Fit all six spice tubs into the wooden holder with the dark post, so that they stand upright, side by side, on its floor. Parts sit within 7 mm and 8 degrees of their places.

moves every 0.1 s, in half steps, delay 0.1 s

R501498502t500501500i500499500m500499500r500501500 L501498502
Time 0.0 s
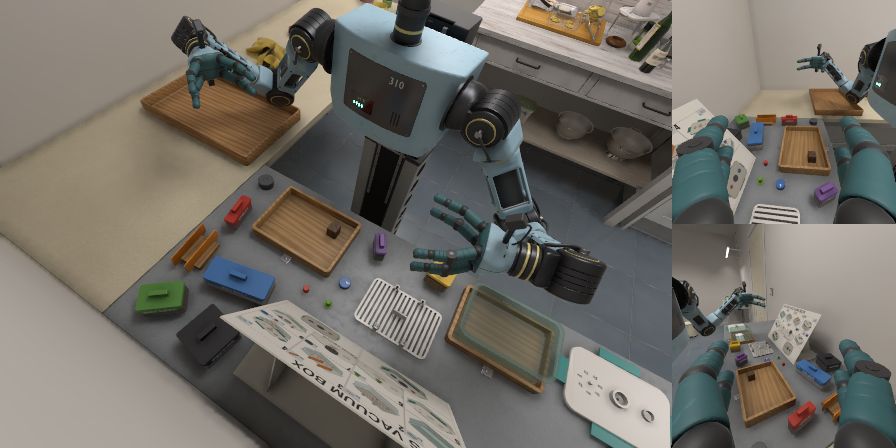C556 R448612409554507416416497446112t519434631i519566631m481566631r481434631e469657485 L554614323410516541542505591112t519566631i519434631m481434631r481566631e626652357

R501484502t500512500i500488500m500488500r500512500
R501462502
R501432502t500511500i500489500m500489500r500511500
R501406504t500510499i500490499m500490499r500510499
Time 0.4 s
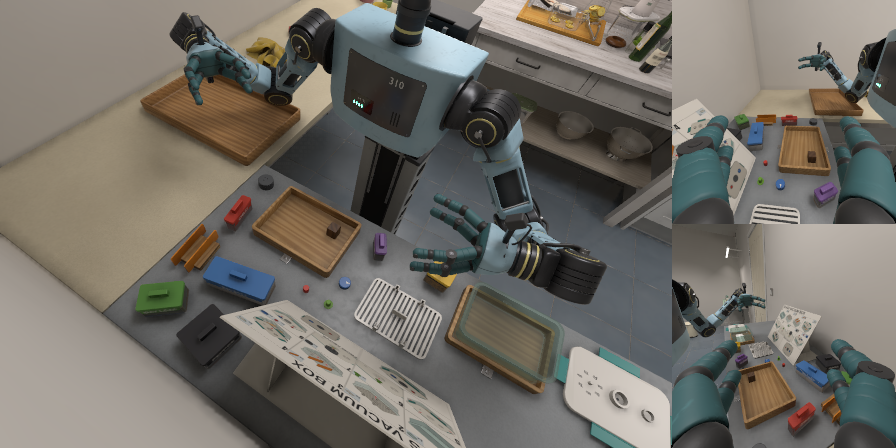C556 R448608409554507416416497446095t519445631i519556632m481556632r481444632e468656484 L554614323410516541542505591112t519566631i519434631m481434631r481566631e626652357

R503384503t500511500i500490500m500490500r500510500
R503370503t500511500i500489500m500489500r500511500
R503368501t500512500i500489500m500489500r500511500e414422504
R503374503t500505500i500490500m500490500r500510500e424418507
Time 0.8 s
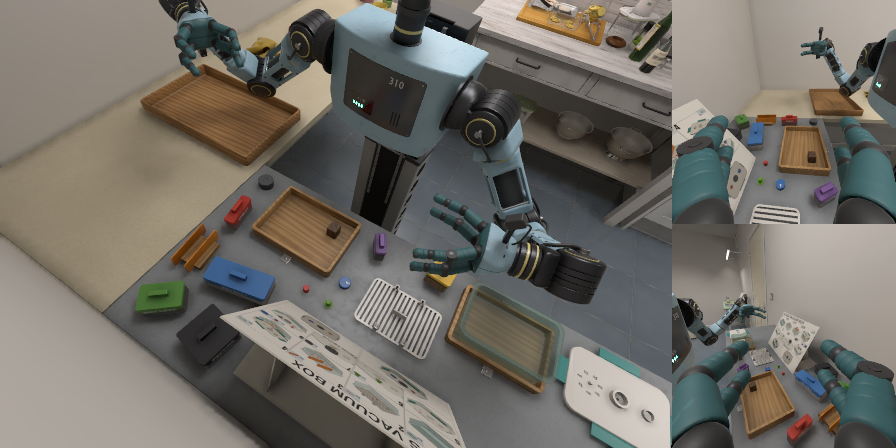C556 R448591409554508416416497446071t519457631i519545631m481545631r481455631e456649484 L554614323410516541542505591112t519566631i519434631m481434631r481566631e626652357

R503394503t500505500i500496500m500496500r500504500 L503500503
R503414503t500501500i500500499m500500499r500500499
R503440501t500507499i500492499m500492499r500508499
Rt500501500i500499500m500499500r500501500
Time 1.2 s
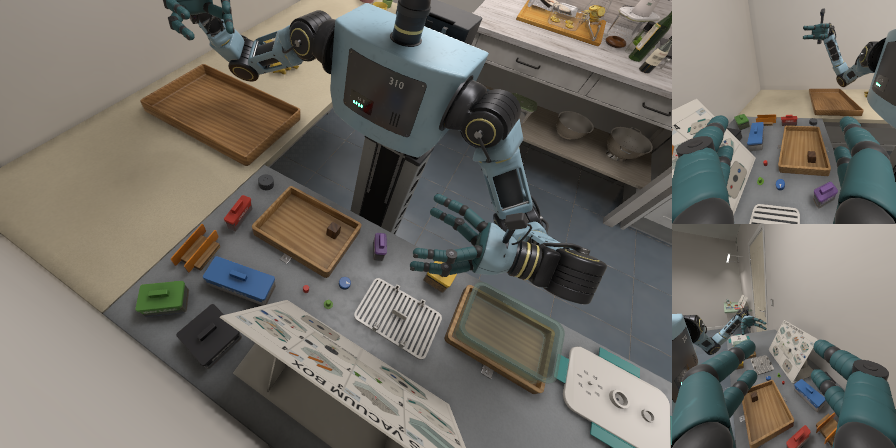C556 R448574409554508416416497446060t519463631i519539631m481539631r481461631e445637485 L554614323410516541542505591112t519566631i519434631m481434631r481566631e626652357

Rt500506499i500490499m500490499r500510499
Rt500498500i500501500m500501500r500499500
hold
hold
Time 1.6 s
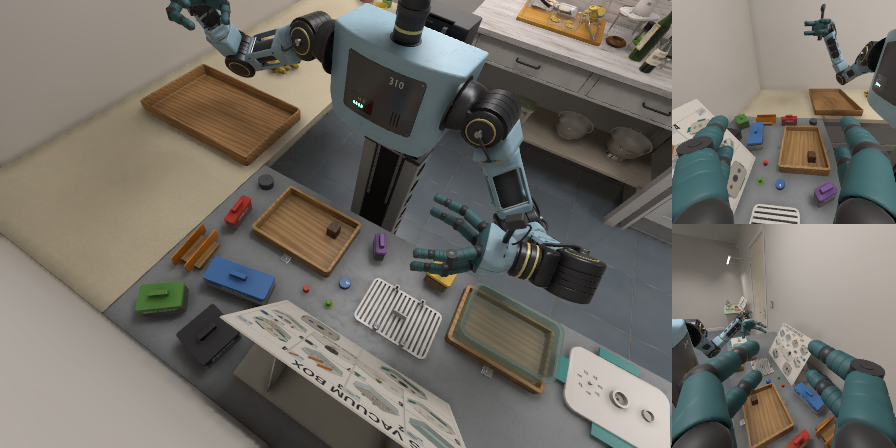C556 R448572409554507416416497446050t519466631i519533631m481533631r481467631e443634485 L554614323410516541542505591112t519566631i519434631m481434631r481566631e626652357

hold
hold
R501498504
hold
R503498503
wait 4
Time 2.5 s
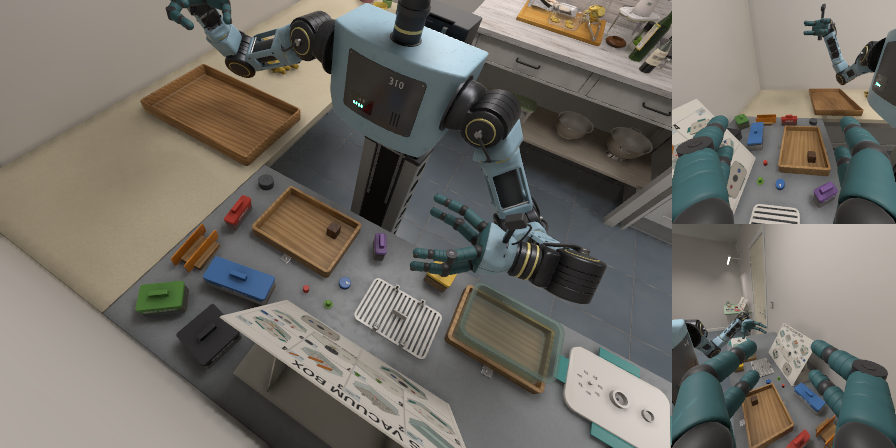C556 R448571409554507416416497446055t519464631i519536631m481536631r481464631e443634485 L554614323410516541542505591112t519566631i519434631m481434631r481566631e626652357

B500501504
B498505515
B497510530
B495515544
B494518556
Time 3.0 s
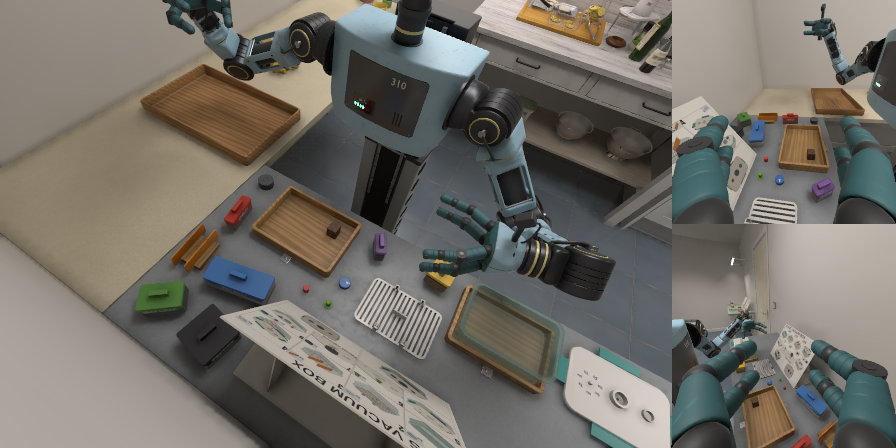C556 R450572405557507418418497443055t519464631i519536631m481536631r481464631e443634480 L560614323408516537538505592112t519566631i519434631m481434631r481566631e631652359

B492521566
R503498503 B491523573
B491524576
B491524575
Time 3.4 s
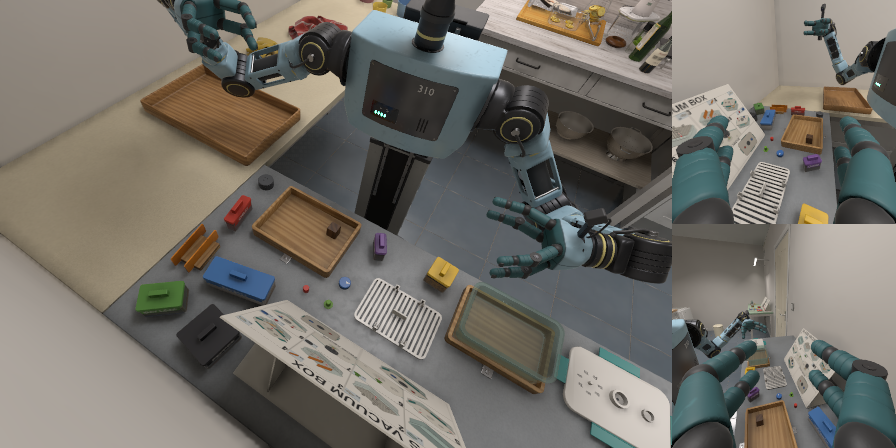C556 R467572384571507430430497429055t519464631i519536631m481536631r481464631e446634457 L590614323403516520521504598112t519566631i519434631m481434631r481566631e653652373

B492523571
B492521565
B494518555
B495514542
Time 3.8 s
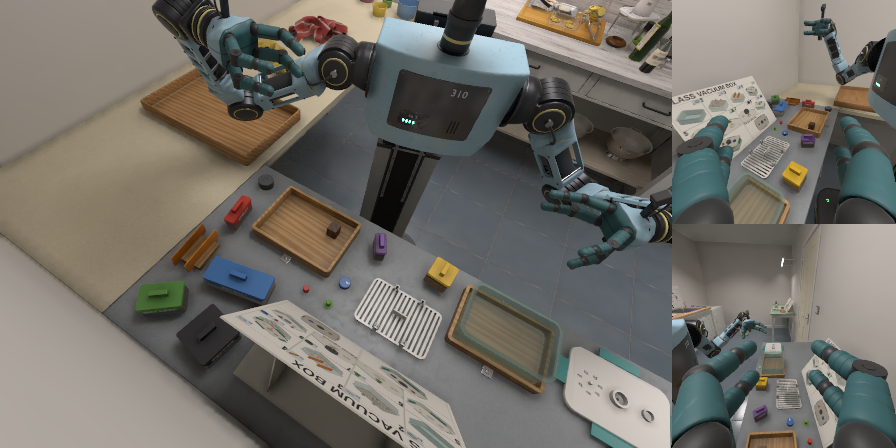C556 R490571365584507446446497416055t519464631i519536631m481536631r481464631e453634431 L622614331401516499500504600112t519566631i519434631m481434631r481566631e673652392

B497509528
B498504513
hold
hold
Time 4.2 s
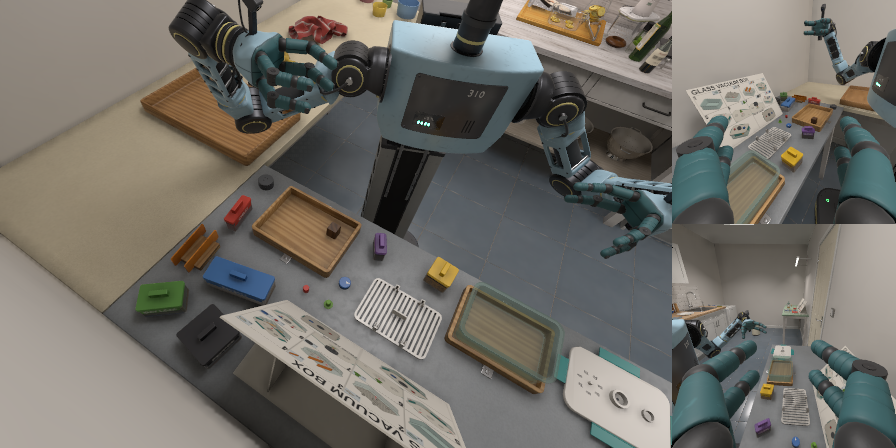C556 R502571358588507454454497411055t519464631i519536631m481536631r481464631e459634421 L636614336402516490491505599112t519566631i519434631m481434631r481566631e681652402

hold
hold
hold
hold
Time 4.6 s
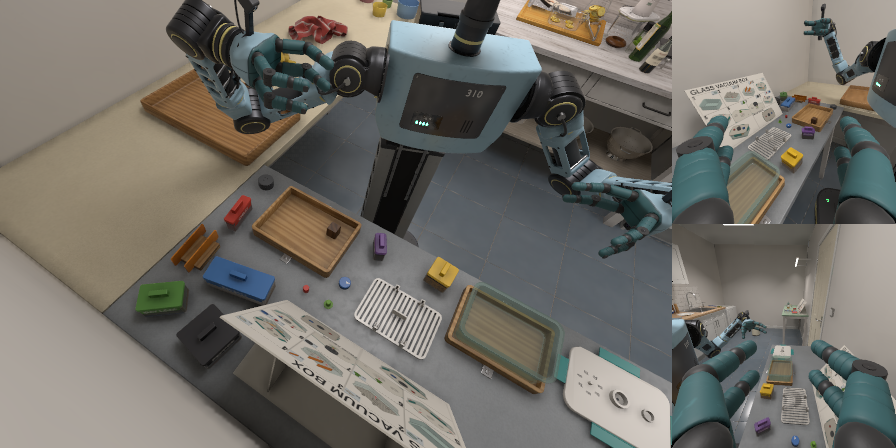C556 R500572358588507454454497411055t519464631i519536631m481536631r481464631e458634421 L635614336402516490491505599112t519566631i519434631m481434631r481566631e681652401

hold
hold
L479508506501500496500t500489500i500511500m500511500r500489500
L455518512501502491500t500488500i500512500m500512500r500488500
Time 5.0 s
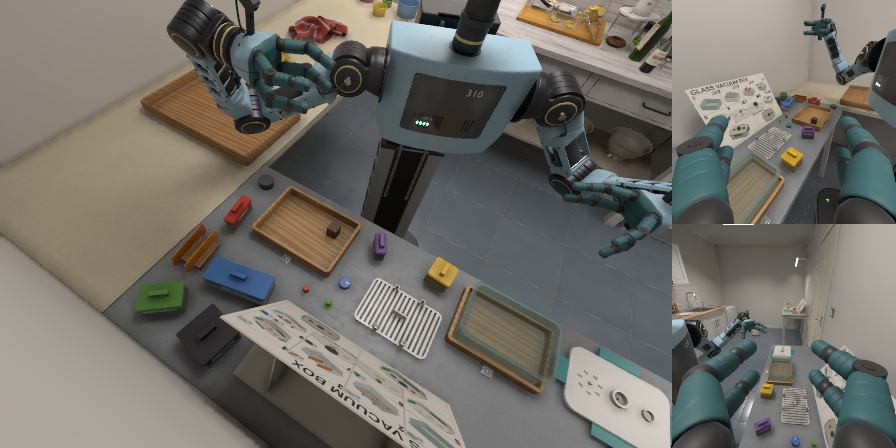C556 R500571358588507454454497411055t519464631i519536631m481536631r481464631e458634421 L635614336402516490491505599112t519566631i519434631m481434631r481566631e681652401

L423532517503504484500t500489500i500511500m500511500r500489500
L402540523503504480500t500489500i500511500m500511500r500489500
L384548526502504476500t500489500i500511500m500511500r500489500
L374552529503504473500t500489500i500511500m500511500r500489500
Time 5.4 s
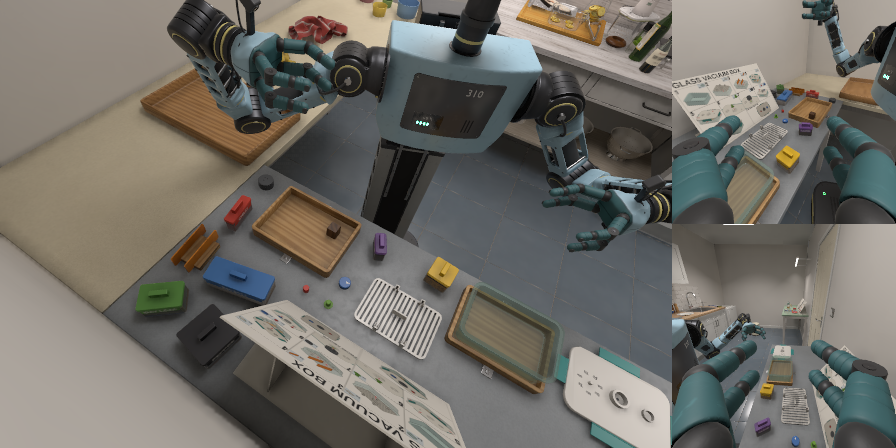C556 R500571358588507454454497411055t519464631i519536631m481536631r481464631e458634421 L623619339403524492493504600086t519550631i519448631m481448631r481552631e680653403

L368554529503506473500t500489500i500511500m500511500r500489500
L366556530503506473500t500496500i500510500m500510500r500490500
L365556526503506473500t500496500i500504500m500504500r500496500
L366558524502504471500t500497500i500504500m500504500r500496500
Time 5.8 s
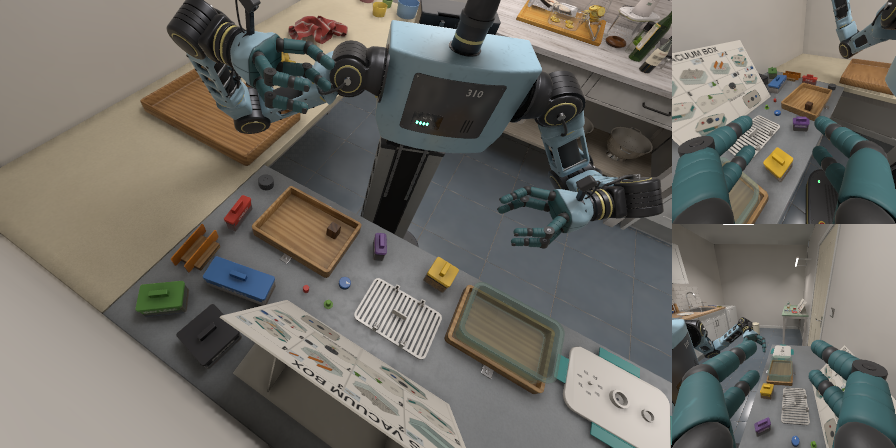C556 R500571358588507454454497411055t519464631i519536631m481536631r481464631e458634421 L602628343408538496497503600063t519540631i519460631m481460631r481540632e680652401

L366558524500504472500t500496499i500504499m500504499r500496499
L367558527500504472500t500489499i500516498m500516498r500484498e460504414
L369558533501504474500t500496499i500506499m500506499r500495499e437516415
L371560539501504474500t500501500i500498500m500498500r500502500e417522420
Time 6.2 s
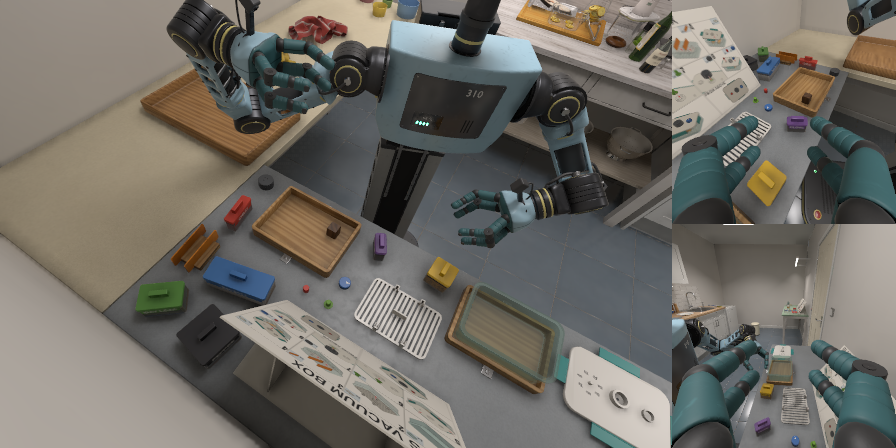C556 R500571358588507454454497411055t519464631i519536631m481536631r481464631e458634421 L581638347415552499500502600048t519532631i519469631m481469631r481531631e678651390

L371564539501504474500e403524427
L374566535500504472500e393522435
L385566529499504475500e396518449
L401564526499504479500t500501500i500499500m500499500e409514461
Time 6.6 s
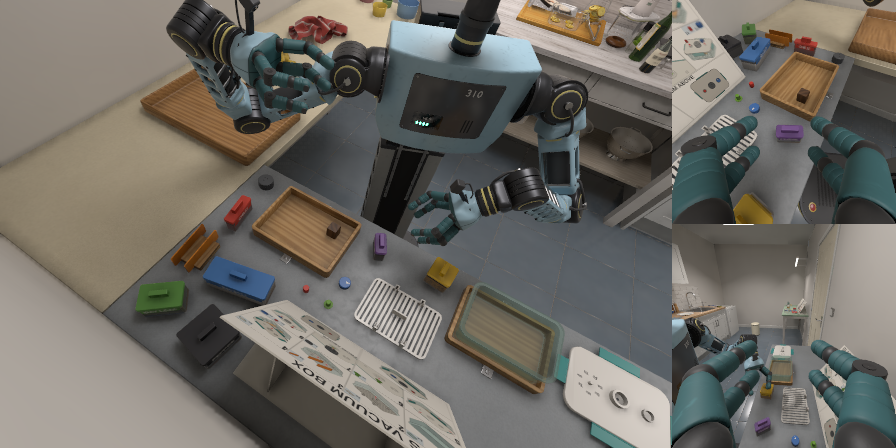C556 R500571358588507454454497411055t519464631i519536631m481536631r481464631e458634421 L560649352423564502503500600055t519535631i519464631m481464631r481536631e664655378

L427558521500504483500e433512480
L450550514e457510492
L473534508500500494500
L489520504
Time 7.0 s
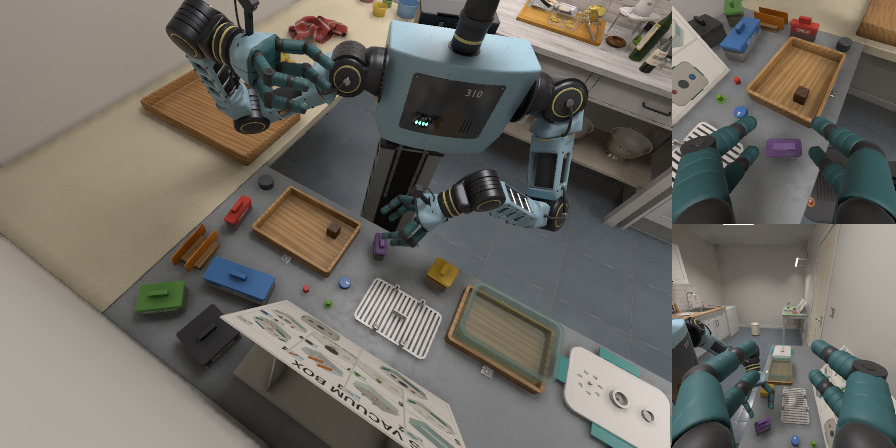C556 R500572358588507454454497411055t519464631i519536631m481536631r481464631e458634421 L549657355429570503505500600056t519536631i519464631m481464631r481536631e652657374

hold
hold
hold
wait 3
L505498502
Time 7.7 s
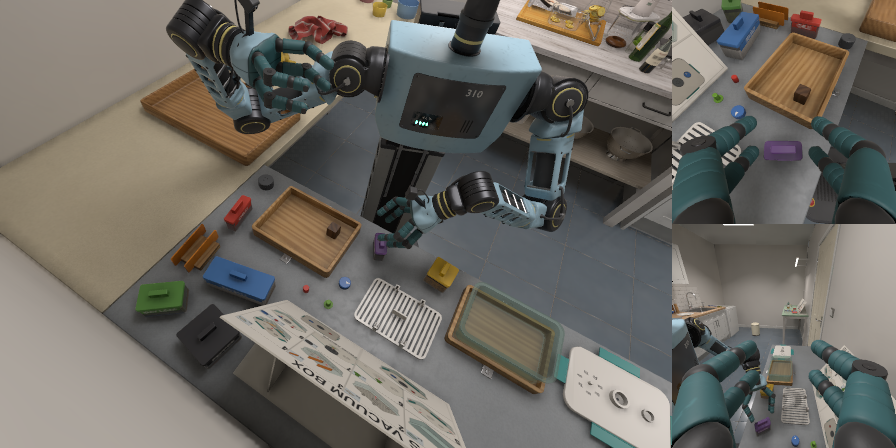C556 R500571358588507454454497411055t519464631i519536631m481536631r481464631e459634421 L547660355430571503504500600056t519536631i519464631m481464631r481536631e650657374

hold
hold
L503498503
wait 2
L496514501
L489530500t500499500i500501500m500501500r500499500
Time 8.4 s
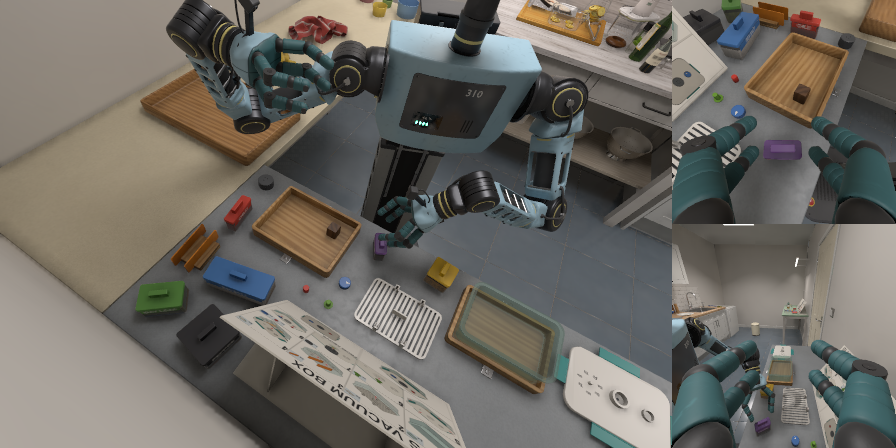C556 R500571358588507454454497411055t519464631i519536631m481536631r481464631e459634421 L548660355430571503504500600056t519536631i519464631m481464631r481536631e651657374

L485544501t500495500i500508500m500508500r500492500
L487548500t500496500i500504500m500504500r500496500
L492542501t500492499i500512498m500512498r500488498
L496534501t500496500i500504500m500504500r500496500
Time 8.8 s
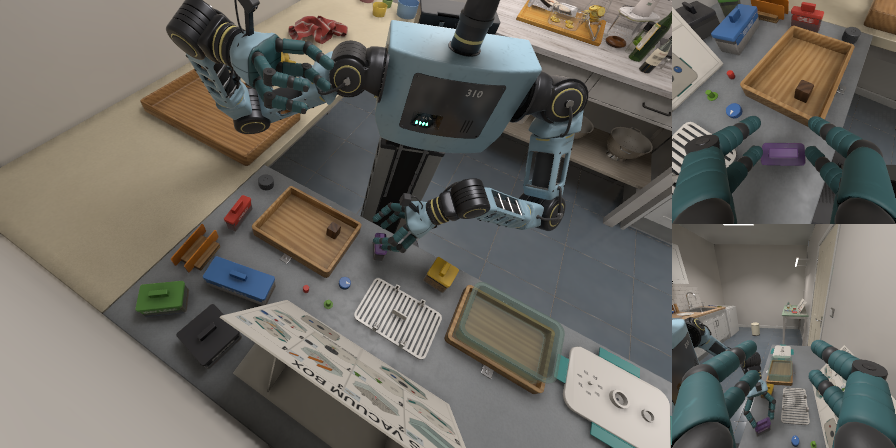C556 R500572358588507454454497411055t519464631i519536631m481536631r481464631e459634421 L545666355430571503504500600048t519532631i519468631m481468631r481532631e651658375

L499522503
L501514502t500490498i500515497m500515497r500485497
Lt500496501i500504501m500504501r500496501
Lt500496501i500504501m500499501r500501501
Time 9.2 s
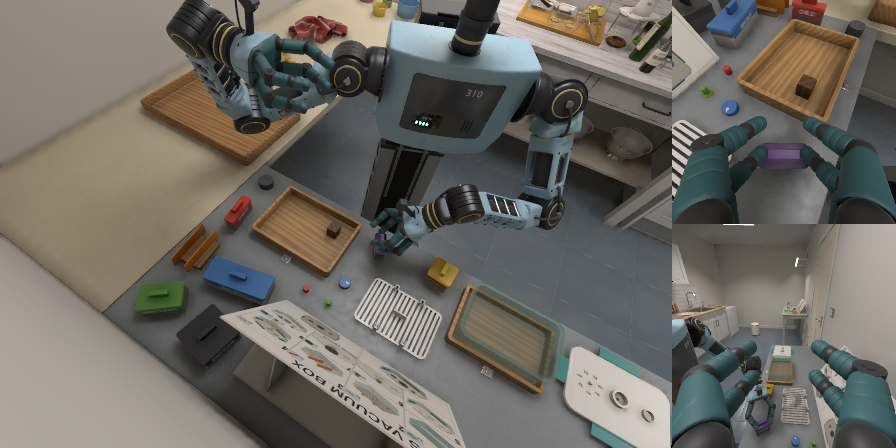C556 R500571358588507454454497411055t519464631i519536631m481536631r481464631e458634421 L545670355430571503504500600030t519524630i519478630m481475630r481525630e651659377

Lt500499500i500503500m500506499r500494499
Lt500488496i500519493m500522493r500478493
Lt500480492i500530485m500534485r500466485
Lt500485494i500523489m500530487r500470487
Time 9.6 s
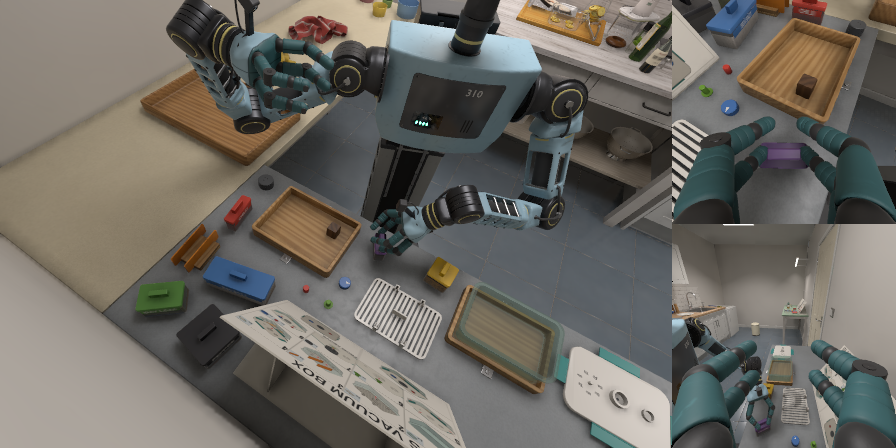C556 R500572358588507454454497411055t519464631i519536631m481536631r481464631e459634421 L545670355430571503504500600013t519517629i519488628m481476631r481525631e651659377

Lt500508503i500485505m500503500r500497500
Lt500512505i500480508r500497500
Lr500496500
Lm500505500r500494500
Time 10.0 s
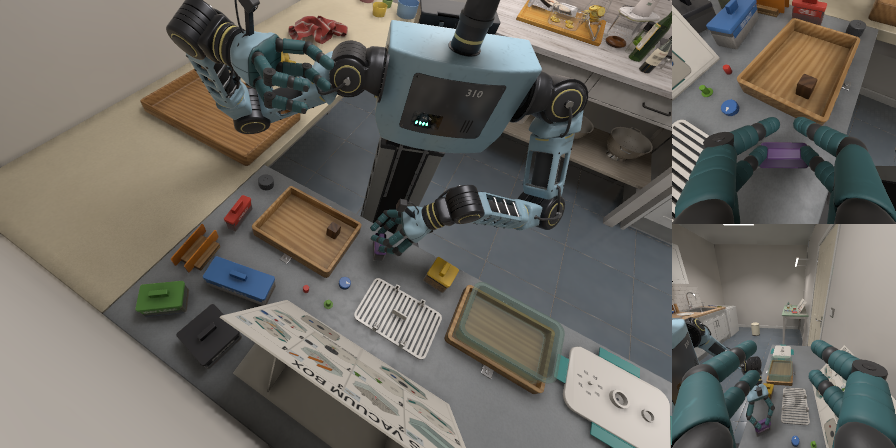C556 R500571358588507454454497411055t519464631i519536631m481536631r481464631e459634421 L545670355430571503504500600019t519519630i519484629m481475631r481525631e651659377

Lm500506499
Lm500507499r500493499
L503496501m500508498r500492498
L503486501
L503470501m500509498r500491498
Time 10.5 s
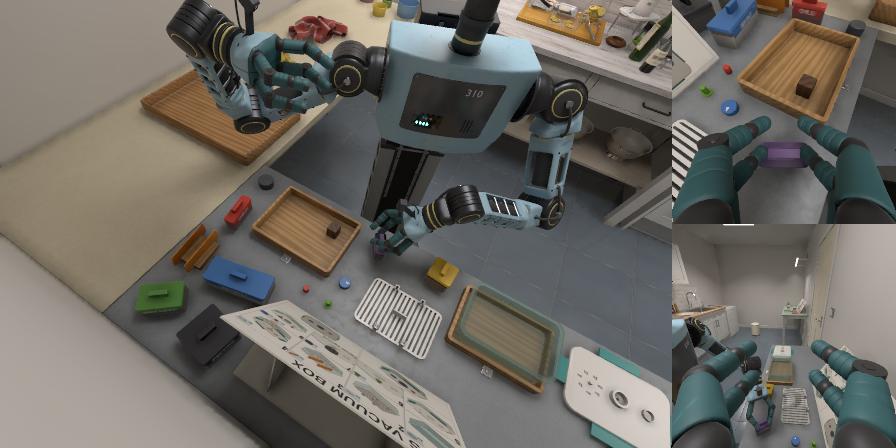C556 R500571358588507454454497411055t519464631i519536631m481536631r481464631e459634421 L545670355430571503504500600026t519521631i519479631m481475632r481525632e651659377

L501450502m500510498r500490498e484496485
L499428504500502500500e475490473
L496410506500506500500m500511498r500489497e463484462
L483398513500512500500e449476448
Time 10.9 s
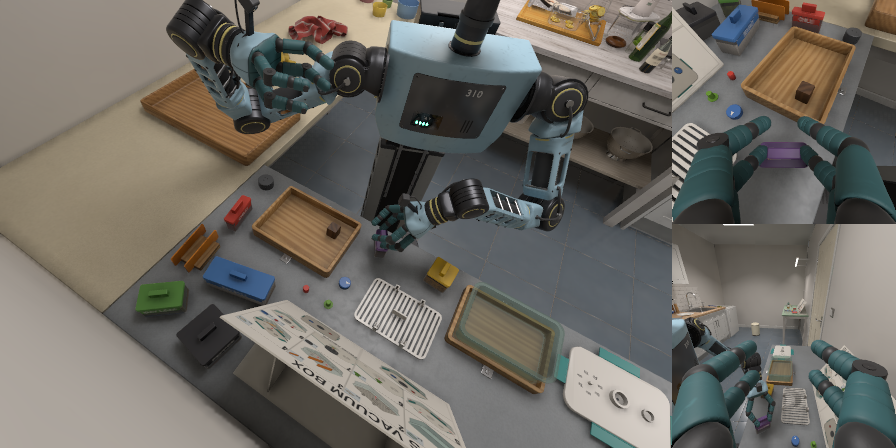C556 R500572358588507454454497411055t519464631i519536631m481536631r481464631e458634421 L545665355429571503504500600027t519521631i519479631m481475632r481525632e649658375

L465400521500524500500m500512497r500488496e429468441
L449416529500534500500
L438442533500542500500m500513496r500487496
L433470537501544502500m500514496
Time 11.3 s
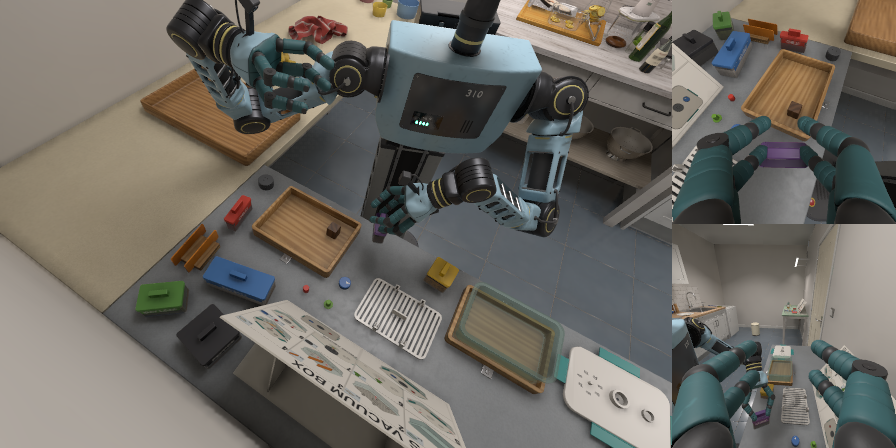C556 R500572358588507454454497411055t519464631i519536631m481536631r481464631e458634421 L540649358430571510514500599027t519522631i519479631m481475632r481524632e640654366

L433492537501546502500m500515496r500486496
L437508538499544503500
L444524533499538503500m500516495e444490499
L456538527499530503500r500485496
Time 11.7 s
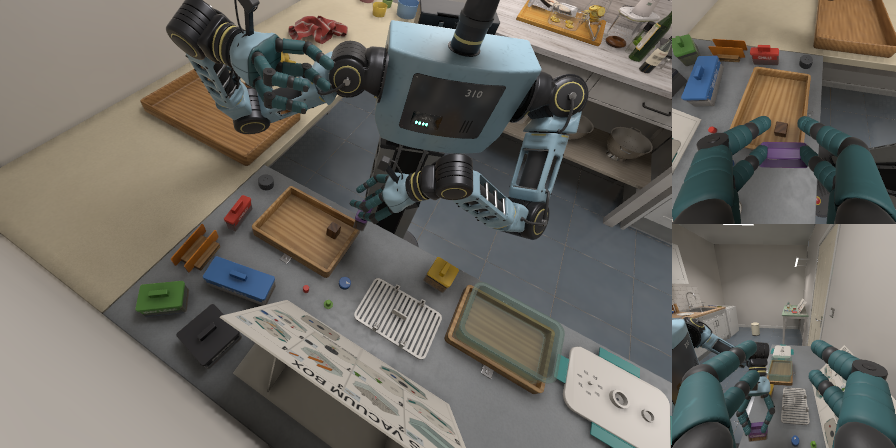C556 R500571358588507454454497411055t519464631i519536631m481536631r481464631e458634421 L529646364435571527538500592027t519522631i519479631m481475632r481524632e628649361

L473546519500520500500m500517494
L487540511r500484495
L496524506500504500500m500518494r500483495
hold
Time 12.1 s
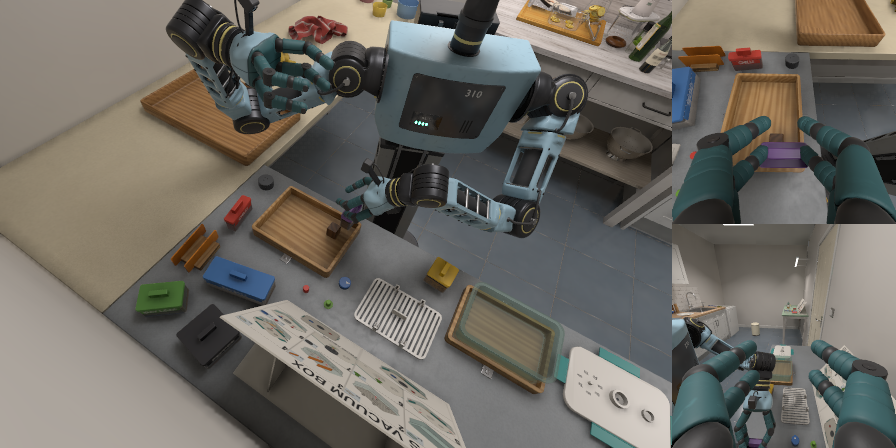C556 R500572358588507454454497411055t519464631i519536631m481536631r481464631e458634421 L524652367439571536551500586027t519522631i519479631m481476632r481525632e623649362

Lm500518494r500482494
Lm500519494
L503500501r500481494
Lr500480494
L503508501m500520493
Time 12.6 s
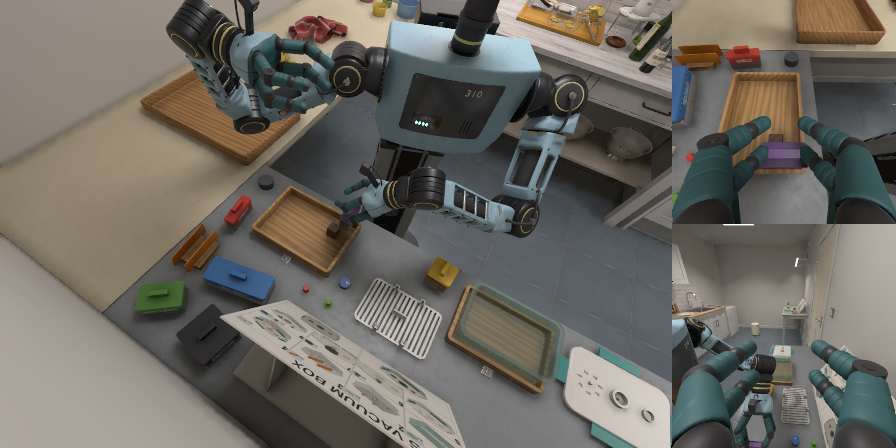C556 R500572358588507454454497411055t519464631i519536631m481536631r481464631e458634421 L523653367439571536551500586027t519522631i519479631m481476631r481525632e623649363

L503518503r500479493
L503532503m500521493
L503540501
L503546501m500522492r500478492
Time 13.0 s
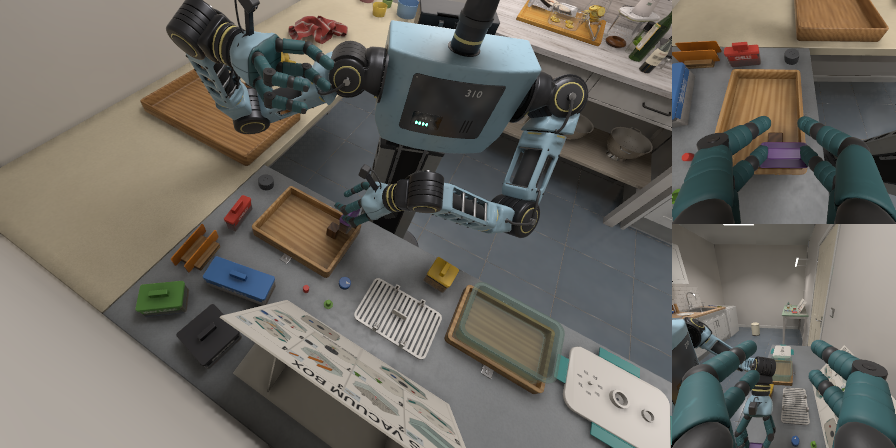C556 R500572358588507454454497411055t519464631i519536631m481536631r481464631e458634421 L523656367439571536551500586027t519522631i519479631m481476631r481524632e624650363

L503548501
L503546501m500523492r500477492e508516516
L503542501e506514517
L503534503r500476492
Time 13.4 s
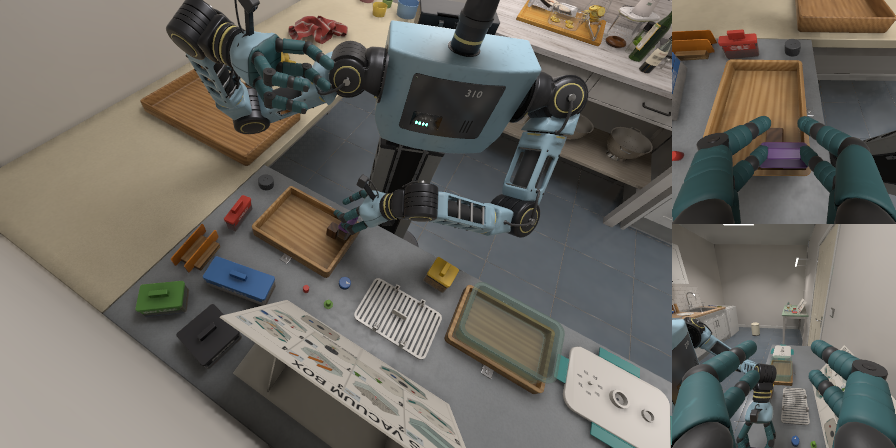C556 R500572358588507454454497411055t519464631i519536631m481536631r481464631e458634421 L523664367439571536551500586027t519522631i519479631m481476631r481524632e626652365

L503526503m500524491r500476491
Lr500475491
L503508501m500525491
hold
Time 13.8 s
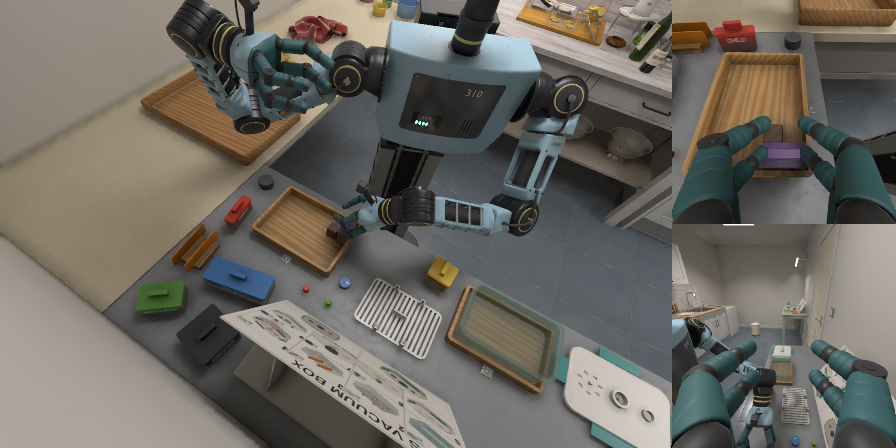C556 R500571358588507454454497411055t519464631i519536631m481536631r481464631e458634421 L523668368439571536551500586027t519522631i519479631m481476631r481524632e627654367

Lm500526491r500474490
hold
Lm500526490r500473490
Lt500513500i500487500m500514494r500485494
Lt500525500i500475500m500500498r500499498
Lt500528500i500471500m500489500r500510500
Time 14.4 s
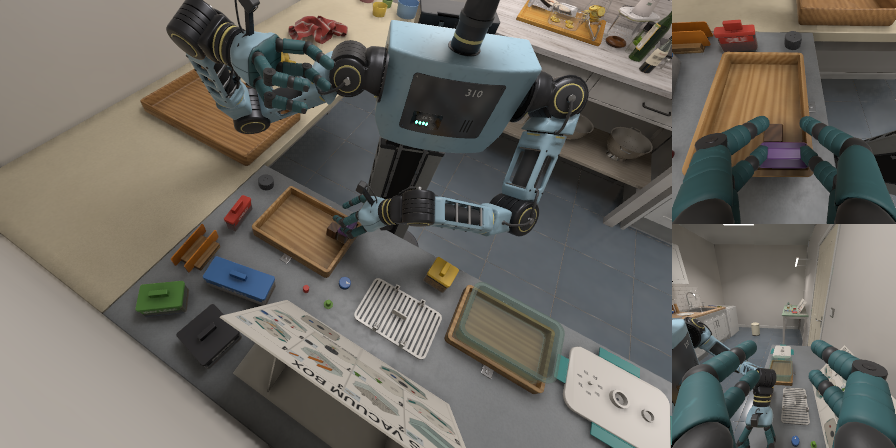C556 R500572359588507454454497411055t519464631i519536631m481536631r481464631e459634421 L523668367439571536551500586038t519528631i519474631m481476631r481524631e627654367

Lm500484501r500515501
Lm500480501r500519501
Lm500481500r500519500
Lm500486499r500515499
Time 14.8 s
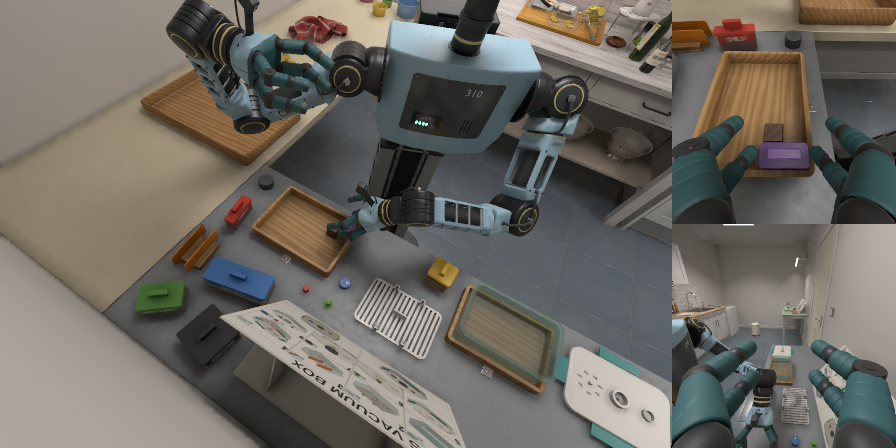C556 R500572358588507454454497411055t519464631i519536631m481536631r481464631e458634421 L523669367439571536551500586086t519551631i519449631m481459632r481540632e627654367

hold
hold
Lm500498500
hold
Lr500501500
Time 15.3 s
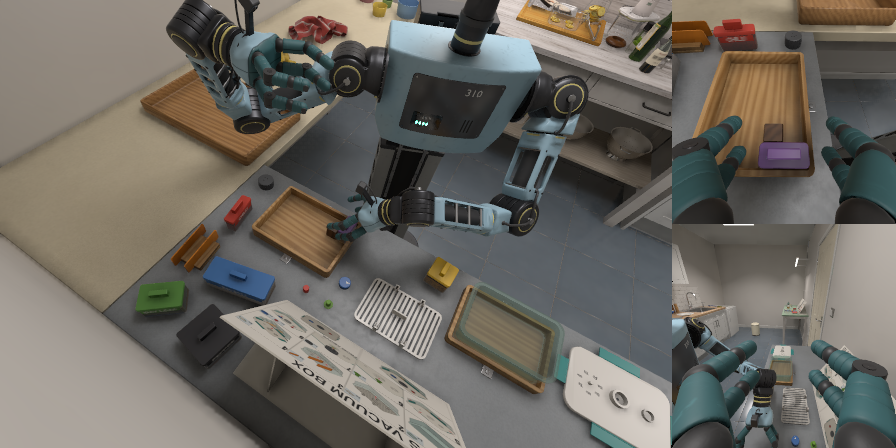C556 R500571358588507454454497411055t519464631i519536631m481536631r481464631e458634421 L523669367439571536551500586087t519552631i519448631m481448631r481552631e627654367

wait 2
R490514495501506504500 L503476501
R474530486505510507500 L504452501t500494500i500506500m500506500r500494500
R452550475507518512500 L515424499500498500500t500488500i500512500m500512500r500488500
R439564467509522514500 L530408493500494500500t500488500i500512500m500512500r500488500e503482478
R428576460513526517500 L556404484500488500500t500490500i500511500m500511500r500489500e524486478
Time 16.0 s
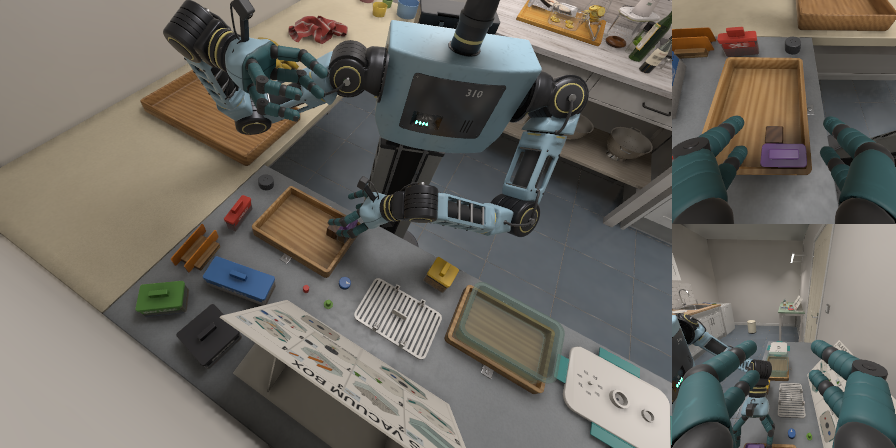C556 R496575356586510450450497413055t519464631i519536631m481536631r481464631e459635422 L524663367439571536551500586077t519546631i519453631m481452631r481548631e626652365

R422584456513530519500 L582410474500482500500t500493500i500512500m500512500r500488500e545490483
R417588454516532520500 L605426468500476500500t500497500i500504500m500504500r500496500e569496490
R416590452516532522500 L620442462499474498500t500491499i500513499m500513499r500487499e585500499
R414592453518532519500 L628460460499472498500t500501500i500499500m500499500r500501500e597502509
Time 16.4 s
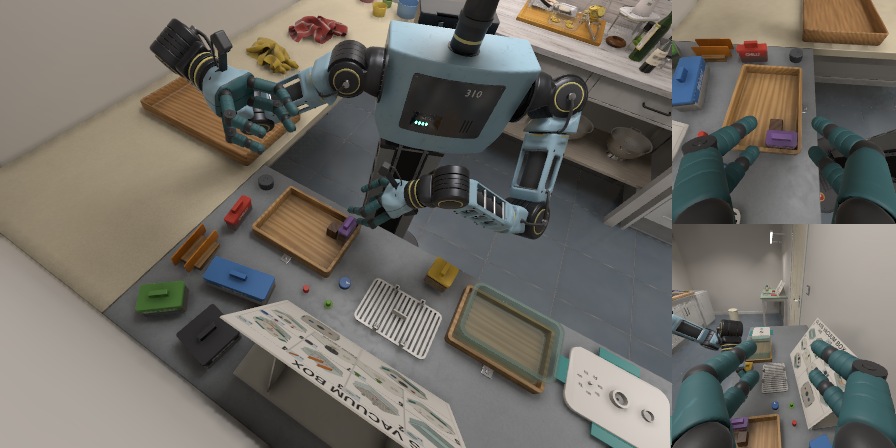C556 R484588349577521439438498422055t519464631i519536631m481536631r481464631e461638425 L534649363436571530543500590055t519536631i519465631m481465631r481535631e632651362

R414592451518532519500 L634472457499470498500t500501500e602502518
R414592451520534518500 L634484457499470498500e608502528
R414592451520534518500 L635490457501470497500e610498539
R412590451521534516500 L635496457501470496500i500498500e609494547
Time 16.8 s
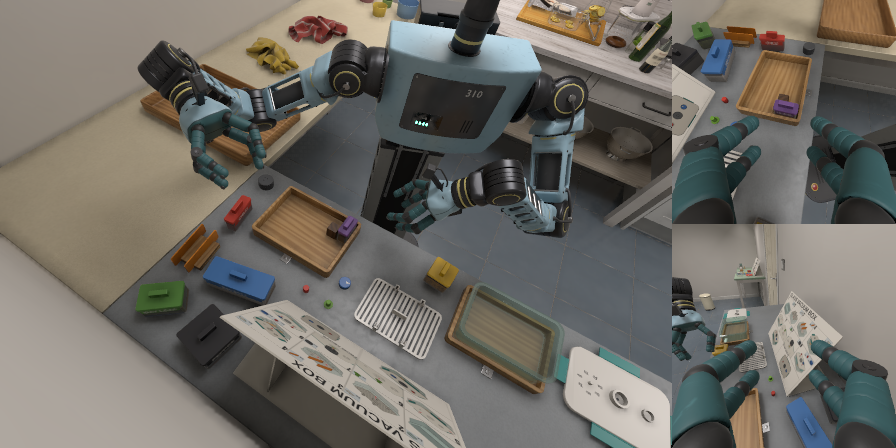C556 R469603341563533430426498433055t519464631i519536631m481536631r481464631e461638428 L554643356432571519528501596054t519535631i519466631m481465631r481535631e649651365

R412592451521534516500 L637498456501470496500e607490554
R411592449520534514500 L635500457501470496500
R413592449522532513500 L635502457499468498500
R413592449522532513500 L635502457499468498500
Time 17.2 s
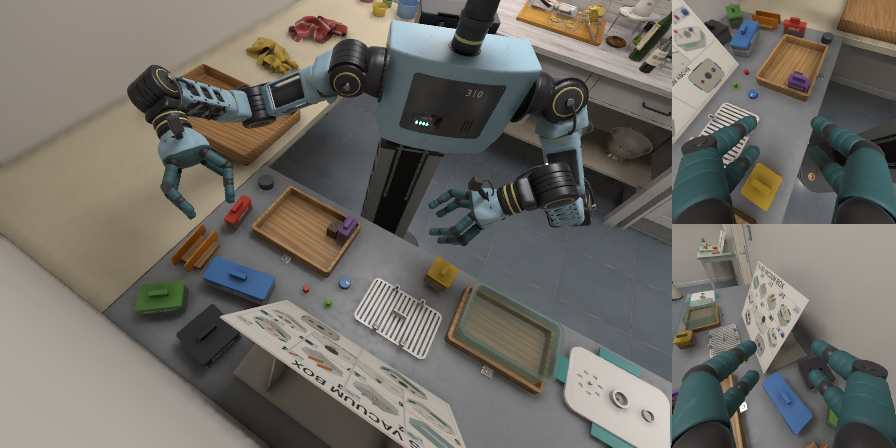C556 R455618333547546425416499446056t519464631i519536631m481536631r481464631e460636429 L575642348431572508511500599055t519536631i519464631m481464631r481536631e666650373

R414592451522532513500 L632502458499470496500e583476574
R414594453521532511500 L622500462501474496500e565478566
R414596453521532510500 L607500465501476496500
R414596453521532510500 L588500472501480497500
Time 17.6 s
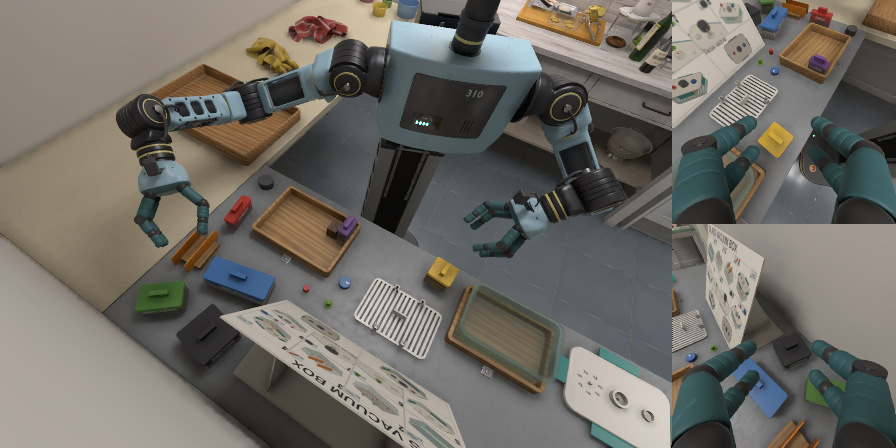C556 R441634325533557425408500460056t519464631i519536631m481536631r481464631e458632428 L596642341431572496494500600055t519536631i519464631m481464631r481536631e680647384

R417596454520532508500 L566502478499484498500
R425588459519528506500 L544502486
R436580466515524505500
R452566475512518504500
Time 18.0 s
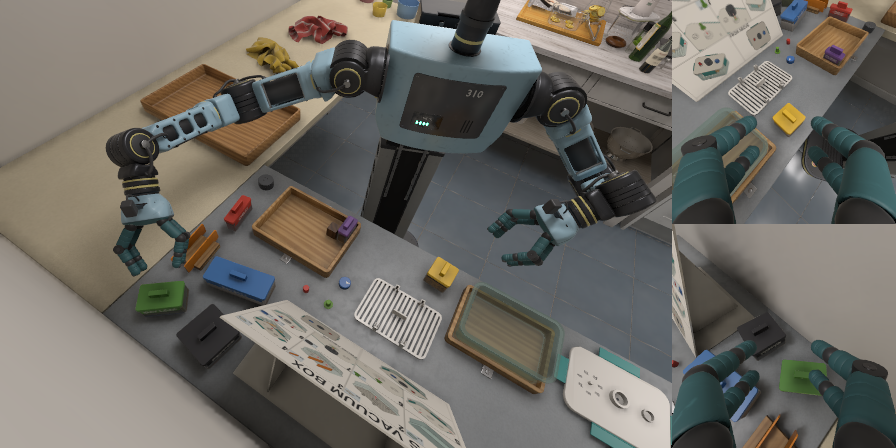C556 R429648318521565427404501473056t519464631i519536631m481536631r481464631e455627422 L607642337432573490486500599055t519536631i519464631m481464631r481536631e685645391

R469554484508514504500
R482534492
hold
R498504501
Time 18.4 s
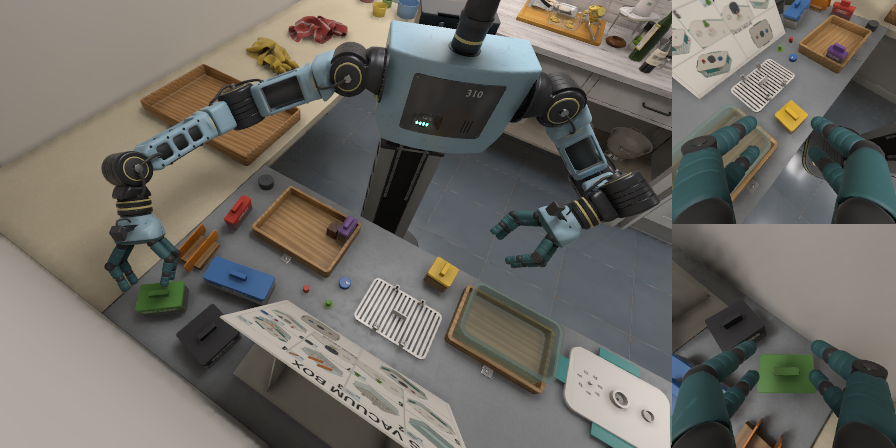C556 R421659314513570430402501482056t519464631i519536631m481536631r481464631e455627417 L608643336433573489484501599055t519536631i519464631m481464631r481536631e685645392

hold
hold
R503498501
hold
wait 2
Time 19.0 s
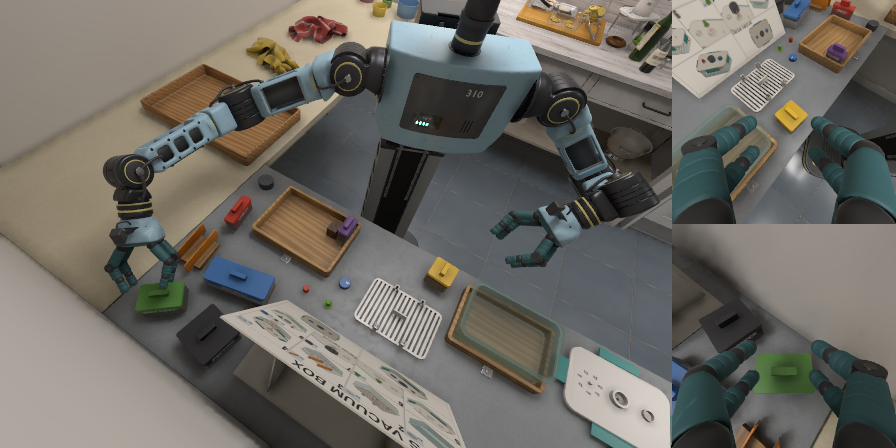C556 R420660314512571430401500484056t519464631i519536631m481536631r481464631e456627416 L608643336433573489484501599055t519536631i519464631m481464631r481536631e685645392

R503496501
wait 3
R505514496501500502500
R505528490t500501500i500499500m500499500r500501500
R505544485t500505500i500492500m500492500r500508500
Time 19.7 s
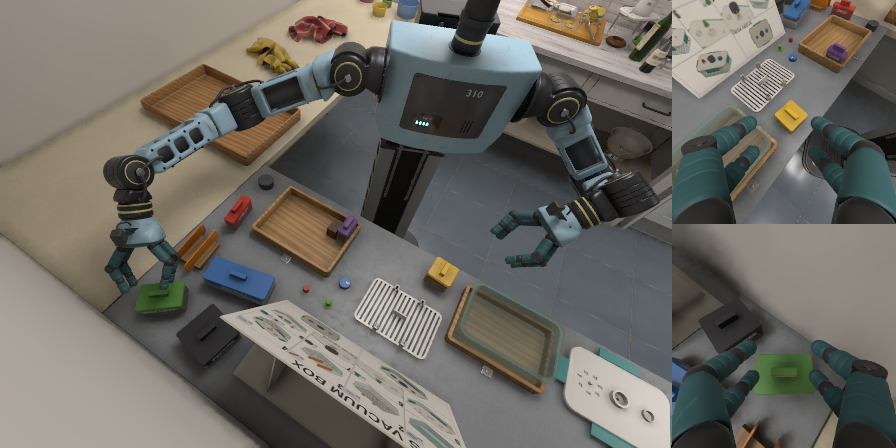C556 R420660314512571430401500484056t519464631i519536631m481536631r481464631e456627416 L608643336433573489484501599055t519536631i519464631m481464631r481536631e685645392

R503548486t500504500i500496500m500496500r500504500
R503542490t500508500i500488499m500488499r500512499
R503532497t500504500i500496500m500496500r500504500
R503520501
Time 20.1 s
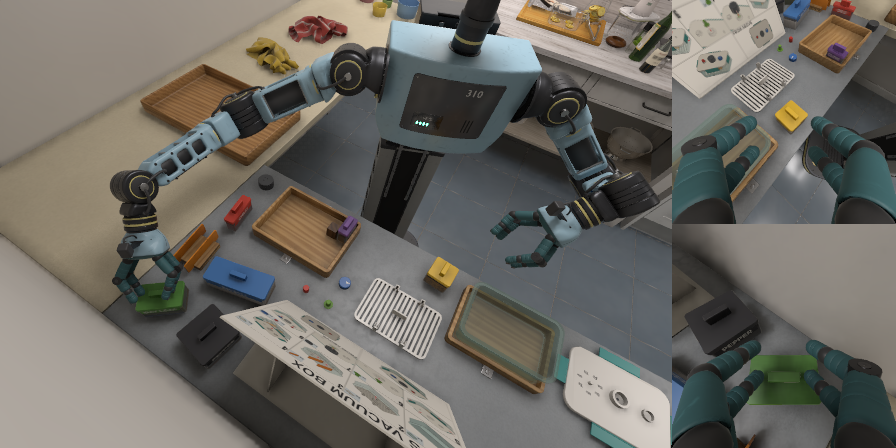C556 R421668311512571431401500484042t519470631i519528631m481529631r481471631e457630413 L608643336433573489484501599055t519536631i519464631m481464631r481536631e685645392

R503512503t500511497i500485496m500485496r500515496
Rt500521494i500470489m500470489r500530489
R503502501t500527489i500461480m500460480r500540480
Rt500518492i500472484
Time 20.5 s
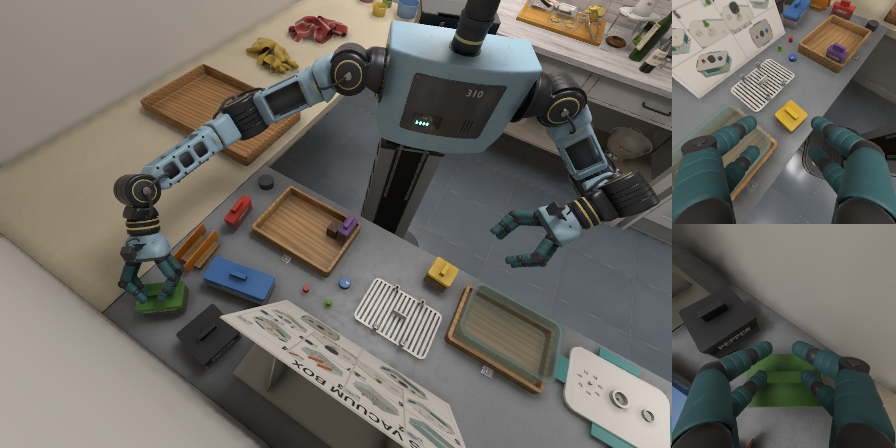C556 R421670311511571430401500484008t519485627i519510626m481525630r481475630e458631413 L608643336433573489484501599055t519536631i519464631m481464631r481536631e685645392

Rt500504498i500492496m500467485r500533485
Rt500488506i500521510m500496501r500503501
Rt500487506m500495501r500504501
Rt500489505m500494501r500505501
Rm500492500r500507500
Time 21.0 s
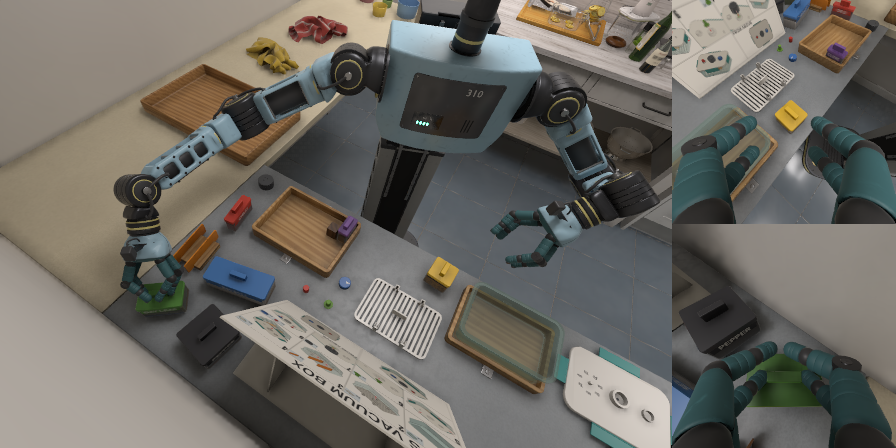C556 R421670311511571430401500484013t519483629i519512628m481526631r481474631e458631413 L608643336433573489484501599055t519536631i519464631m481464631r481536631e685645392

Rt500499501r500508500
Ri500501500m500491499r500509499
Rm500490498
Rm500489498r500510498
R501496502m500488497r500511497
R501486502m500487497r500512497
R501466502
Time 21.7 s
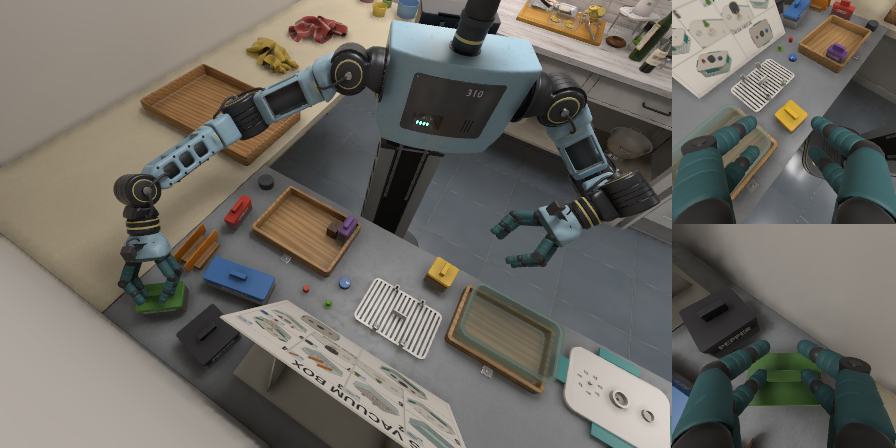C556 R421670311511571431401500484027t519478631i519521631m481526633r481474633e458631413 L608643336433573489484501599055t519536631i519464631m481464631r481536631e685645392

R501442502m500486496r500513496
R508420505m500485496r500514496
R523402511498496501500m500484495
R546398521500488500500m500484495r500515495e484470531
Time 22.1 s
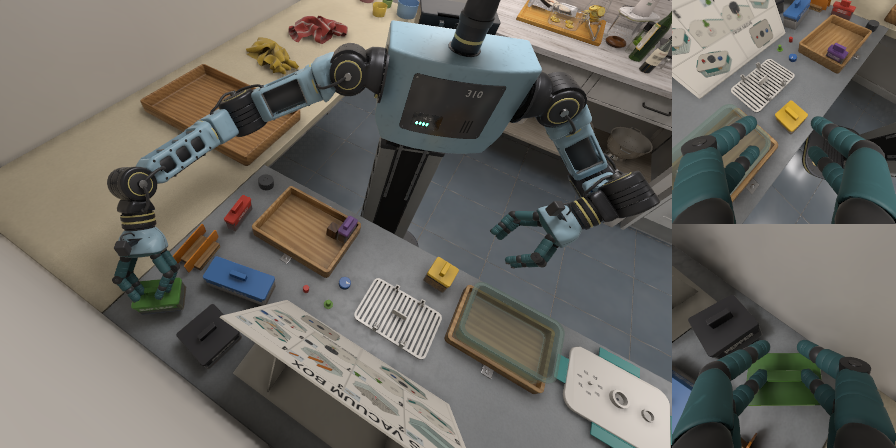C556 R421663311511571431401500484027t519478631i519521631m481526632r481474632e456628414 L608643336433573489484500599055t519536631i519464631m481464631r481536631e685645392

R574406533500480500500m500483495r500516495e488478543
R599426543500472500500m500483494r500517494e494494549
R617450551500468500500m500482494r500518494e504512552
R625470556499464498500
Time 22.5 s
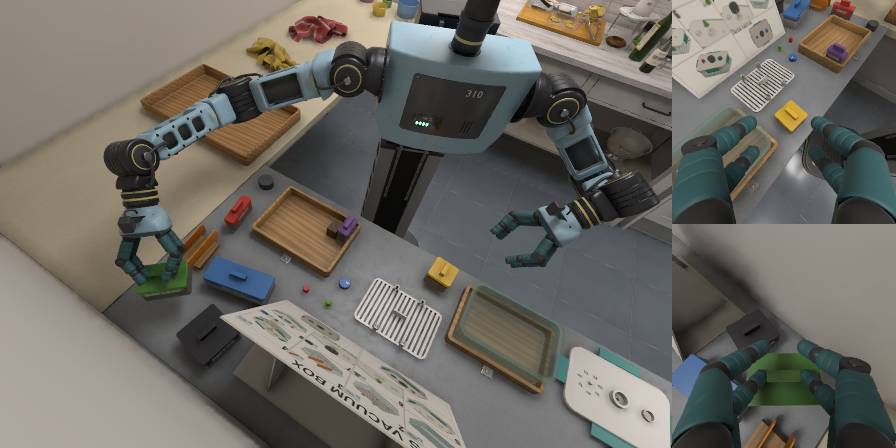C556 R430649315516571431403499476027t519478631i519521631m481525632r481474632e454624420 L608643336433573489484500599055t519536631i519464631m481464631r481536631e685645391

R630484559499464498500m500481494r500519494
R630492559501462497500m500481493r500520494
R630496559502462499500m500480493r500521493
R630498559501462497500
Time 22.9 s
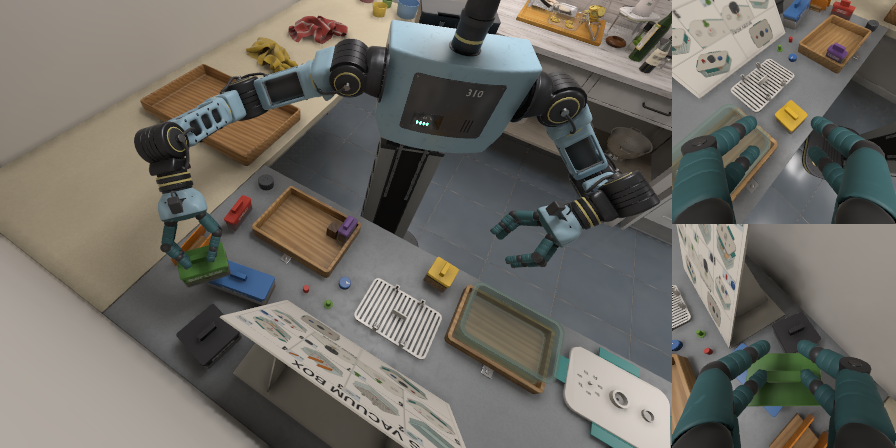C556 R450645323528571435409499459027t519478631i519521631m481525632r481474632e457629428 L608643336433573489484500599055t519536631i519464631m481464631r481536631e685645392

R630498559501462497500m500479493r500522493
R631498561501462497500m500478492r500523492
R631498561500462500500
R630500559499462498500m500477492r500524492
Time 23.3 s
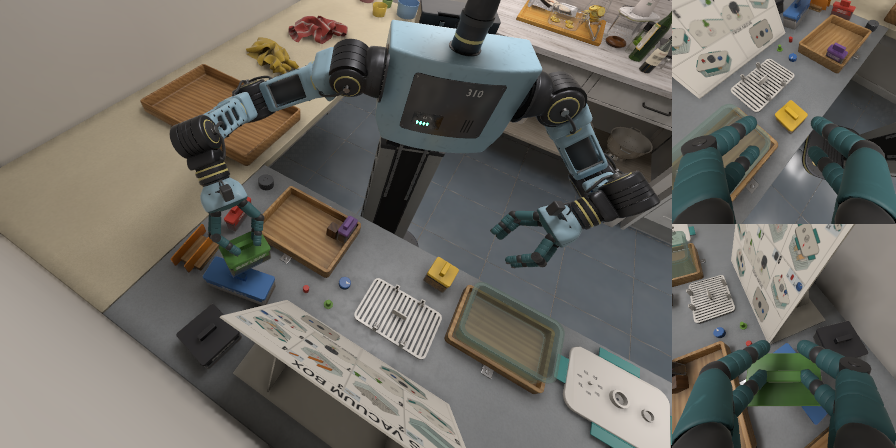C556 R471645332540571442419499442027t519478631i519521631m481525632r481474632e460634433 L608643336433573489484500599055t519536631i519464631m481464631r481536631e685645392

R630500559499462498500r500525491
R630504559501464497500m500476491
R628508558501464497500r500526491
R621516556501466497500m500475490r500527490
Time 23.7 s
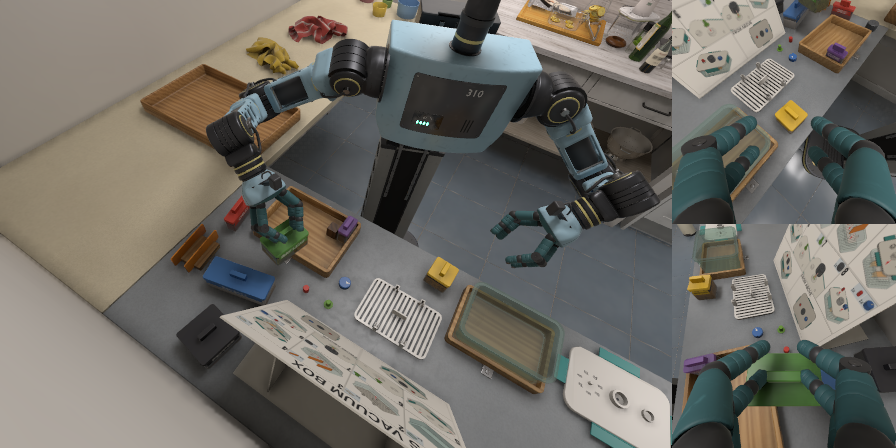C556 R492645340551571451432499427027t519478631i519521631m481525632r481475632e463638437 L608643336433573489484500599055t519536631i519464631m481464631r481536631e685645392

R608526550501468497500
R585534539499474498500m500474490r500528490
R559540527500482500500r500529489
R534534517m500473490
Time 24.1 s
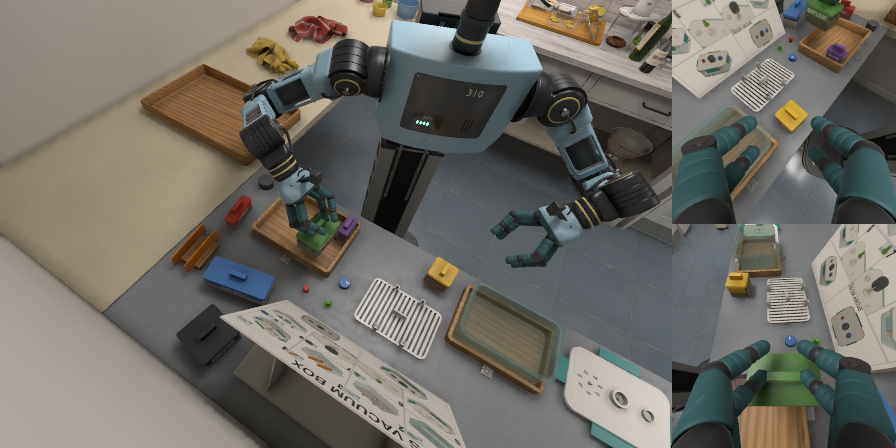C556 R509649348558571461445499417027t519478631i519521631m481525631r481475632e465640439 L608643336433573489484500599055t519536631i519464631m481464631r481536631e685644392

R517522511r500530488
Rm500472489
Rr500531488
R501500502r500532487
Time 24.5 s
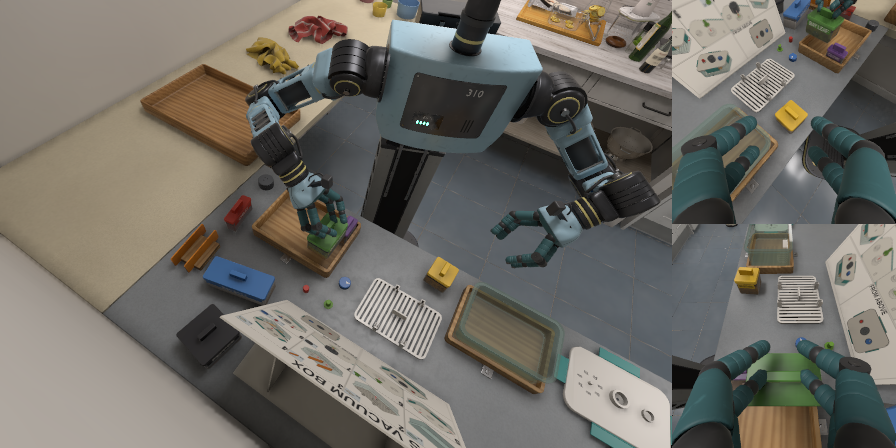C556 R514653350560571463448499414027t519478631i519521631m481525631r481475632e466641441 L608643336433573489484500599055t519536631i519464631m481464631r481536631e685645392

Rm500471488
Rm500470488r500533487
Rr500533486
Rm500469488r500534486
R499500503m500469487r500534485
Rm500468487r500535485
Rm500467486
Rr500535484
Rr500536484
Rm500466485r500536483
R501500502m500465485r500537483
R501506502500498500500m500465484
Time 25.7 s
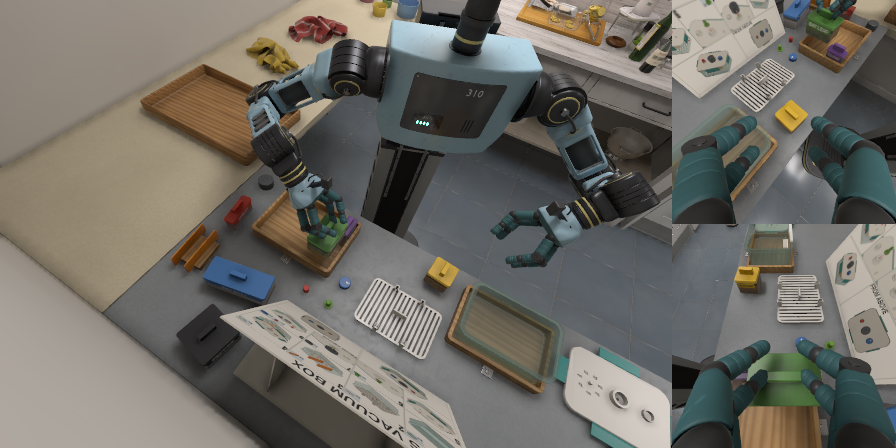C556 R513654350560571463449499414027t519478631i519521631m481525632r481475632e466641441 L608643336433573489484500599055t519536631i519464631m481464631r481536631e685645392

R503516501m500464484r500538482
R503530501
R503540501500498500500m500463483
R501546504r500539481
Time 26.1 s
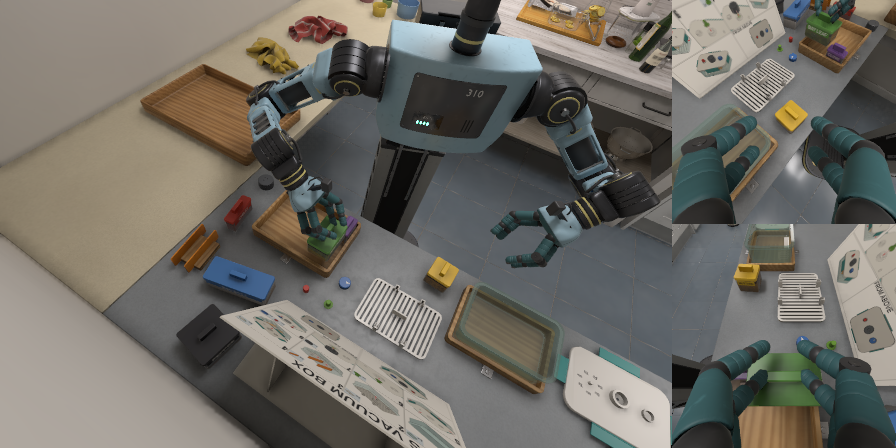C556 R514657350561571464449499414027t519478631i519521631m481525632r481475632e467641441 L608643336433573489484500599055t519536631i519464631m481464631r481536631e685645392

R499546503m500462482
R499544503r500540480
R501538502
R501532504m500461481
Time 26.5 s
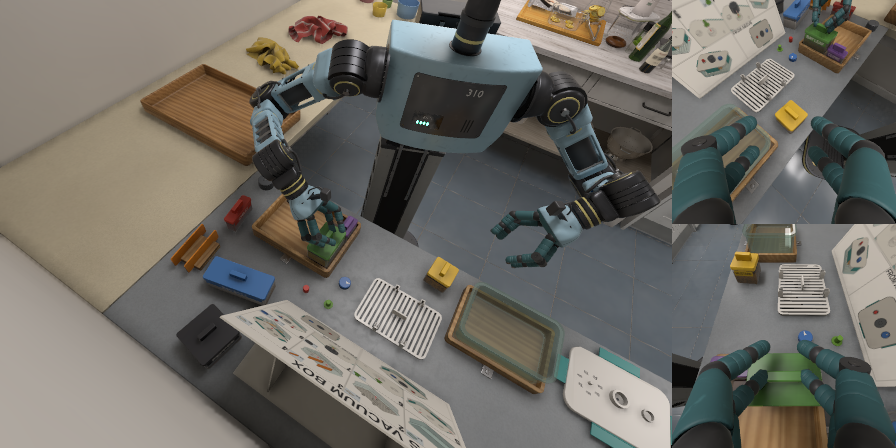C556 R514664350561571464450499413027t519478631i519521631m481525632r481476632e468642443 L608643336433573489484500599055t519536631i519464631m481464631r481536631e685645392

R501524502
R501516502m500460480
hold
R501502502
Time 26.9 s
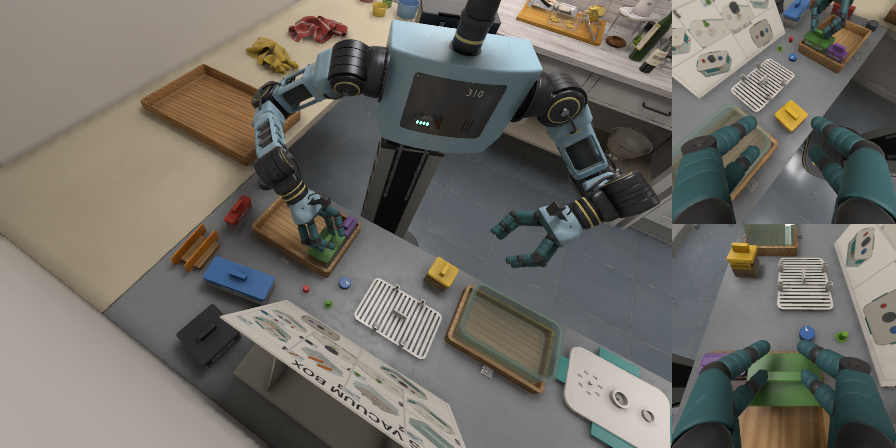C556 R514668350561571464450499413027t519478631i519521631m481525632r481475632e469643444 L608643336433573489484500599055t519536631i519464631m481464631r481536631e685645392

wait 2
Rt500488500i500512500m500470486r500529486
Rt500476500i500524500m500483493r500517493
Rt500472499i500529500m500493497r500507497
Rt500480499m500498499r500502499
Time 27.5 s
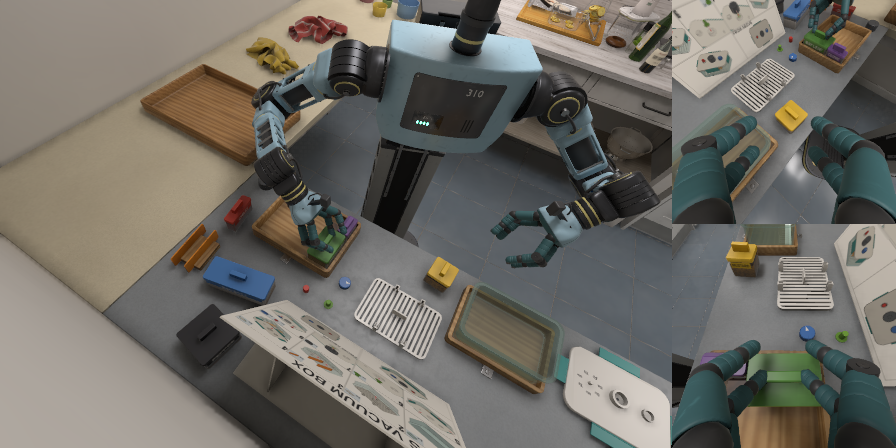C556 R514668350561571464450499413046t519468632i519530631m481525631r481475631e469643444 L608643336433573489484500599055t519536631i519464631m481464631r481536631e685645392

Rm500502500r500497500
Rm500507501r500493501
Rm500511501r500488501
Rm500518501r500483501
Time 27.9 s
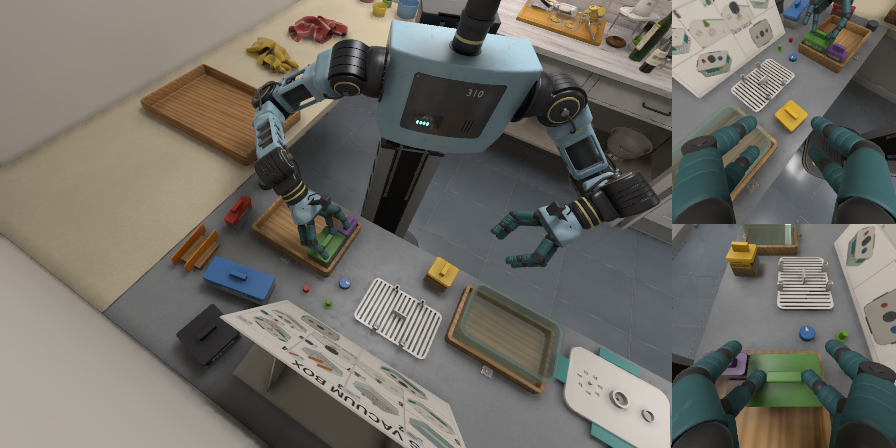C556 R514668350561571464450499413087t519448631i519551631m481529631r481470631e469643444 L608643336433573489484500599055t519536631i519464631m481464631r481536631e685645392

Rm500519500r500481500
Rm500516499r500485499
Rr500490499
hold
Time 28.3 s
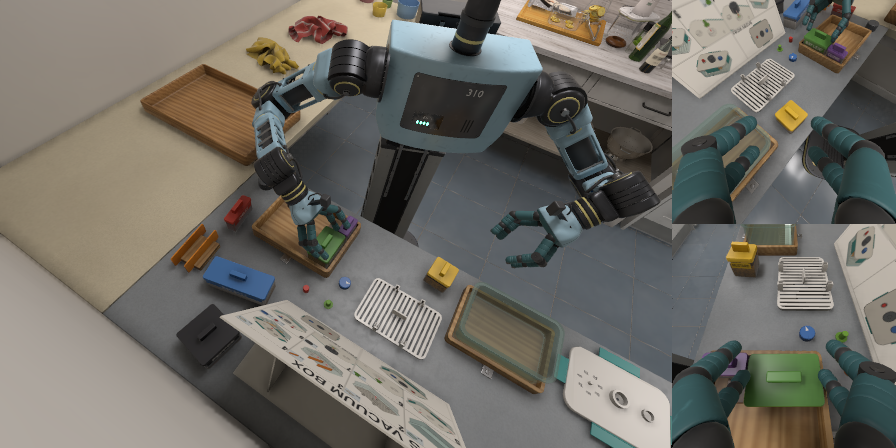C556 R514668350561571464450499413087t519448631i519552631m481549632r481452632e469643444 L608643336433573489484500599055t519536631i519464631m481464631r481536631e685645392

hold
hold
R501476502
R501452502t500507500i500494500m500494500r500505500
R501428502t500513500i500488500m500488500r500511500
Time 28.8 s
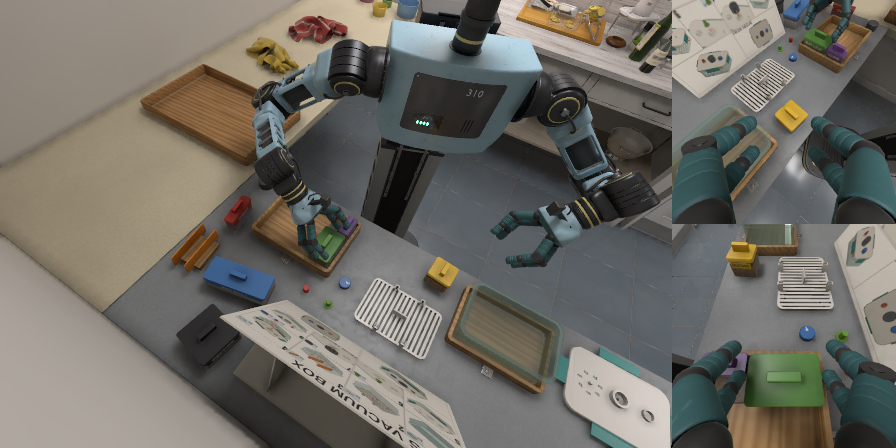C556 R514668350561571464450499414087t519448631i519552631m481552631r481448631e469643444 L608643336433573489484500599055t519536631i519464631m481464631r481536631e685645392

R499418503i500488500m500488500r500511500
R501422502t500506500i500489500m500489500r500511500
R501434502t500505500i500495500m500495500r500504500
R501458502i500496500m500496500r500505500
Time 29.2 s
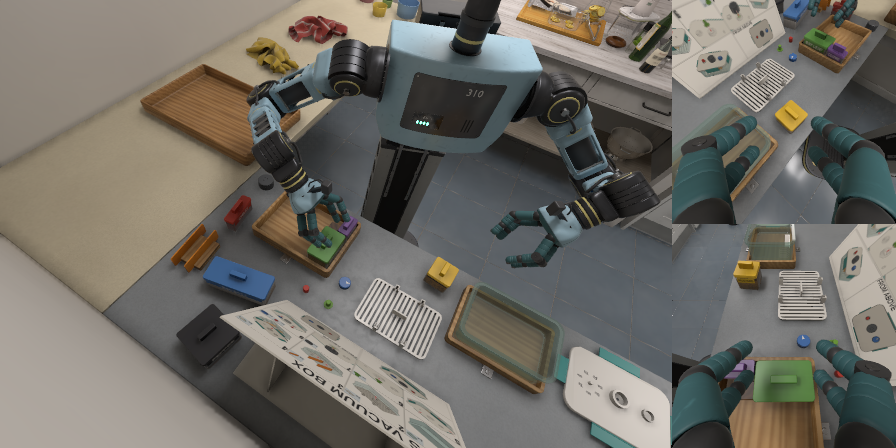C556 R514656350560571464450499414064t519460631i519540631m481540631r481459631e466641441 L608643336433573489484500599055t519536631i519464631m481464631r481536631e685645392

Rt500504500i500496500m500496500r500504500
Rt500509499i500486498m500486498r500514498
Rt500503500i500496500m500496500r500504500
Rt500499500i500502500m500502500r500499500
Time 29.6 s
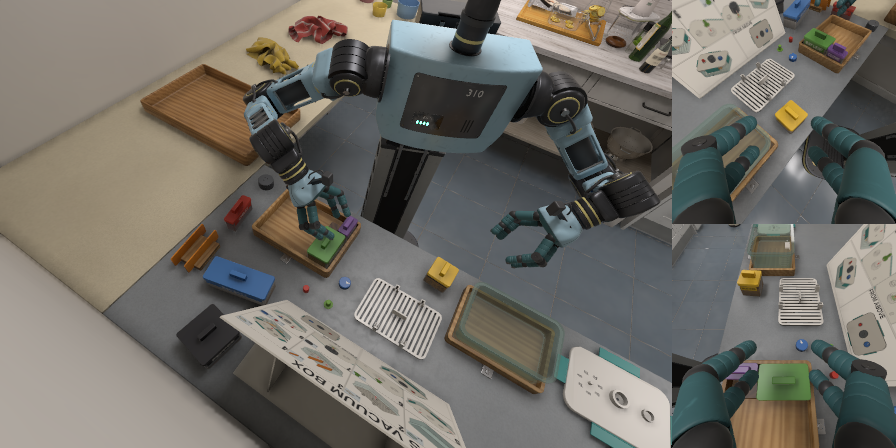C556 R514651350561571464450499414053t519465631i519534631m481534631r481465631e465640439 L608643336433573489484500599055t519536631i519464631m481464631r481536631e685645392

hold
hold
B505498500
Rt500499500 B515492501
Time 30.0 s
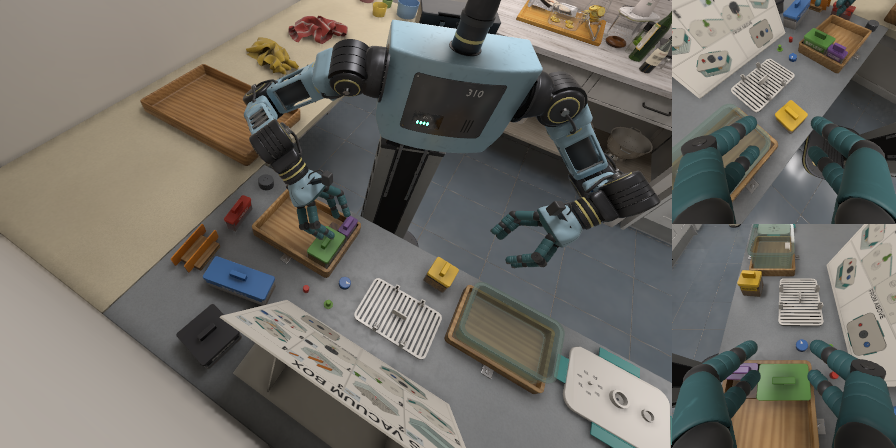C556 R514651350561571464450499413054t519465631i519535631m481535631r481465631e465640439 L608643336433573489484500599055t519536631i519464631m481464631r481536631e685645392

B525487501
B527486501
R493504494 B519490501
hold
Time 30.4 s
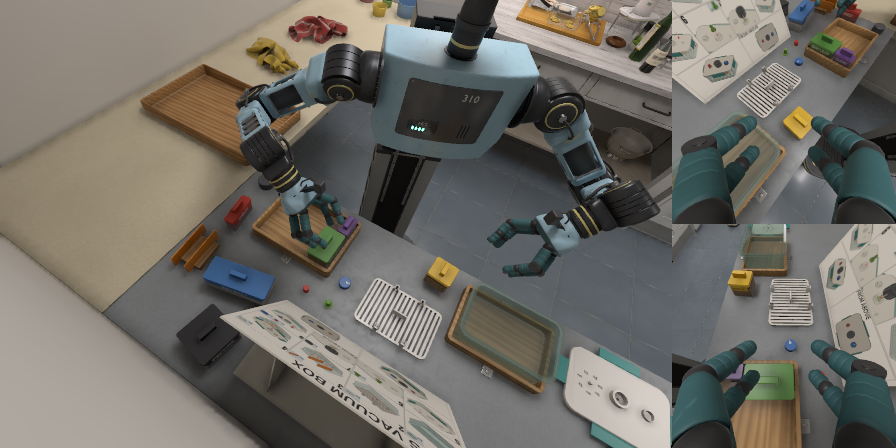C556 R509651342561571464450499413055t519464631i519536631m481536631r481464631e460640431 L604643328433573489484501599055t519536631i519464631m481464631r481536631e680645384

hold
hold
hold
L497502492
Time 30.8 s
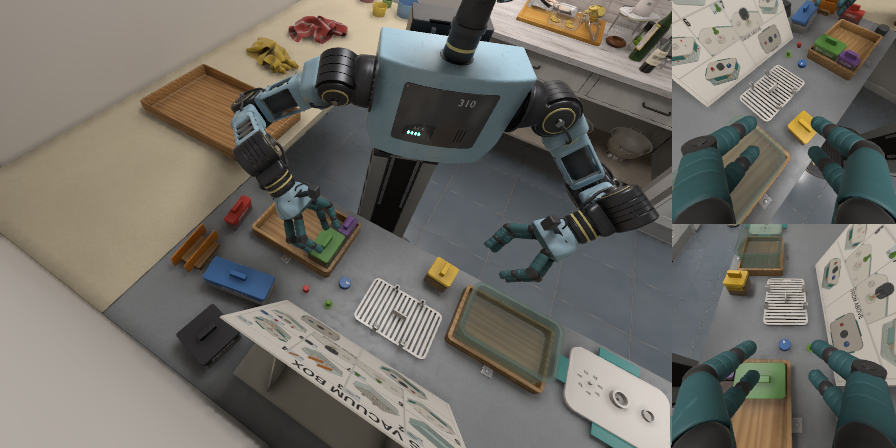C556 R508650341561571464450499413055t519464631i519536631m481536631r481464631e459640430 L602642327433573489484501599055t519536631i519464631m481464631r481536631e679645383

hold
hold
hold
hold
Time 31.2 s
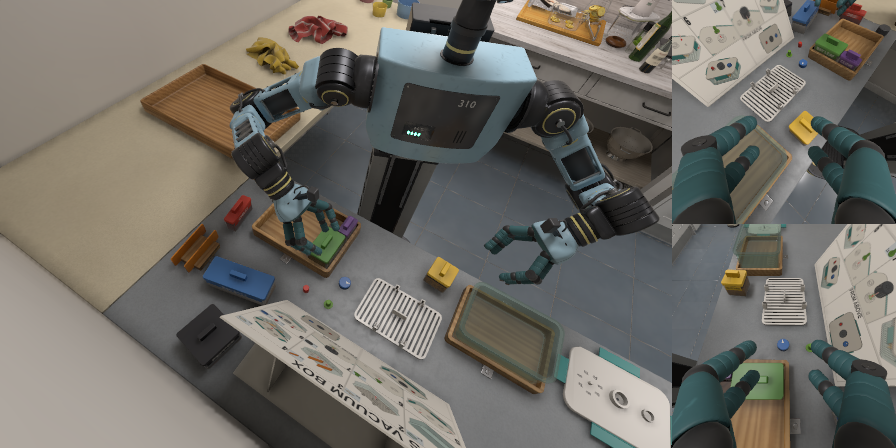C556 R507651340561571465450500413056t519464631i519536631m481536631r481464631e458640429 L602643326433573489484500599055t519536631i519464631m481464631r481536631e679645382

hold
hold
hold
hold
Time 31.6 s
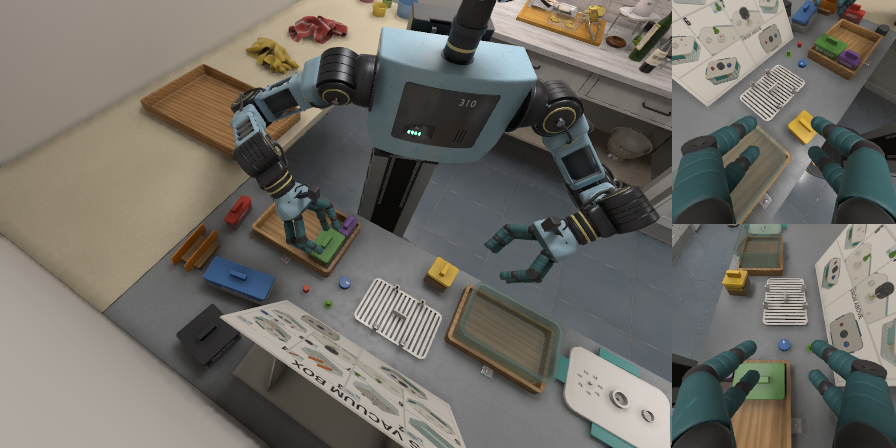C556 R508651340561571465450499413056t519464631i519536631m481536631r481464631e458640429 L603643326433573489484500599055t519536631i519464631m481464631r481536631e679644383

R483500489500502500500
R462500471500504500500
R436502449500506500500
R418504432500508500500
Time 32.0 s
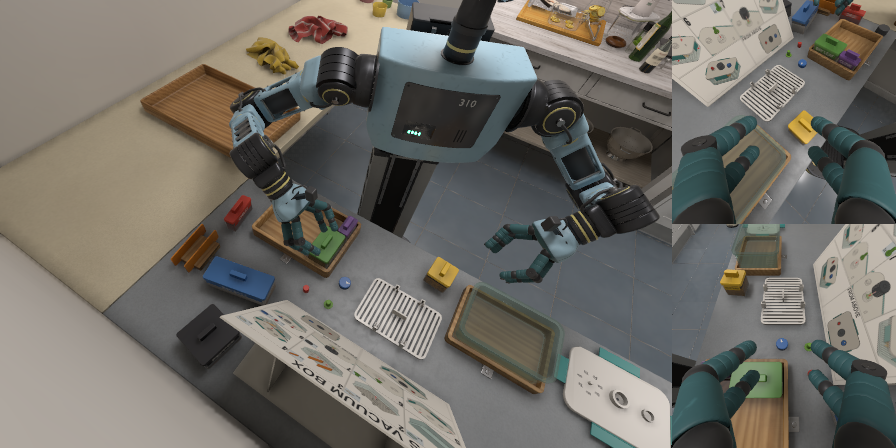C556 R506651339561571464450500414056t519464631i519536631m481536631r481464631e458639428 L603642327433573489484501599055t519536631i519464631m481464631r481536631e679645383

R403504421500510500500
R394504415498510501500
R389502411498512501500
R386502410498512501500
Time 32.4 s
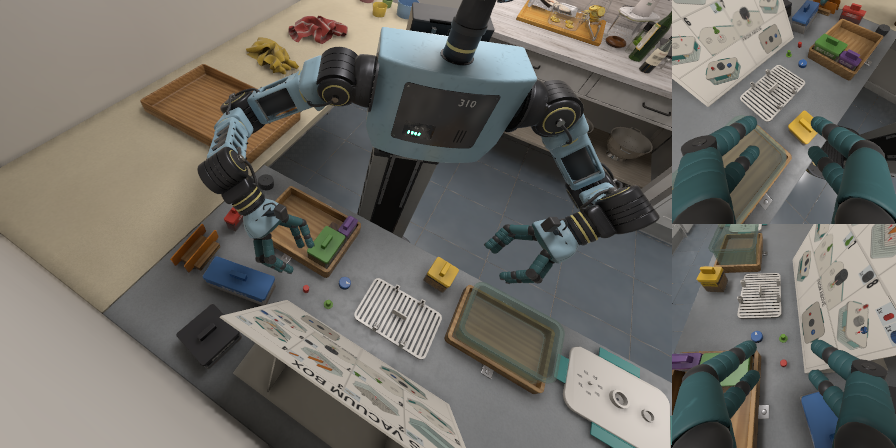C556 R491652327560571462446500416056t519464631i519536631m481536631r481464631e454635421 L602643326433573489484501599055t519536631i519464631m481464631r481536631e679645383

R385504408498512501500
R385506408498512501500
R385510408499514503500
R387512412499514503500
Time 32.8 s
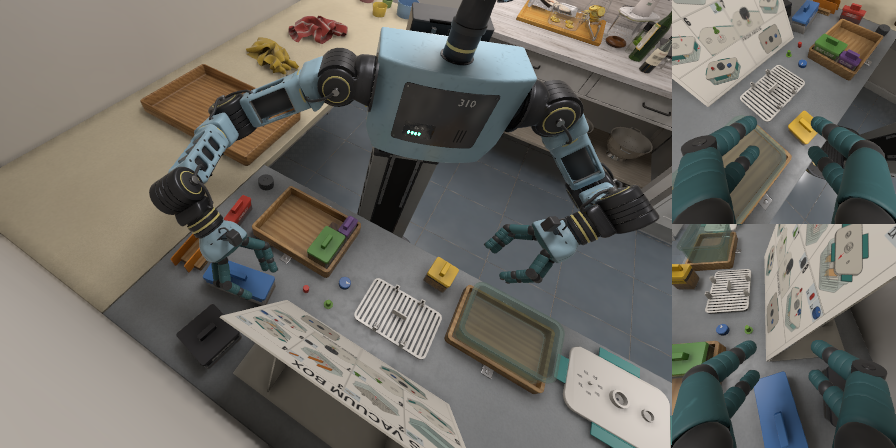C556 R473653312558570459442501419056t519464631i519536631m481536631r481464631e451630409 L602643326433573489484501599055t519536631i519464631m481464631r481536631e679645383

R398518418499512503500
R413524430499510503500
R438532446499508503500
R458534462
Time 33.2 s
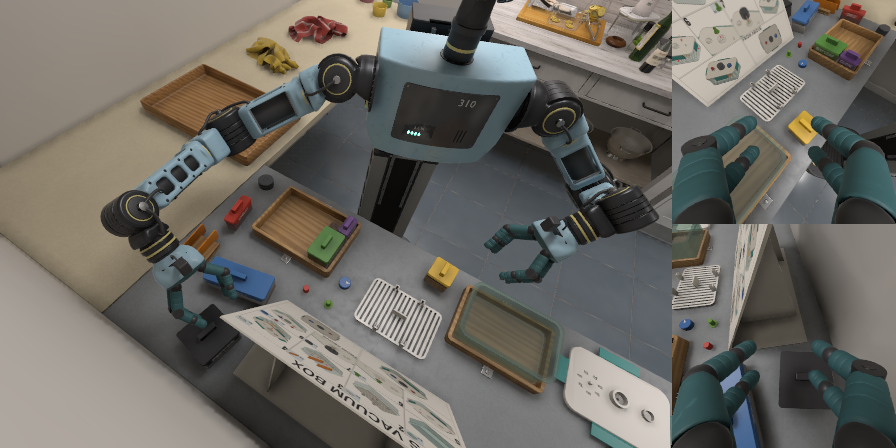C556 R456655299556570456437501422056t519464631i519536631m481536631r481464631e453629394 L602643326433573489484501599055t519536631i519464631m481464631r481536631e679645383

R478526480
R490514491
hold
hold
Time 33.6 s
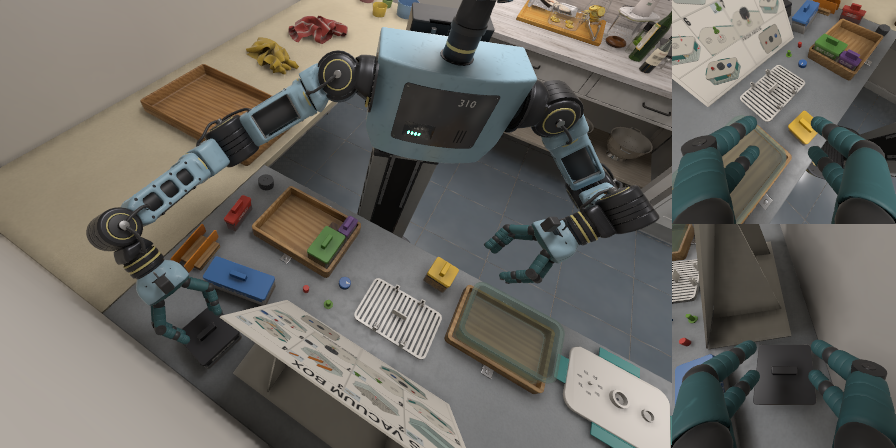C556 R450660294554570455436500423056t519464631i519536631m481536631r481464631e455629387 L602643326433573489484501599055t519536631i519464631m481464631r481536631e679645383

hold
hold
R508514497
R512530493500502500500t500501500i500499500m500499500r500501500
R516544492t500505499i500493499m500493499r500508499
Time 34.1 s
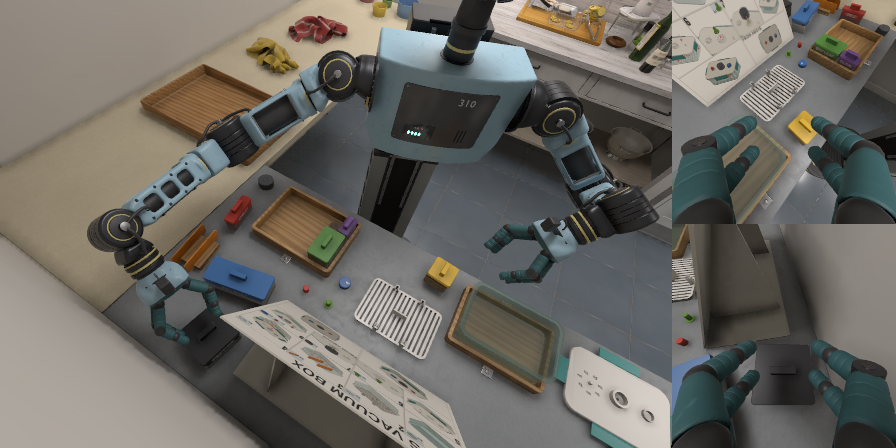C556 R450660294554571454435500424056t519464631i519536631m481536631r481464631e455629387 L602643326433573489484500599055t519536631i519464631m481464631r481536631e679645383

R516548492t500504500i500496500m500496500r500504500
R511540496t500507499i500488498m500489498r500511498
R508532497t500504501i500496501m500496501r500504501
R504520501t500510501i500496501m500494501r500504501
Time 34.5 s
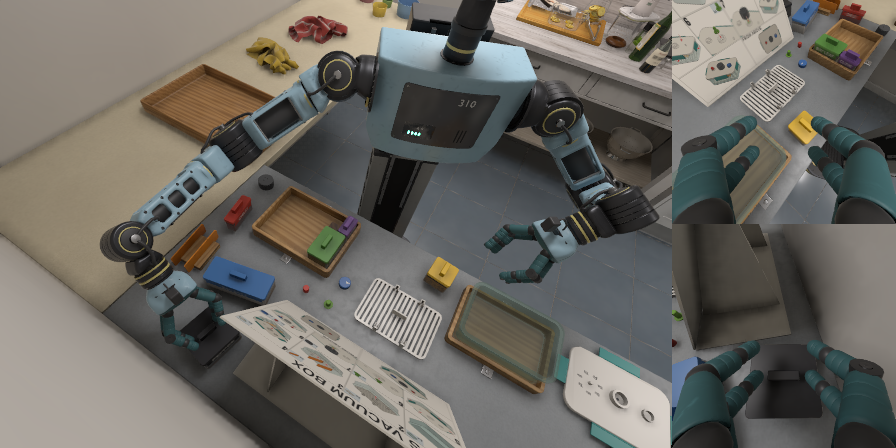C556 R452668292554571454435500424046t519469630i519531631m481531631r481470631e457631386 L602643326433573489484500599055t519536631i519464631m481464631r481536631e679645383

R503512501t500504501i500497501r500499501
Rt500505500i500495500m500495500
Ri500498499m500497499r500503499
Rt500509497i500488496m500486496r500515496
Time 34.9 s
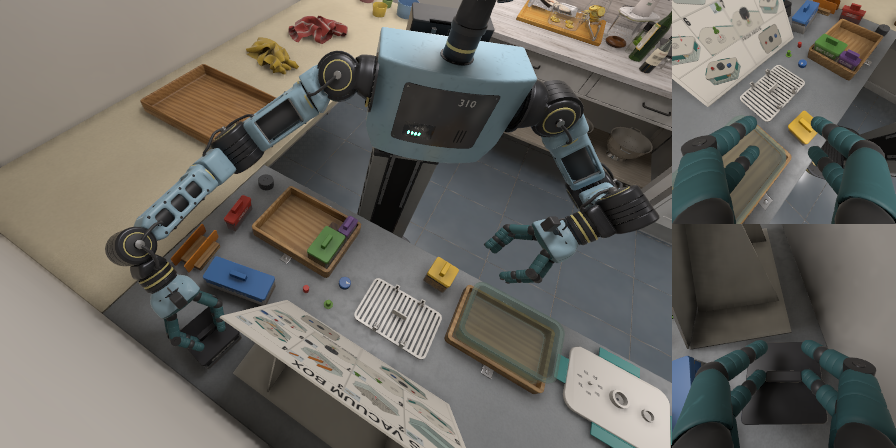C556 R453671292554571454435500424033t519476631i519525631m481526632r481472631e457632386 L602643326433573489484501599055t519536631i519464631m481464631r481536631e679645383

Rt500515494i500478491m500476491r500526491
Rt500518493i500474489m500471488r500531488
Rt500510496i500484493m500473490r500528490
Rt500489505i500514506m500497500r500504500
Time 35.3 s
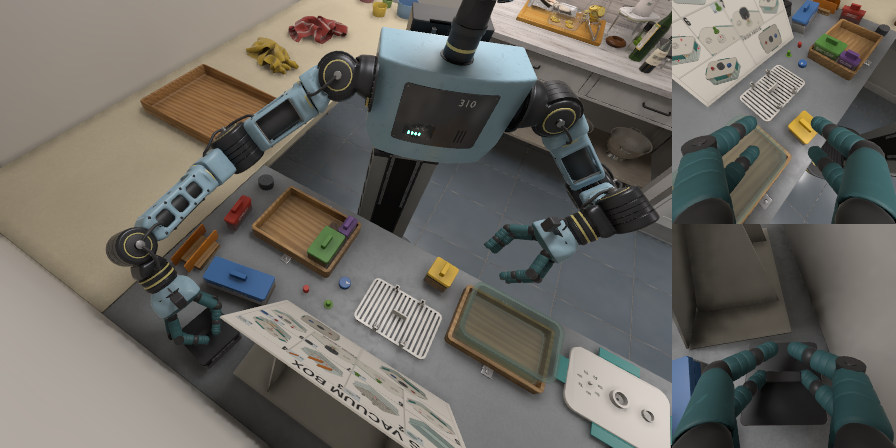C556 R453671292554571454435500424001t519490626i519507625m481525631r481474631e457632386 L602643326433573489484500599055t519536631i519464631m481464631r481536631e679645383

Rm500496501r500505501
Ri500516507r500506501
R501500502m500494500r500508500
Rm500493499r500509499
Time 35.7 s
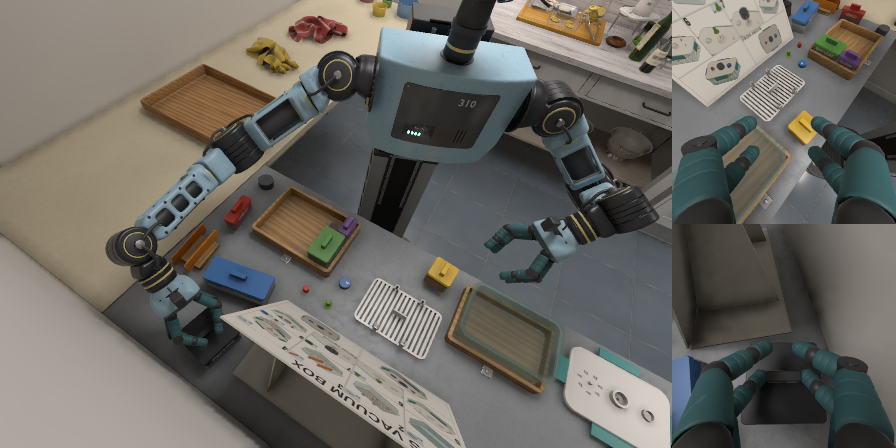C556 R453671292554571454435500424019t519481630i519516629m481526632r481473632e457632386 L602643326433573489484501599055t519536631i519464631m481464631r481536631e679645383

Rt500499500m500492498r500510498
R503496501m500491498r500511498
R503486501m500490498r500511497
R503468501r500512497
R501446502m500489497r500513496
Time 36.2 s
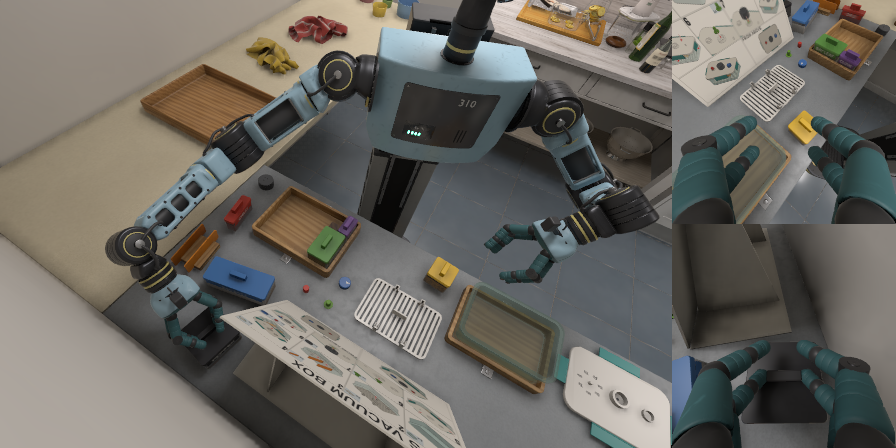C556 R453670292554571454435500424026t519478631i519521631m481526632r481474633e457632386 L602643326433573489484500599055t519536631i519464631m481464631r481536631e679645383

R505422507m500488497r500513496e491484503
R511404513m500487496r500514496
R526396529m500486496r500514496
R541398549m500485495r500515495
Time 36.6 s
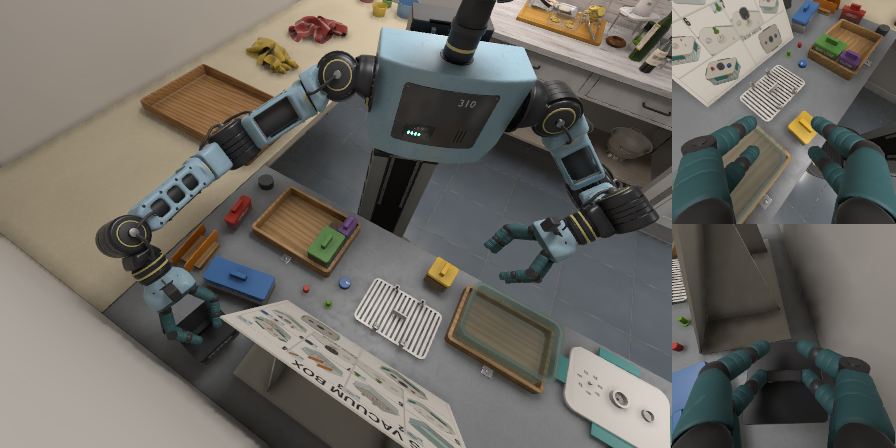C556 R453660292553571454435500424026t519478631i519521631m481526632r481475632e456630387 L602643326433573489484501599055t519536631i519464631m481464631r481536631e679644383

R560414572m500484495
R577434589m500483495r500516495e467488597
R590456599e475492605
R596476605m500482495r500517495e488504607
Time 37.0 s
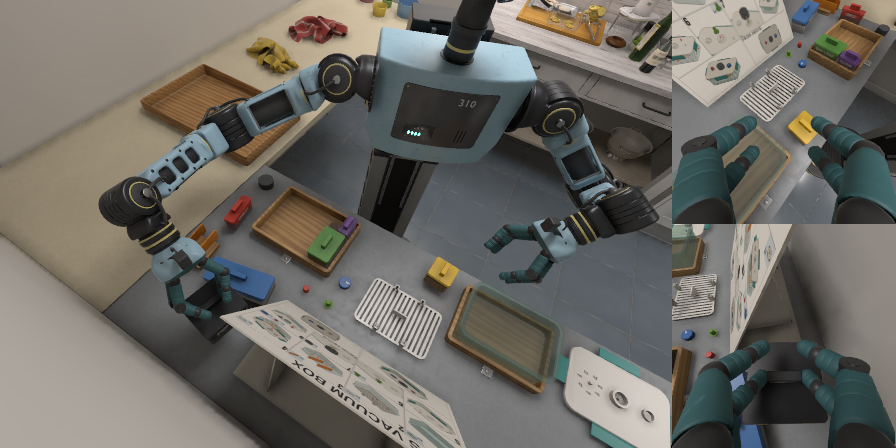C556 R460646301552571453434499425026t519478631i519521631m481526632r481475632e451627399 L602643326433573489484500599055t519536631i519464631m481464631r481536631e679644383

R599488607m500481494r500518494e503522597
R596496605m500480494
R590498601m500480493r500519494
R579498593m500479493
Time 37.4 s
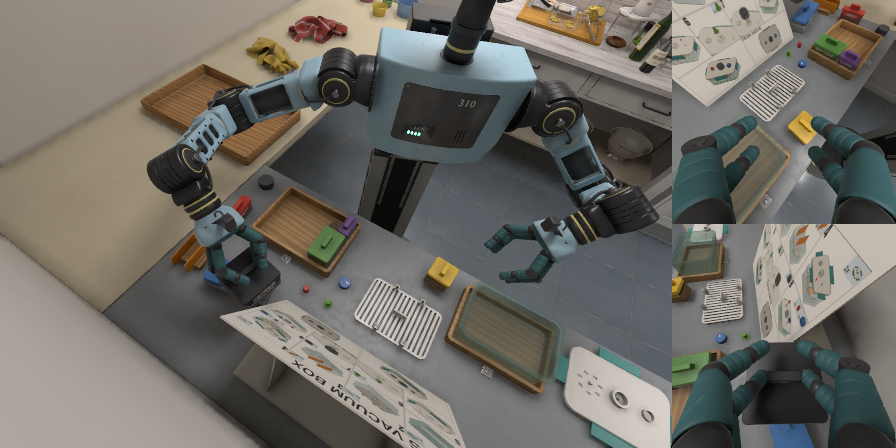C556 R476643317553571453434499425026t519478631i519521631m481526632r481475632e450630415 L602643326433573489484500599055t519536631i519464631m481464631r481536631e679645383

R565498578m500478493r500520493
R552498562r500521493
R537500544m500477492
R522500526m500476492r500522492
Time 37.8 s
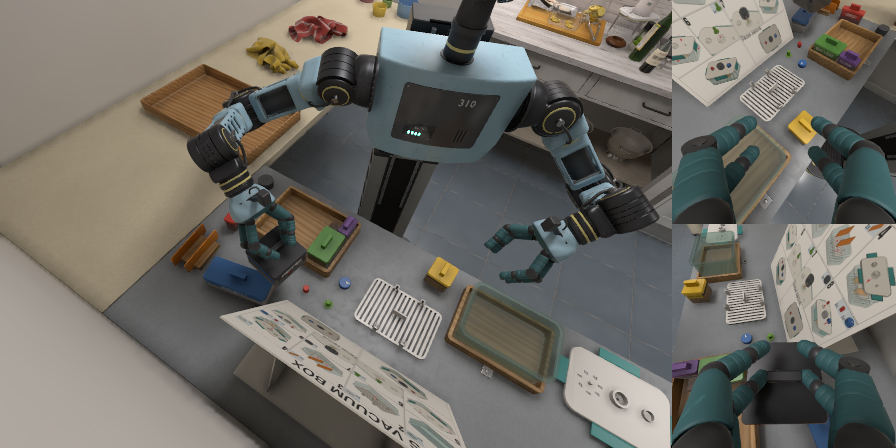C556 R487643330553571453434499425026t519478631i519521631m481526632r481475632e455637425 L602643326433573489484500599055t519536631i519464631m481464631r481536631e679645382

hold
Rm500475491r500523492
Rm500474491
Rr500524491
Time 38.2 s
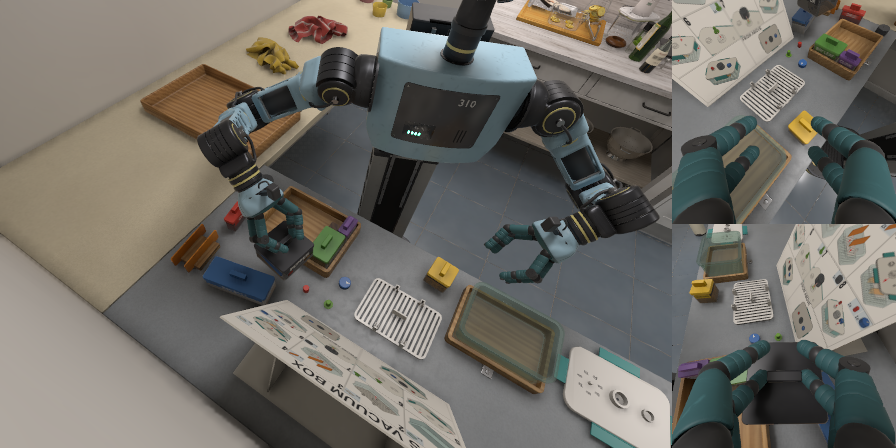C556 R490643333553571454435500424026t519478631i519521631m481525632r481475632e457638427 L602643326433573489484500599055t519536631i519464631m481464631r481536631e679645382

Rm500473490r500525491
B500502495
Rm500472489r500526490 B500505487
Rm500471489 B499509477
Rr500527490 B499513468
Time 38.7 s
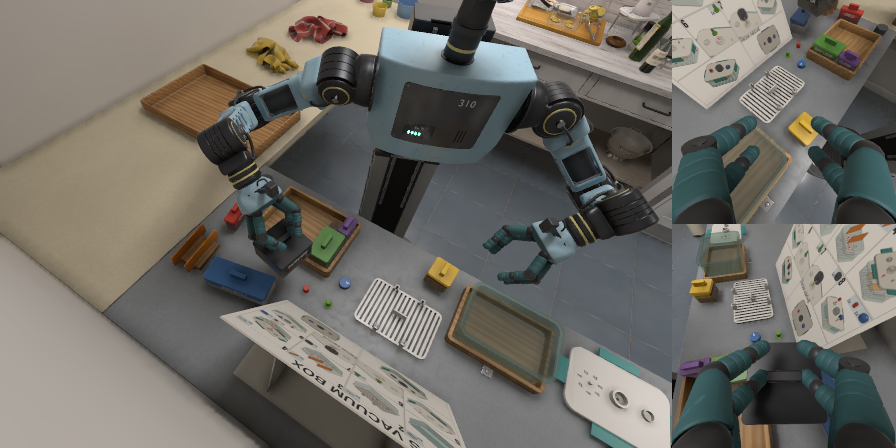C556 R489643334553571453433500426026t519478631i519521631m481525632r481475632e458638428 L601643326432573490486501599055t519536631i519464631m481464631r481536631e679645381

Rm500470488r500527489 B499516458
Rr500528489 B499519450
Rm500469488 B499523442
Rm500469487r500529488 B499526435
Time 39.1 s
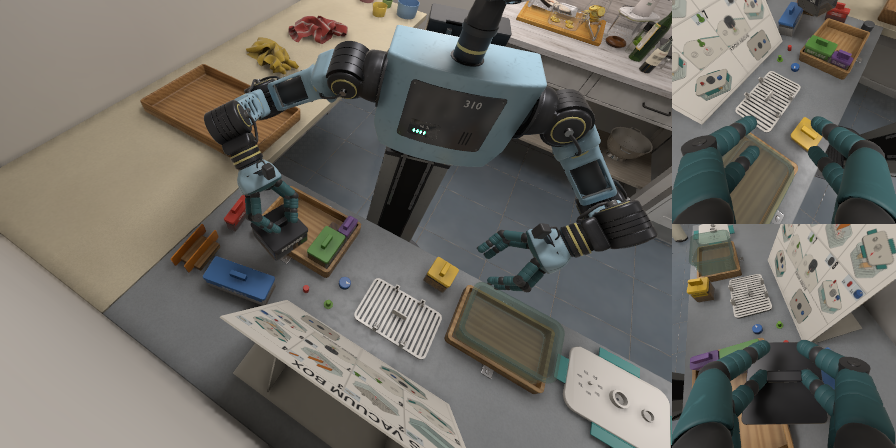C556 R485643346546571446424500435026t519478631i519521631m481525632r481475632e465638441 L596643322432573499499501600055t519536631i519464631m481464631r481536631e680645368

Rm500468487 B499528429
Rr500530488 B499529424
Rm500467486r500531487 B499531420
B500532417
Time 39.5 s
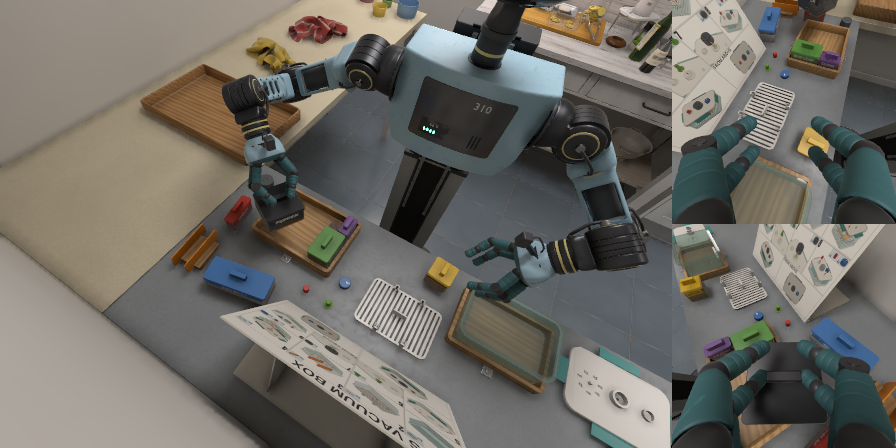C556 R483643364534571438412500452026t519478631i519521631m481525632r481475632e482638461 L586643319433573513520500598055t519536631i519464631m481464631r481536631e678645347

Rm500466485r500532487 B500533416
Rr500532486 B500533415
Rm500465485r500533486 B499533416
Rm500465484 B499532418
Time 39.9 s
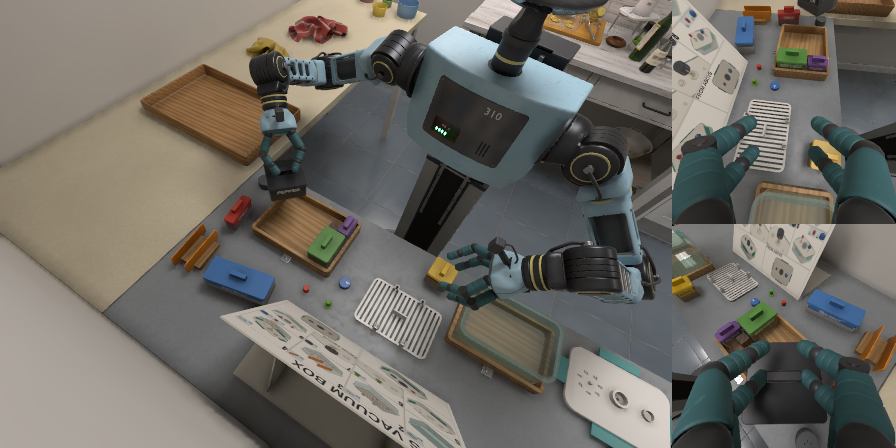C556 R484643386518571431403500475026t519478631i519521631m481525632r481475632e507638480 L573643316438573529543500590055t519536631i519464631m481464631r481536631e670645322

Rm500464484r500534485 B499530421
Rm500464483 B499529425
Rm500463483r500535484 B499527430
B499525436
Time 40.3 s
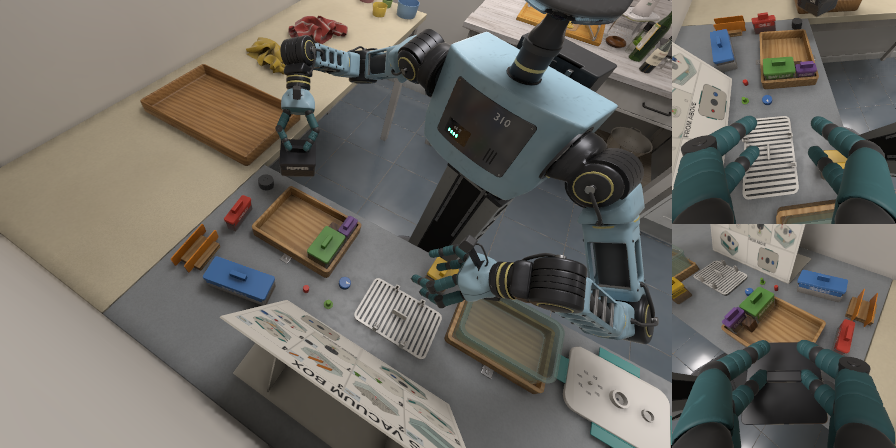C556 R491643405502571429400500498026t519478631i519521631m481525632r481475632e535638492 L562643318447573542563500578055t519536631i519464631m481464631r481536631e657645301

Rm500463482 B500522443
Rm500462482r500536483 B499519452
Rm500462481 B499515460
Rm500461481r500537482 B499512469
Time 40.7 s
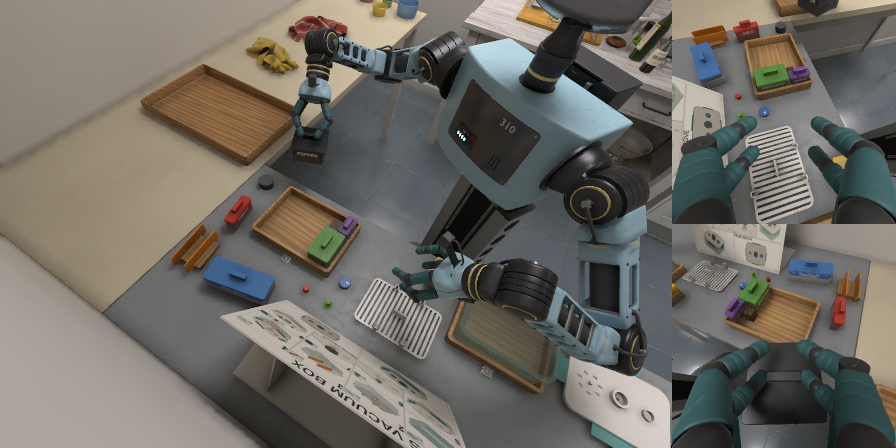C556 R498643417490571430401500513026t519478631i519521631m481525632r481475632e556638497 L554643320454573550574500567055t519536631i519464631m481464631r481536631e644645287

B500509478
Rm500460480r500538481 B500505489
hold
Rr500539481
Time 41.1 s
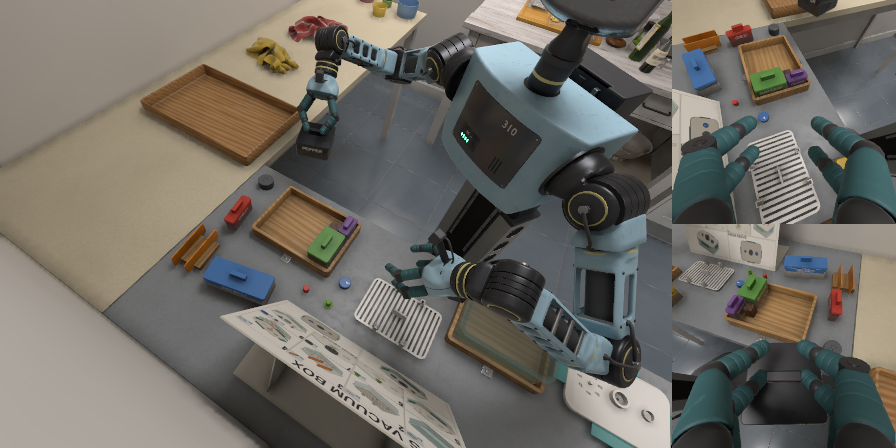C556 R500643421487571431402500519026t519478631i519521631m481525632r481475632e565638497 L551643321457573553578500563055t519536631i519464631m481464631r481536631e638645282

Rr500539480
Rr500540480
hold
hold
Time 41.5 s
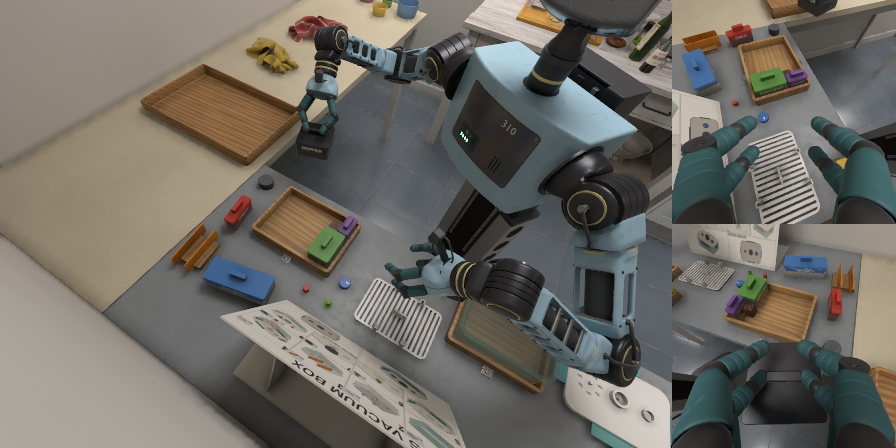C556 R500643422487571430402500519026t519478631i519521631m481525632r481475632e565638497 L551643321457573553578501563055t519536631i519464631m481464631r481536631e638645282

R500500489500502500500
R495500476500506500500
R489500453500512500500
R483500432500518500500
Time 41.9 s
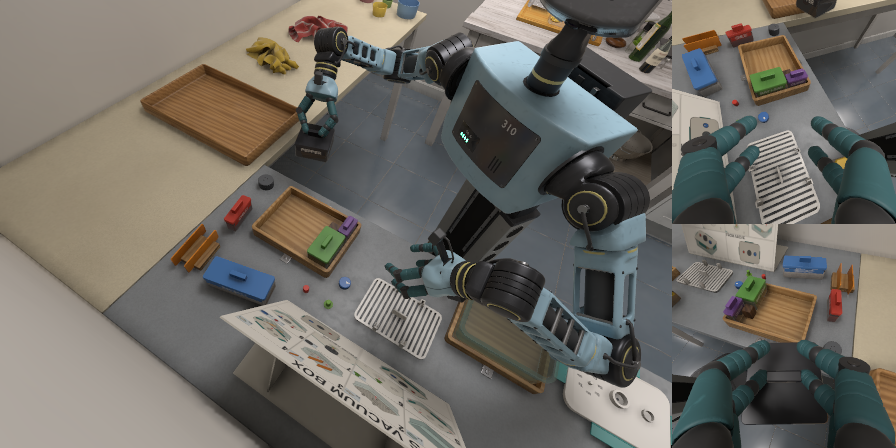C556 R500644419486571431402500520026t519478631i519521631m481525632r481475632e564638497 L551643321457573553577501563055t519536631i519464631m481464631r481536631e638645282

R476500406501524502500
R473500384501530502500e412444492
R468504373499534503500e399458469
R465510370498536501500e399500435
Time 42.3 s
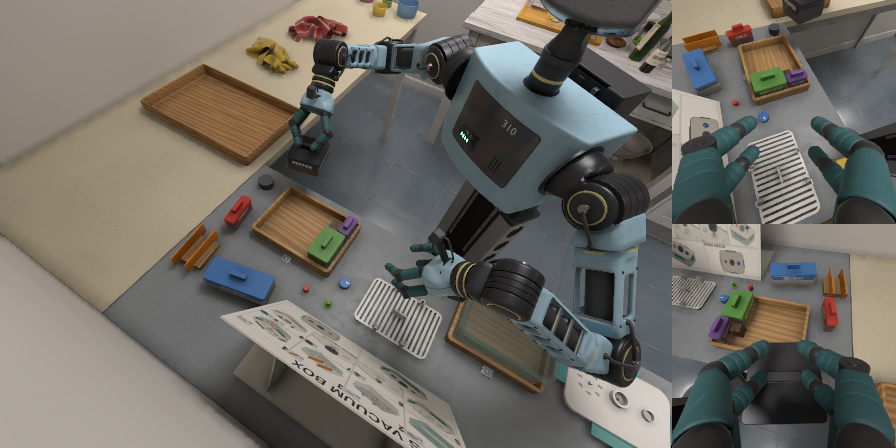C556 R495644404477572434406500533027t519478631i519521631m481525632r481475632e555632497 L551643321457573553577501563055t519536631i519464631m481464631r481536631e638645282

R469522379497532503500
R473530393497528503500
R485538418499520503500
R492542448
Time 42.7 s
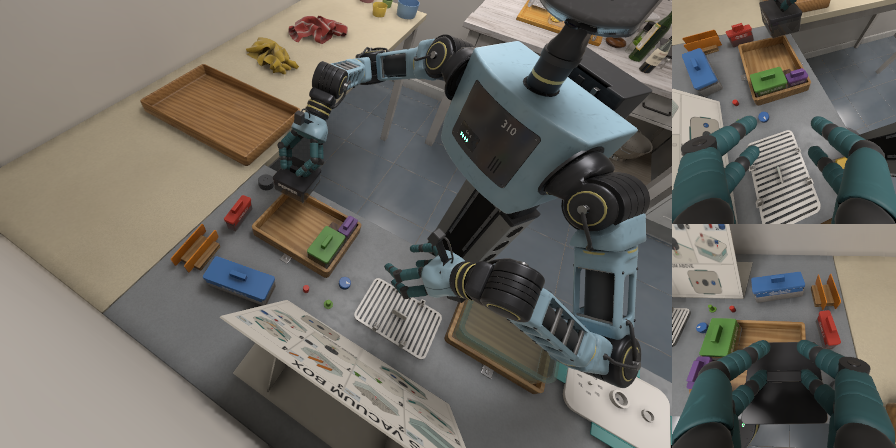C556 R489648386466571439413500549027t519478631i519521631m481525632r481475632e541634486 L551643321457573553577501563055t519536631i519464631m481464631r481536631e638644282

R499532473
hold
R503506497498502501500
hold
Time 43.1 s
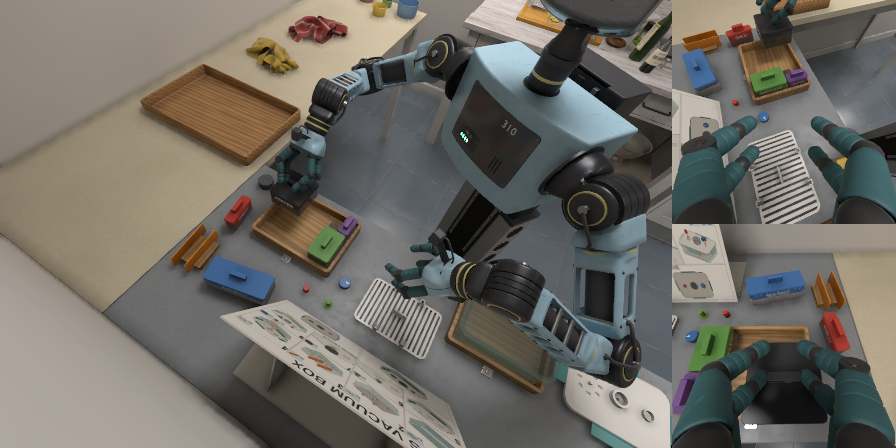C556 R488653381463571440414500552027t519478631i519521631m481525632r481475632e539639480 L551643321457573553578501563055t519536631i519464631m481464631r481536631e638644283

hold
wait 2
R501506502
R501516504500498500500
R501530504
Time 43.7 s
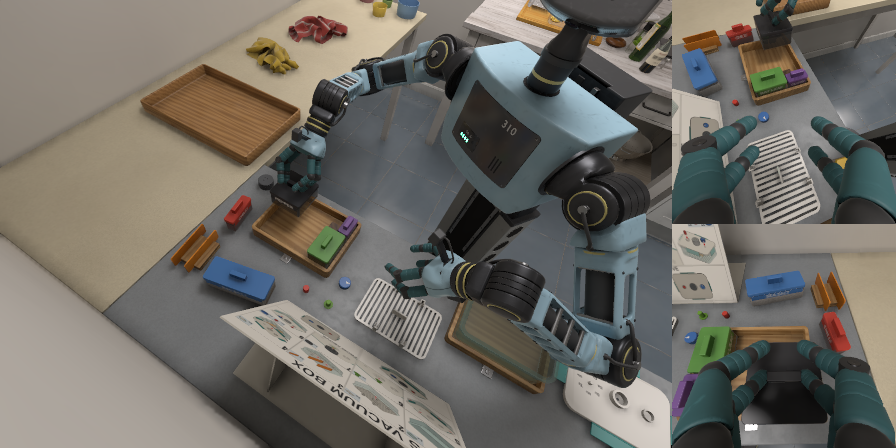C556 R488654381463571440415500552027t519478631i519521631m481525632r481475632e539639480 L551643321457573553577500563055t519536631i519464631m481464631r481536631e638644283

R501540504
R503546501
R503546501
R503544501
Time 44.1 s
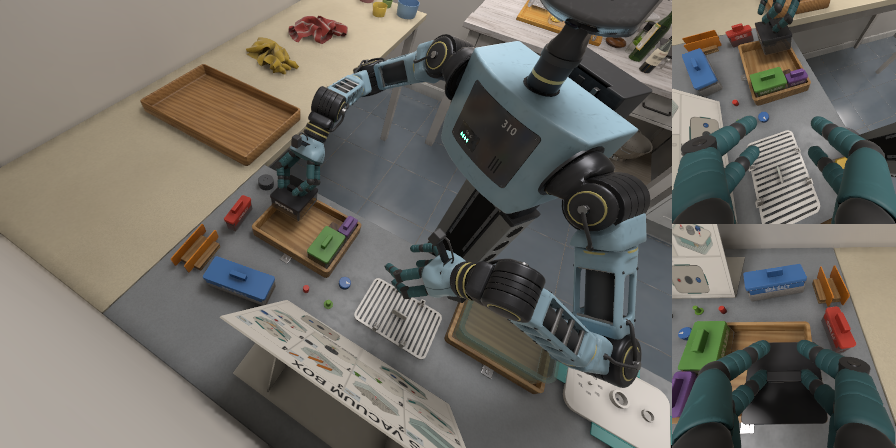C556 R488658381464571440414500551027t519478631i519521631m481525632r481475632e541640481 L551643321457573553578500563055t519536631i519464631m481464631r481536631e638644283

R503540501
R503532501
R503524501
R503514501
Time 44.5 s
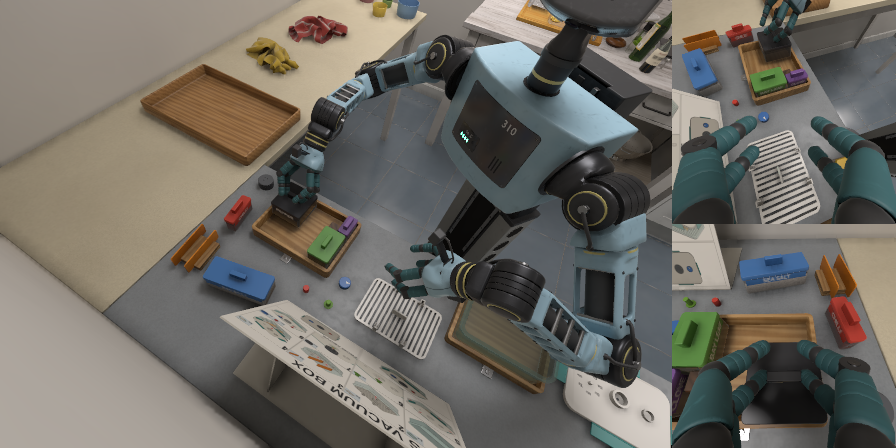C556 R488666381464571440414500552027t519478631i519521631m481525632r481475632e543642481 L551643321457573553578500563055t519536631i519464631m481464631r481536631e638644283

hold
hold
hold
Rt500494500i500507500m500466483r500535483
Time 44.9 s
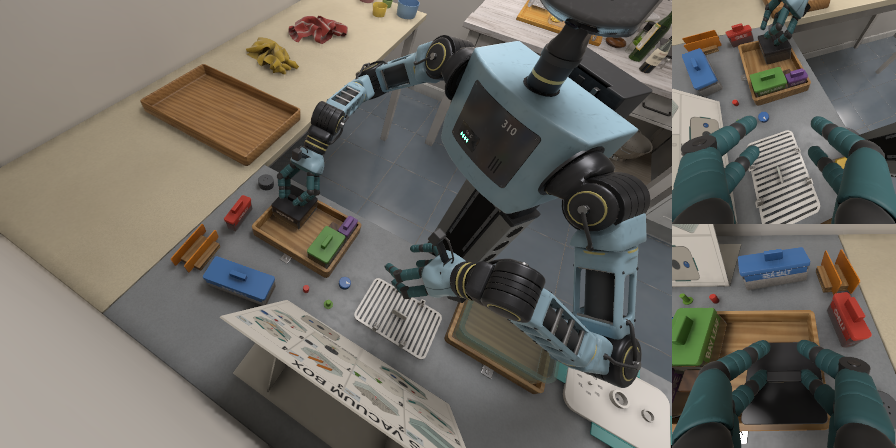C556 R488668381464571440414500551027t519478631i519521631m481525632r481475632e543642481 L551643321457573553578500563055t519536631i519464631m481464631r481536631e638644283

Rt500482500i500519500m500477489r500523489
Rt500471500i500530500m500490497r500510497
Rm500495498r500505498
Rm500501500r500500499
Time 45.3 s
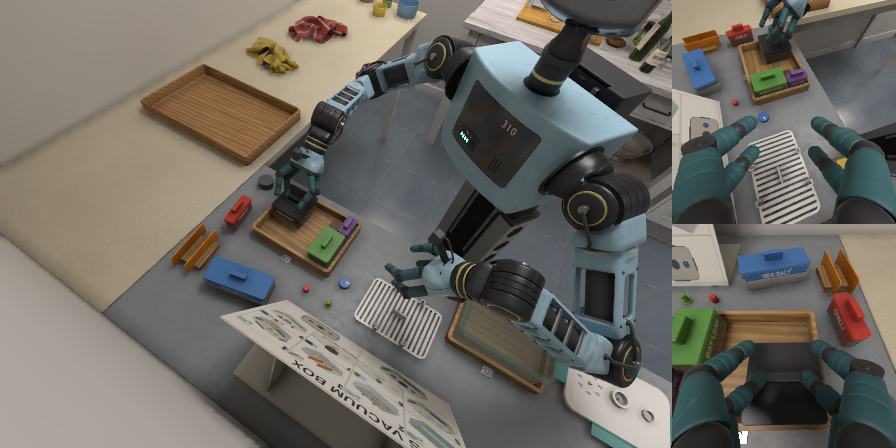C556 R488668381464571440414500552068t519457632i519541632m481526631r481474631e543642481 L551643321457573553578500563055t519536631i519464631m481464631r481536631e638644283

Rm500505500r500495500
Rm500509501r500491501
Rt500499500m500513501r500487501
Rm500519500r500481500
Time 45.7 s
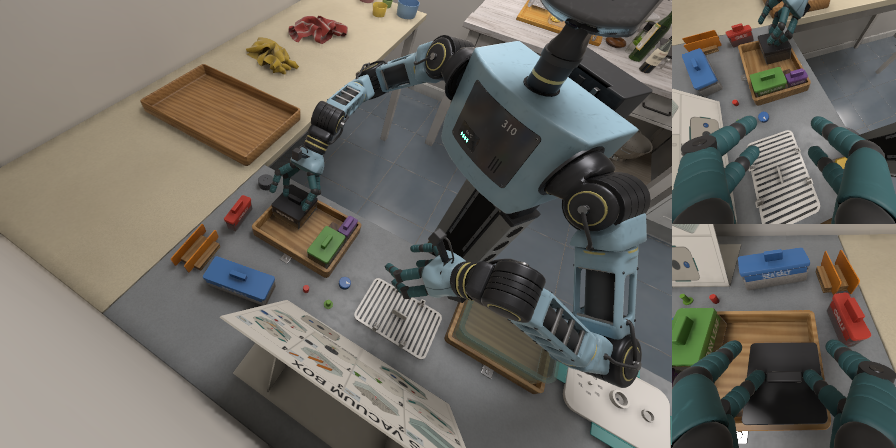C556 R488668381463571440414500552087t519449631i519552631m481531632r481469631e543642481 L551643321457573553578501563055t519536631i519464631m481464631r481536631e638644283

Rm500518500r500482500
Rm500513499r500487499
hold
Rr500496499
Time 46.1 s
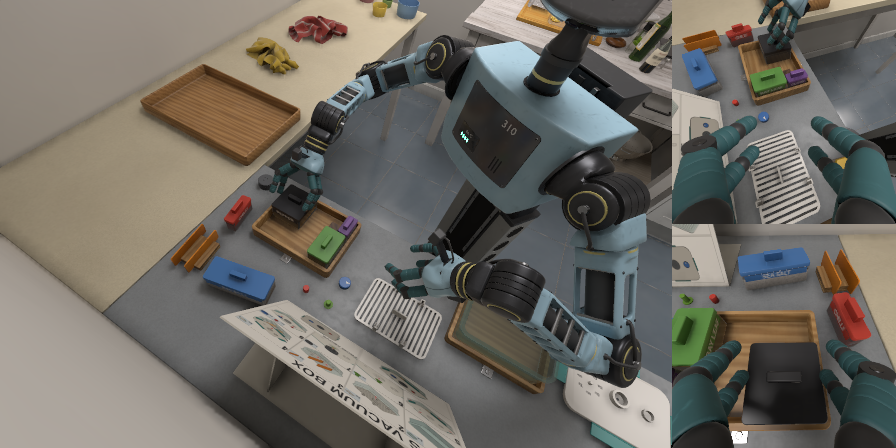C556 R488668381464571440414500552087t519448631i519552631m481550632r481450631e543642481 L551643321457573553577500563055t519536631i519464631m481464631r481536631e638644283

Rm500502500r500498500
Rm500501500
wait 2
R503478501
R499456498t500506500i500495500m500495500r500506500
R490434478499498503500t500512500i500489500m500489500r500512500
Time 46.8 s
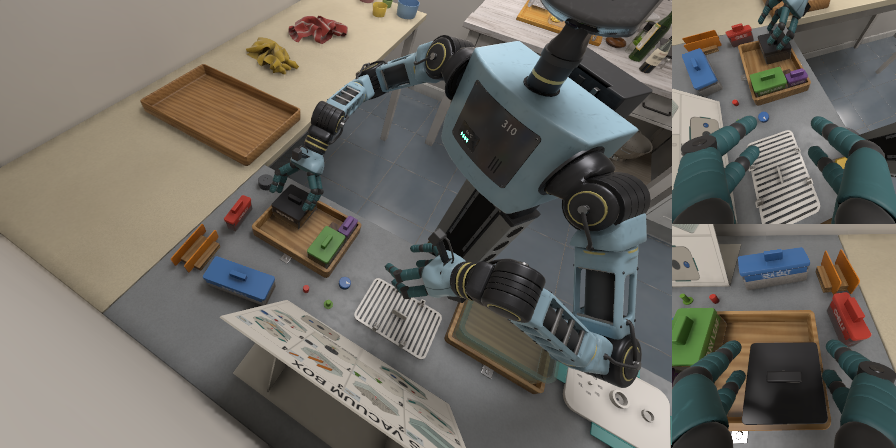C556 R488668381464571440414500552087t519448631i519552631m481552631r481448631e543642481 L551643321457573553577500563055t519536631i519464631m481464631r481536631e638644283

R479428454497494503500t500512500i500489500m500489500
R465436423494490502500t500511500i500489500m500489500r500511500
R455450399494488502500t500503500i500495500m500494500r500506500
R447468385492486503500t500513498i500480497m500480497r500521497e448514381
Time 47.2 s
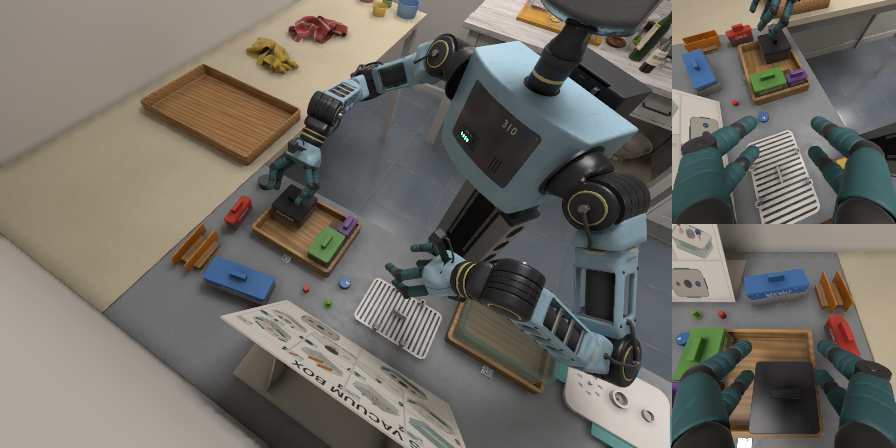C556 R485658376464570438413499550065t519460631i519541631m481541631r481459631e537642475 L551643321457573553577501563055t519536631i519464631m481464631r481536631e638644282

R445478378493486505500t500503500i500495500m500495500r500505500
R444488376491484505500t500513498i500481497m500481497r500519497
R444494376491484505500t500496501i500506501m500506501r500493501
R445502378491486505500
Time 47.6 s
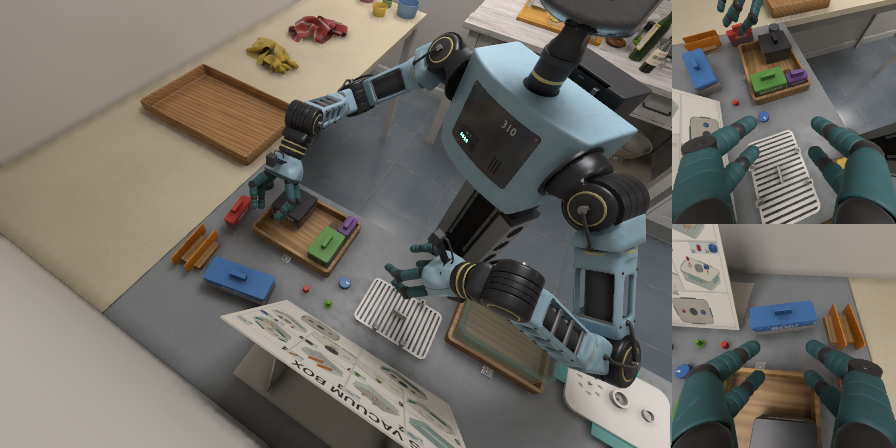C556 R476654357469567433410500543045t519469631i519530631m481529631r481471630e529643456 L551643321457573553577501563055t519536631i519464631m481464631r481536631e638645282

R446508381491486505500i500510501
R450516393491488505500
R456522408493490505500
R469530433495492504500
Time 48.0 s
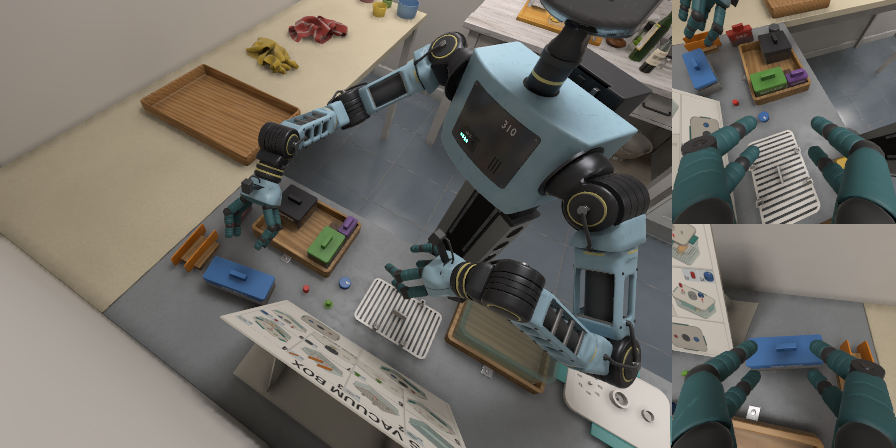C556 R466654338474564428406500535054t519465631i519535631m481535631r481465631e524639438 L551643321457573553577501563055t519536631i519464631m481464631r481536631e638645282

R479532454
R489526476496498501500
hold
hold
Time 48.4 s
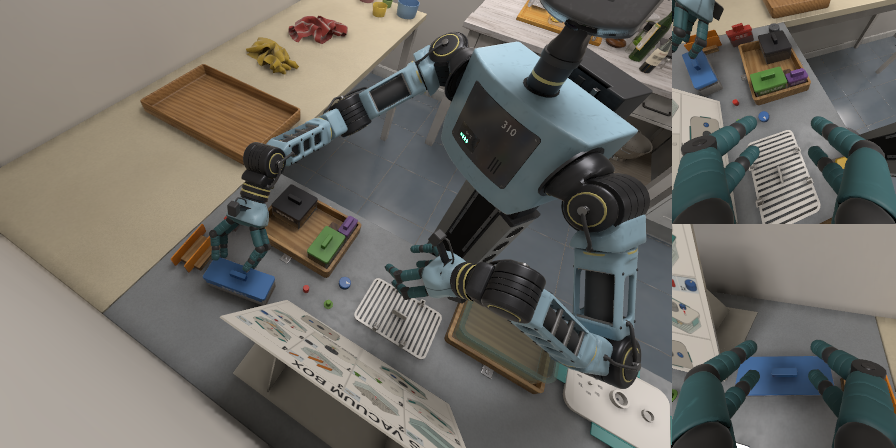C556 R462659328476562426405500531055t519465631i519536631m481536631r481464631e524636428 L551643321457573553577500563055t519536631i519464631m481464631r481536631e639645282

hold
hold
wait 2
R501498504
hold
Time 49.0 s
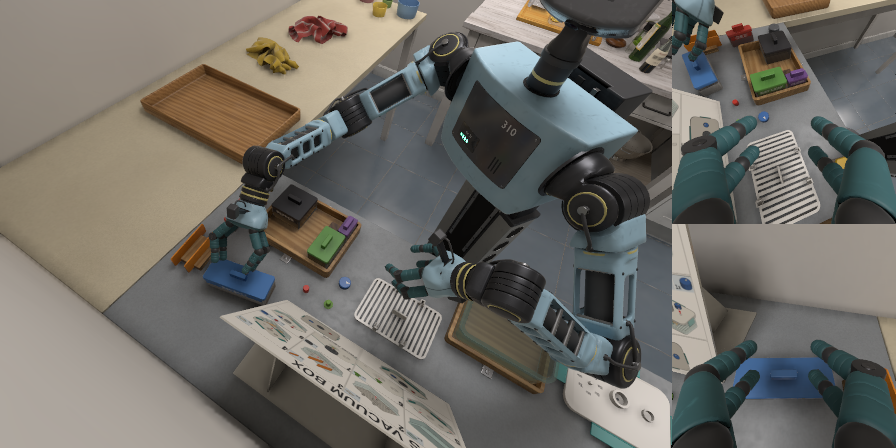C556 R462660328475562425405500531055t519465631i519536631m481536631r481464631e524636428 L551643321457573553577500563055t519536631i519464631m481464631r481536631e639645282

hold
R499514498
R497530491t500501500i500499500m500499500r500501500
R497544486t500505499i500493499m500493499r500507499
R497548486t500504500i500496500m500496500r500504500
R499540492t500507499i500490499m500490499r500510499
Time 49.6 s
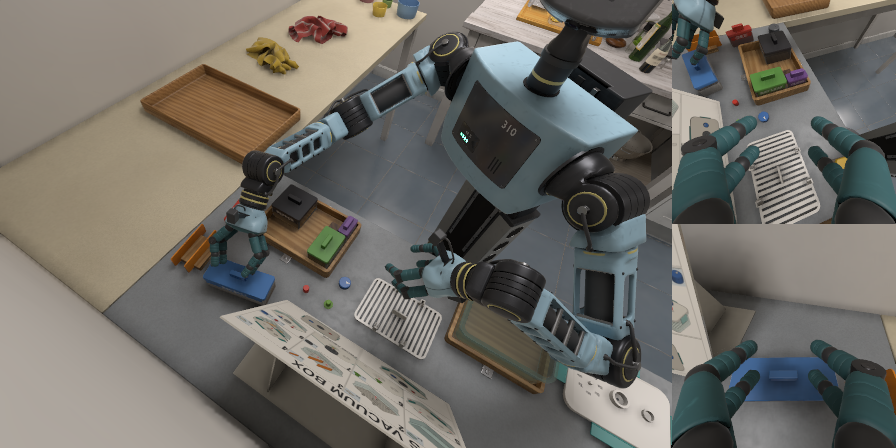C556 R461664326476562425405500531052t519466631i519534631m481534631r481465631e524636426 L551643321457573553577500563055t519536631i519464631m481464631r481536631e638645282

R499530496t500504500i500496500m500496500r500504500
R500520500t500505500i500495500m500495500r500505500
R501512502t500504500i500496500m500496500r500501500
Rt500504500i500496500m500496500r500499500
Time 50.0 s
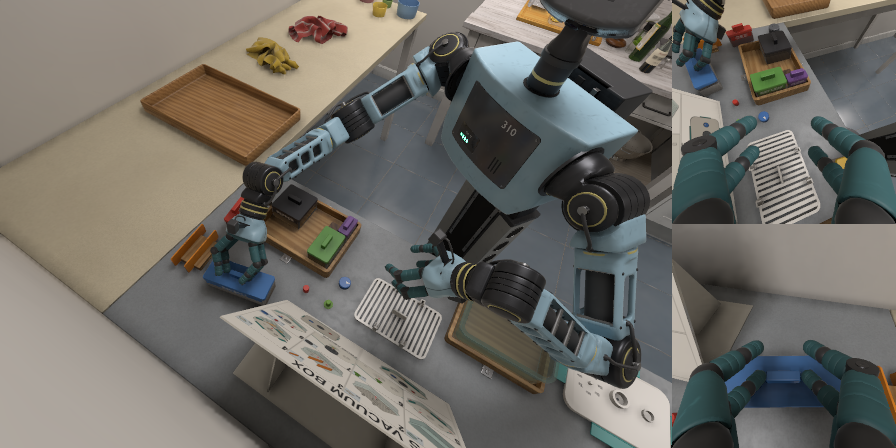C556 R461669325476562425405500531040t519472631i519528631m481528631r481472631e525636423 L551643321457573553577500563055t519536631i519464631m481464631r481536631e639645282

Rt500505500i500496500m500501500r500499500
Rt500504499i500494499m500493499r500508499
Rt500512496i500480493m500478493r500523493
Rt500520491i500469485m500465484r500536485
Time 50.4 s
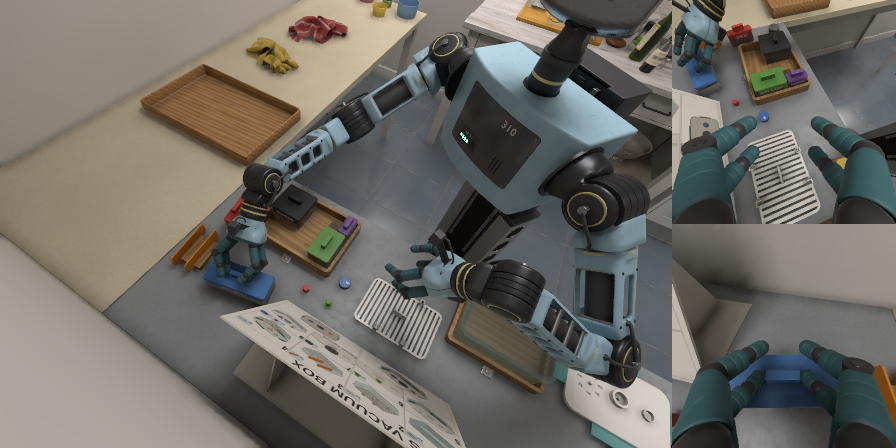C556 R460670325476562425405500531030t519477631i519523631m481526631r481471631e526637423 L551643321457573553578500563055t519536631i519464631m481464631r481536631e638645282

Ri500473486m500466484r500535484
Rt500506498i500489495m500471488r500530489
Rt500487506i500519508m500497500r500505500
Rt500487506i500520509m500497501r500506501
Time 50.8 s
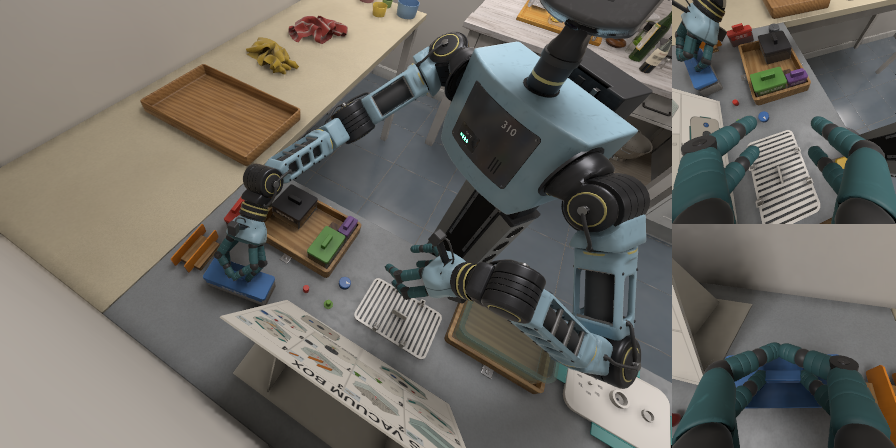C556 R460670325476562425405500531000t519491625i519502622m481524631r481474631e526637423 L551643321457573553577500563055t519536631i519464631m481464631r481536631e639645282

Ri500518507r500508500
Ri500509503m500495500r500509500
R501500502t500499500m500493499r500510499
R501494502r500511498
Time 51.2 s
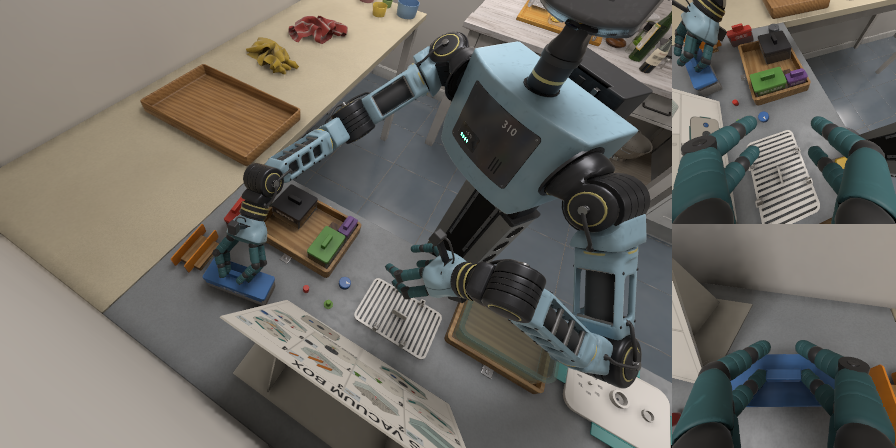C556 R461670325476562425405500531026t519478631i519520631m481526632r481474632e526637423 L551643321456573553578501563055t519536631i519464631m481464631r481536631e638645282

R501484502m500491498
R501466502r500512497e497496499
R503442501m500489497r500513497
R507418508r500513496
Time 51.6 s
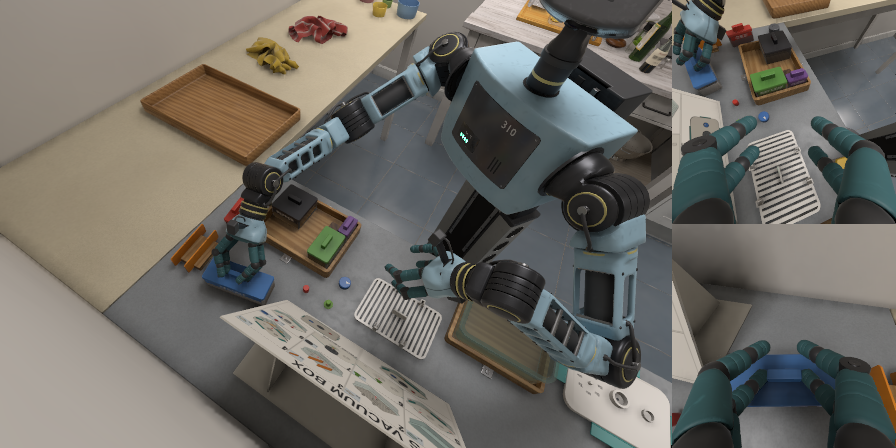C556 R460669325476562425405500531027t519478631i519521631m481526632r481474633e525636423 L551643321457573553577500563055t519536631i519464631m481464631r481536631e638645282

R513398519500502500500m500488497r500514496
R526394537500506500500m500487496
R542400563500510500500m500486496r500514495
R558422588500514500500m500485495r500515495e501526591
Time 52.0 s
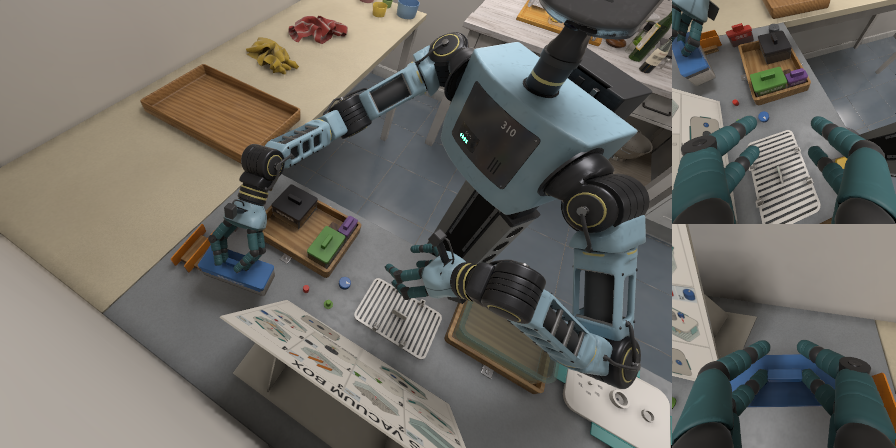C556 R462655327475562425405500532027t519478631i519521631m481526632r481475632e523635427 L551643321457573553578500563055t519536631i519464631m481464631r481536631e638645282

R571448606500518500500m500484495e515538605
R579474616500520500500m500483495r500516495e526542612
R581494617500520500500m500482495r500517494e534540615
R577510610500518500500e541534611
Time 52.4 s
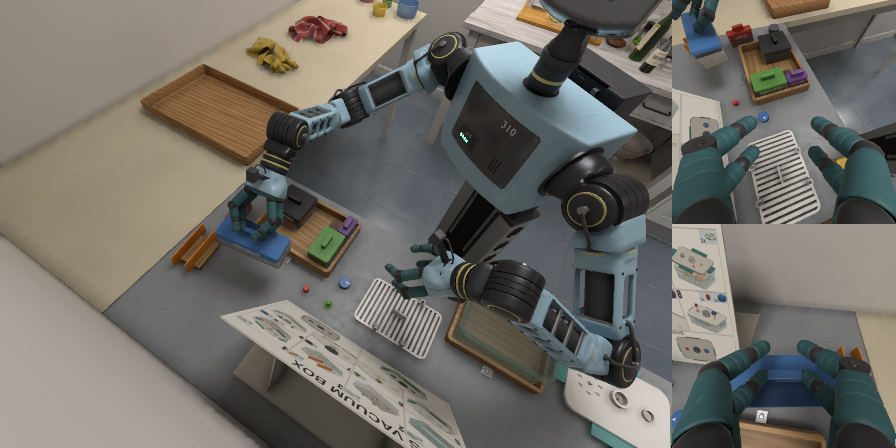C556 R471645341467561428409499541027t519478631i519521631m481526632r481475632e525640443 L551643321457573553578500563055t519536631i519464631m481464631r481536631e639645283

R568526599501516497500m500481494r500518494
R553536576501512497500m500480494r500518494
R536544551m500479493r500519493
R521540528502504499500m500478493
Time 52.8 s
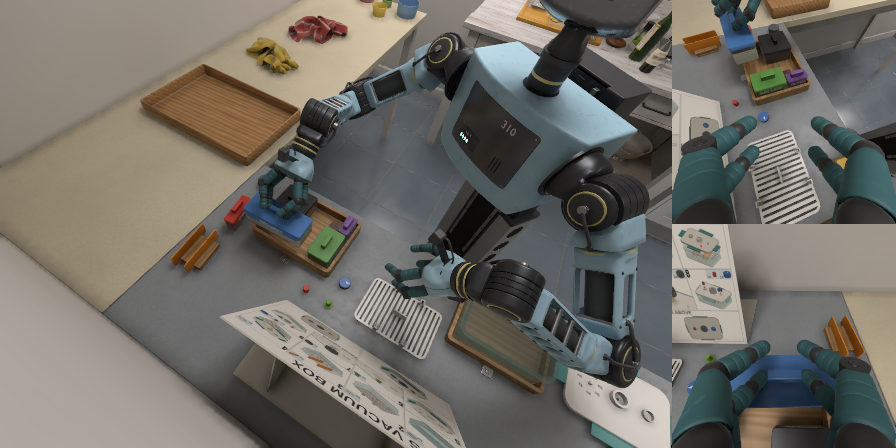C556 R482648357460561432413500550027t519478631i519521631m481526632r481475632e532645460 L551643321457573553578500563055t519536631i519464631m481464631r481536631e638645282

R512526515r500520493
R507512506m500477492
R505502502500500500500m500476492r500521493
Rr500522493
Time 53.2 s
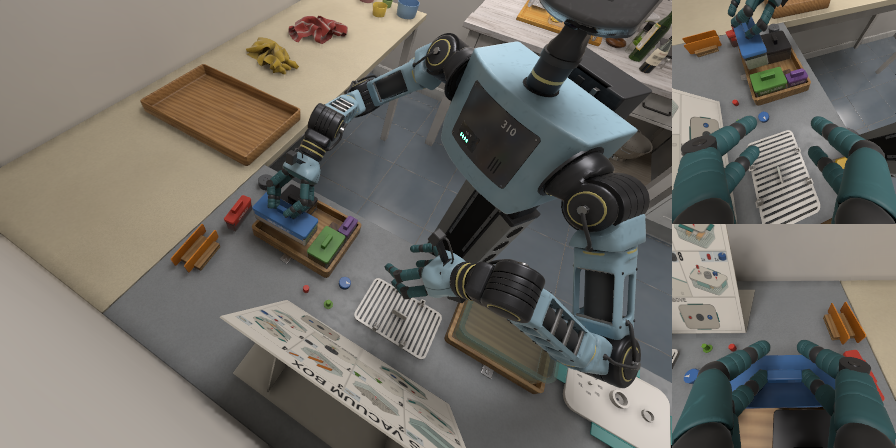C556 R485654361459562433414500551027t519478631i519521631m481526632r481475631e535646464 L551643321457573553578500563055t519536631i519464631m481464631r481536631e638645282

Rm500475491r500522492
Rm500474491r500523492
R501498504
R503506503m500473490r500524492
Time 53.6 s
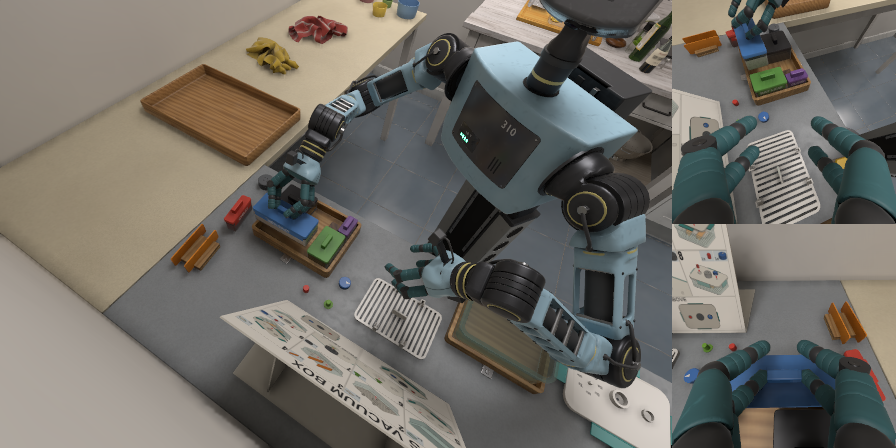C556 R485654361460562433414500551027t519478631i519521631m481526632r481475631e535646464 L551643321457573553578500563055t519536631i519464631m481464631r481536631e638645282

R503516503
R505530502m500472489r500525491
R503538503m500472489r500526491
R503544501m500471489r500526490
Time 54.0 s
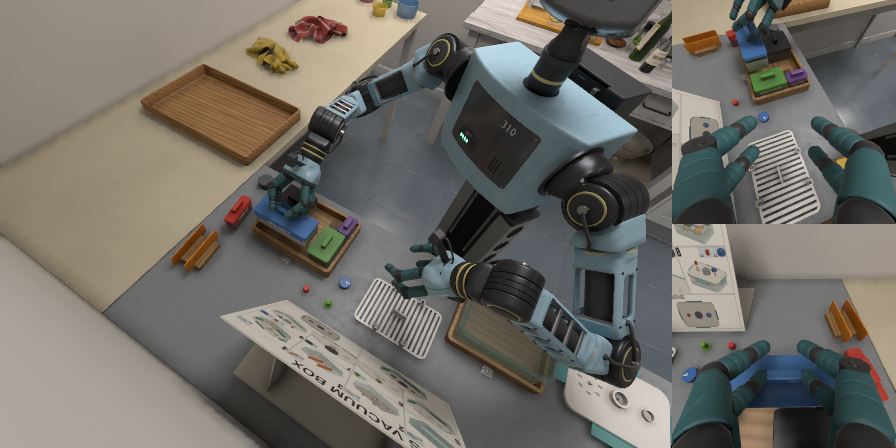C556 R485656361460562433414500551027t519478631i519521631m481525632r481475632e536647465 L551643321457573553578500563055t519536631i519464631m481464631r481536631e638645282

R501544502r500527490
R503542501m500470488r500528490
R503536503r500528489
R503530503m500469487r500529489
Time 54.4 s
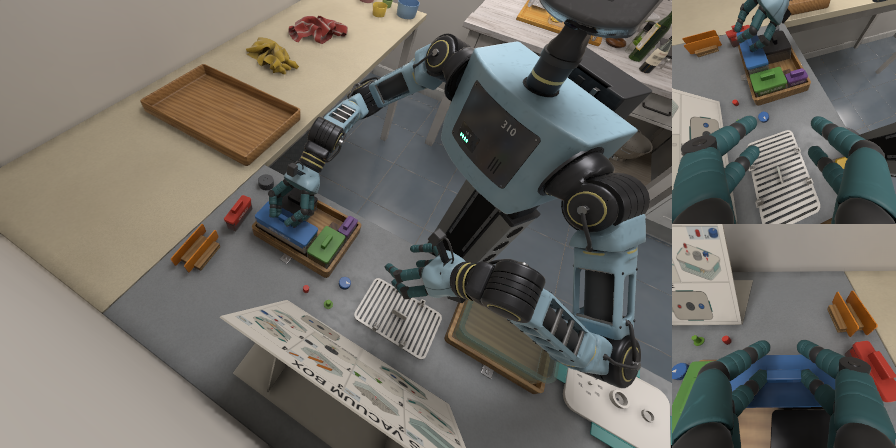C556 R485663361460562432414500551027t519478631i519521631m481525632r481475632e538649465 L551643321457573553577500563055t519536631i519464631m481464631r481536631e638645282

R503522503
Rm500468487r500530488
R503504501m500468486r500531488
Rm500467486
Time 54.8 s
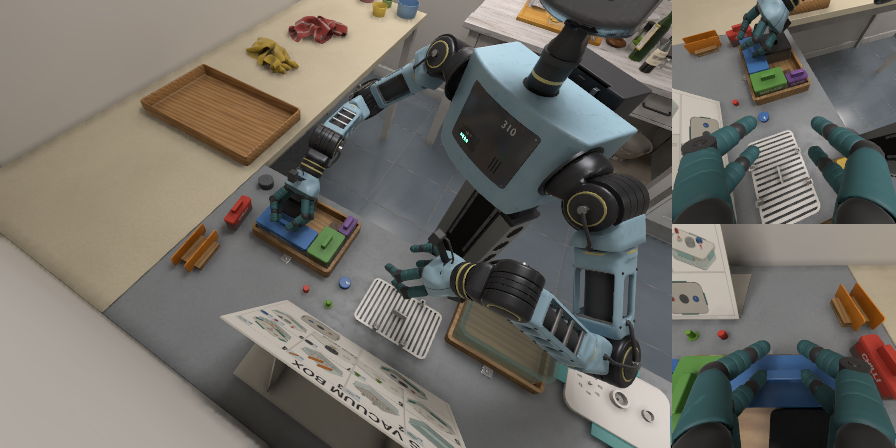C556 R485668361460562433414500551027t519478631i519521631m481525632r481475632e539650466 L551643321457573553577500563055t519536631i519464631m481464631r481536631e638645282

Rr500532487
Rm500466485
Rt500498500i500502500m500468486r500531487
Rt500486500i500514500m500479490r500520491
Rt500474500i500526500m500492496r500506497
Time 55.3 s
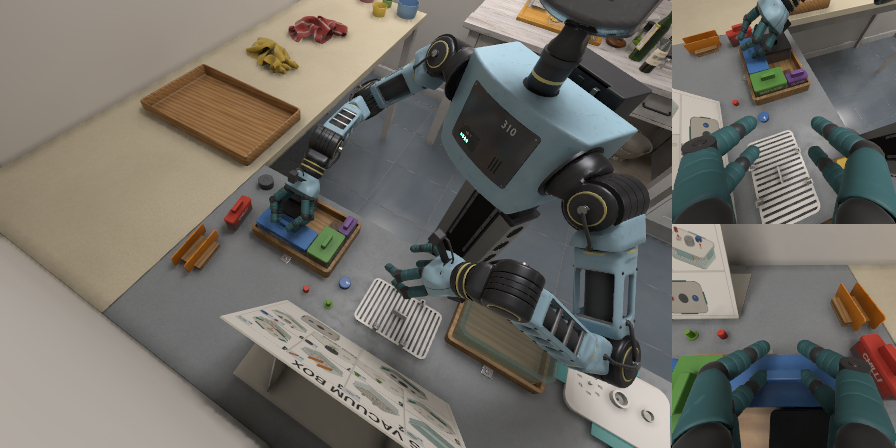C556 R485668361460562433414500551029t519477631i519522631m481525632r481475632e539650466 L551643321457573553577500563055t519536631i519464631m481464631r481536631e638645282

Rt500473500i500528500m500501499r500497499
Rm500507501r500493501
Rm500511501r500489501
Rm500516501r500484501
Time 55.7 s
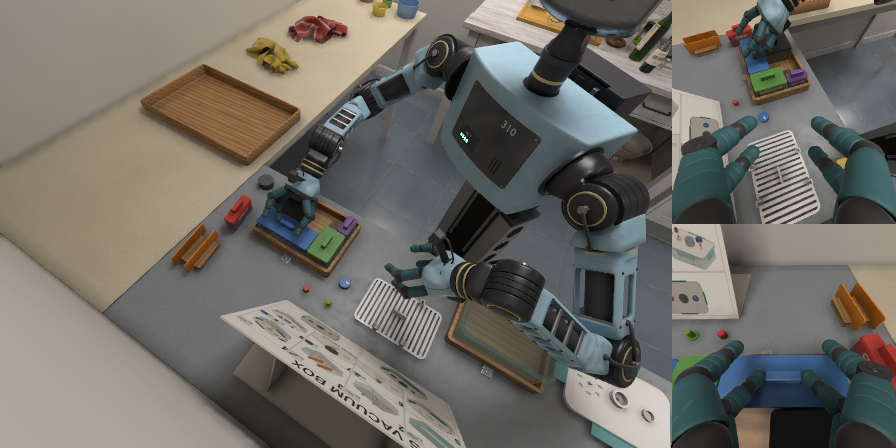C556 R485668361460562432414500551084t519449631i519549632m481528631r481470631e539650466 L551643321457573553578500563055t519536631i519464631m481464631r481536631e638645282

Rm500520500r500482500
R501500502m500517500r500484499
Rm500512499
hold
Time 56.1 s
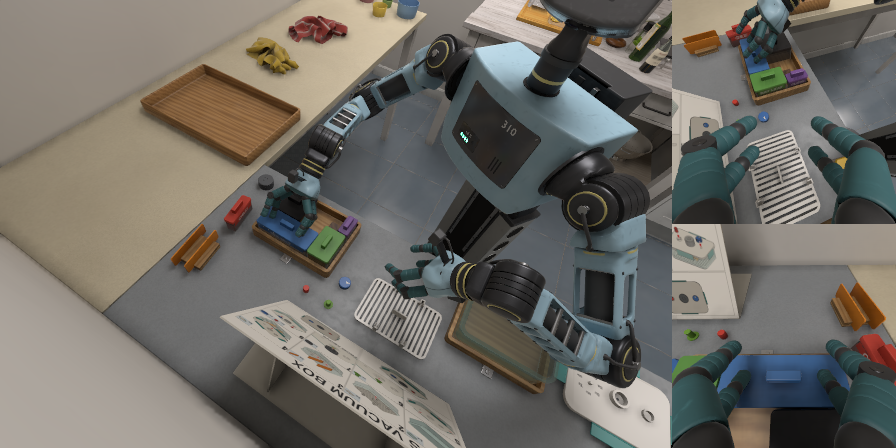C556 R485668361460562433414500551087t519448631i519552631m481548632r481452632e539650466 L551643321457573553577500563055t519536631i519464631m481464631r481536631e638645282

hold
R503476501 L487500494
R508454499500496500500t500506500i500495500m500494500r500506500 L469500486
R532436495500486500500t500512500i500489500m500488500r500512500 L449500476
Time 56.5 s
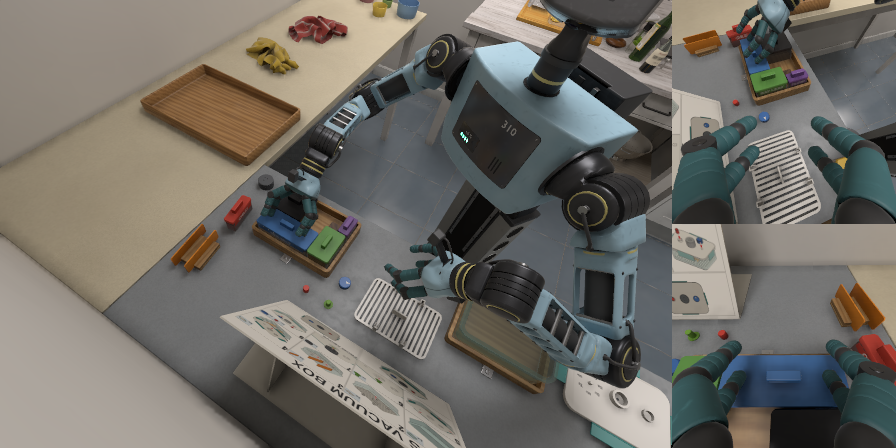C556 R485666361460562432414500551087t519448631i519552631m481552631r481449631e539649466 L550643320457573553578500563055t519536631i519464631m481464631r481536631e638645282

R559436487502474499500t500512500i500488500m500488500r500512500e485486499 L436500470
R585446482502464499500t500511500i500489500m500489500r500511500 L433500467
R602458477504456499500t500505500i500496500m500495500r500505500 L436498470500498500500
R613472476504452499500t500503500i500495500m500496500r500504500 L446498475
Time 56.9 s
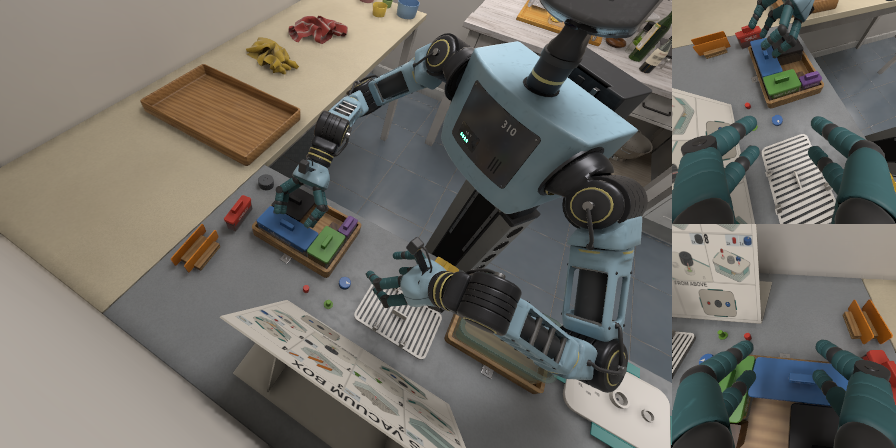C556 R492658359467562429409499542064t519461631i519541631m481540631r481460631e537647466 L542643316457573553578500563055t519536631i519464631m481464631r481536631e630643281

R616480474503448497500t500505500i500493500m500493500r500507500 L456498480
R616486474503448497500t500501500i500497500m500498500r500502500 L474500486
R618490474503448497500 L487500494
R618492474504448499500
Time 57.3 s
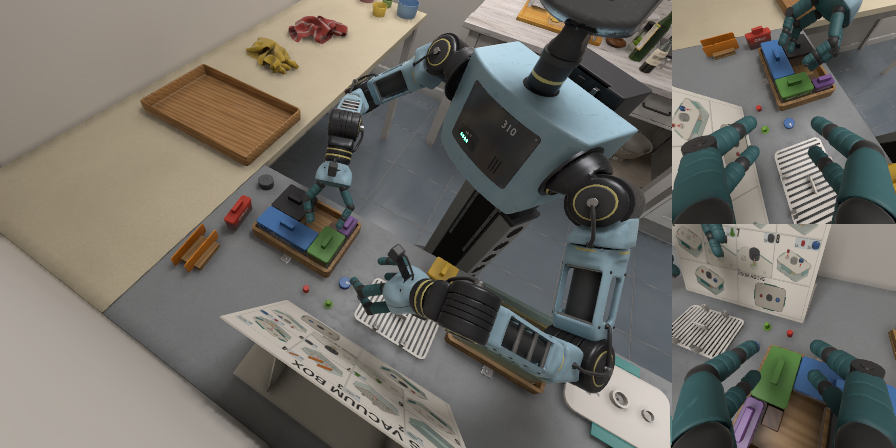C556 R512654354489564424401499514053t519465631i519535631m481535631r481465631e535646466 L534643313457573553577499563055t519536631i519464631m481464631r481536631e623642280

R618494474504448499500
R618496474504448501500
R618496474504448501500
R618500474504448501500e493512447
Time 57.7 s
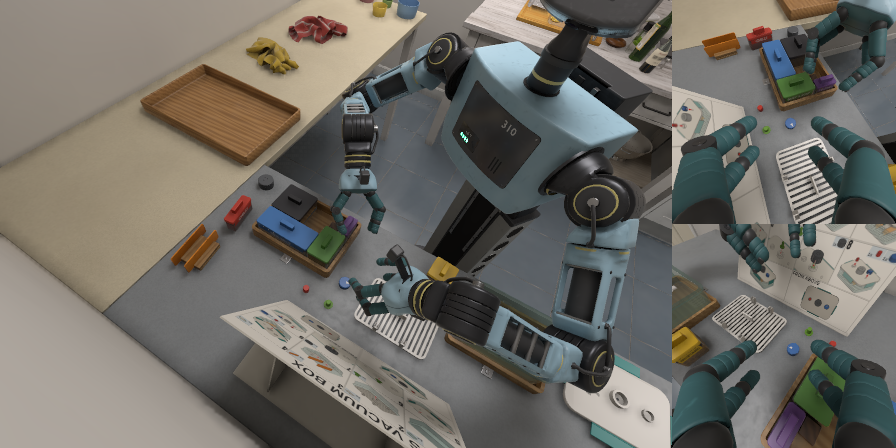C556 R531653349510566425401499487055t519464631i519536631m481536631r481464631e533646462 L533643312457573553577500564055t519536631i519464631m481464631r481536631e623642280

R619500476504448499500e495512440
R619502476504448499500e497512435
R619502476504448501500e496510431
R619504476504448501500
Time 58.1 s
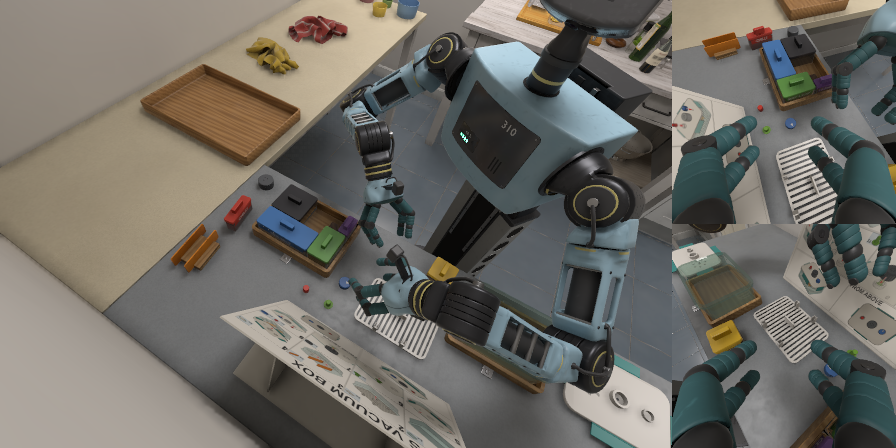C556 R547653345527567431407500463055t519464631i519536631m481536631r481464631e532648453 L533643312457573553577500564055t519536631i519464631m481464631r481536631e623642280

R616504474503450501500
R617508476503450501500
R613510478503450501500 L501498502
R606514480503454501500
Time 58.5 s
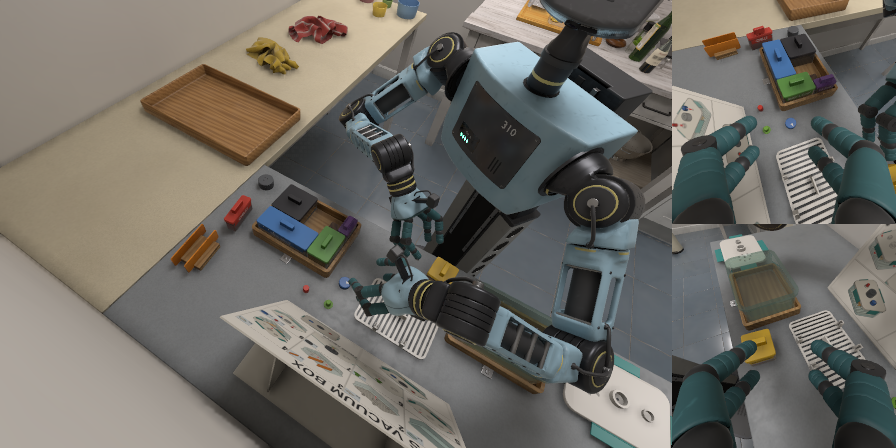C556 R566654341544569443421500439055t519464631i519536631m481536631r481464631e532649441 L533643312457573553577500564055t519536631i519464631m481464631r481536631e623642280

R594518483501460502500
R572524486501468502500
R552528492501478502500
R531522497501486502500
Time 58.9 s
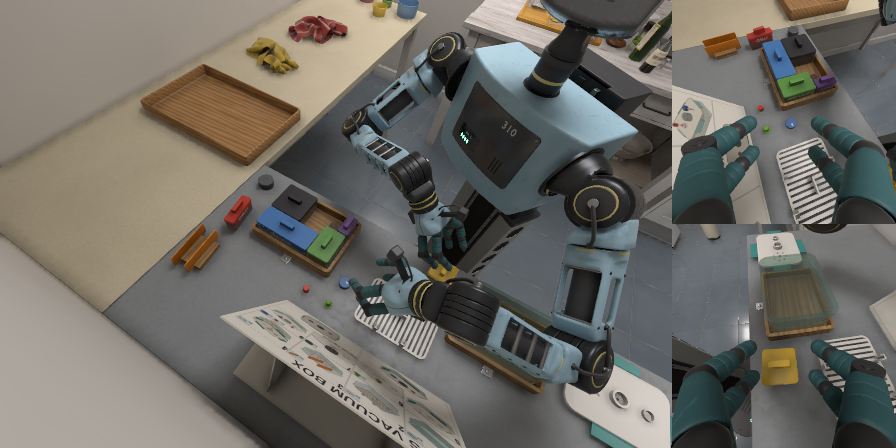C556 R583658337556570456438500421055t519464631i519536631m481536631r481464631e533649430 L533643312457573553577500564055t519536631i519464631m481464631r481536631e622642280

hold
R507504502
hold
hold
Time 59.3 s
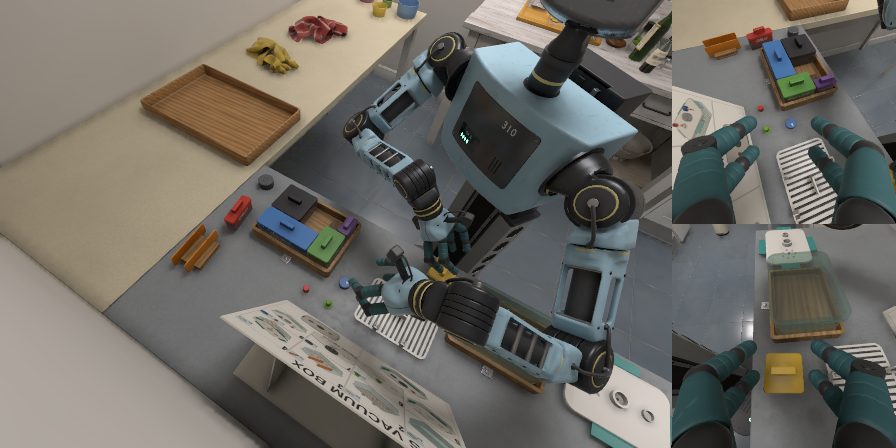C556 R585660337557571459442500419055t519464631i519536631m481536631r481464631e534649428 L533643312457573553577500564055t519536631i519464631m481464631r481536631e622642280

hold
hold
hold
L500498506
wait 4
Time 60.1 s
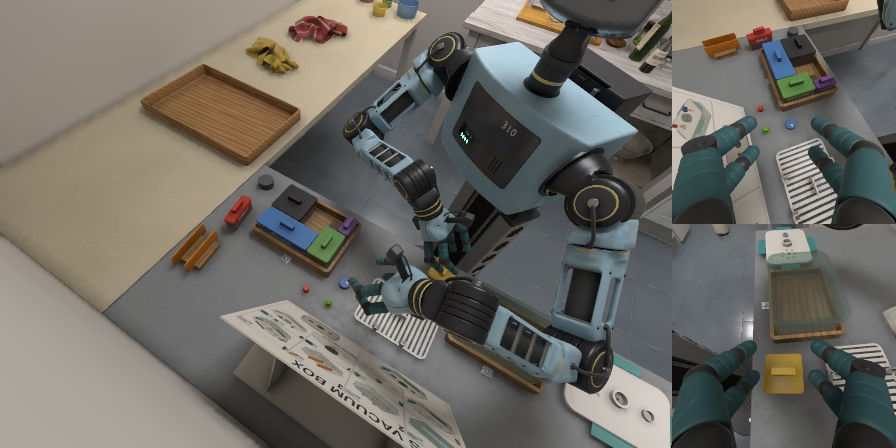C556 R585660337557571459442500419055t519464631i519536631m481536631r481464631e534649428 L533643313457573553577500564055t519536631i519464631m481464631r481536631e622642280

R506514500
R511530496t500501500i500499500m500499500r500501500e516514503
R515544494499500498500t500505499i500493499m500493499r500507499
R513548495t500504500i500496500m500496500r500504500
R509542497t500507499i500489498m500489498r500511498
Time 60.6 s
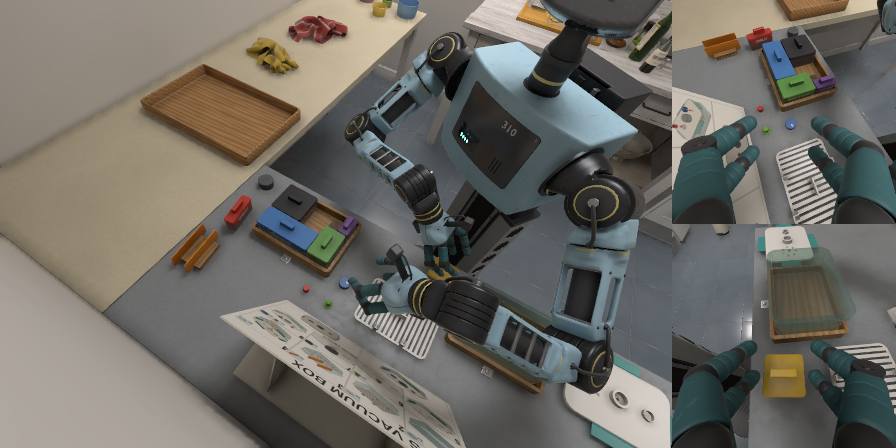C556 R587664336558571459442500419053t519465631i519534631m481535631r481466631e536651428 L533643313457573553577500564055t519536631i519464631m481464631r481536631e622642280

R506532500t500504500i500496500m500496500r500504500
R503520501t500510500i500495500m500496500r500504500
R501512502t500504501i500496501m500497501r500503501
Rt500504501m500496501r500504501
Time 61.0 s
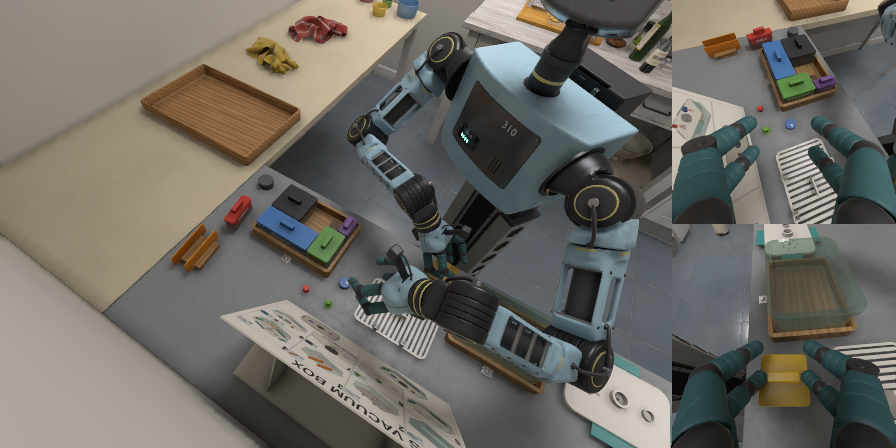C556 R588670335558570459442500419038t519473630i519527631m481527630r481473630e538653429 L533643313457573553577500564055t519536631i519464631m481464631r481536631e622642280

Rt500503500i500496500
Rt500503499i500496499m500496499r500504499
Rt500510496i500485495m500485495r500516495
Rt500515494i500476490m500475490r500526490
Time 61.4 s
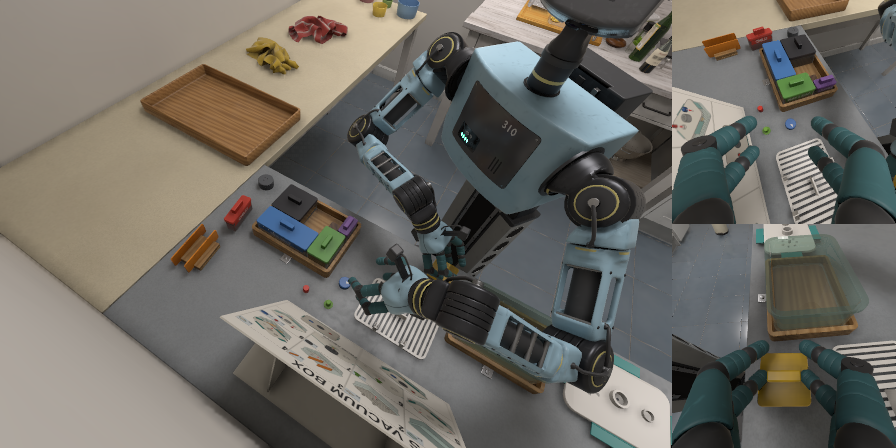C556 R588670335558570459442500419029t519478631i519523631m481526631r481474631e538653429 L533643313457573553577500564055t519536631i519464631m481464631r481536631e622642280

Ri500479492r500525491
Rt500505499i500491497m500479493r500521493
R501500504t500488505i500517507m500497501r500503501
Rr500504501
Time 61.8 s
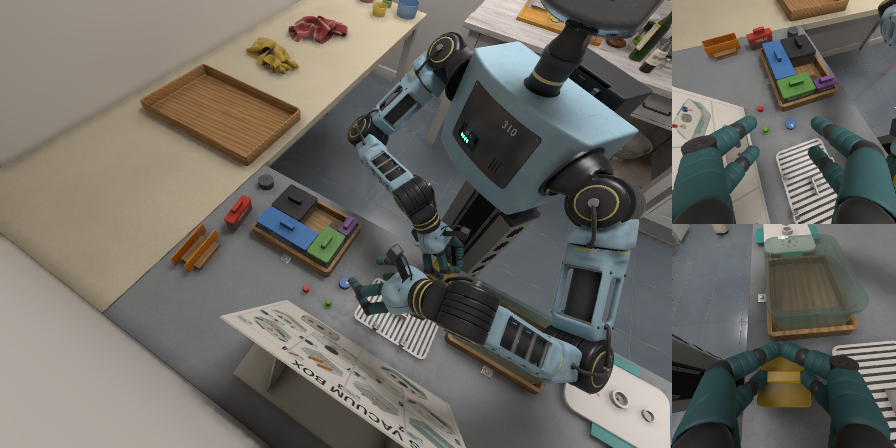C556 R588671335558570459442500419000t519490626i519504624m481524630r481476631e538653429 L533643313457573553577500564055t519536631i519464631m481464631r481536631e622642280

Rm500496501
Rm500494500r500506500
Rm500493499r500507499
R503494501
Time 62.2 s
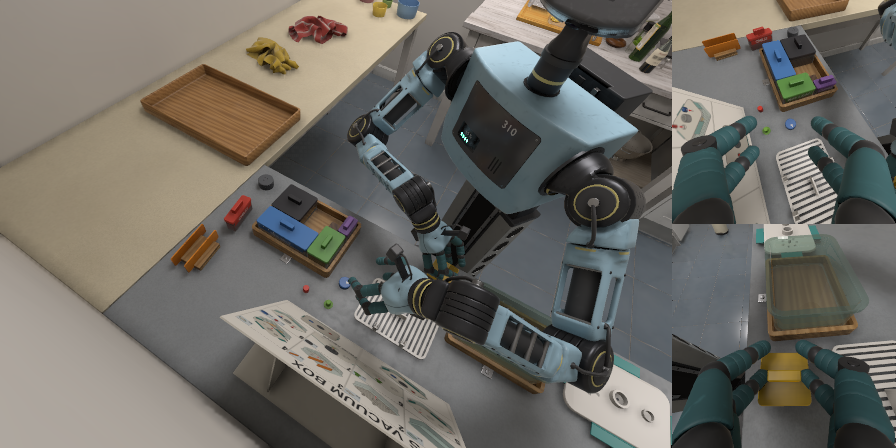C556 R588670335558570459442500419025t519479631i519520631m481526632r481475632e538653430 L533643313457573553577500564055t519536631i519464631m481464631r481536631e622642280

R503484501m500492498r500508498
R503462501m500491498
R501440502m500490498r500509497
R489418506500506500500
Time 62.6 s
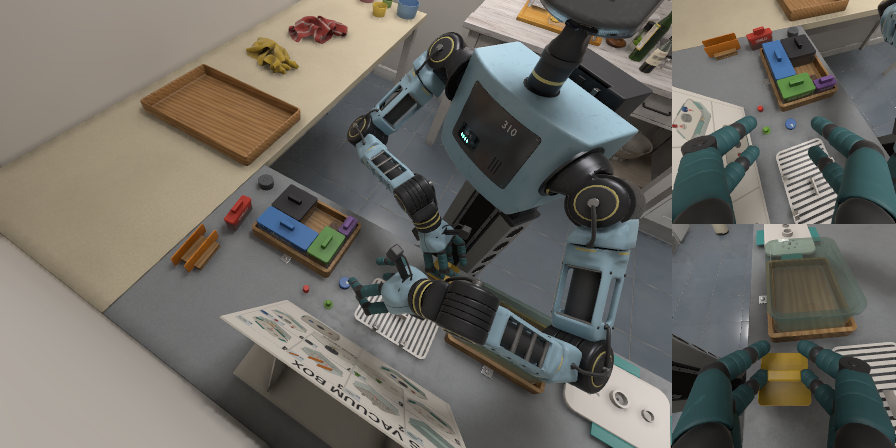C556 R588669335558570459442500419027t519478631i519521631m481525632r481475632e538652429 L533643313457573553577500564055t519536631i519464631m481464631r481536631e622642280

R474400512500514500500m500489497r500510497e477476489
R453398522500524500500m500488497r500511497
R432412529500536500500
R415434535500544500500m500487496r500512497
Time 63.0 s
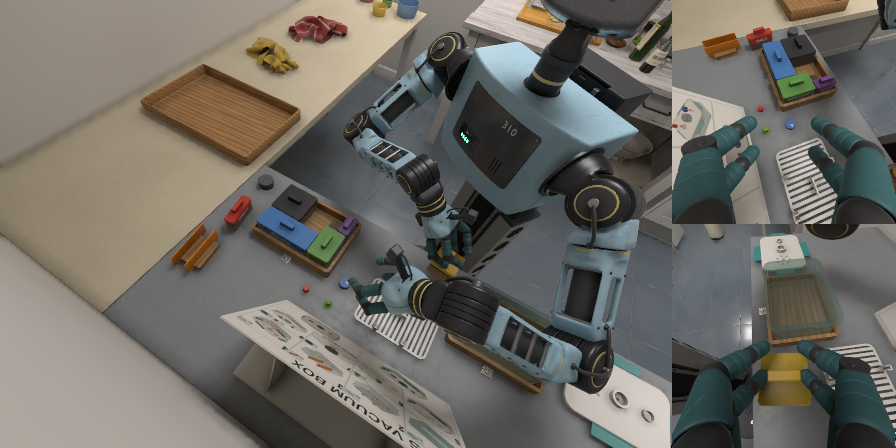C556 R584654336555570455437500422027t519478631i519521631m481525632r481475632e534649427 L533643313457573553577500564055t519536631i519464631m481464631r481536631e622642280

R406456539498550501500r500512496
R402474540500550500500m500486496r500513496
R402486540500552500500m500486496e492498577
R402494540500552500500r500514496e498500575
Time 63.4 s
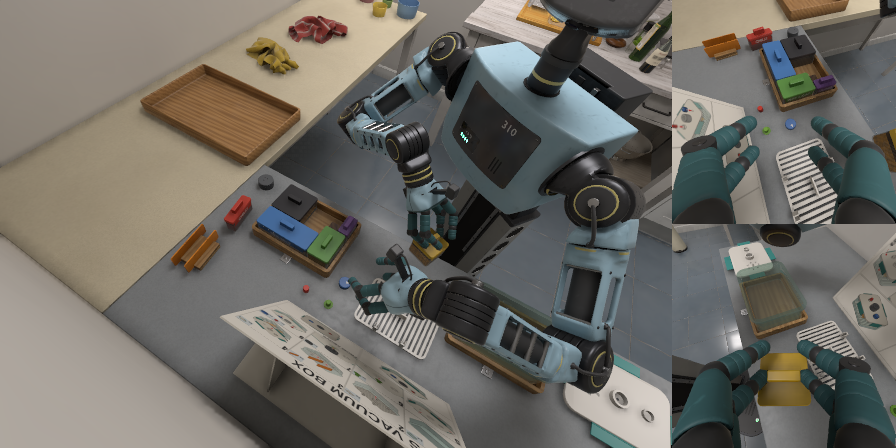C556 R572646341544570444422500438027t519478631i519521631m481524632r481475632e530646437 L533643313457573553577500564055t519536631i519464631m481464631r481536631e622642280

R402498540501552502500m500485495r500515496e502500574
R402500540501552502500
R402500540501552502500m500484495r500516495
R402500540500552500500m500484495r500517495
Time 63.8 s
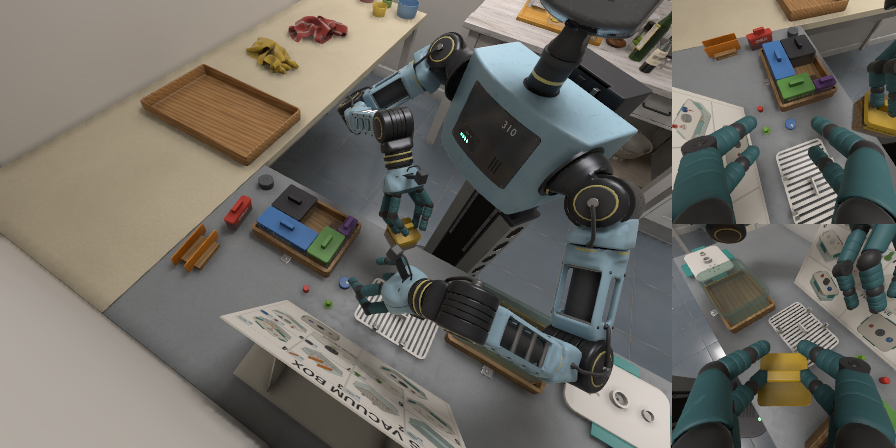C556 R556645347527570434408500462027t519478631i519521631m481524632r481475632e530646448 L533643313457573553577500564055t519536631i519464631m481464631r481536631e622642280

R400500541500552500500
R400500541500552500500m500483494r500518494
R400500541501552502500
R402502540501552502500m500482494r500519494
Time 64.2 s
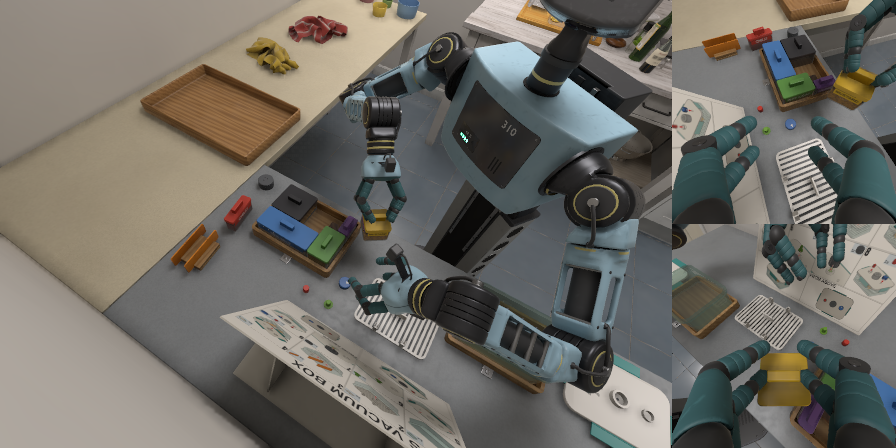C556 R538645354506570429400501493027t519478631i519521631m481524632r481475632e531645459 L533643313457573553577500564055t519536631i519464631m481464631r481536631e622642280

R402502540501552502500
R402506540501552502500m500481494r500520494
R402510540501552502500e512498527
R406518541501550502500m500480493r500521493e515502522
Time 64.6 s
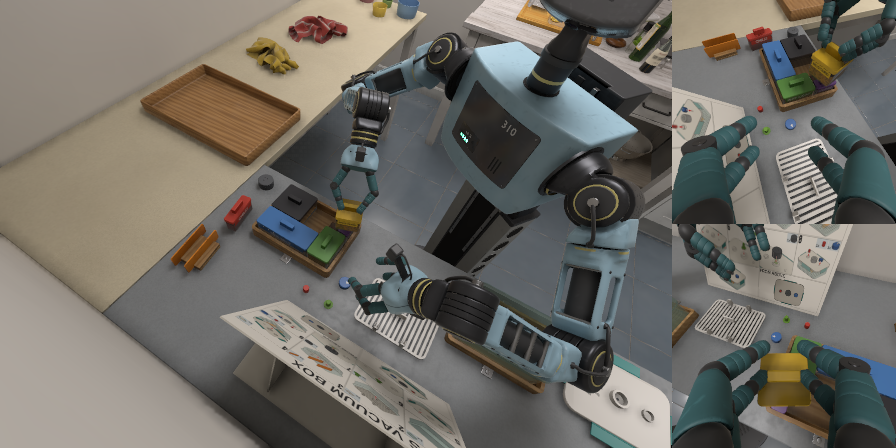C556 R522645360486570430402500520027t519478631i519521631m481524631r481476631e532643466 L533643313457573553577500564055t519536631i519464631m481464631r481536631e622642280

R414526538500546500500
R430534530500538500500m500479493r500522493
R451542522500528500500
R469538514501518502500r500523492
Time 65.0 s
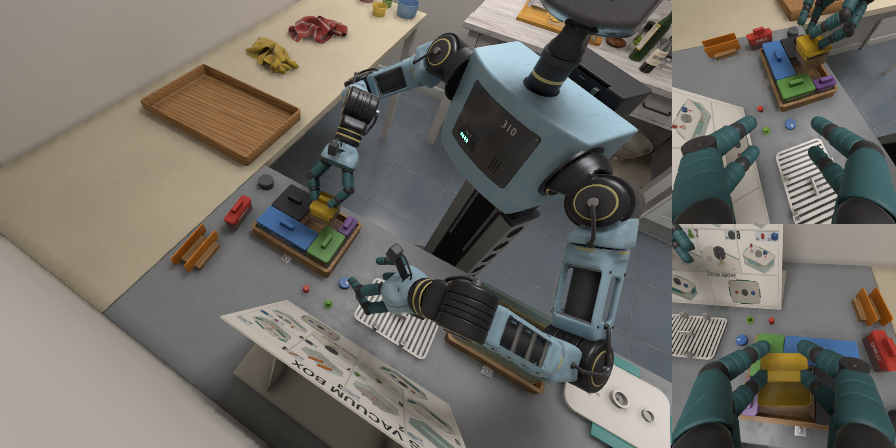C556 R507649366469570436410501544027t519478631i519521631m481524631r481476631e534643469 L533643313457573553577500564055t519536631i519464631m481464631r481536631e622642280

R486526509m500478492
Rr500524492
Rm500477492
hold
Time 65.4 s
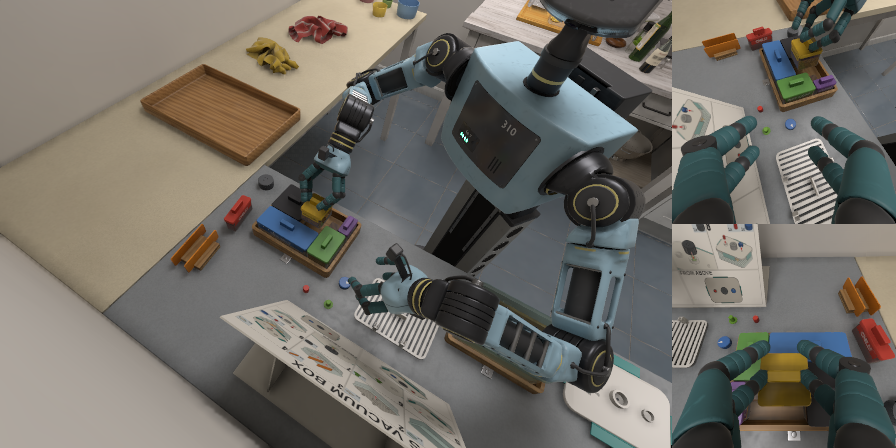C556 R503653368464570439414500551027t519478631i519521631m481524631r481476631e536644471 L533643313457573553577500564055t519536631i519464631m481464631r481536631e622642280

R501500502m500476491r500525491
R501502502
R501508502m500475491r500526491
R503518503500502500500
R503530503m500474491r500526490
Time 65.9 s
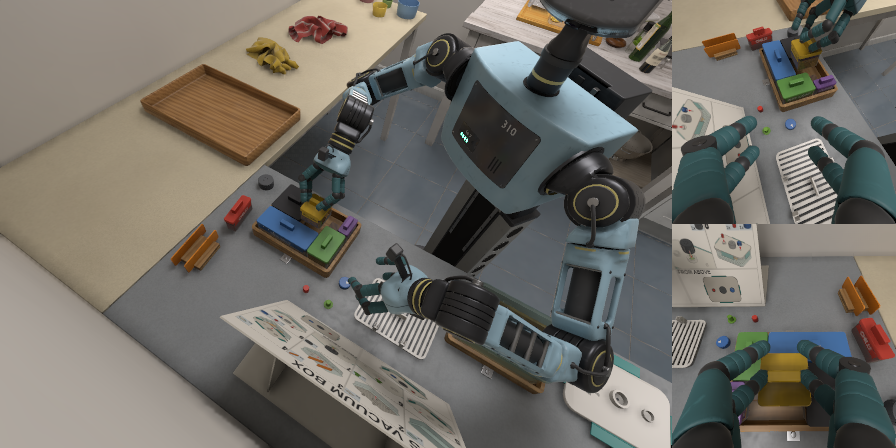C556 R503654368464570439414500551027t519478631i519521631m481524631r481476632e537644471 L533643313457573553577500564055t519536631i519464631m481464631r481536631e622642280

R503540503m500474490r500527490
R501546502
R503548501m500473490
R503544501r500528489
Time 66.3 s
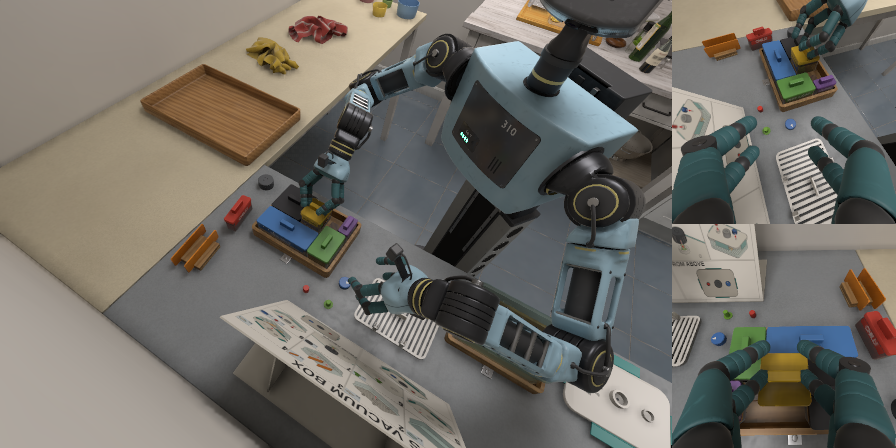C556 R503660368463570439414500552027t519478631i519521631m481524631r481476632e539645472 L533643313457573553577500564055t519536631i519464631m481464631r481536631e622642280

R503540501m500472489
R503532501r500529489
R503526501m500471489r500529488
hold
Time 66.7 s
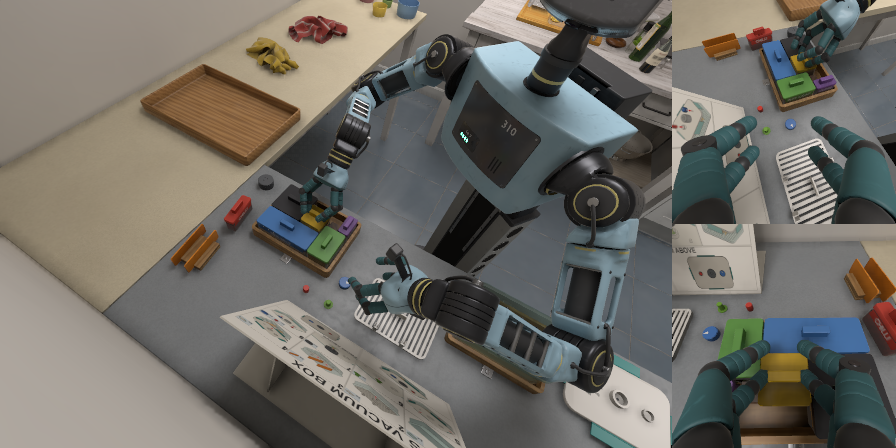C556 R503667368463570439414500552027t519478631i519521631m481524631r481476632e541647473 L533643313457573553577500564055t519536631i519464631m481464631r481536631e622642280

Rr500530488
Rm500470488
Rr500530487
Rm500469488
Rm500469487r500531487
Rt500488500i500513500m500481492r500519491
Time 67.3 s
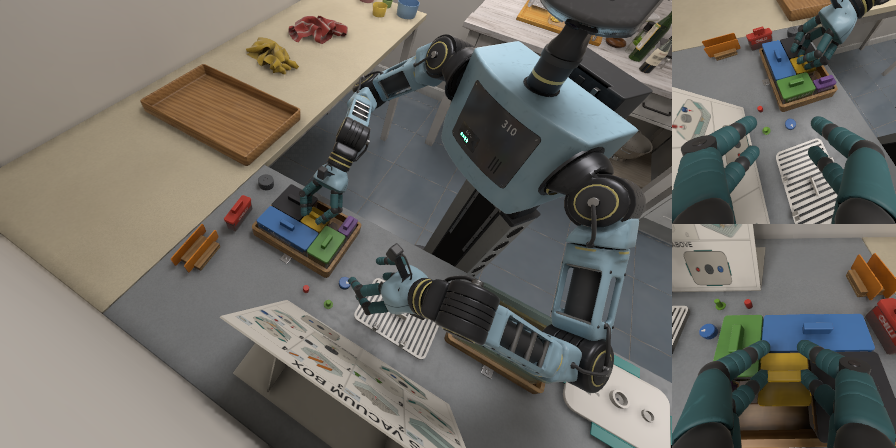C556 R503668368463570439414500552027t519478631i519521631m481524632r481476632e541647474 L533643313457573553577500564055t519536631i519464631m481464631r481536631e622642280

Rt500481500i500519500m500489495r500511494
Rm500492495r500507495
Rm500495497r500505497
Rm500497498r500502498
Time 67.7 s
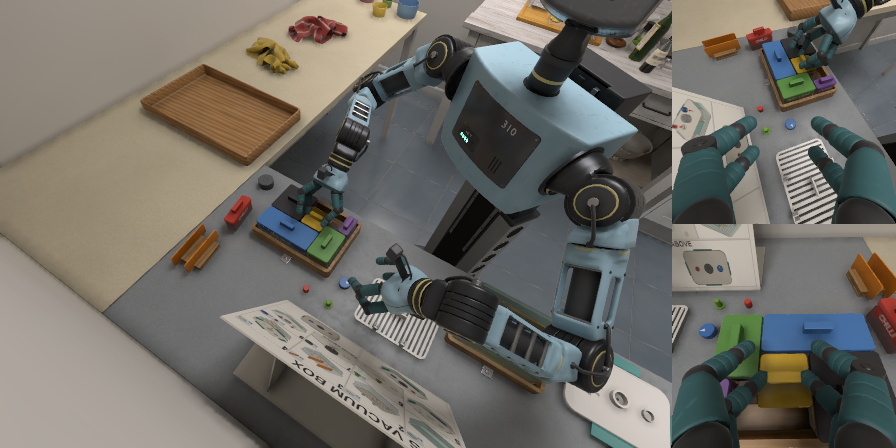C556 R503669368463570439414500552060t519461631i519537631m481525630r481475629e542647474 L533643313457573553577500564055t519536631i519464631m481464631r481536631e622642280

Rm500500499r500500499
Rm500503500r500497500
Rm500506500r500495501
Rm500508501r500492501
R501500502m500511502r500489502
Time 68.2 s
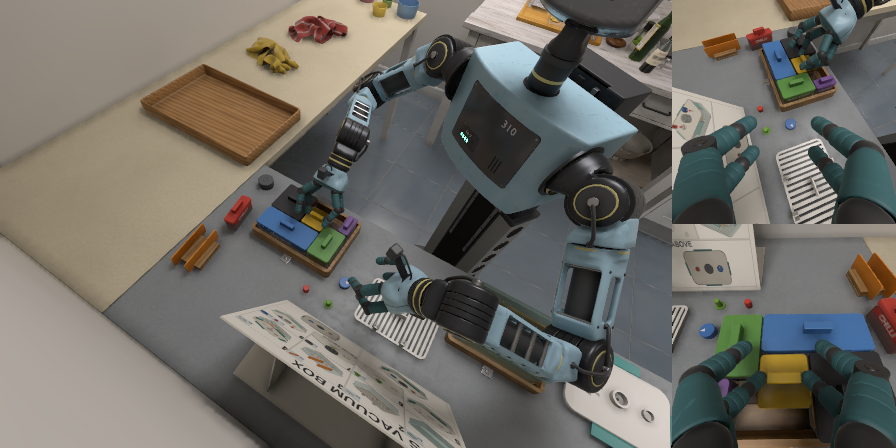C556 R503669368463570439414500552064t519460631i519540631m481528629r481472629e542647474 L533643313457573553577500564055t519536631i519464631m481464631r481536631e622642280

Rm500510502r500490502
hold
Rm500504500r500496500
Rm500503500
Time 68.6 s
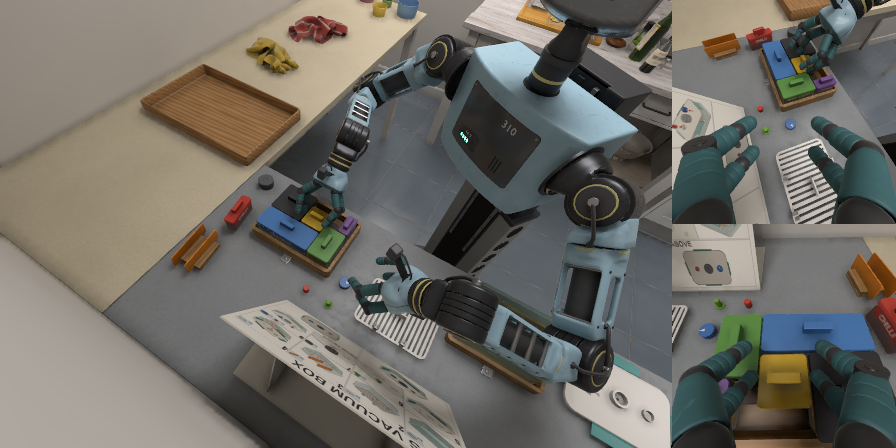C556 R503669368463570439414500552064t519460631i519540631m481538631r481462631e542647474 L533643313457573553577500564055t519536631i519464631m481464631r481536631e622642280

hold
Rm500501500r500499500
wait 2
R501476502
R498452501500504500500t500504500i500496500m500496500r500504500
R484434502502514499500t500507499i500490499m500490499r500511499
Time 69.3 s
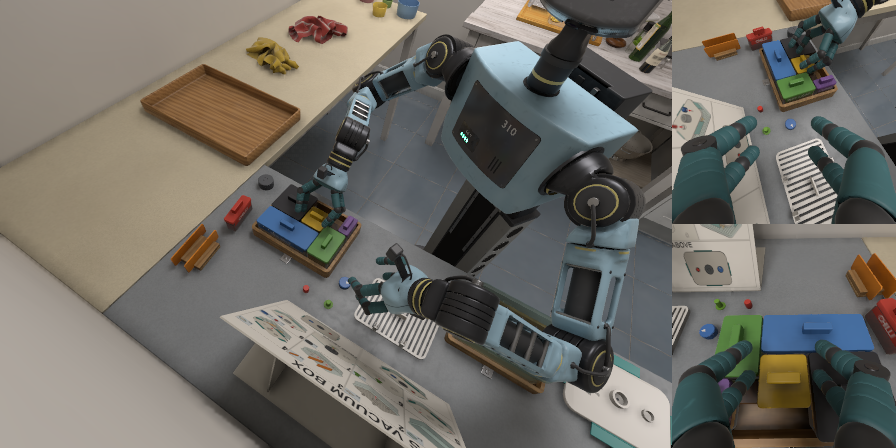C556 R503668368463570439414500552064t519460631i519540631m481540631r481459631e541647474 L533643313457573553577500564055t519536631i519464631m481464631r481536631e622642280

R467430503502528499500t500517498i500475496m500475496r500525496
R451442505503538497500t500505500i500493500m500493500r500507500
R443454506503546497500t500497501i500505501m500505501r500495501
R438470506503550497500e479510437
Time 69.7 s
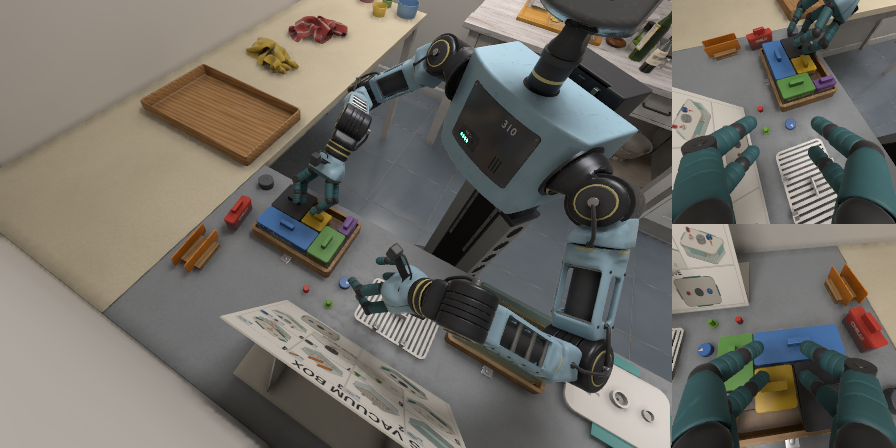C556 R498657369456572446423500563038t519471630i519525630m481525630r481475630e537646469 L533643313457573553577500564055t519536631i519464631m481464631r481536631e622642280

R437478508504552499500e481510437
R437486508504552499500i500504500e478502440
R437490508504552499500e467482450
R437492508503552497500e457464458
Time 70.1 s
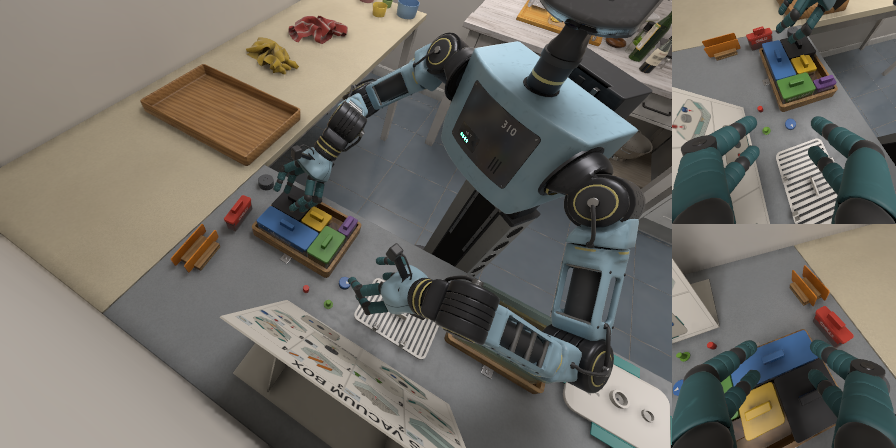C556 R487654370444574461443500582055t519464631i519535631m481536631r481465631e534647460 L533643313457573553577500564055t519536631i519464631m481464631r481536631e622642280

R437494508501552497500e453452464
R435496509501552497500e451448465
R435498509501552497500e455446463
R435498509501552496500e458444460
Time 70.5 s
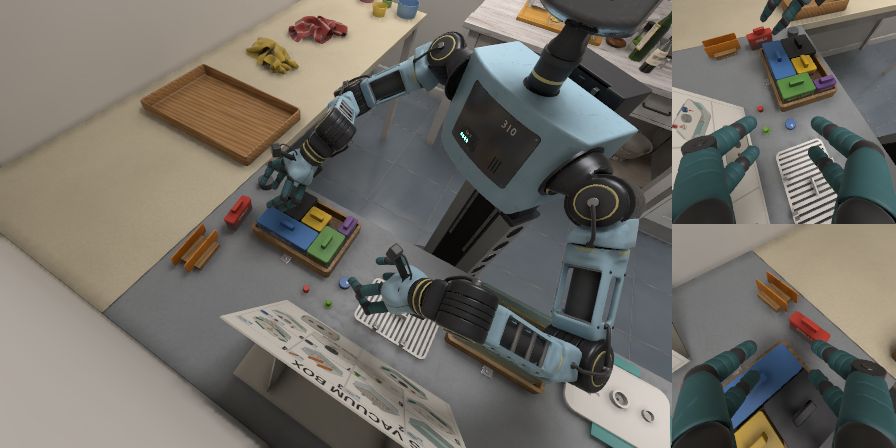C556 R478654371438575477465500594055t519464631i519536631m481536631r481464631e527641454 L533643313457573553577500564055t519536631i519464631m481464631r481536631e622642280

R438500510501552496500e461442459
R438502510501552496500e465442457
R438504512501552497500e468442454
R438506510499550496500e473444450
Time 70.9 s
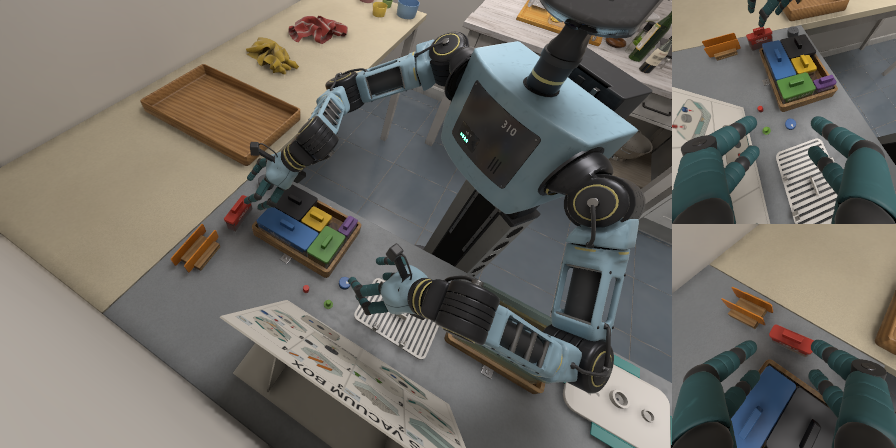C556 R467654373436577496493500600055t519464631i519536631m481536631r481464631e520632447 L533643313457573553577500564055t519536631i519464631m481464631r481536631e622642280

R438508512499550496500e477442449
R444512510499546496500e484452446
R450516510499540498500e490460448
R460522508499532498500e495468457
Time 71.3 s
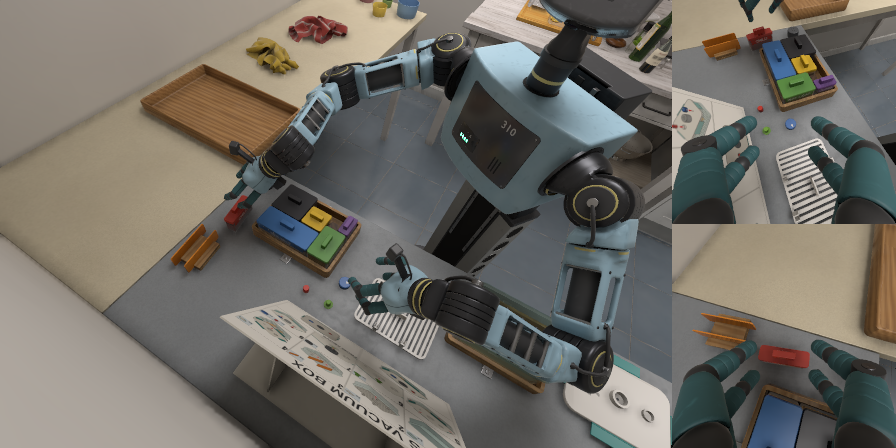C556 R456656375440578515524500597055t519464631i519536631m481536631r481464631e516623439 L533643313457573553577500564055t519536631i519464631m481464631r481536631e622642280

R472526506498524501500e497476467
R484522504498514501500e498484477
hold
hold
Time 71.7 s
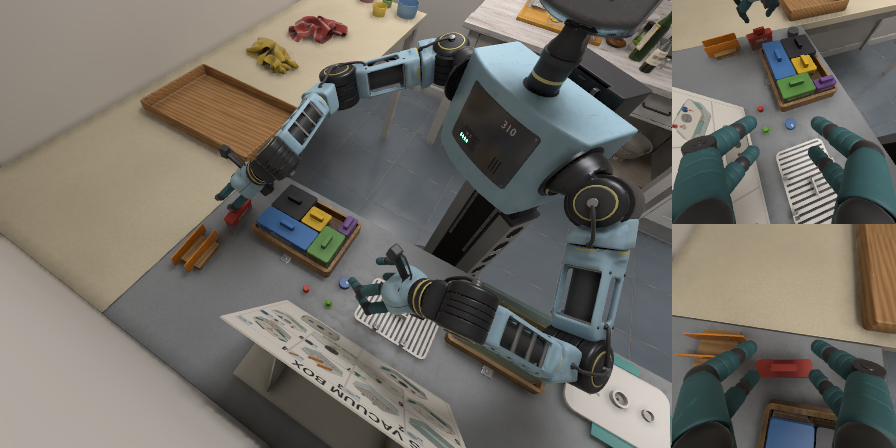C556 R451660376442579523537500593055t519464631i519536631m481536631r481464631e515619434 L533643313457573553577500564055t519536631i519464631m481464631r481536631e622642280

hold
hold
R495514504e499496496
R490530508499500498500t500501500i500499500m500499500r500501500e498496494
R486544509t500505499i500493499m500493499r500507499e500500494
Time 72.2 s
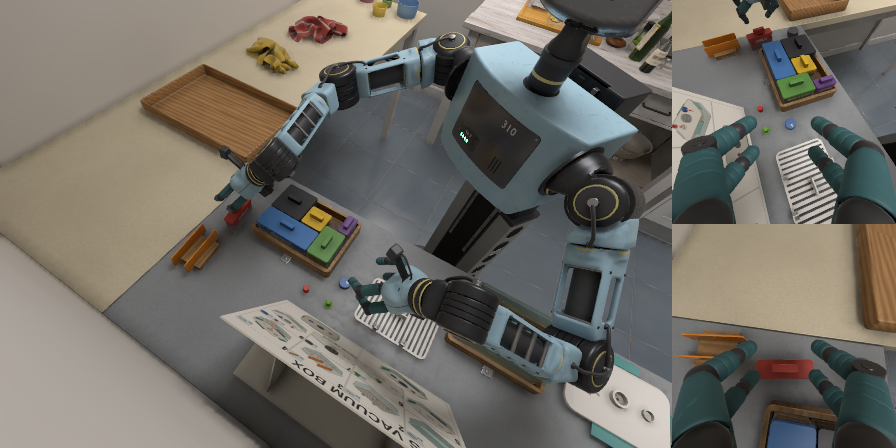C556 R451660376442579522537500593055t519464631i519536631m481536631r481464631e515618433 L533643313457573553577500564055t519536631i519464631m481464631r481536631e623642280

R488548509t500504500i500496500m500496500r500504500
R493542505t500507499i500489498m500489498r500511498
R497532503500500500500t500504500i500496500m500496500r500504500
R501520502t500510500i500495500m500495500r500505500
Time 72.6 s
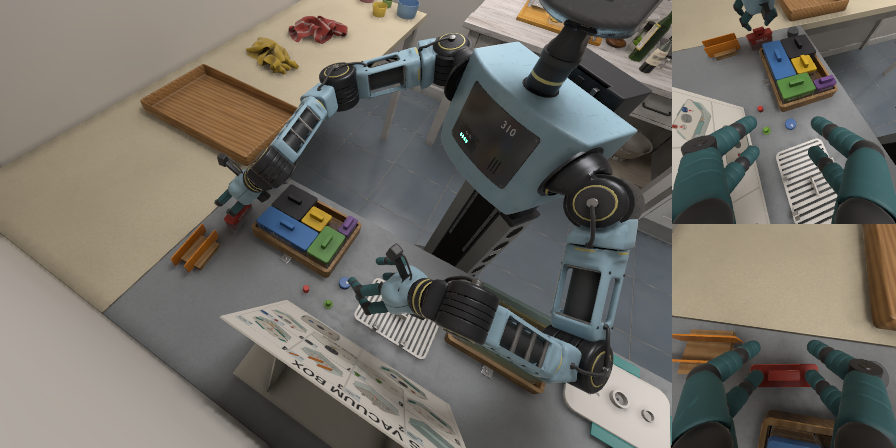C556 R449668377443579523537500593046t519469631i519531631m481531631r481470631e515619433 L533643313457573553577500564055t519536631i519464631m481464631r481536631e622642280

R501512504t500504501i500496501m500496501r500504501
Rt500504500m500501500
R501504504t500503500i500496500r500499500
Rt500505499i500494498m500492498r500508498
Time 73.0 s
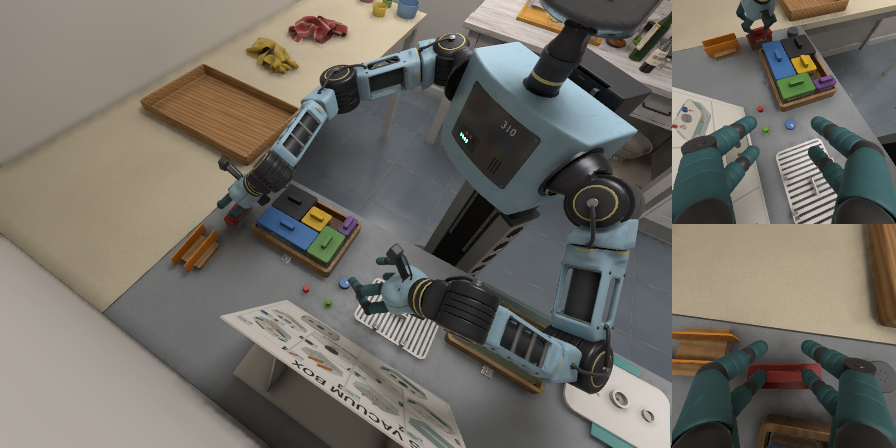C556 R449671377443579523537500593033t519476631i519525631m481527631r481473631e516620432 L533643313457573553577500564055t519536631i519464631m481464631r481536631e622642280

Rt500512496i500483494m500479494r500519494
Rt500518493i500473489m500468488r500530488
Rt500514494i500478491m500470489r500528489
Rt500491503i500511504m500496500r500504500
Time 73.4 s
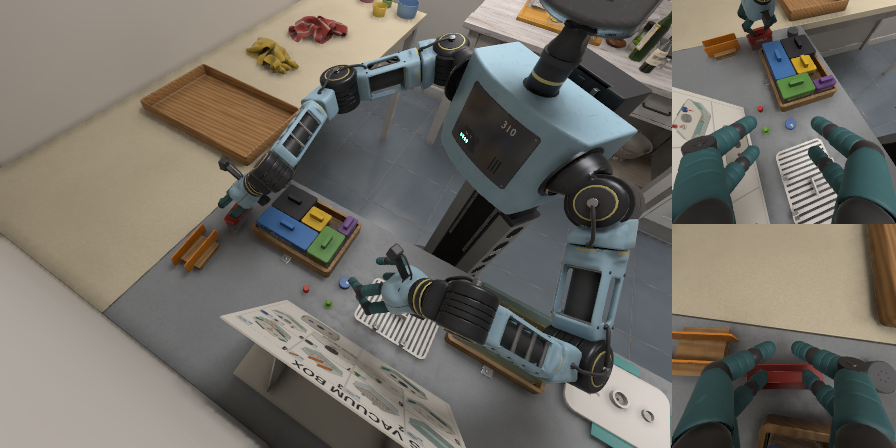C556 R449671377443579523537500593007t519487628i519511627m481526631r481475631e516620432 L533643313457573553577500564055t519536631i519464631m481464631r481536631e622642280

Rt500487505m500495500
Rr500505501
R501500502m500493500r500507500
Rm500492500r500508500
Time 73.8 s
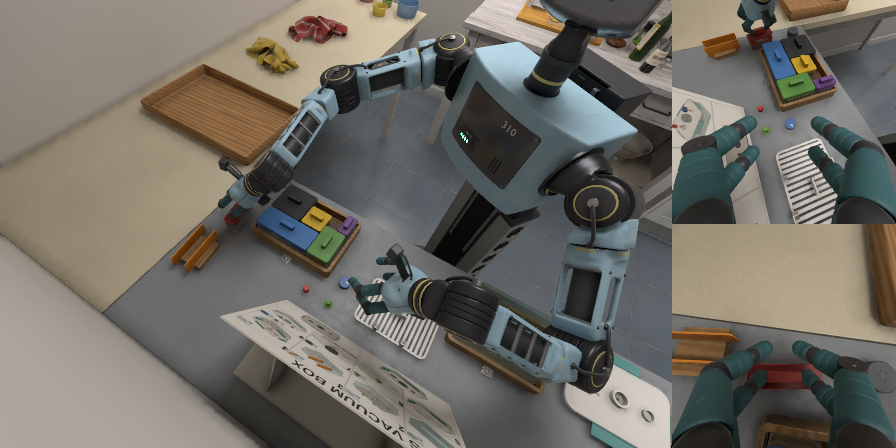C556 R449671377443579523537500593022t519480630i519518630m481526631r481474631e516620432 L533643313457573553577500564055t519536631i519464631m481464631r481536631e622642280

Rm500490499r500508499
R501496502r500509498
R501486502m500489498r500510498
R501468502m500488497
R501444502m500487497r500511497
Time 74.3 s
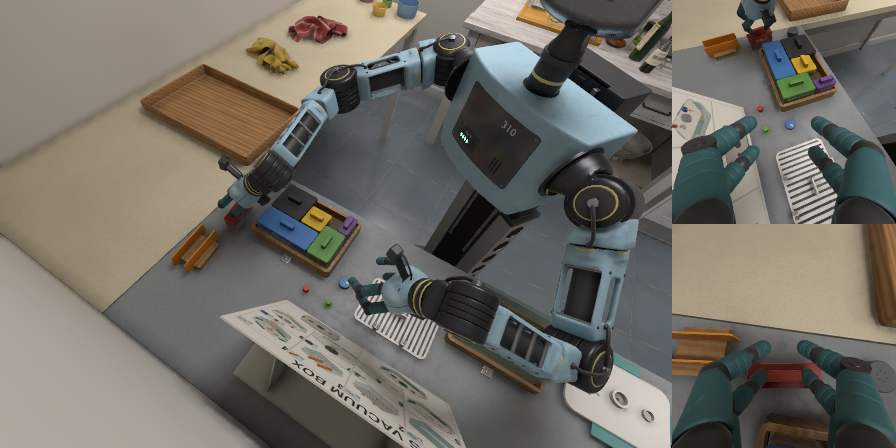C556 R449670377443579523537500593026t519479631i519521631m481526633r481474632e516620432 L533643313457573553577500564055t519536631i519464631m481464631r481536631e622642280

R510422503500496500500r500512497
R522404503500488500500m500486496r500513496
R537402503500476500500m500485496r500514496
R553414504500466500500m500484495
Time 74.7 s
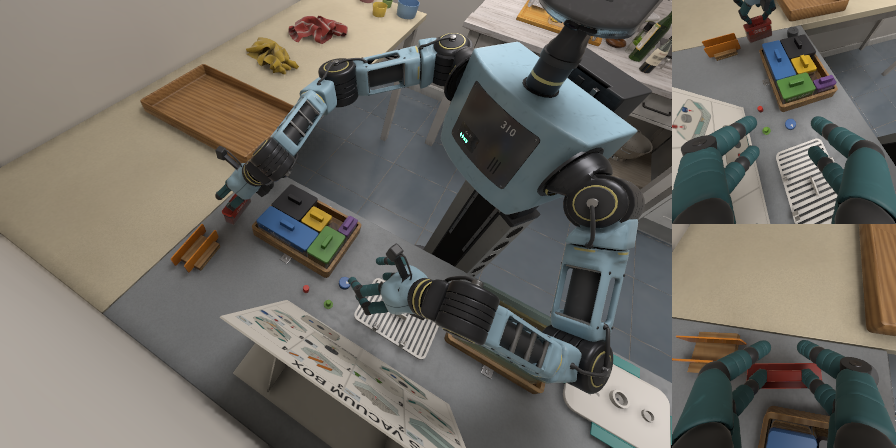C556 R450660377443579521535500594026t519479631i519521631m481526632r481474632e514616435 L533643313457573553577500564055t519536631i519464631m481464631r481536631e622642280

R566434506500458500500m500484495r500515496
R572454505500454500500m500483494r500516495
R576468504500452500500
R575478502501450497500m500482494r500517494
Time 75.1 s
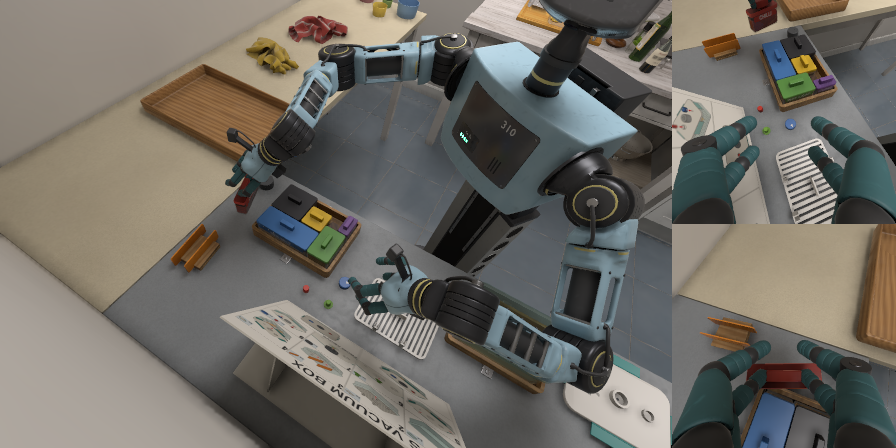C556 R457649377439579511518500598026t519479631i519521631m481525632r481474632e513612445 L533643313457573553577500564055t519536631i519464631m481464631r481536631e622642280

R577486502501450497500m500482494r500518494
R578490503501450497500m500481494r500519494
R578496503499452498500r500520494
R578498503500452500500m500480493r500520493
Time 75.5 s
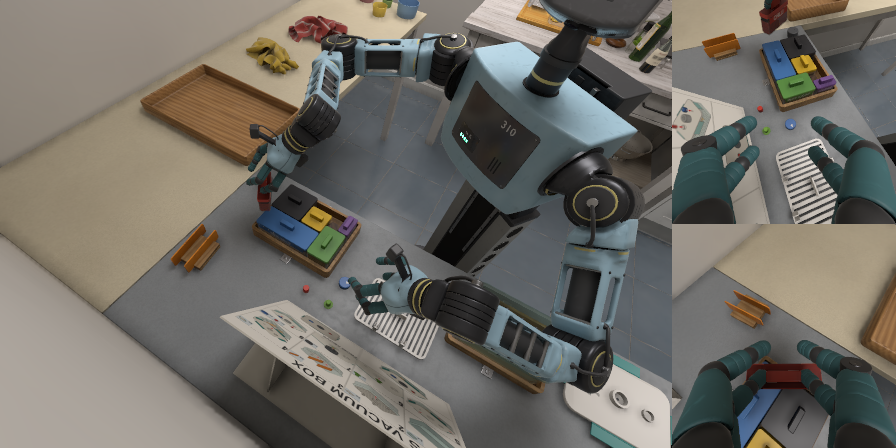C556 R470645376439579493488500599026t519479631i519521631m481525632r481474632e514611456 L533643313457573553577500564055t519536631i519464631m481464631r481536631e622642280

R578500503500452500500r500521493
R578500503500450500500m500479493r500522493
R580500503501450497500r500522492
R580500503501450497500m500478492r500523492
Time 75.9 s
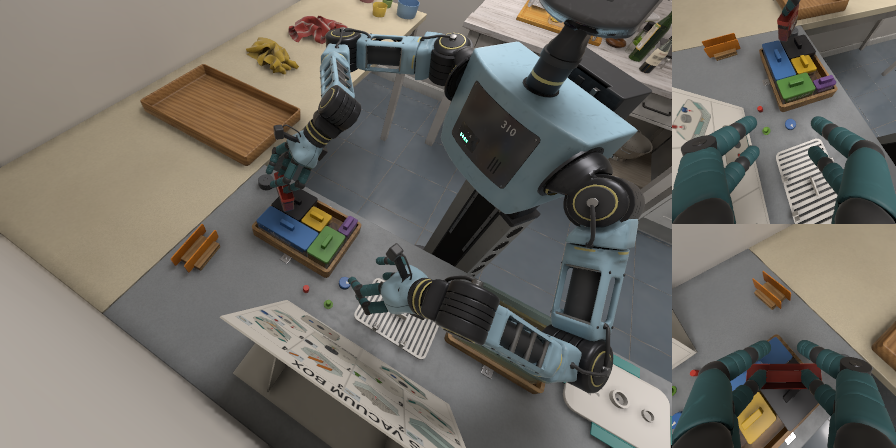C556 R482645376442578477462500593026t519479631i519521631m481525632r481474632e517611465 L533643313457573553577500564055t519536631i519464631m481464631r481536631e622642280

R579502501499450498500m500477492r500524492
R577506502499450498500
R578510503499450498500m500476491r500525491
R578514503500450500500r500526491
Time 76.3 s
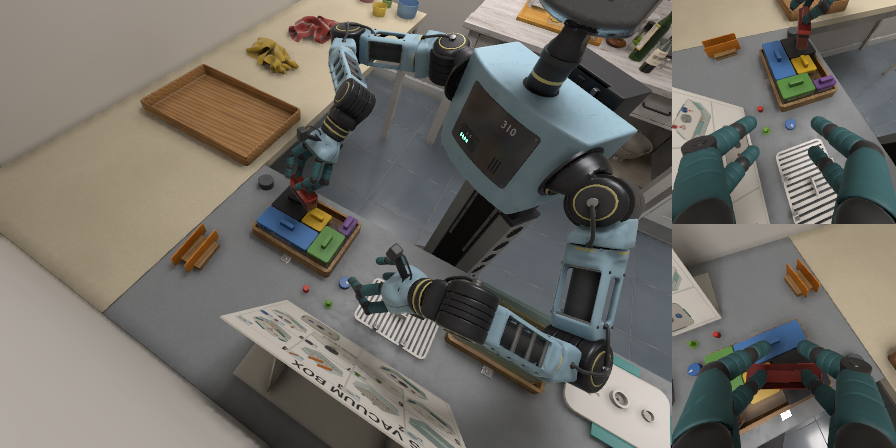C556 R495646376451579463439500579026t519479631i519521631m481525632r481475632e520611472 L533643313457573553577500564055t519536631i519464631m481464631r481536631e622642280

R573518503500454500500m500475491
R567524503499458498500r500527490
R556530503499466498500m500474490
R543536501499474498500m500473490r500528490
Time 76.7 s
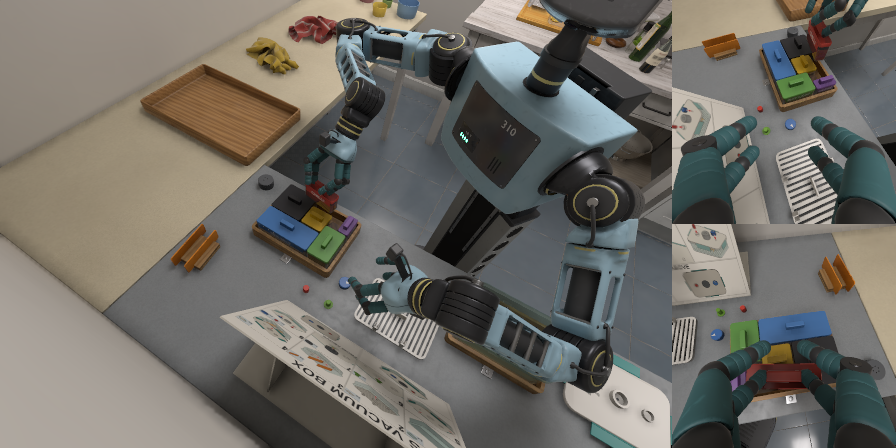C556 R505648376460579453423499563026t519479631i519521631m481525632r481475632e524611479 L533643313457573553577500564055t519536631i519464631m481464631r481536631e622642280

R529534502500482500500r500529489
Rm500472489
Rr500530489
R503502501m500471488r500530488
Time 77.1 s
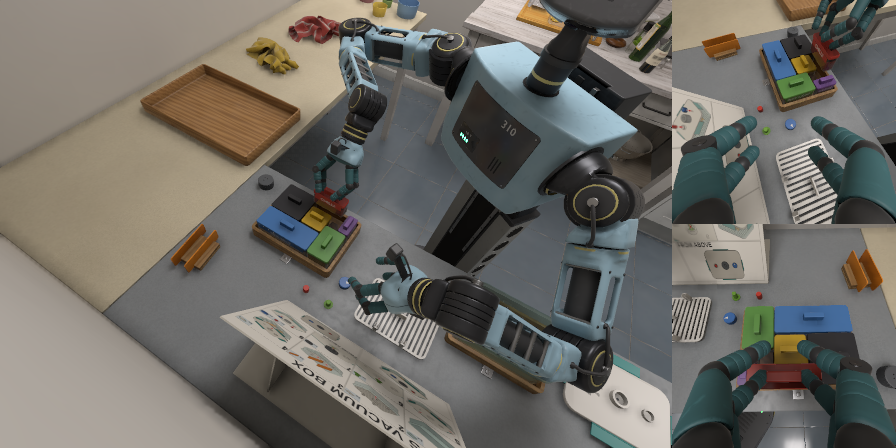C556 R512654376468579447414500551026t519479631i519521631m481525632r481475632e526613481 L533643313457573553577500564055t519536631i519464631m481464631r481536631e622642280

Rr500531487
Rm500470488
Rr500532487
Rm500469487
R503504501r500533487
R504512501m500468487r500534486
R505524502m500468486
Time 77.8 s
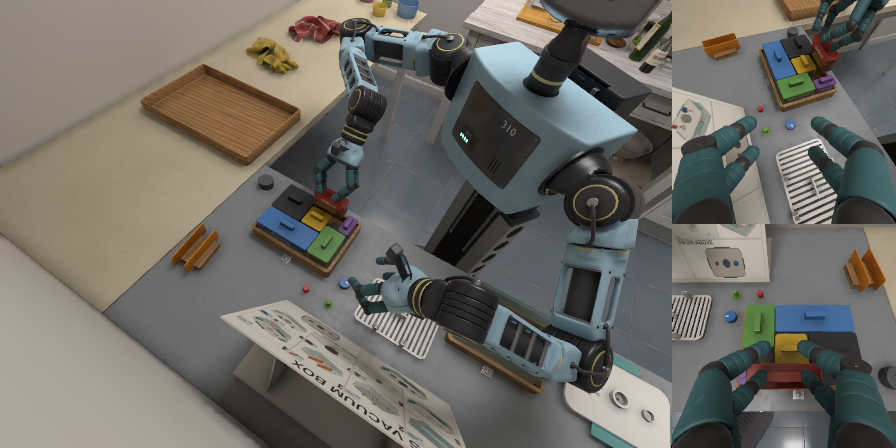C556 R512654376469579447414500551026t519479631i519521631m481525632r481475632e526613481 L533643313457573553577500564055t519536631i519464631m481464631r481536631e622642280

R505536502m500467485r500534485
R504544501r500535484
R503548501m500466485
R503546501r500536484
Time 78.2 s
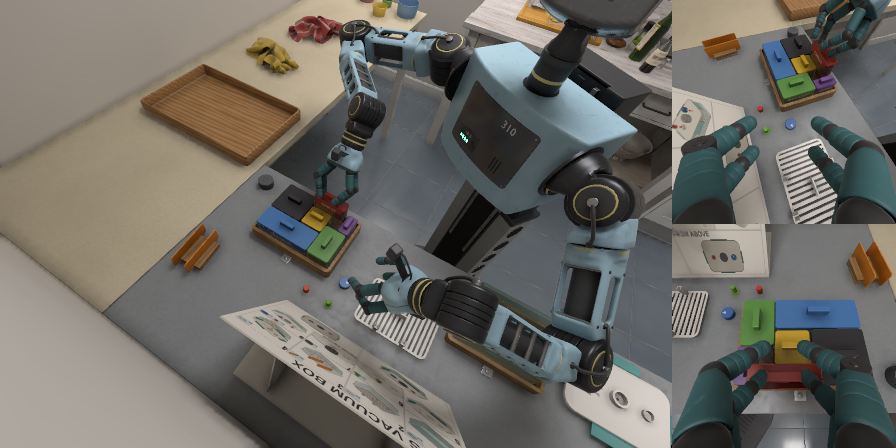C556 R512659376469579447414500551026t519479631i519521631m481525632r481475632e526615481 L533643313457573553577500564055t519536631i519464631m481464631r481536631e622642280

R503542501m500465484
R503536503r500537483
R503528501m500464484
R503520501m500464483r500538482
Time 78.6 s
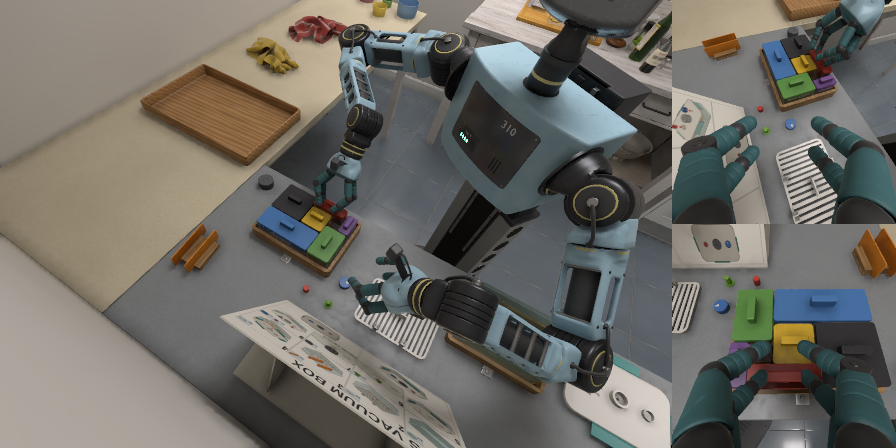C556 R512666376469579447414500551026t519479631i519521631m481525632r481475632e527618481 L533643313457573553577500564055t519536631i519464631m481464631r481536631e622642280

R503512501m500463483
Rm500463482
Rm500462482r500539481
hold
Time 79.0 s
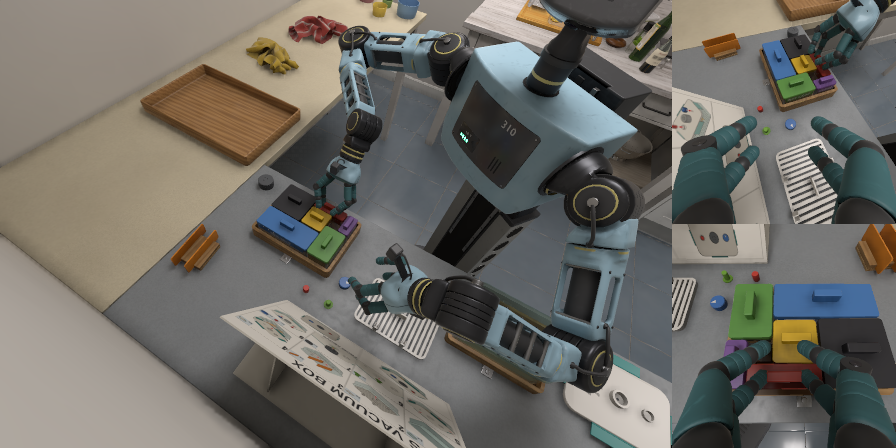C556 R513669376469579447414500551026t519479631i519521631m481525632r481475632e527619481 L533643313457573553577500564055t519536631i519464631m481464631r481536631e622642280

Rm500461481
Rt500493501i500507501m500467484r500534484
Rt500481501i500519501m500478490r500523490
Rt500482500i500518500m500481491r500520491
Rm500484492r500517492
Rm500486493r500514493
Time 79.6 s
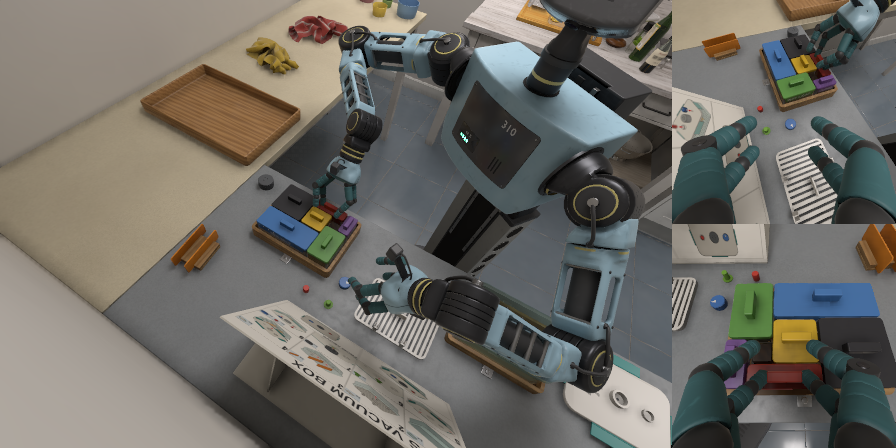C556 R513669376469579447414500551054t519464632i519534632m481526631r481475631e527619481 L533643313457573553577500564055t519536631i519464631m481464631r481536631e622642280

Rm500488495r500511495
Ri500501500m500491497r500508497
Rm500493498r500506498
Rm500496499r500503499
Rm500499500r500501500
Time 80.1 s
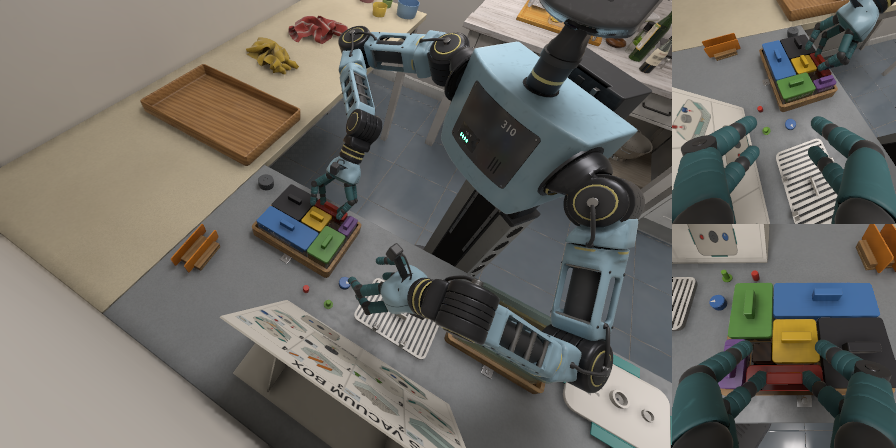C556 R513669376469579447414500551064t519460631i519540631m481526629r481474629e527619481 L533643313457573553577500564055t519536631i519464631m481464631r481536631e622642280

Rm500501500r500498500
Rm500504501r500496501
Rm500506501r500494501
Rm500509502r500491502
Rm500510501r500490501
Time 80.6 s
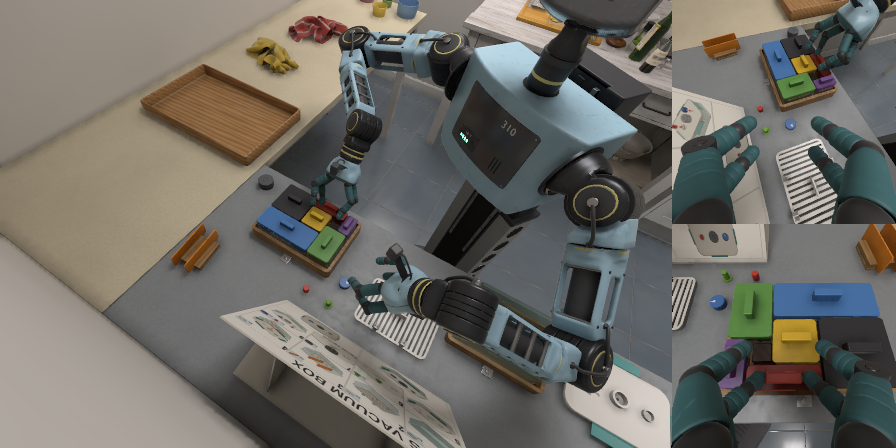C556 R513669376469579447414500551064t519460631i519540631m481529630r481470630e527619481 L533643313457573553577500564055t519536631i519464631m481464631r481536631e622642280

Rm500508501r500492501
Rm500506500r500493500
Rr500495500
Rr500496500
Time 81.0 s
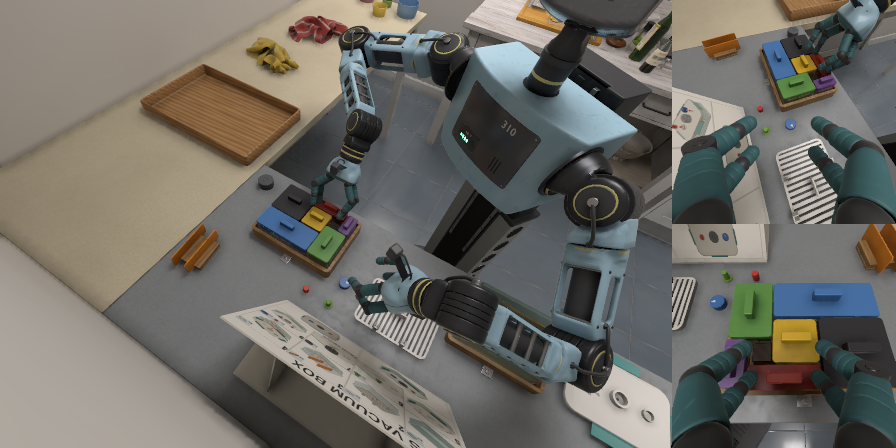C556 R513669376469579447414500551064t519460631i519540631m481539631r481461631e527619481 L533643313457573553577500564055t519536631i519464631m481464631r481536631e622642280

Rr500499500
hold
Rr500501500
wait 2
R501480502
R501462502t500496500i500504500m500504500r500497500
R503438501
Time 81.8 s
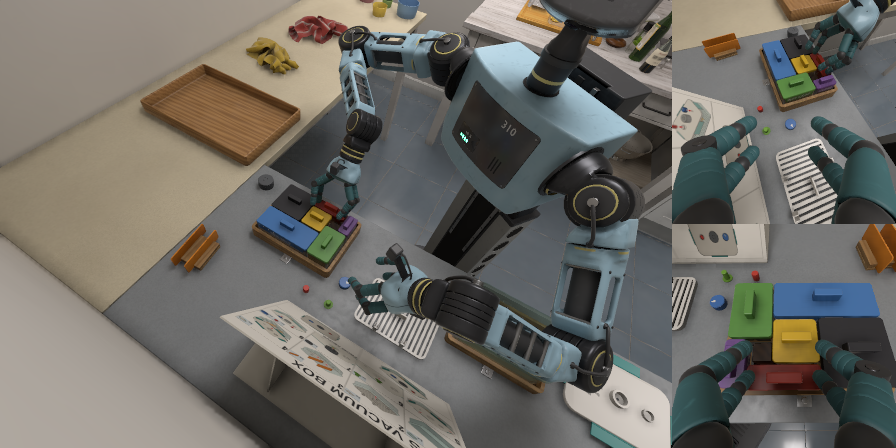C556 R513669376469579447414500551064t519460631i519540631m481540631r481459631e527619481 L533643313457573553577500564055t519536631i519464631m481464631r481536631e622642280

R502424499
R502420499
R500422500
R502434499
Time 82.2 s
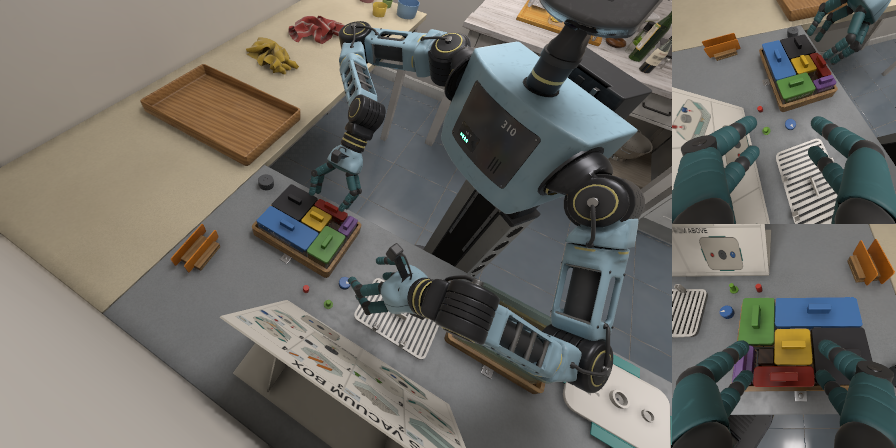C556 R513658376468579447414500551071t519456631i519544631m481544631r481456631e526615481 L533643313457573553577500564055t519536631i519464631m481464631r481536631e622642280

R503446501
R503466501
hold
hold
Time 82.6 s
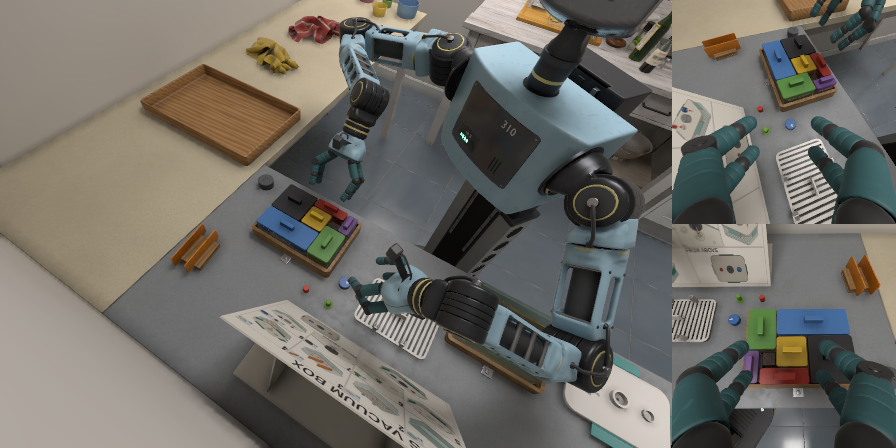C556 R513649376469579447414500551072t519456631i519544631m481544631r481456631e525612481 L533643313457573553577500564055t519536631i519464631m481464631r481536631e622642280

hold
hold
R503498501
hold
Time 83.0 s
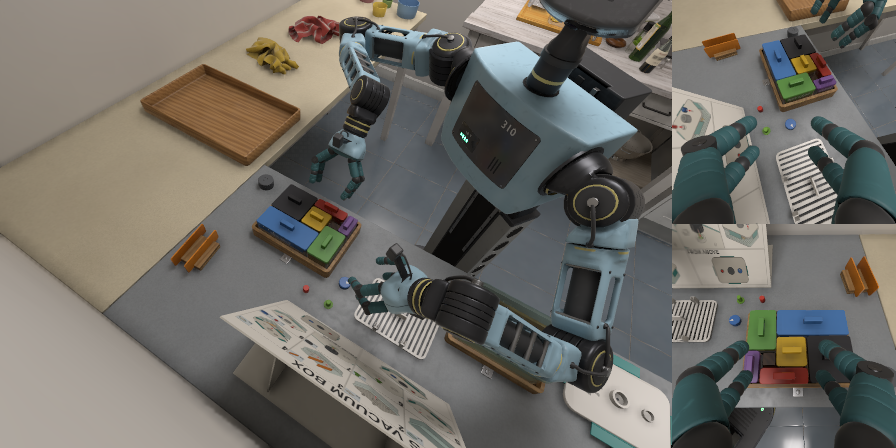C556 R513648376469579447414500551072t519456631i519544631m481544631r481456631e525612481 L533643313457573553577500564055t519536631i519464631m481464631r481536631e622642280

hold
hold
hold
hold
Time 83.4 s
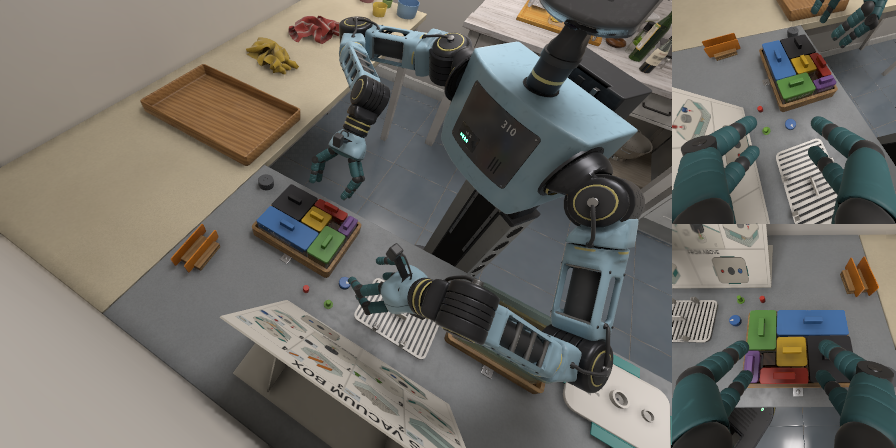C556 R513648376469579447414500551072t519456631i519544631m481544631r481456631e525612481 L533643313457573553577500564055t519536631i519464631m481464631r481536631e622642280

done
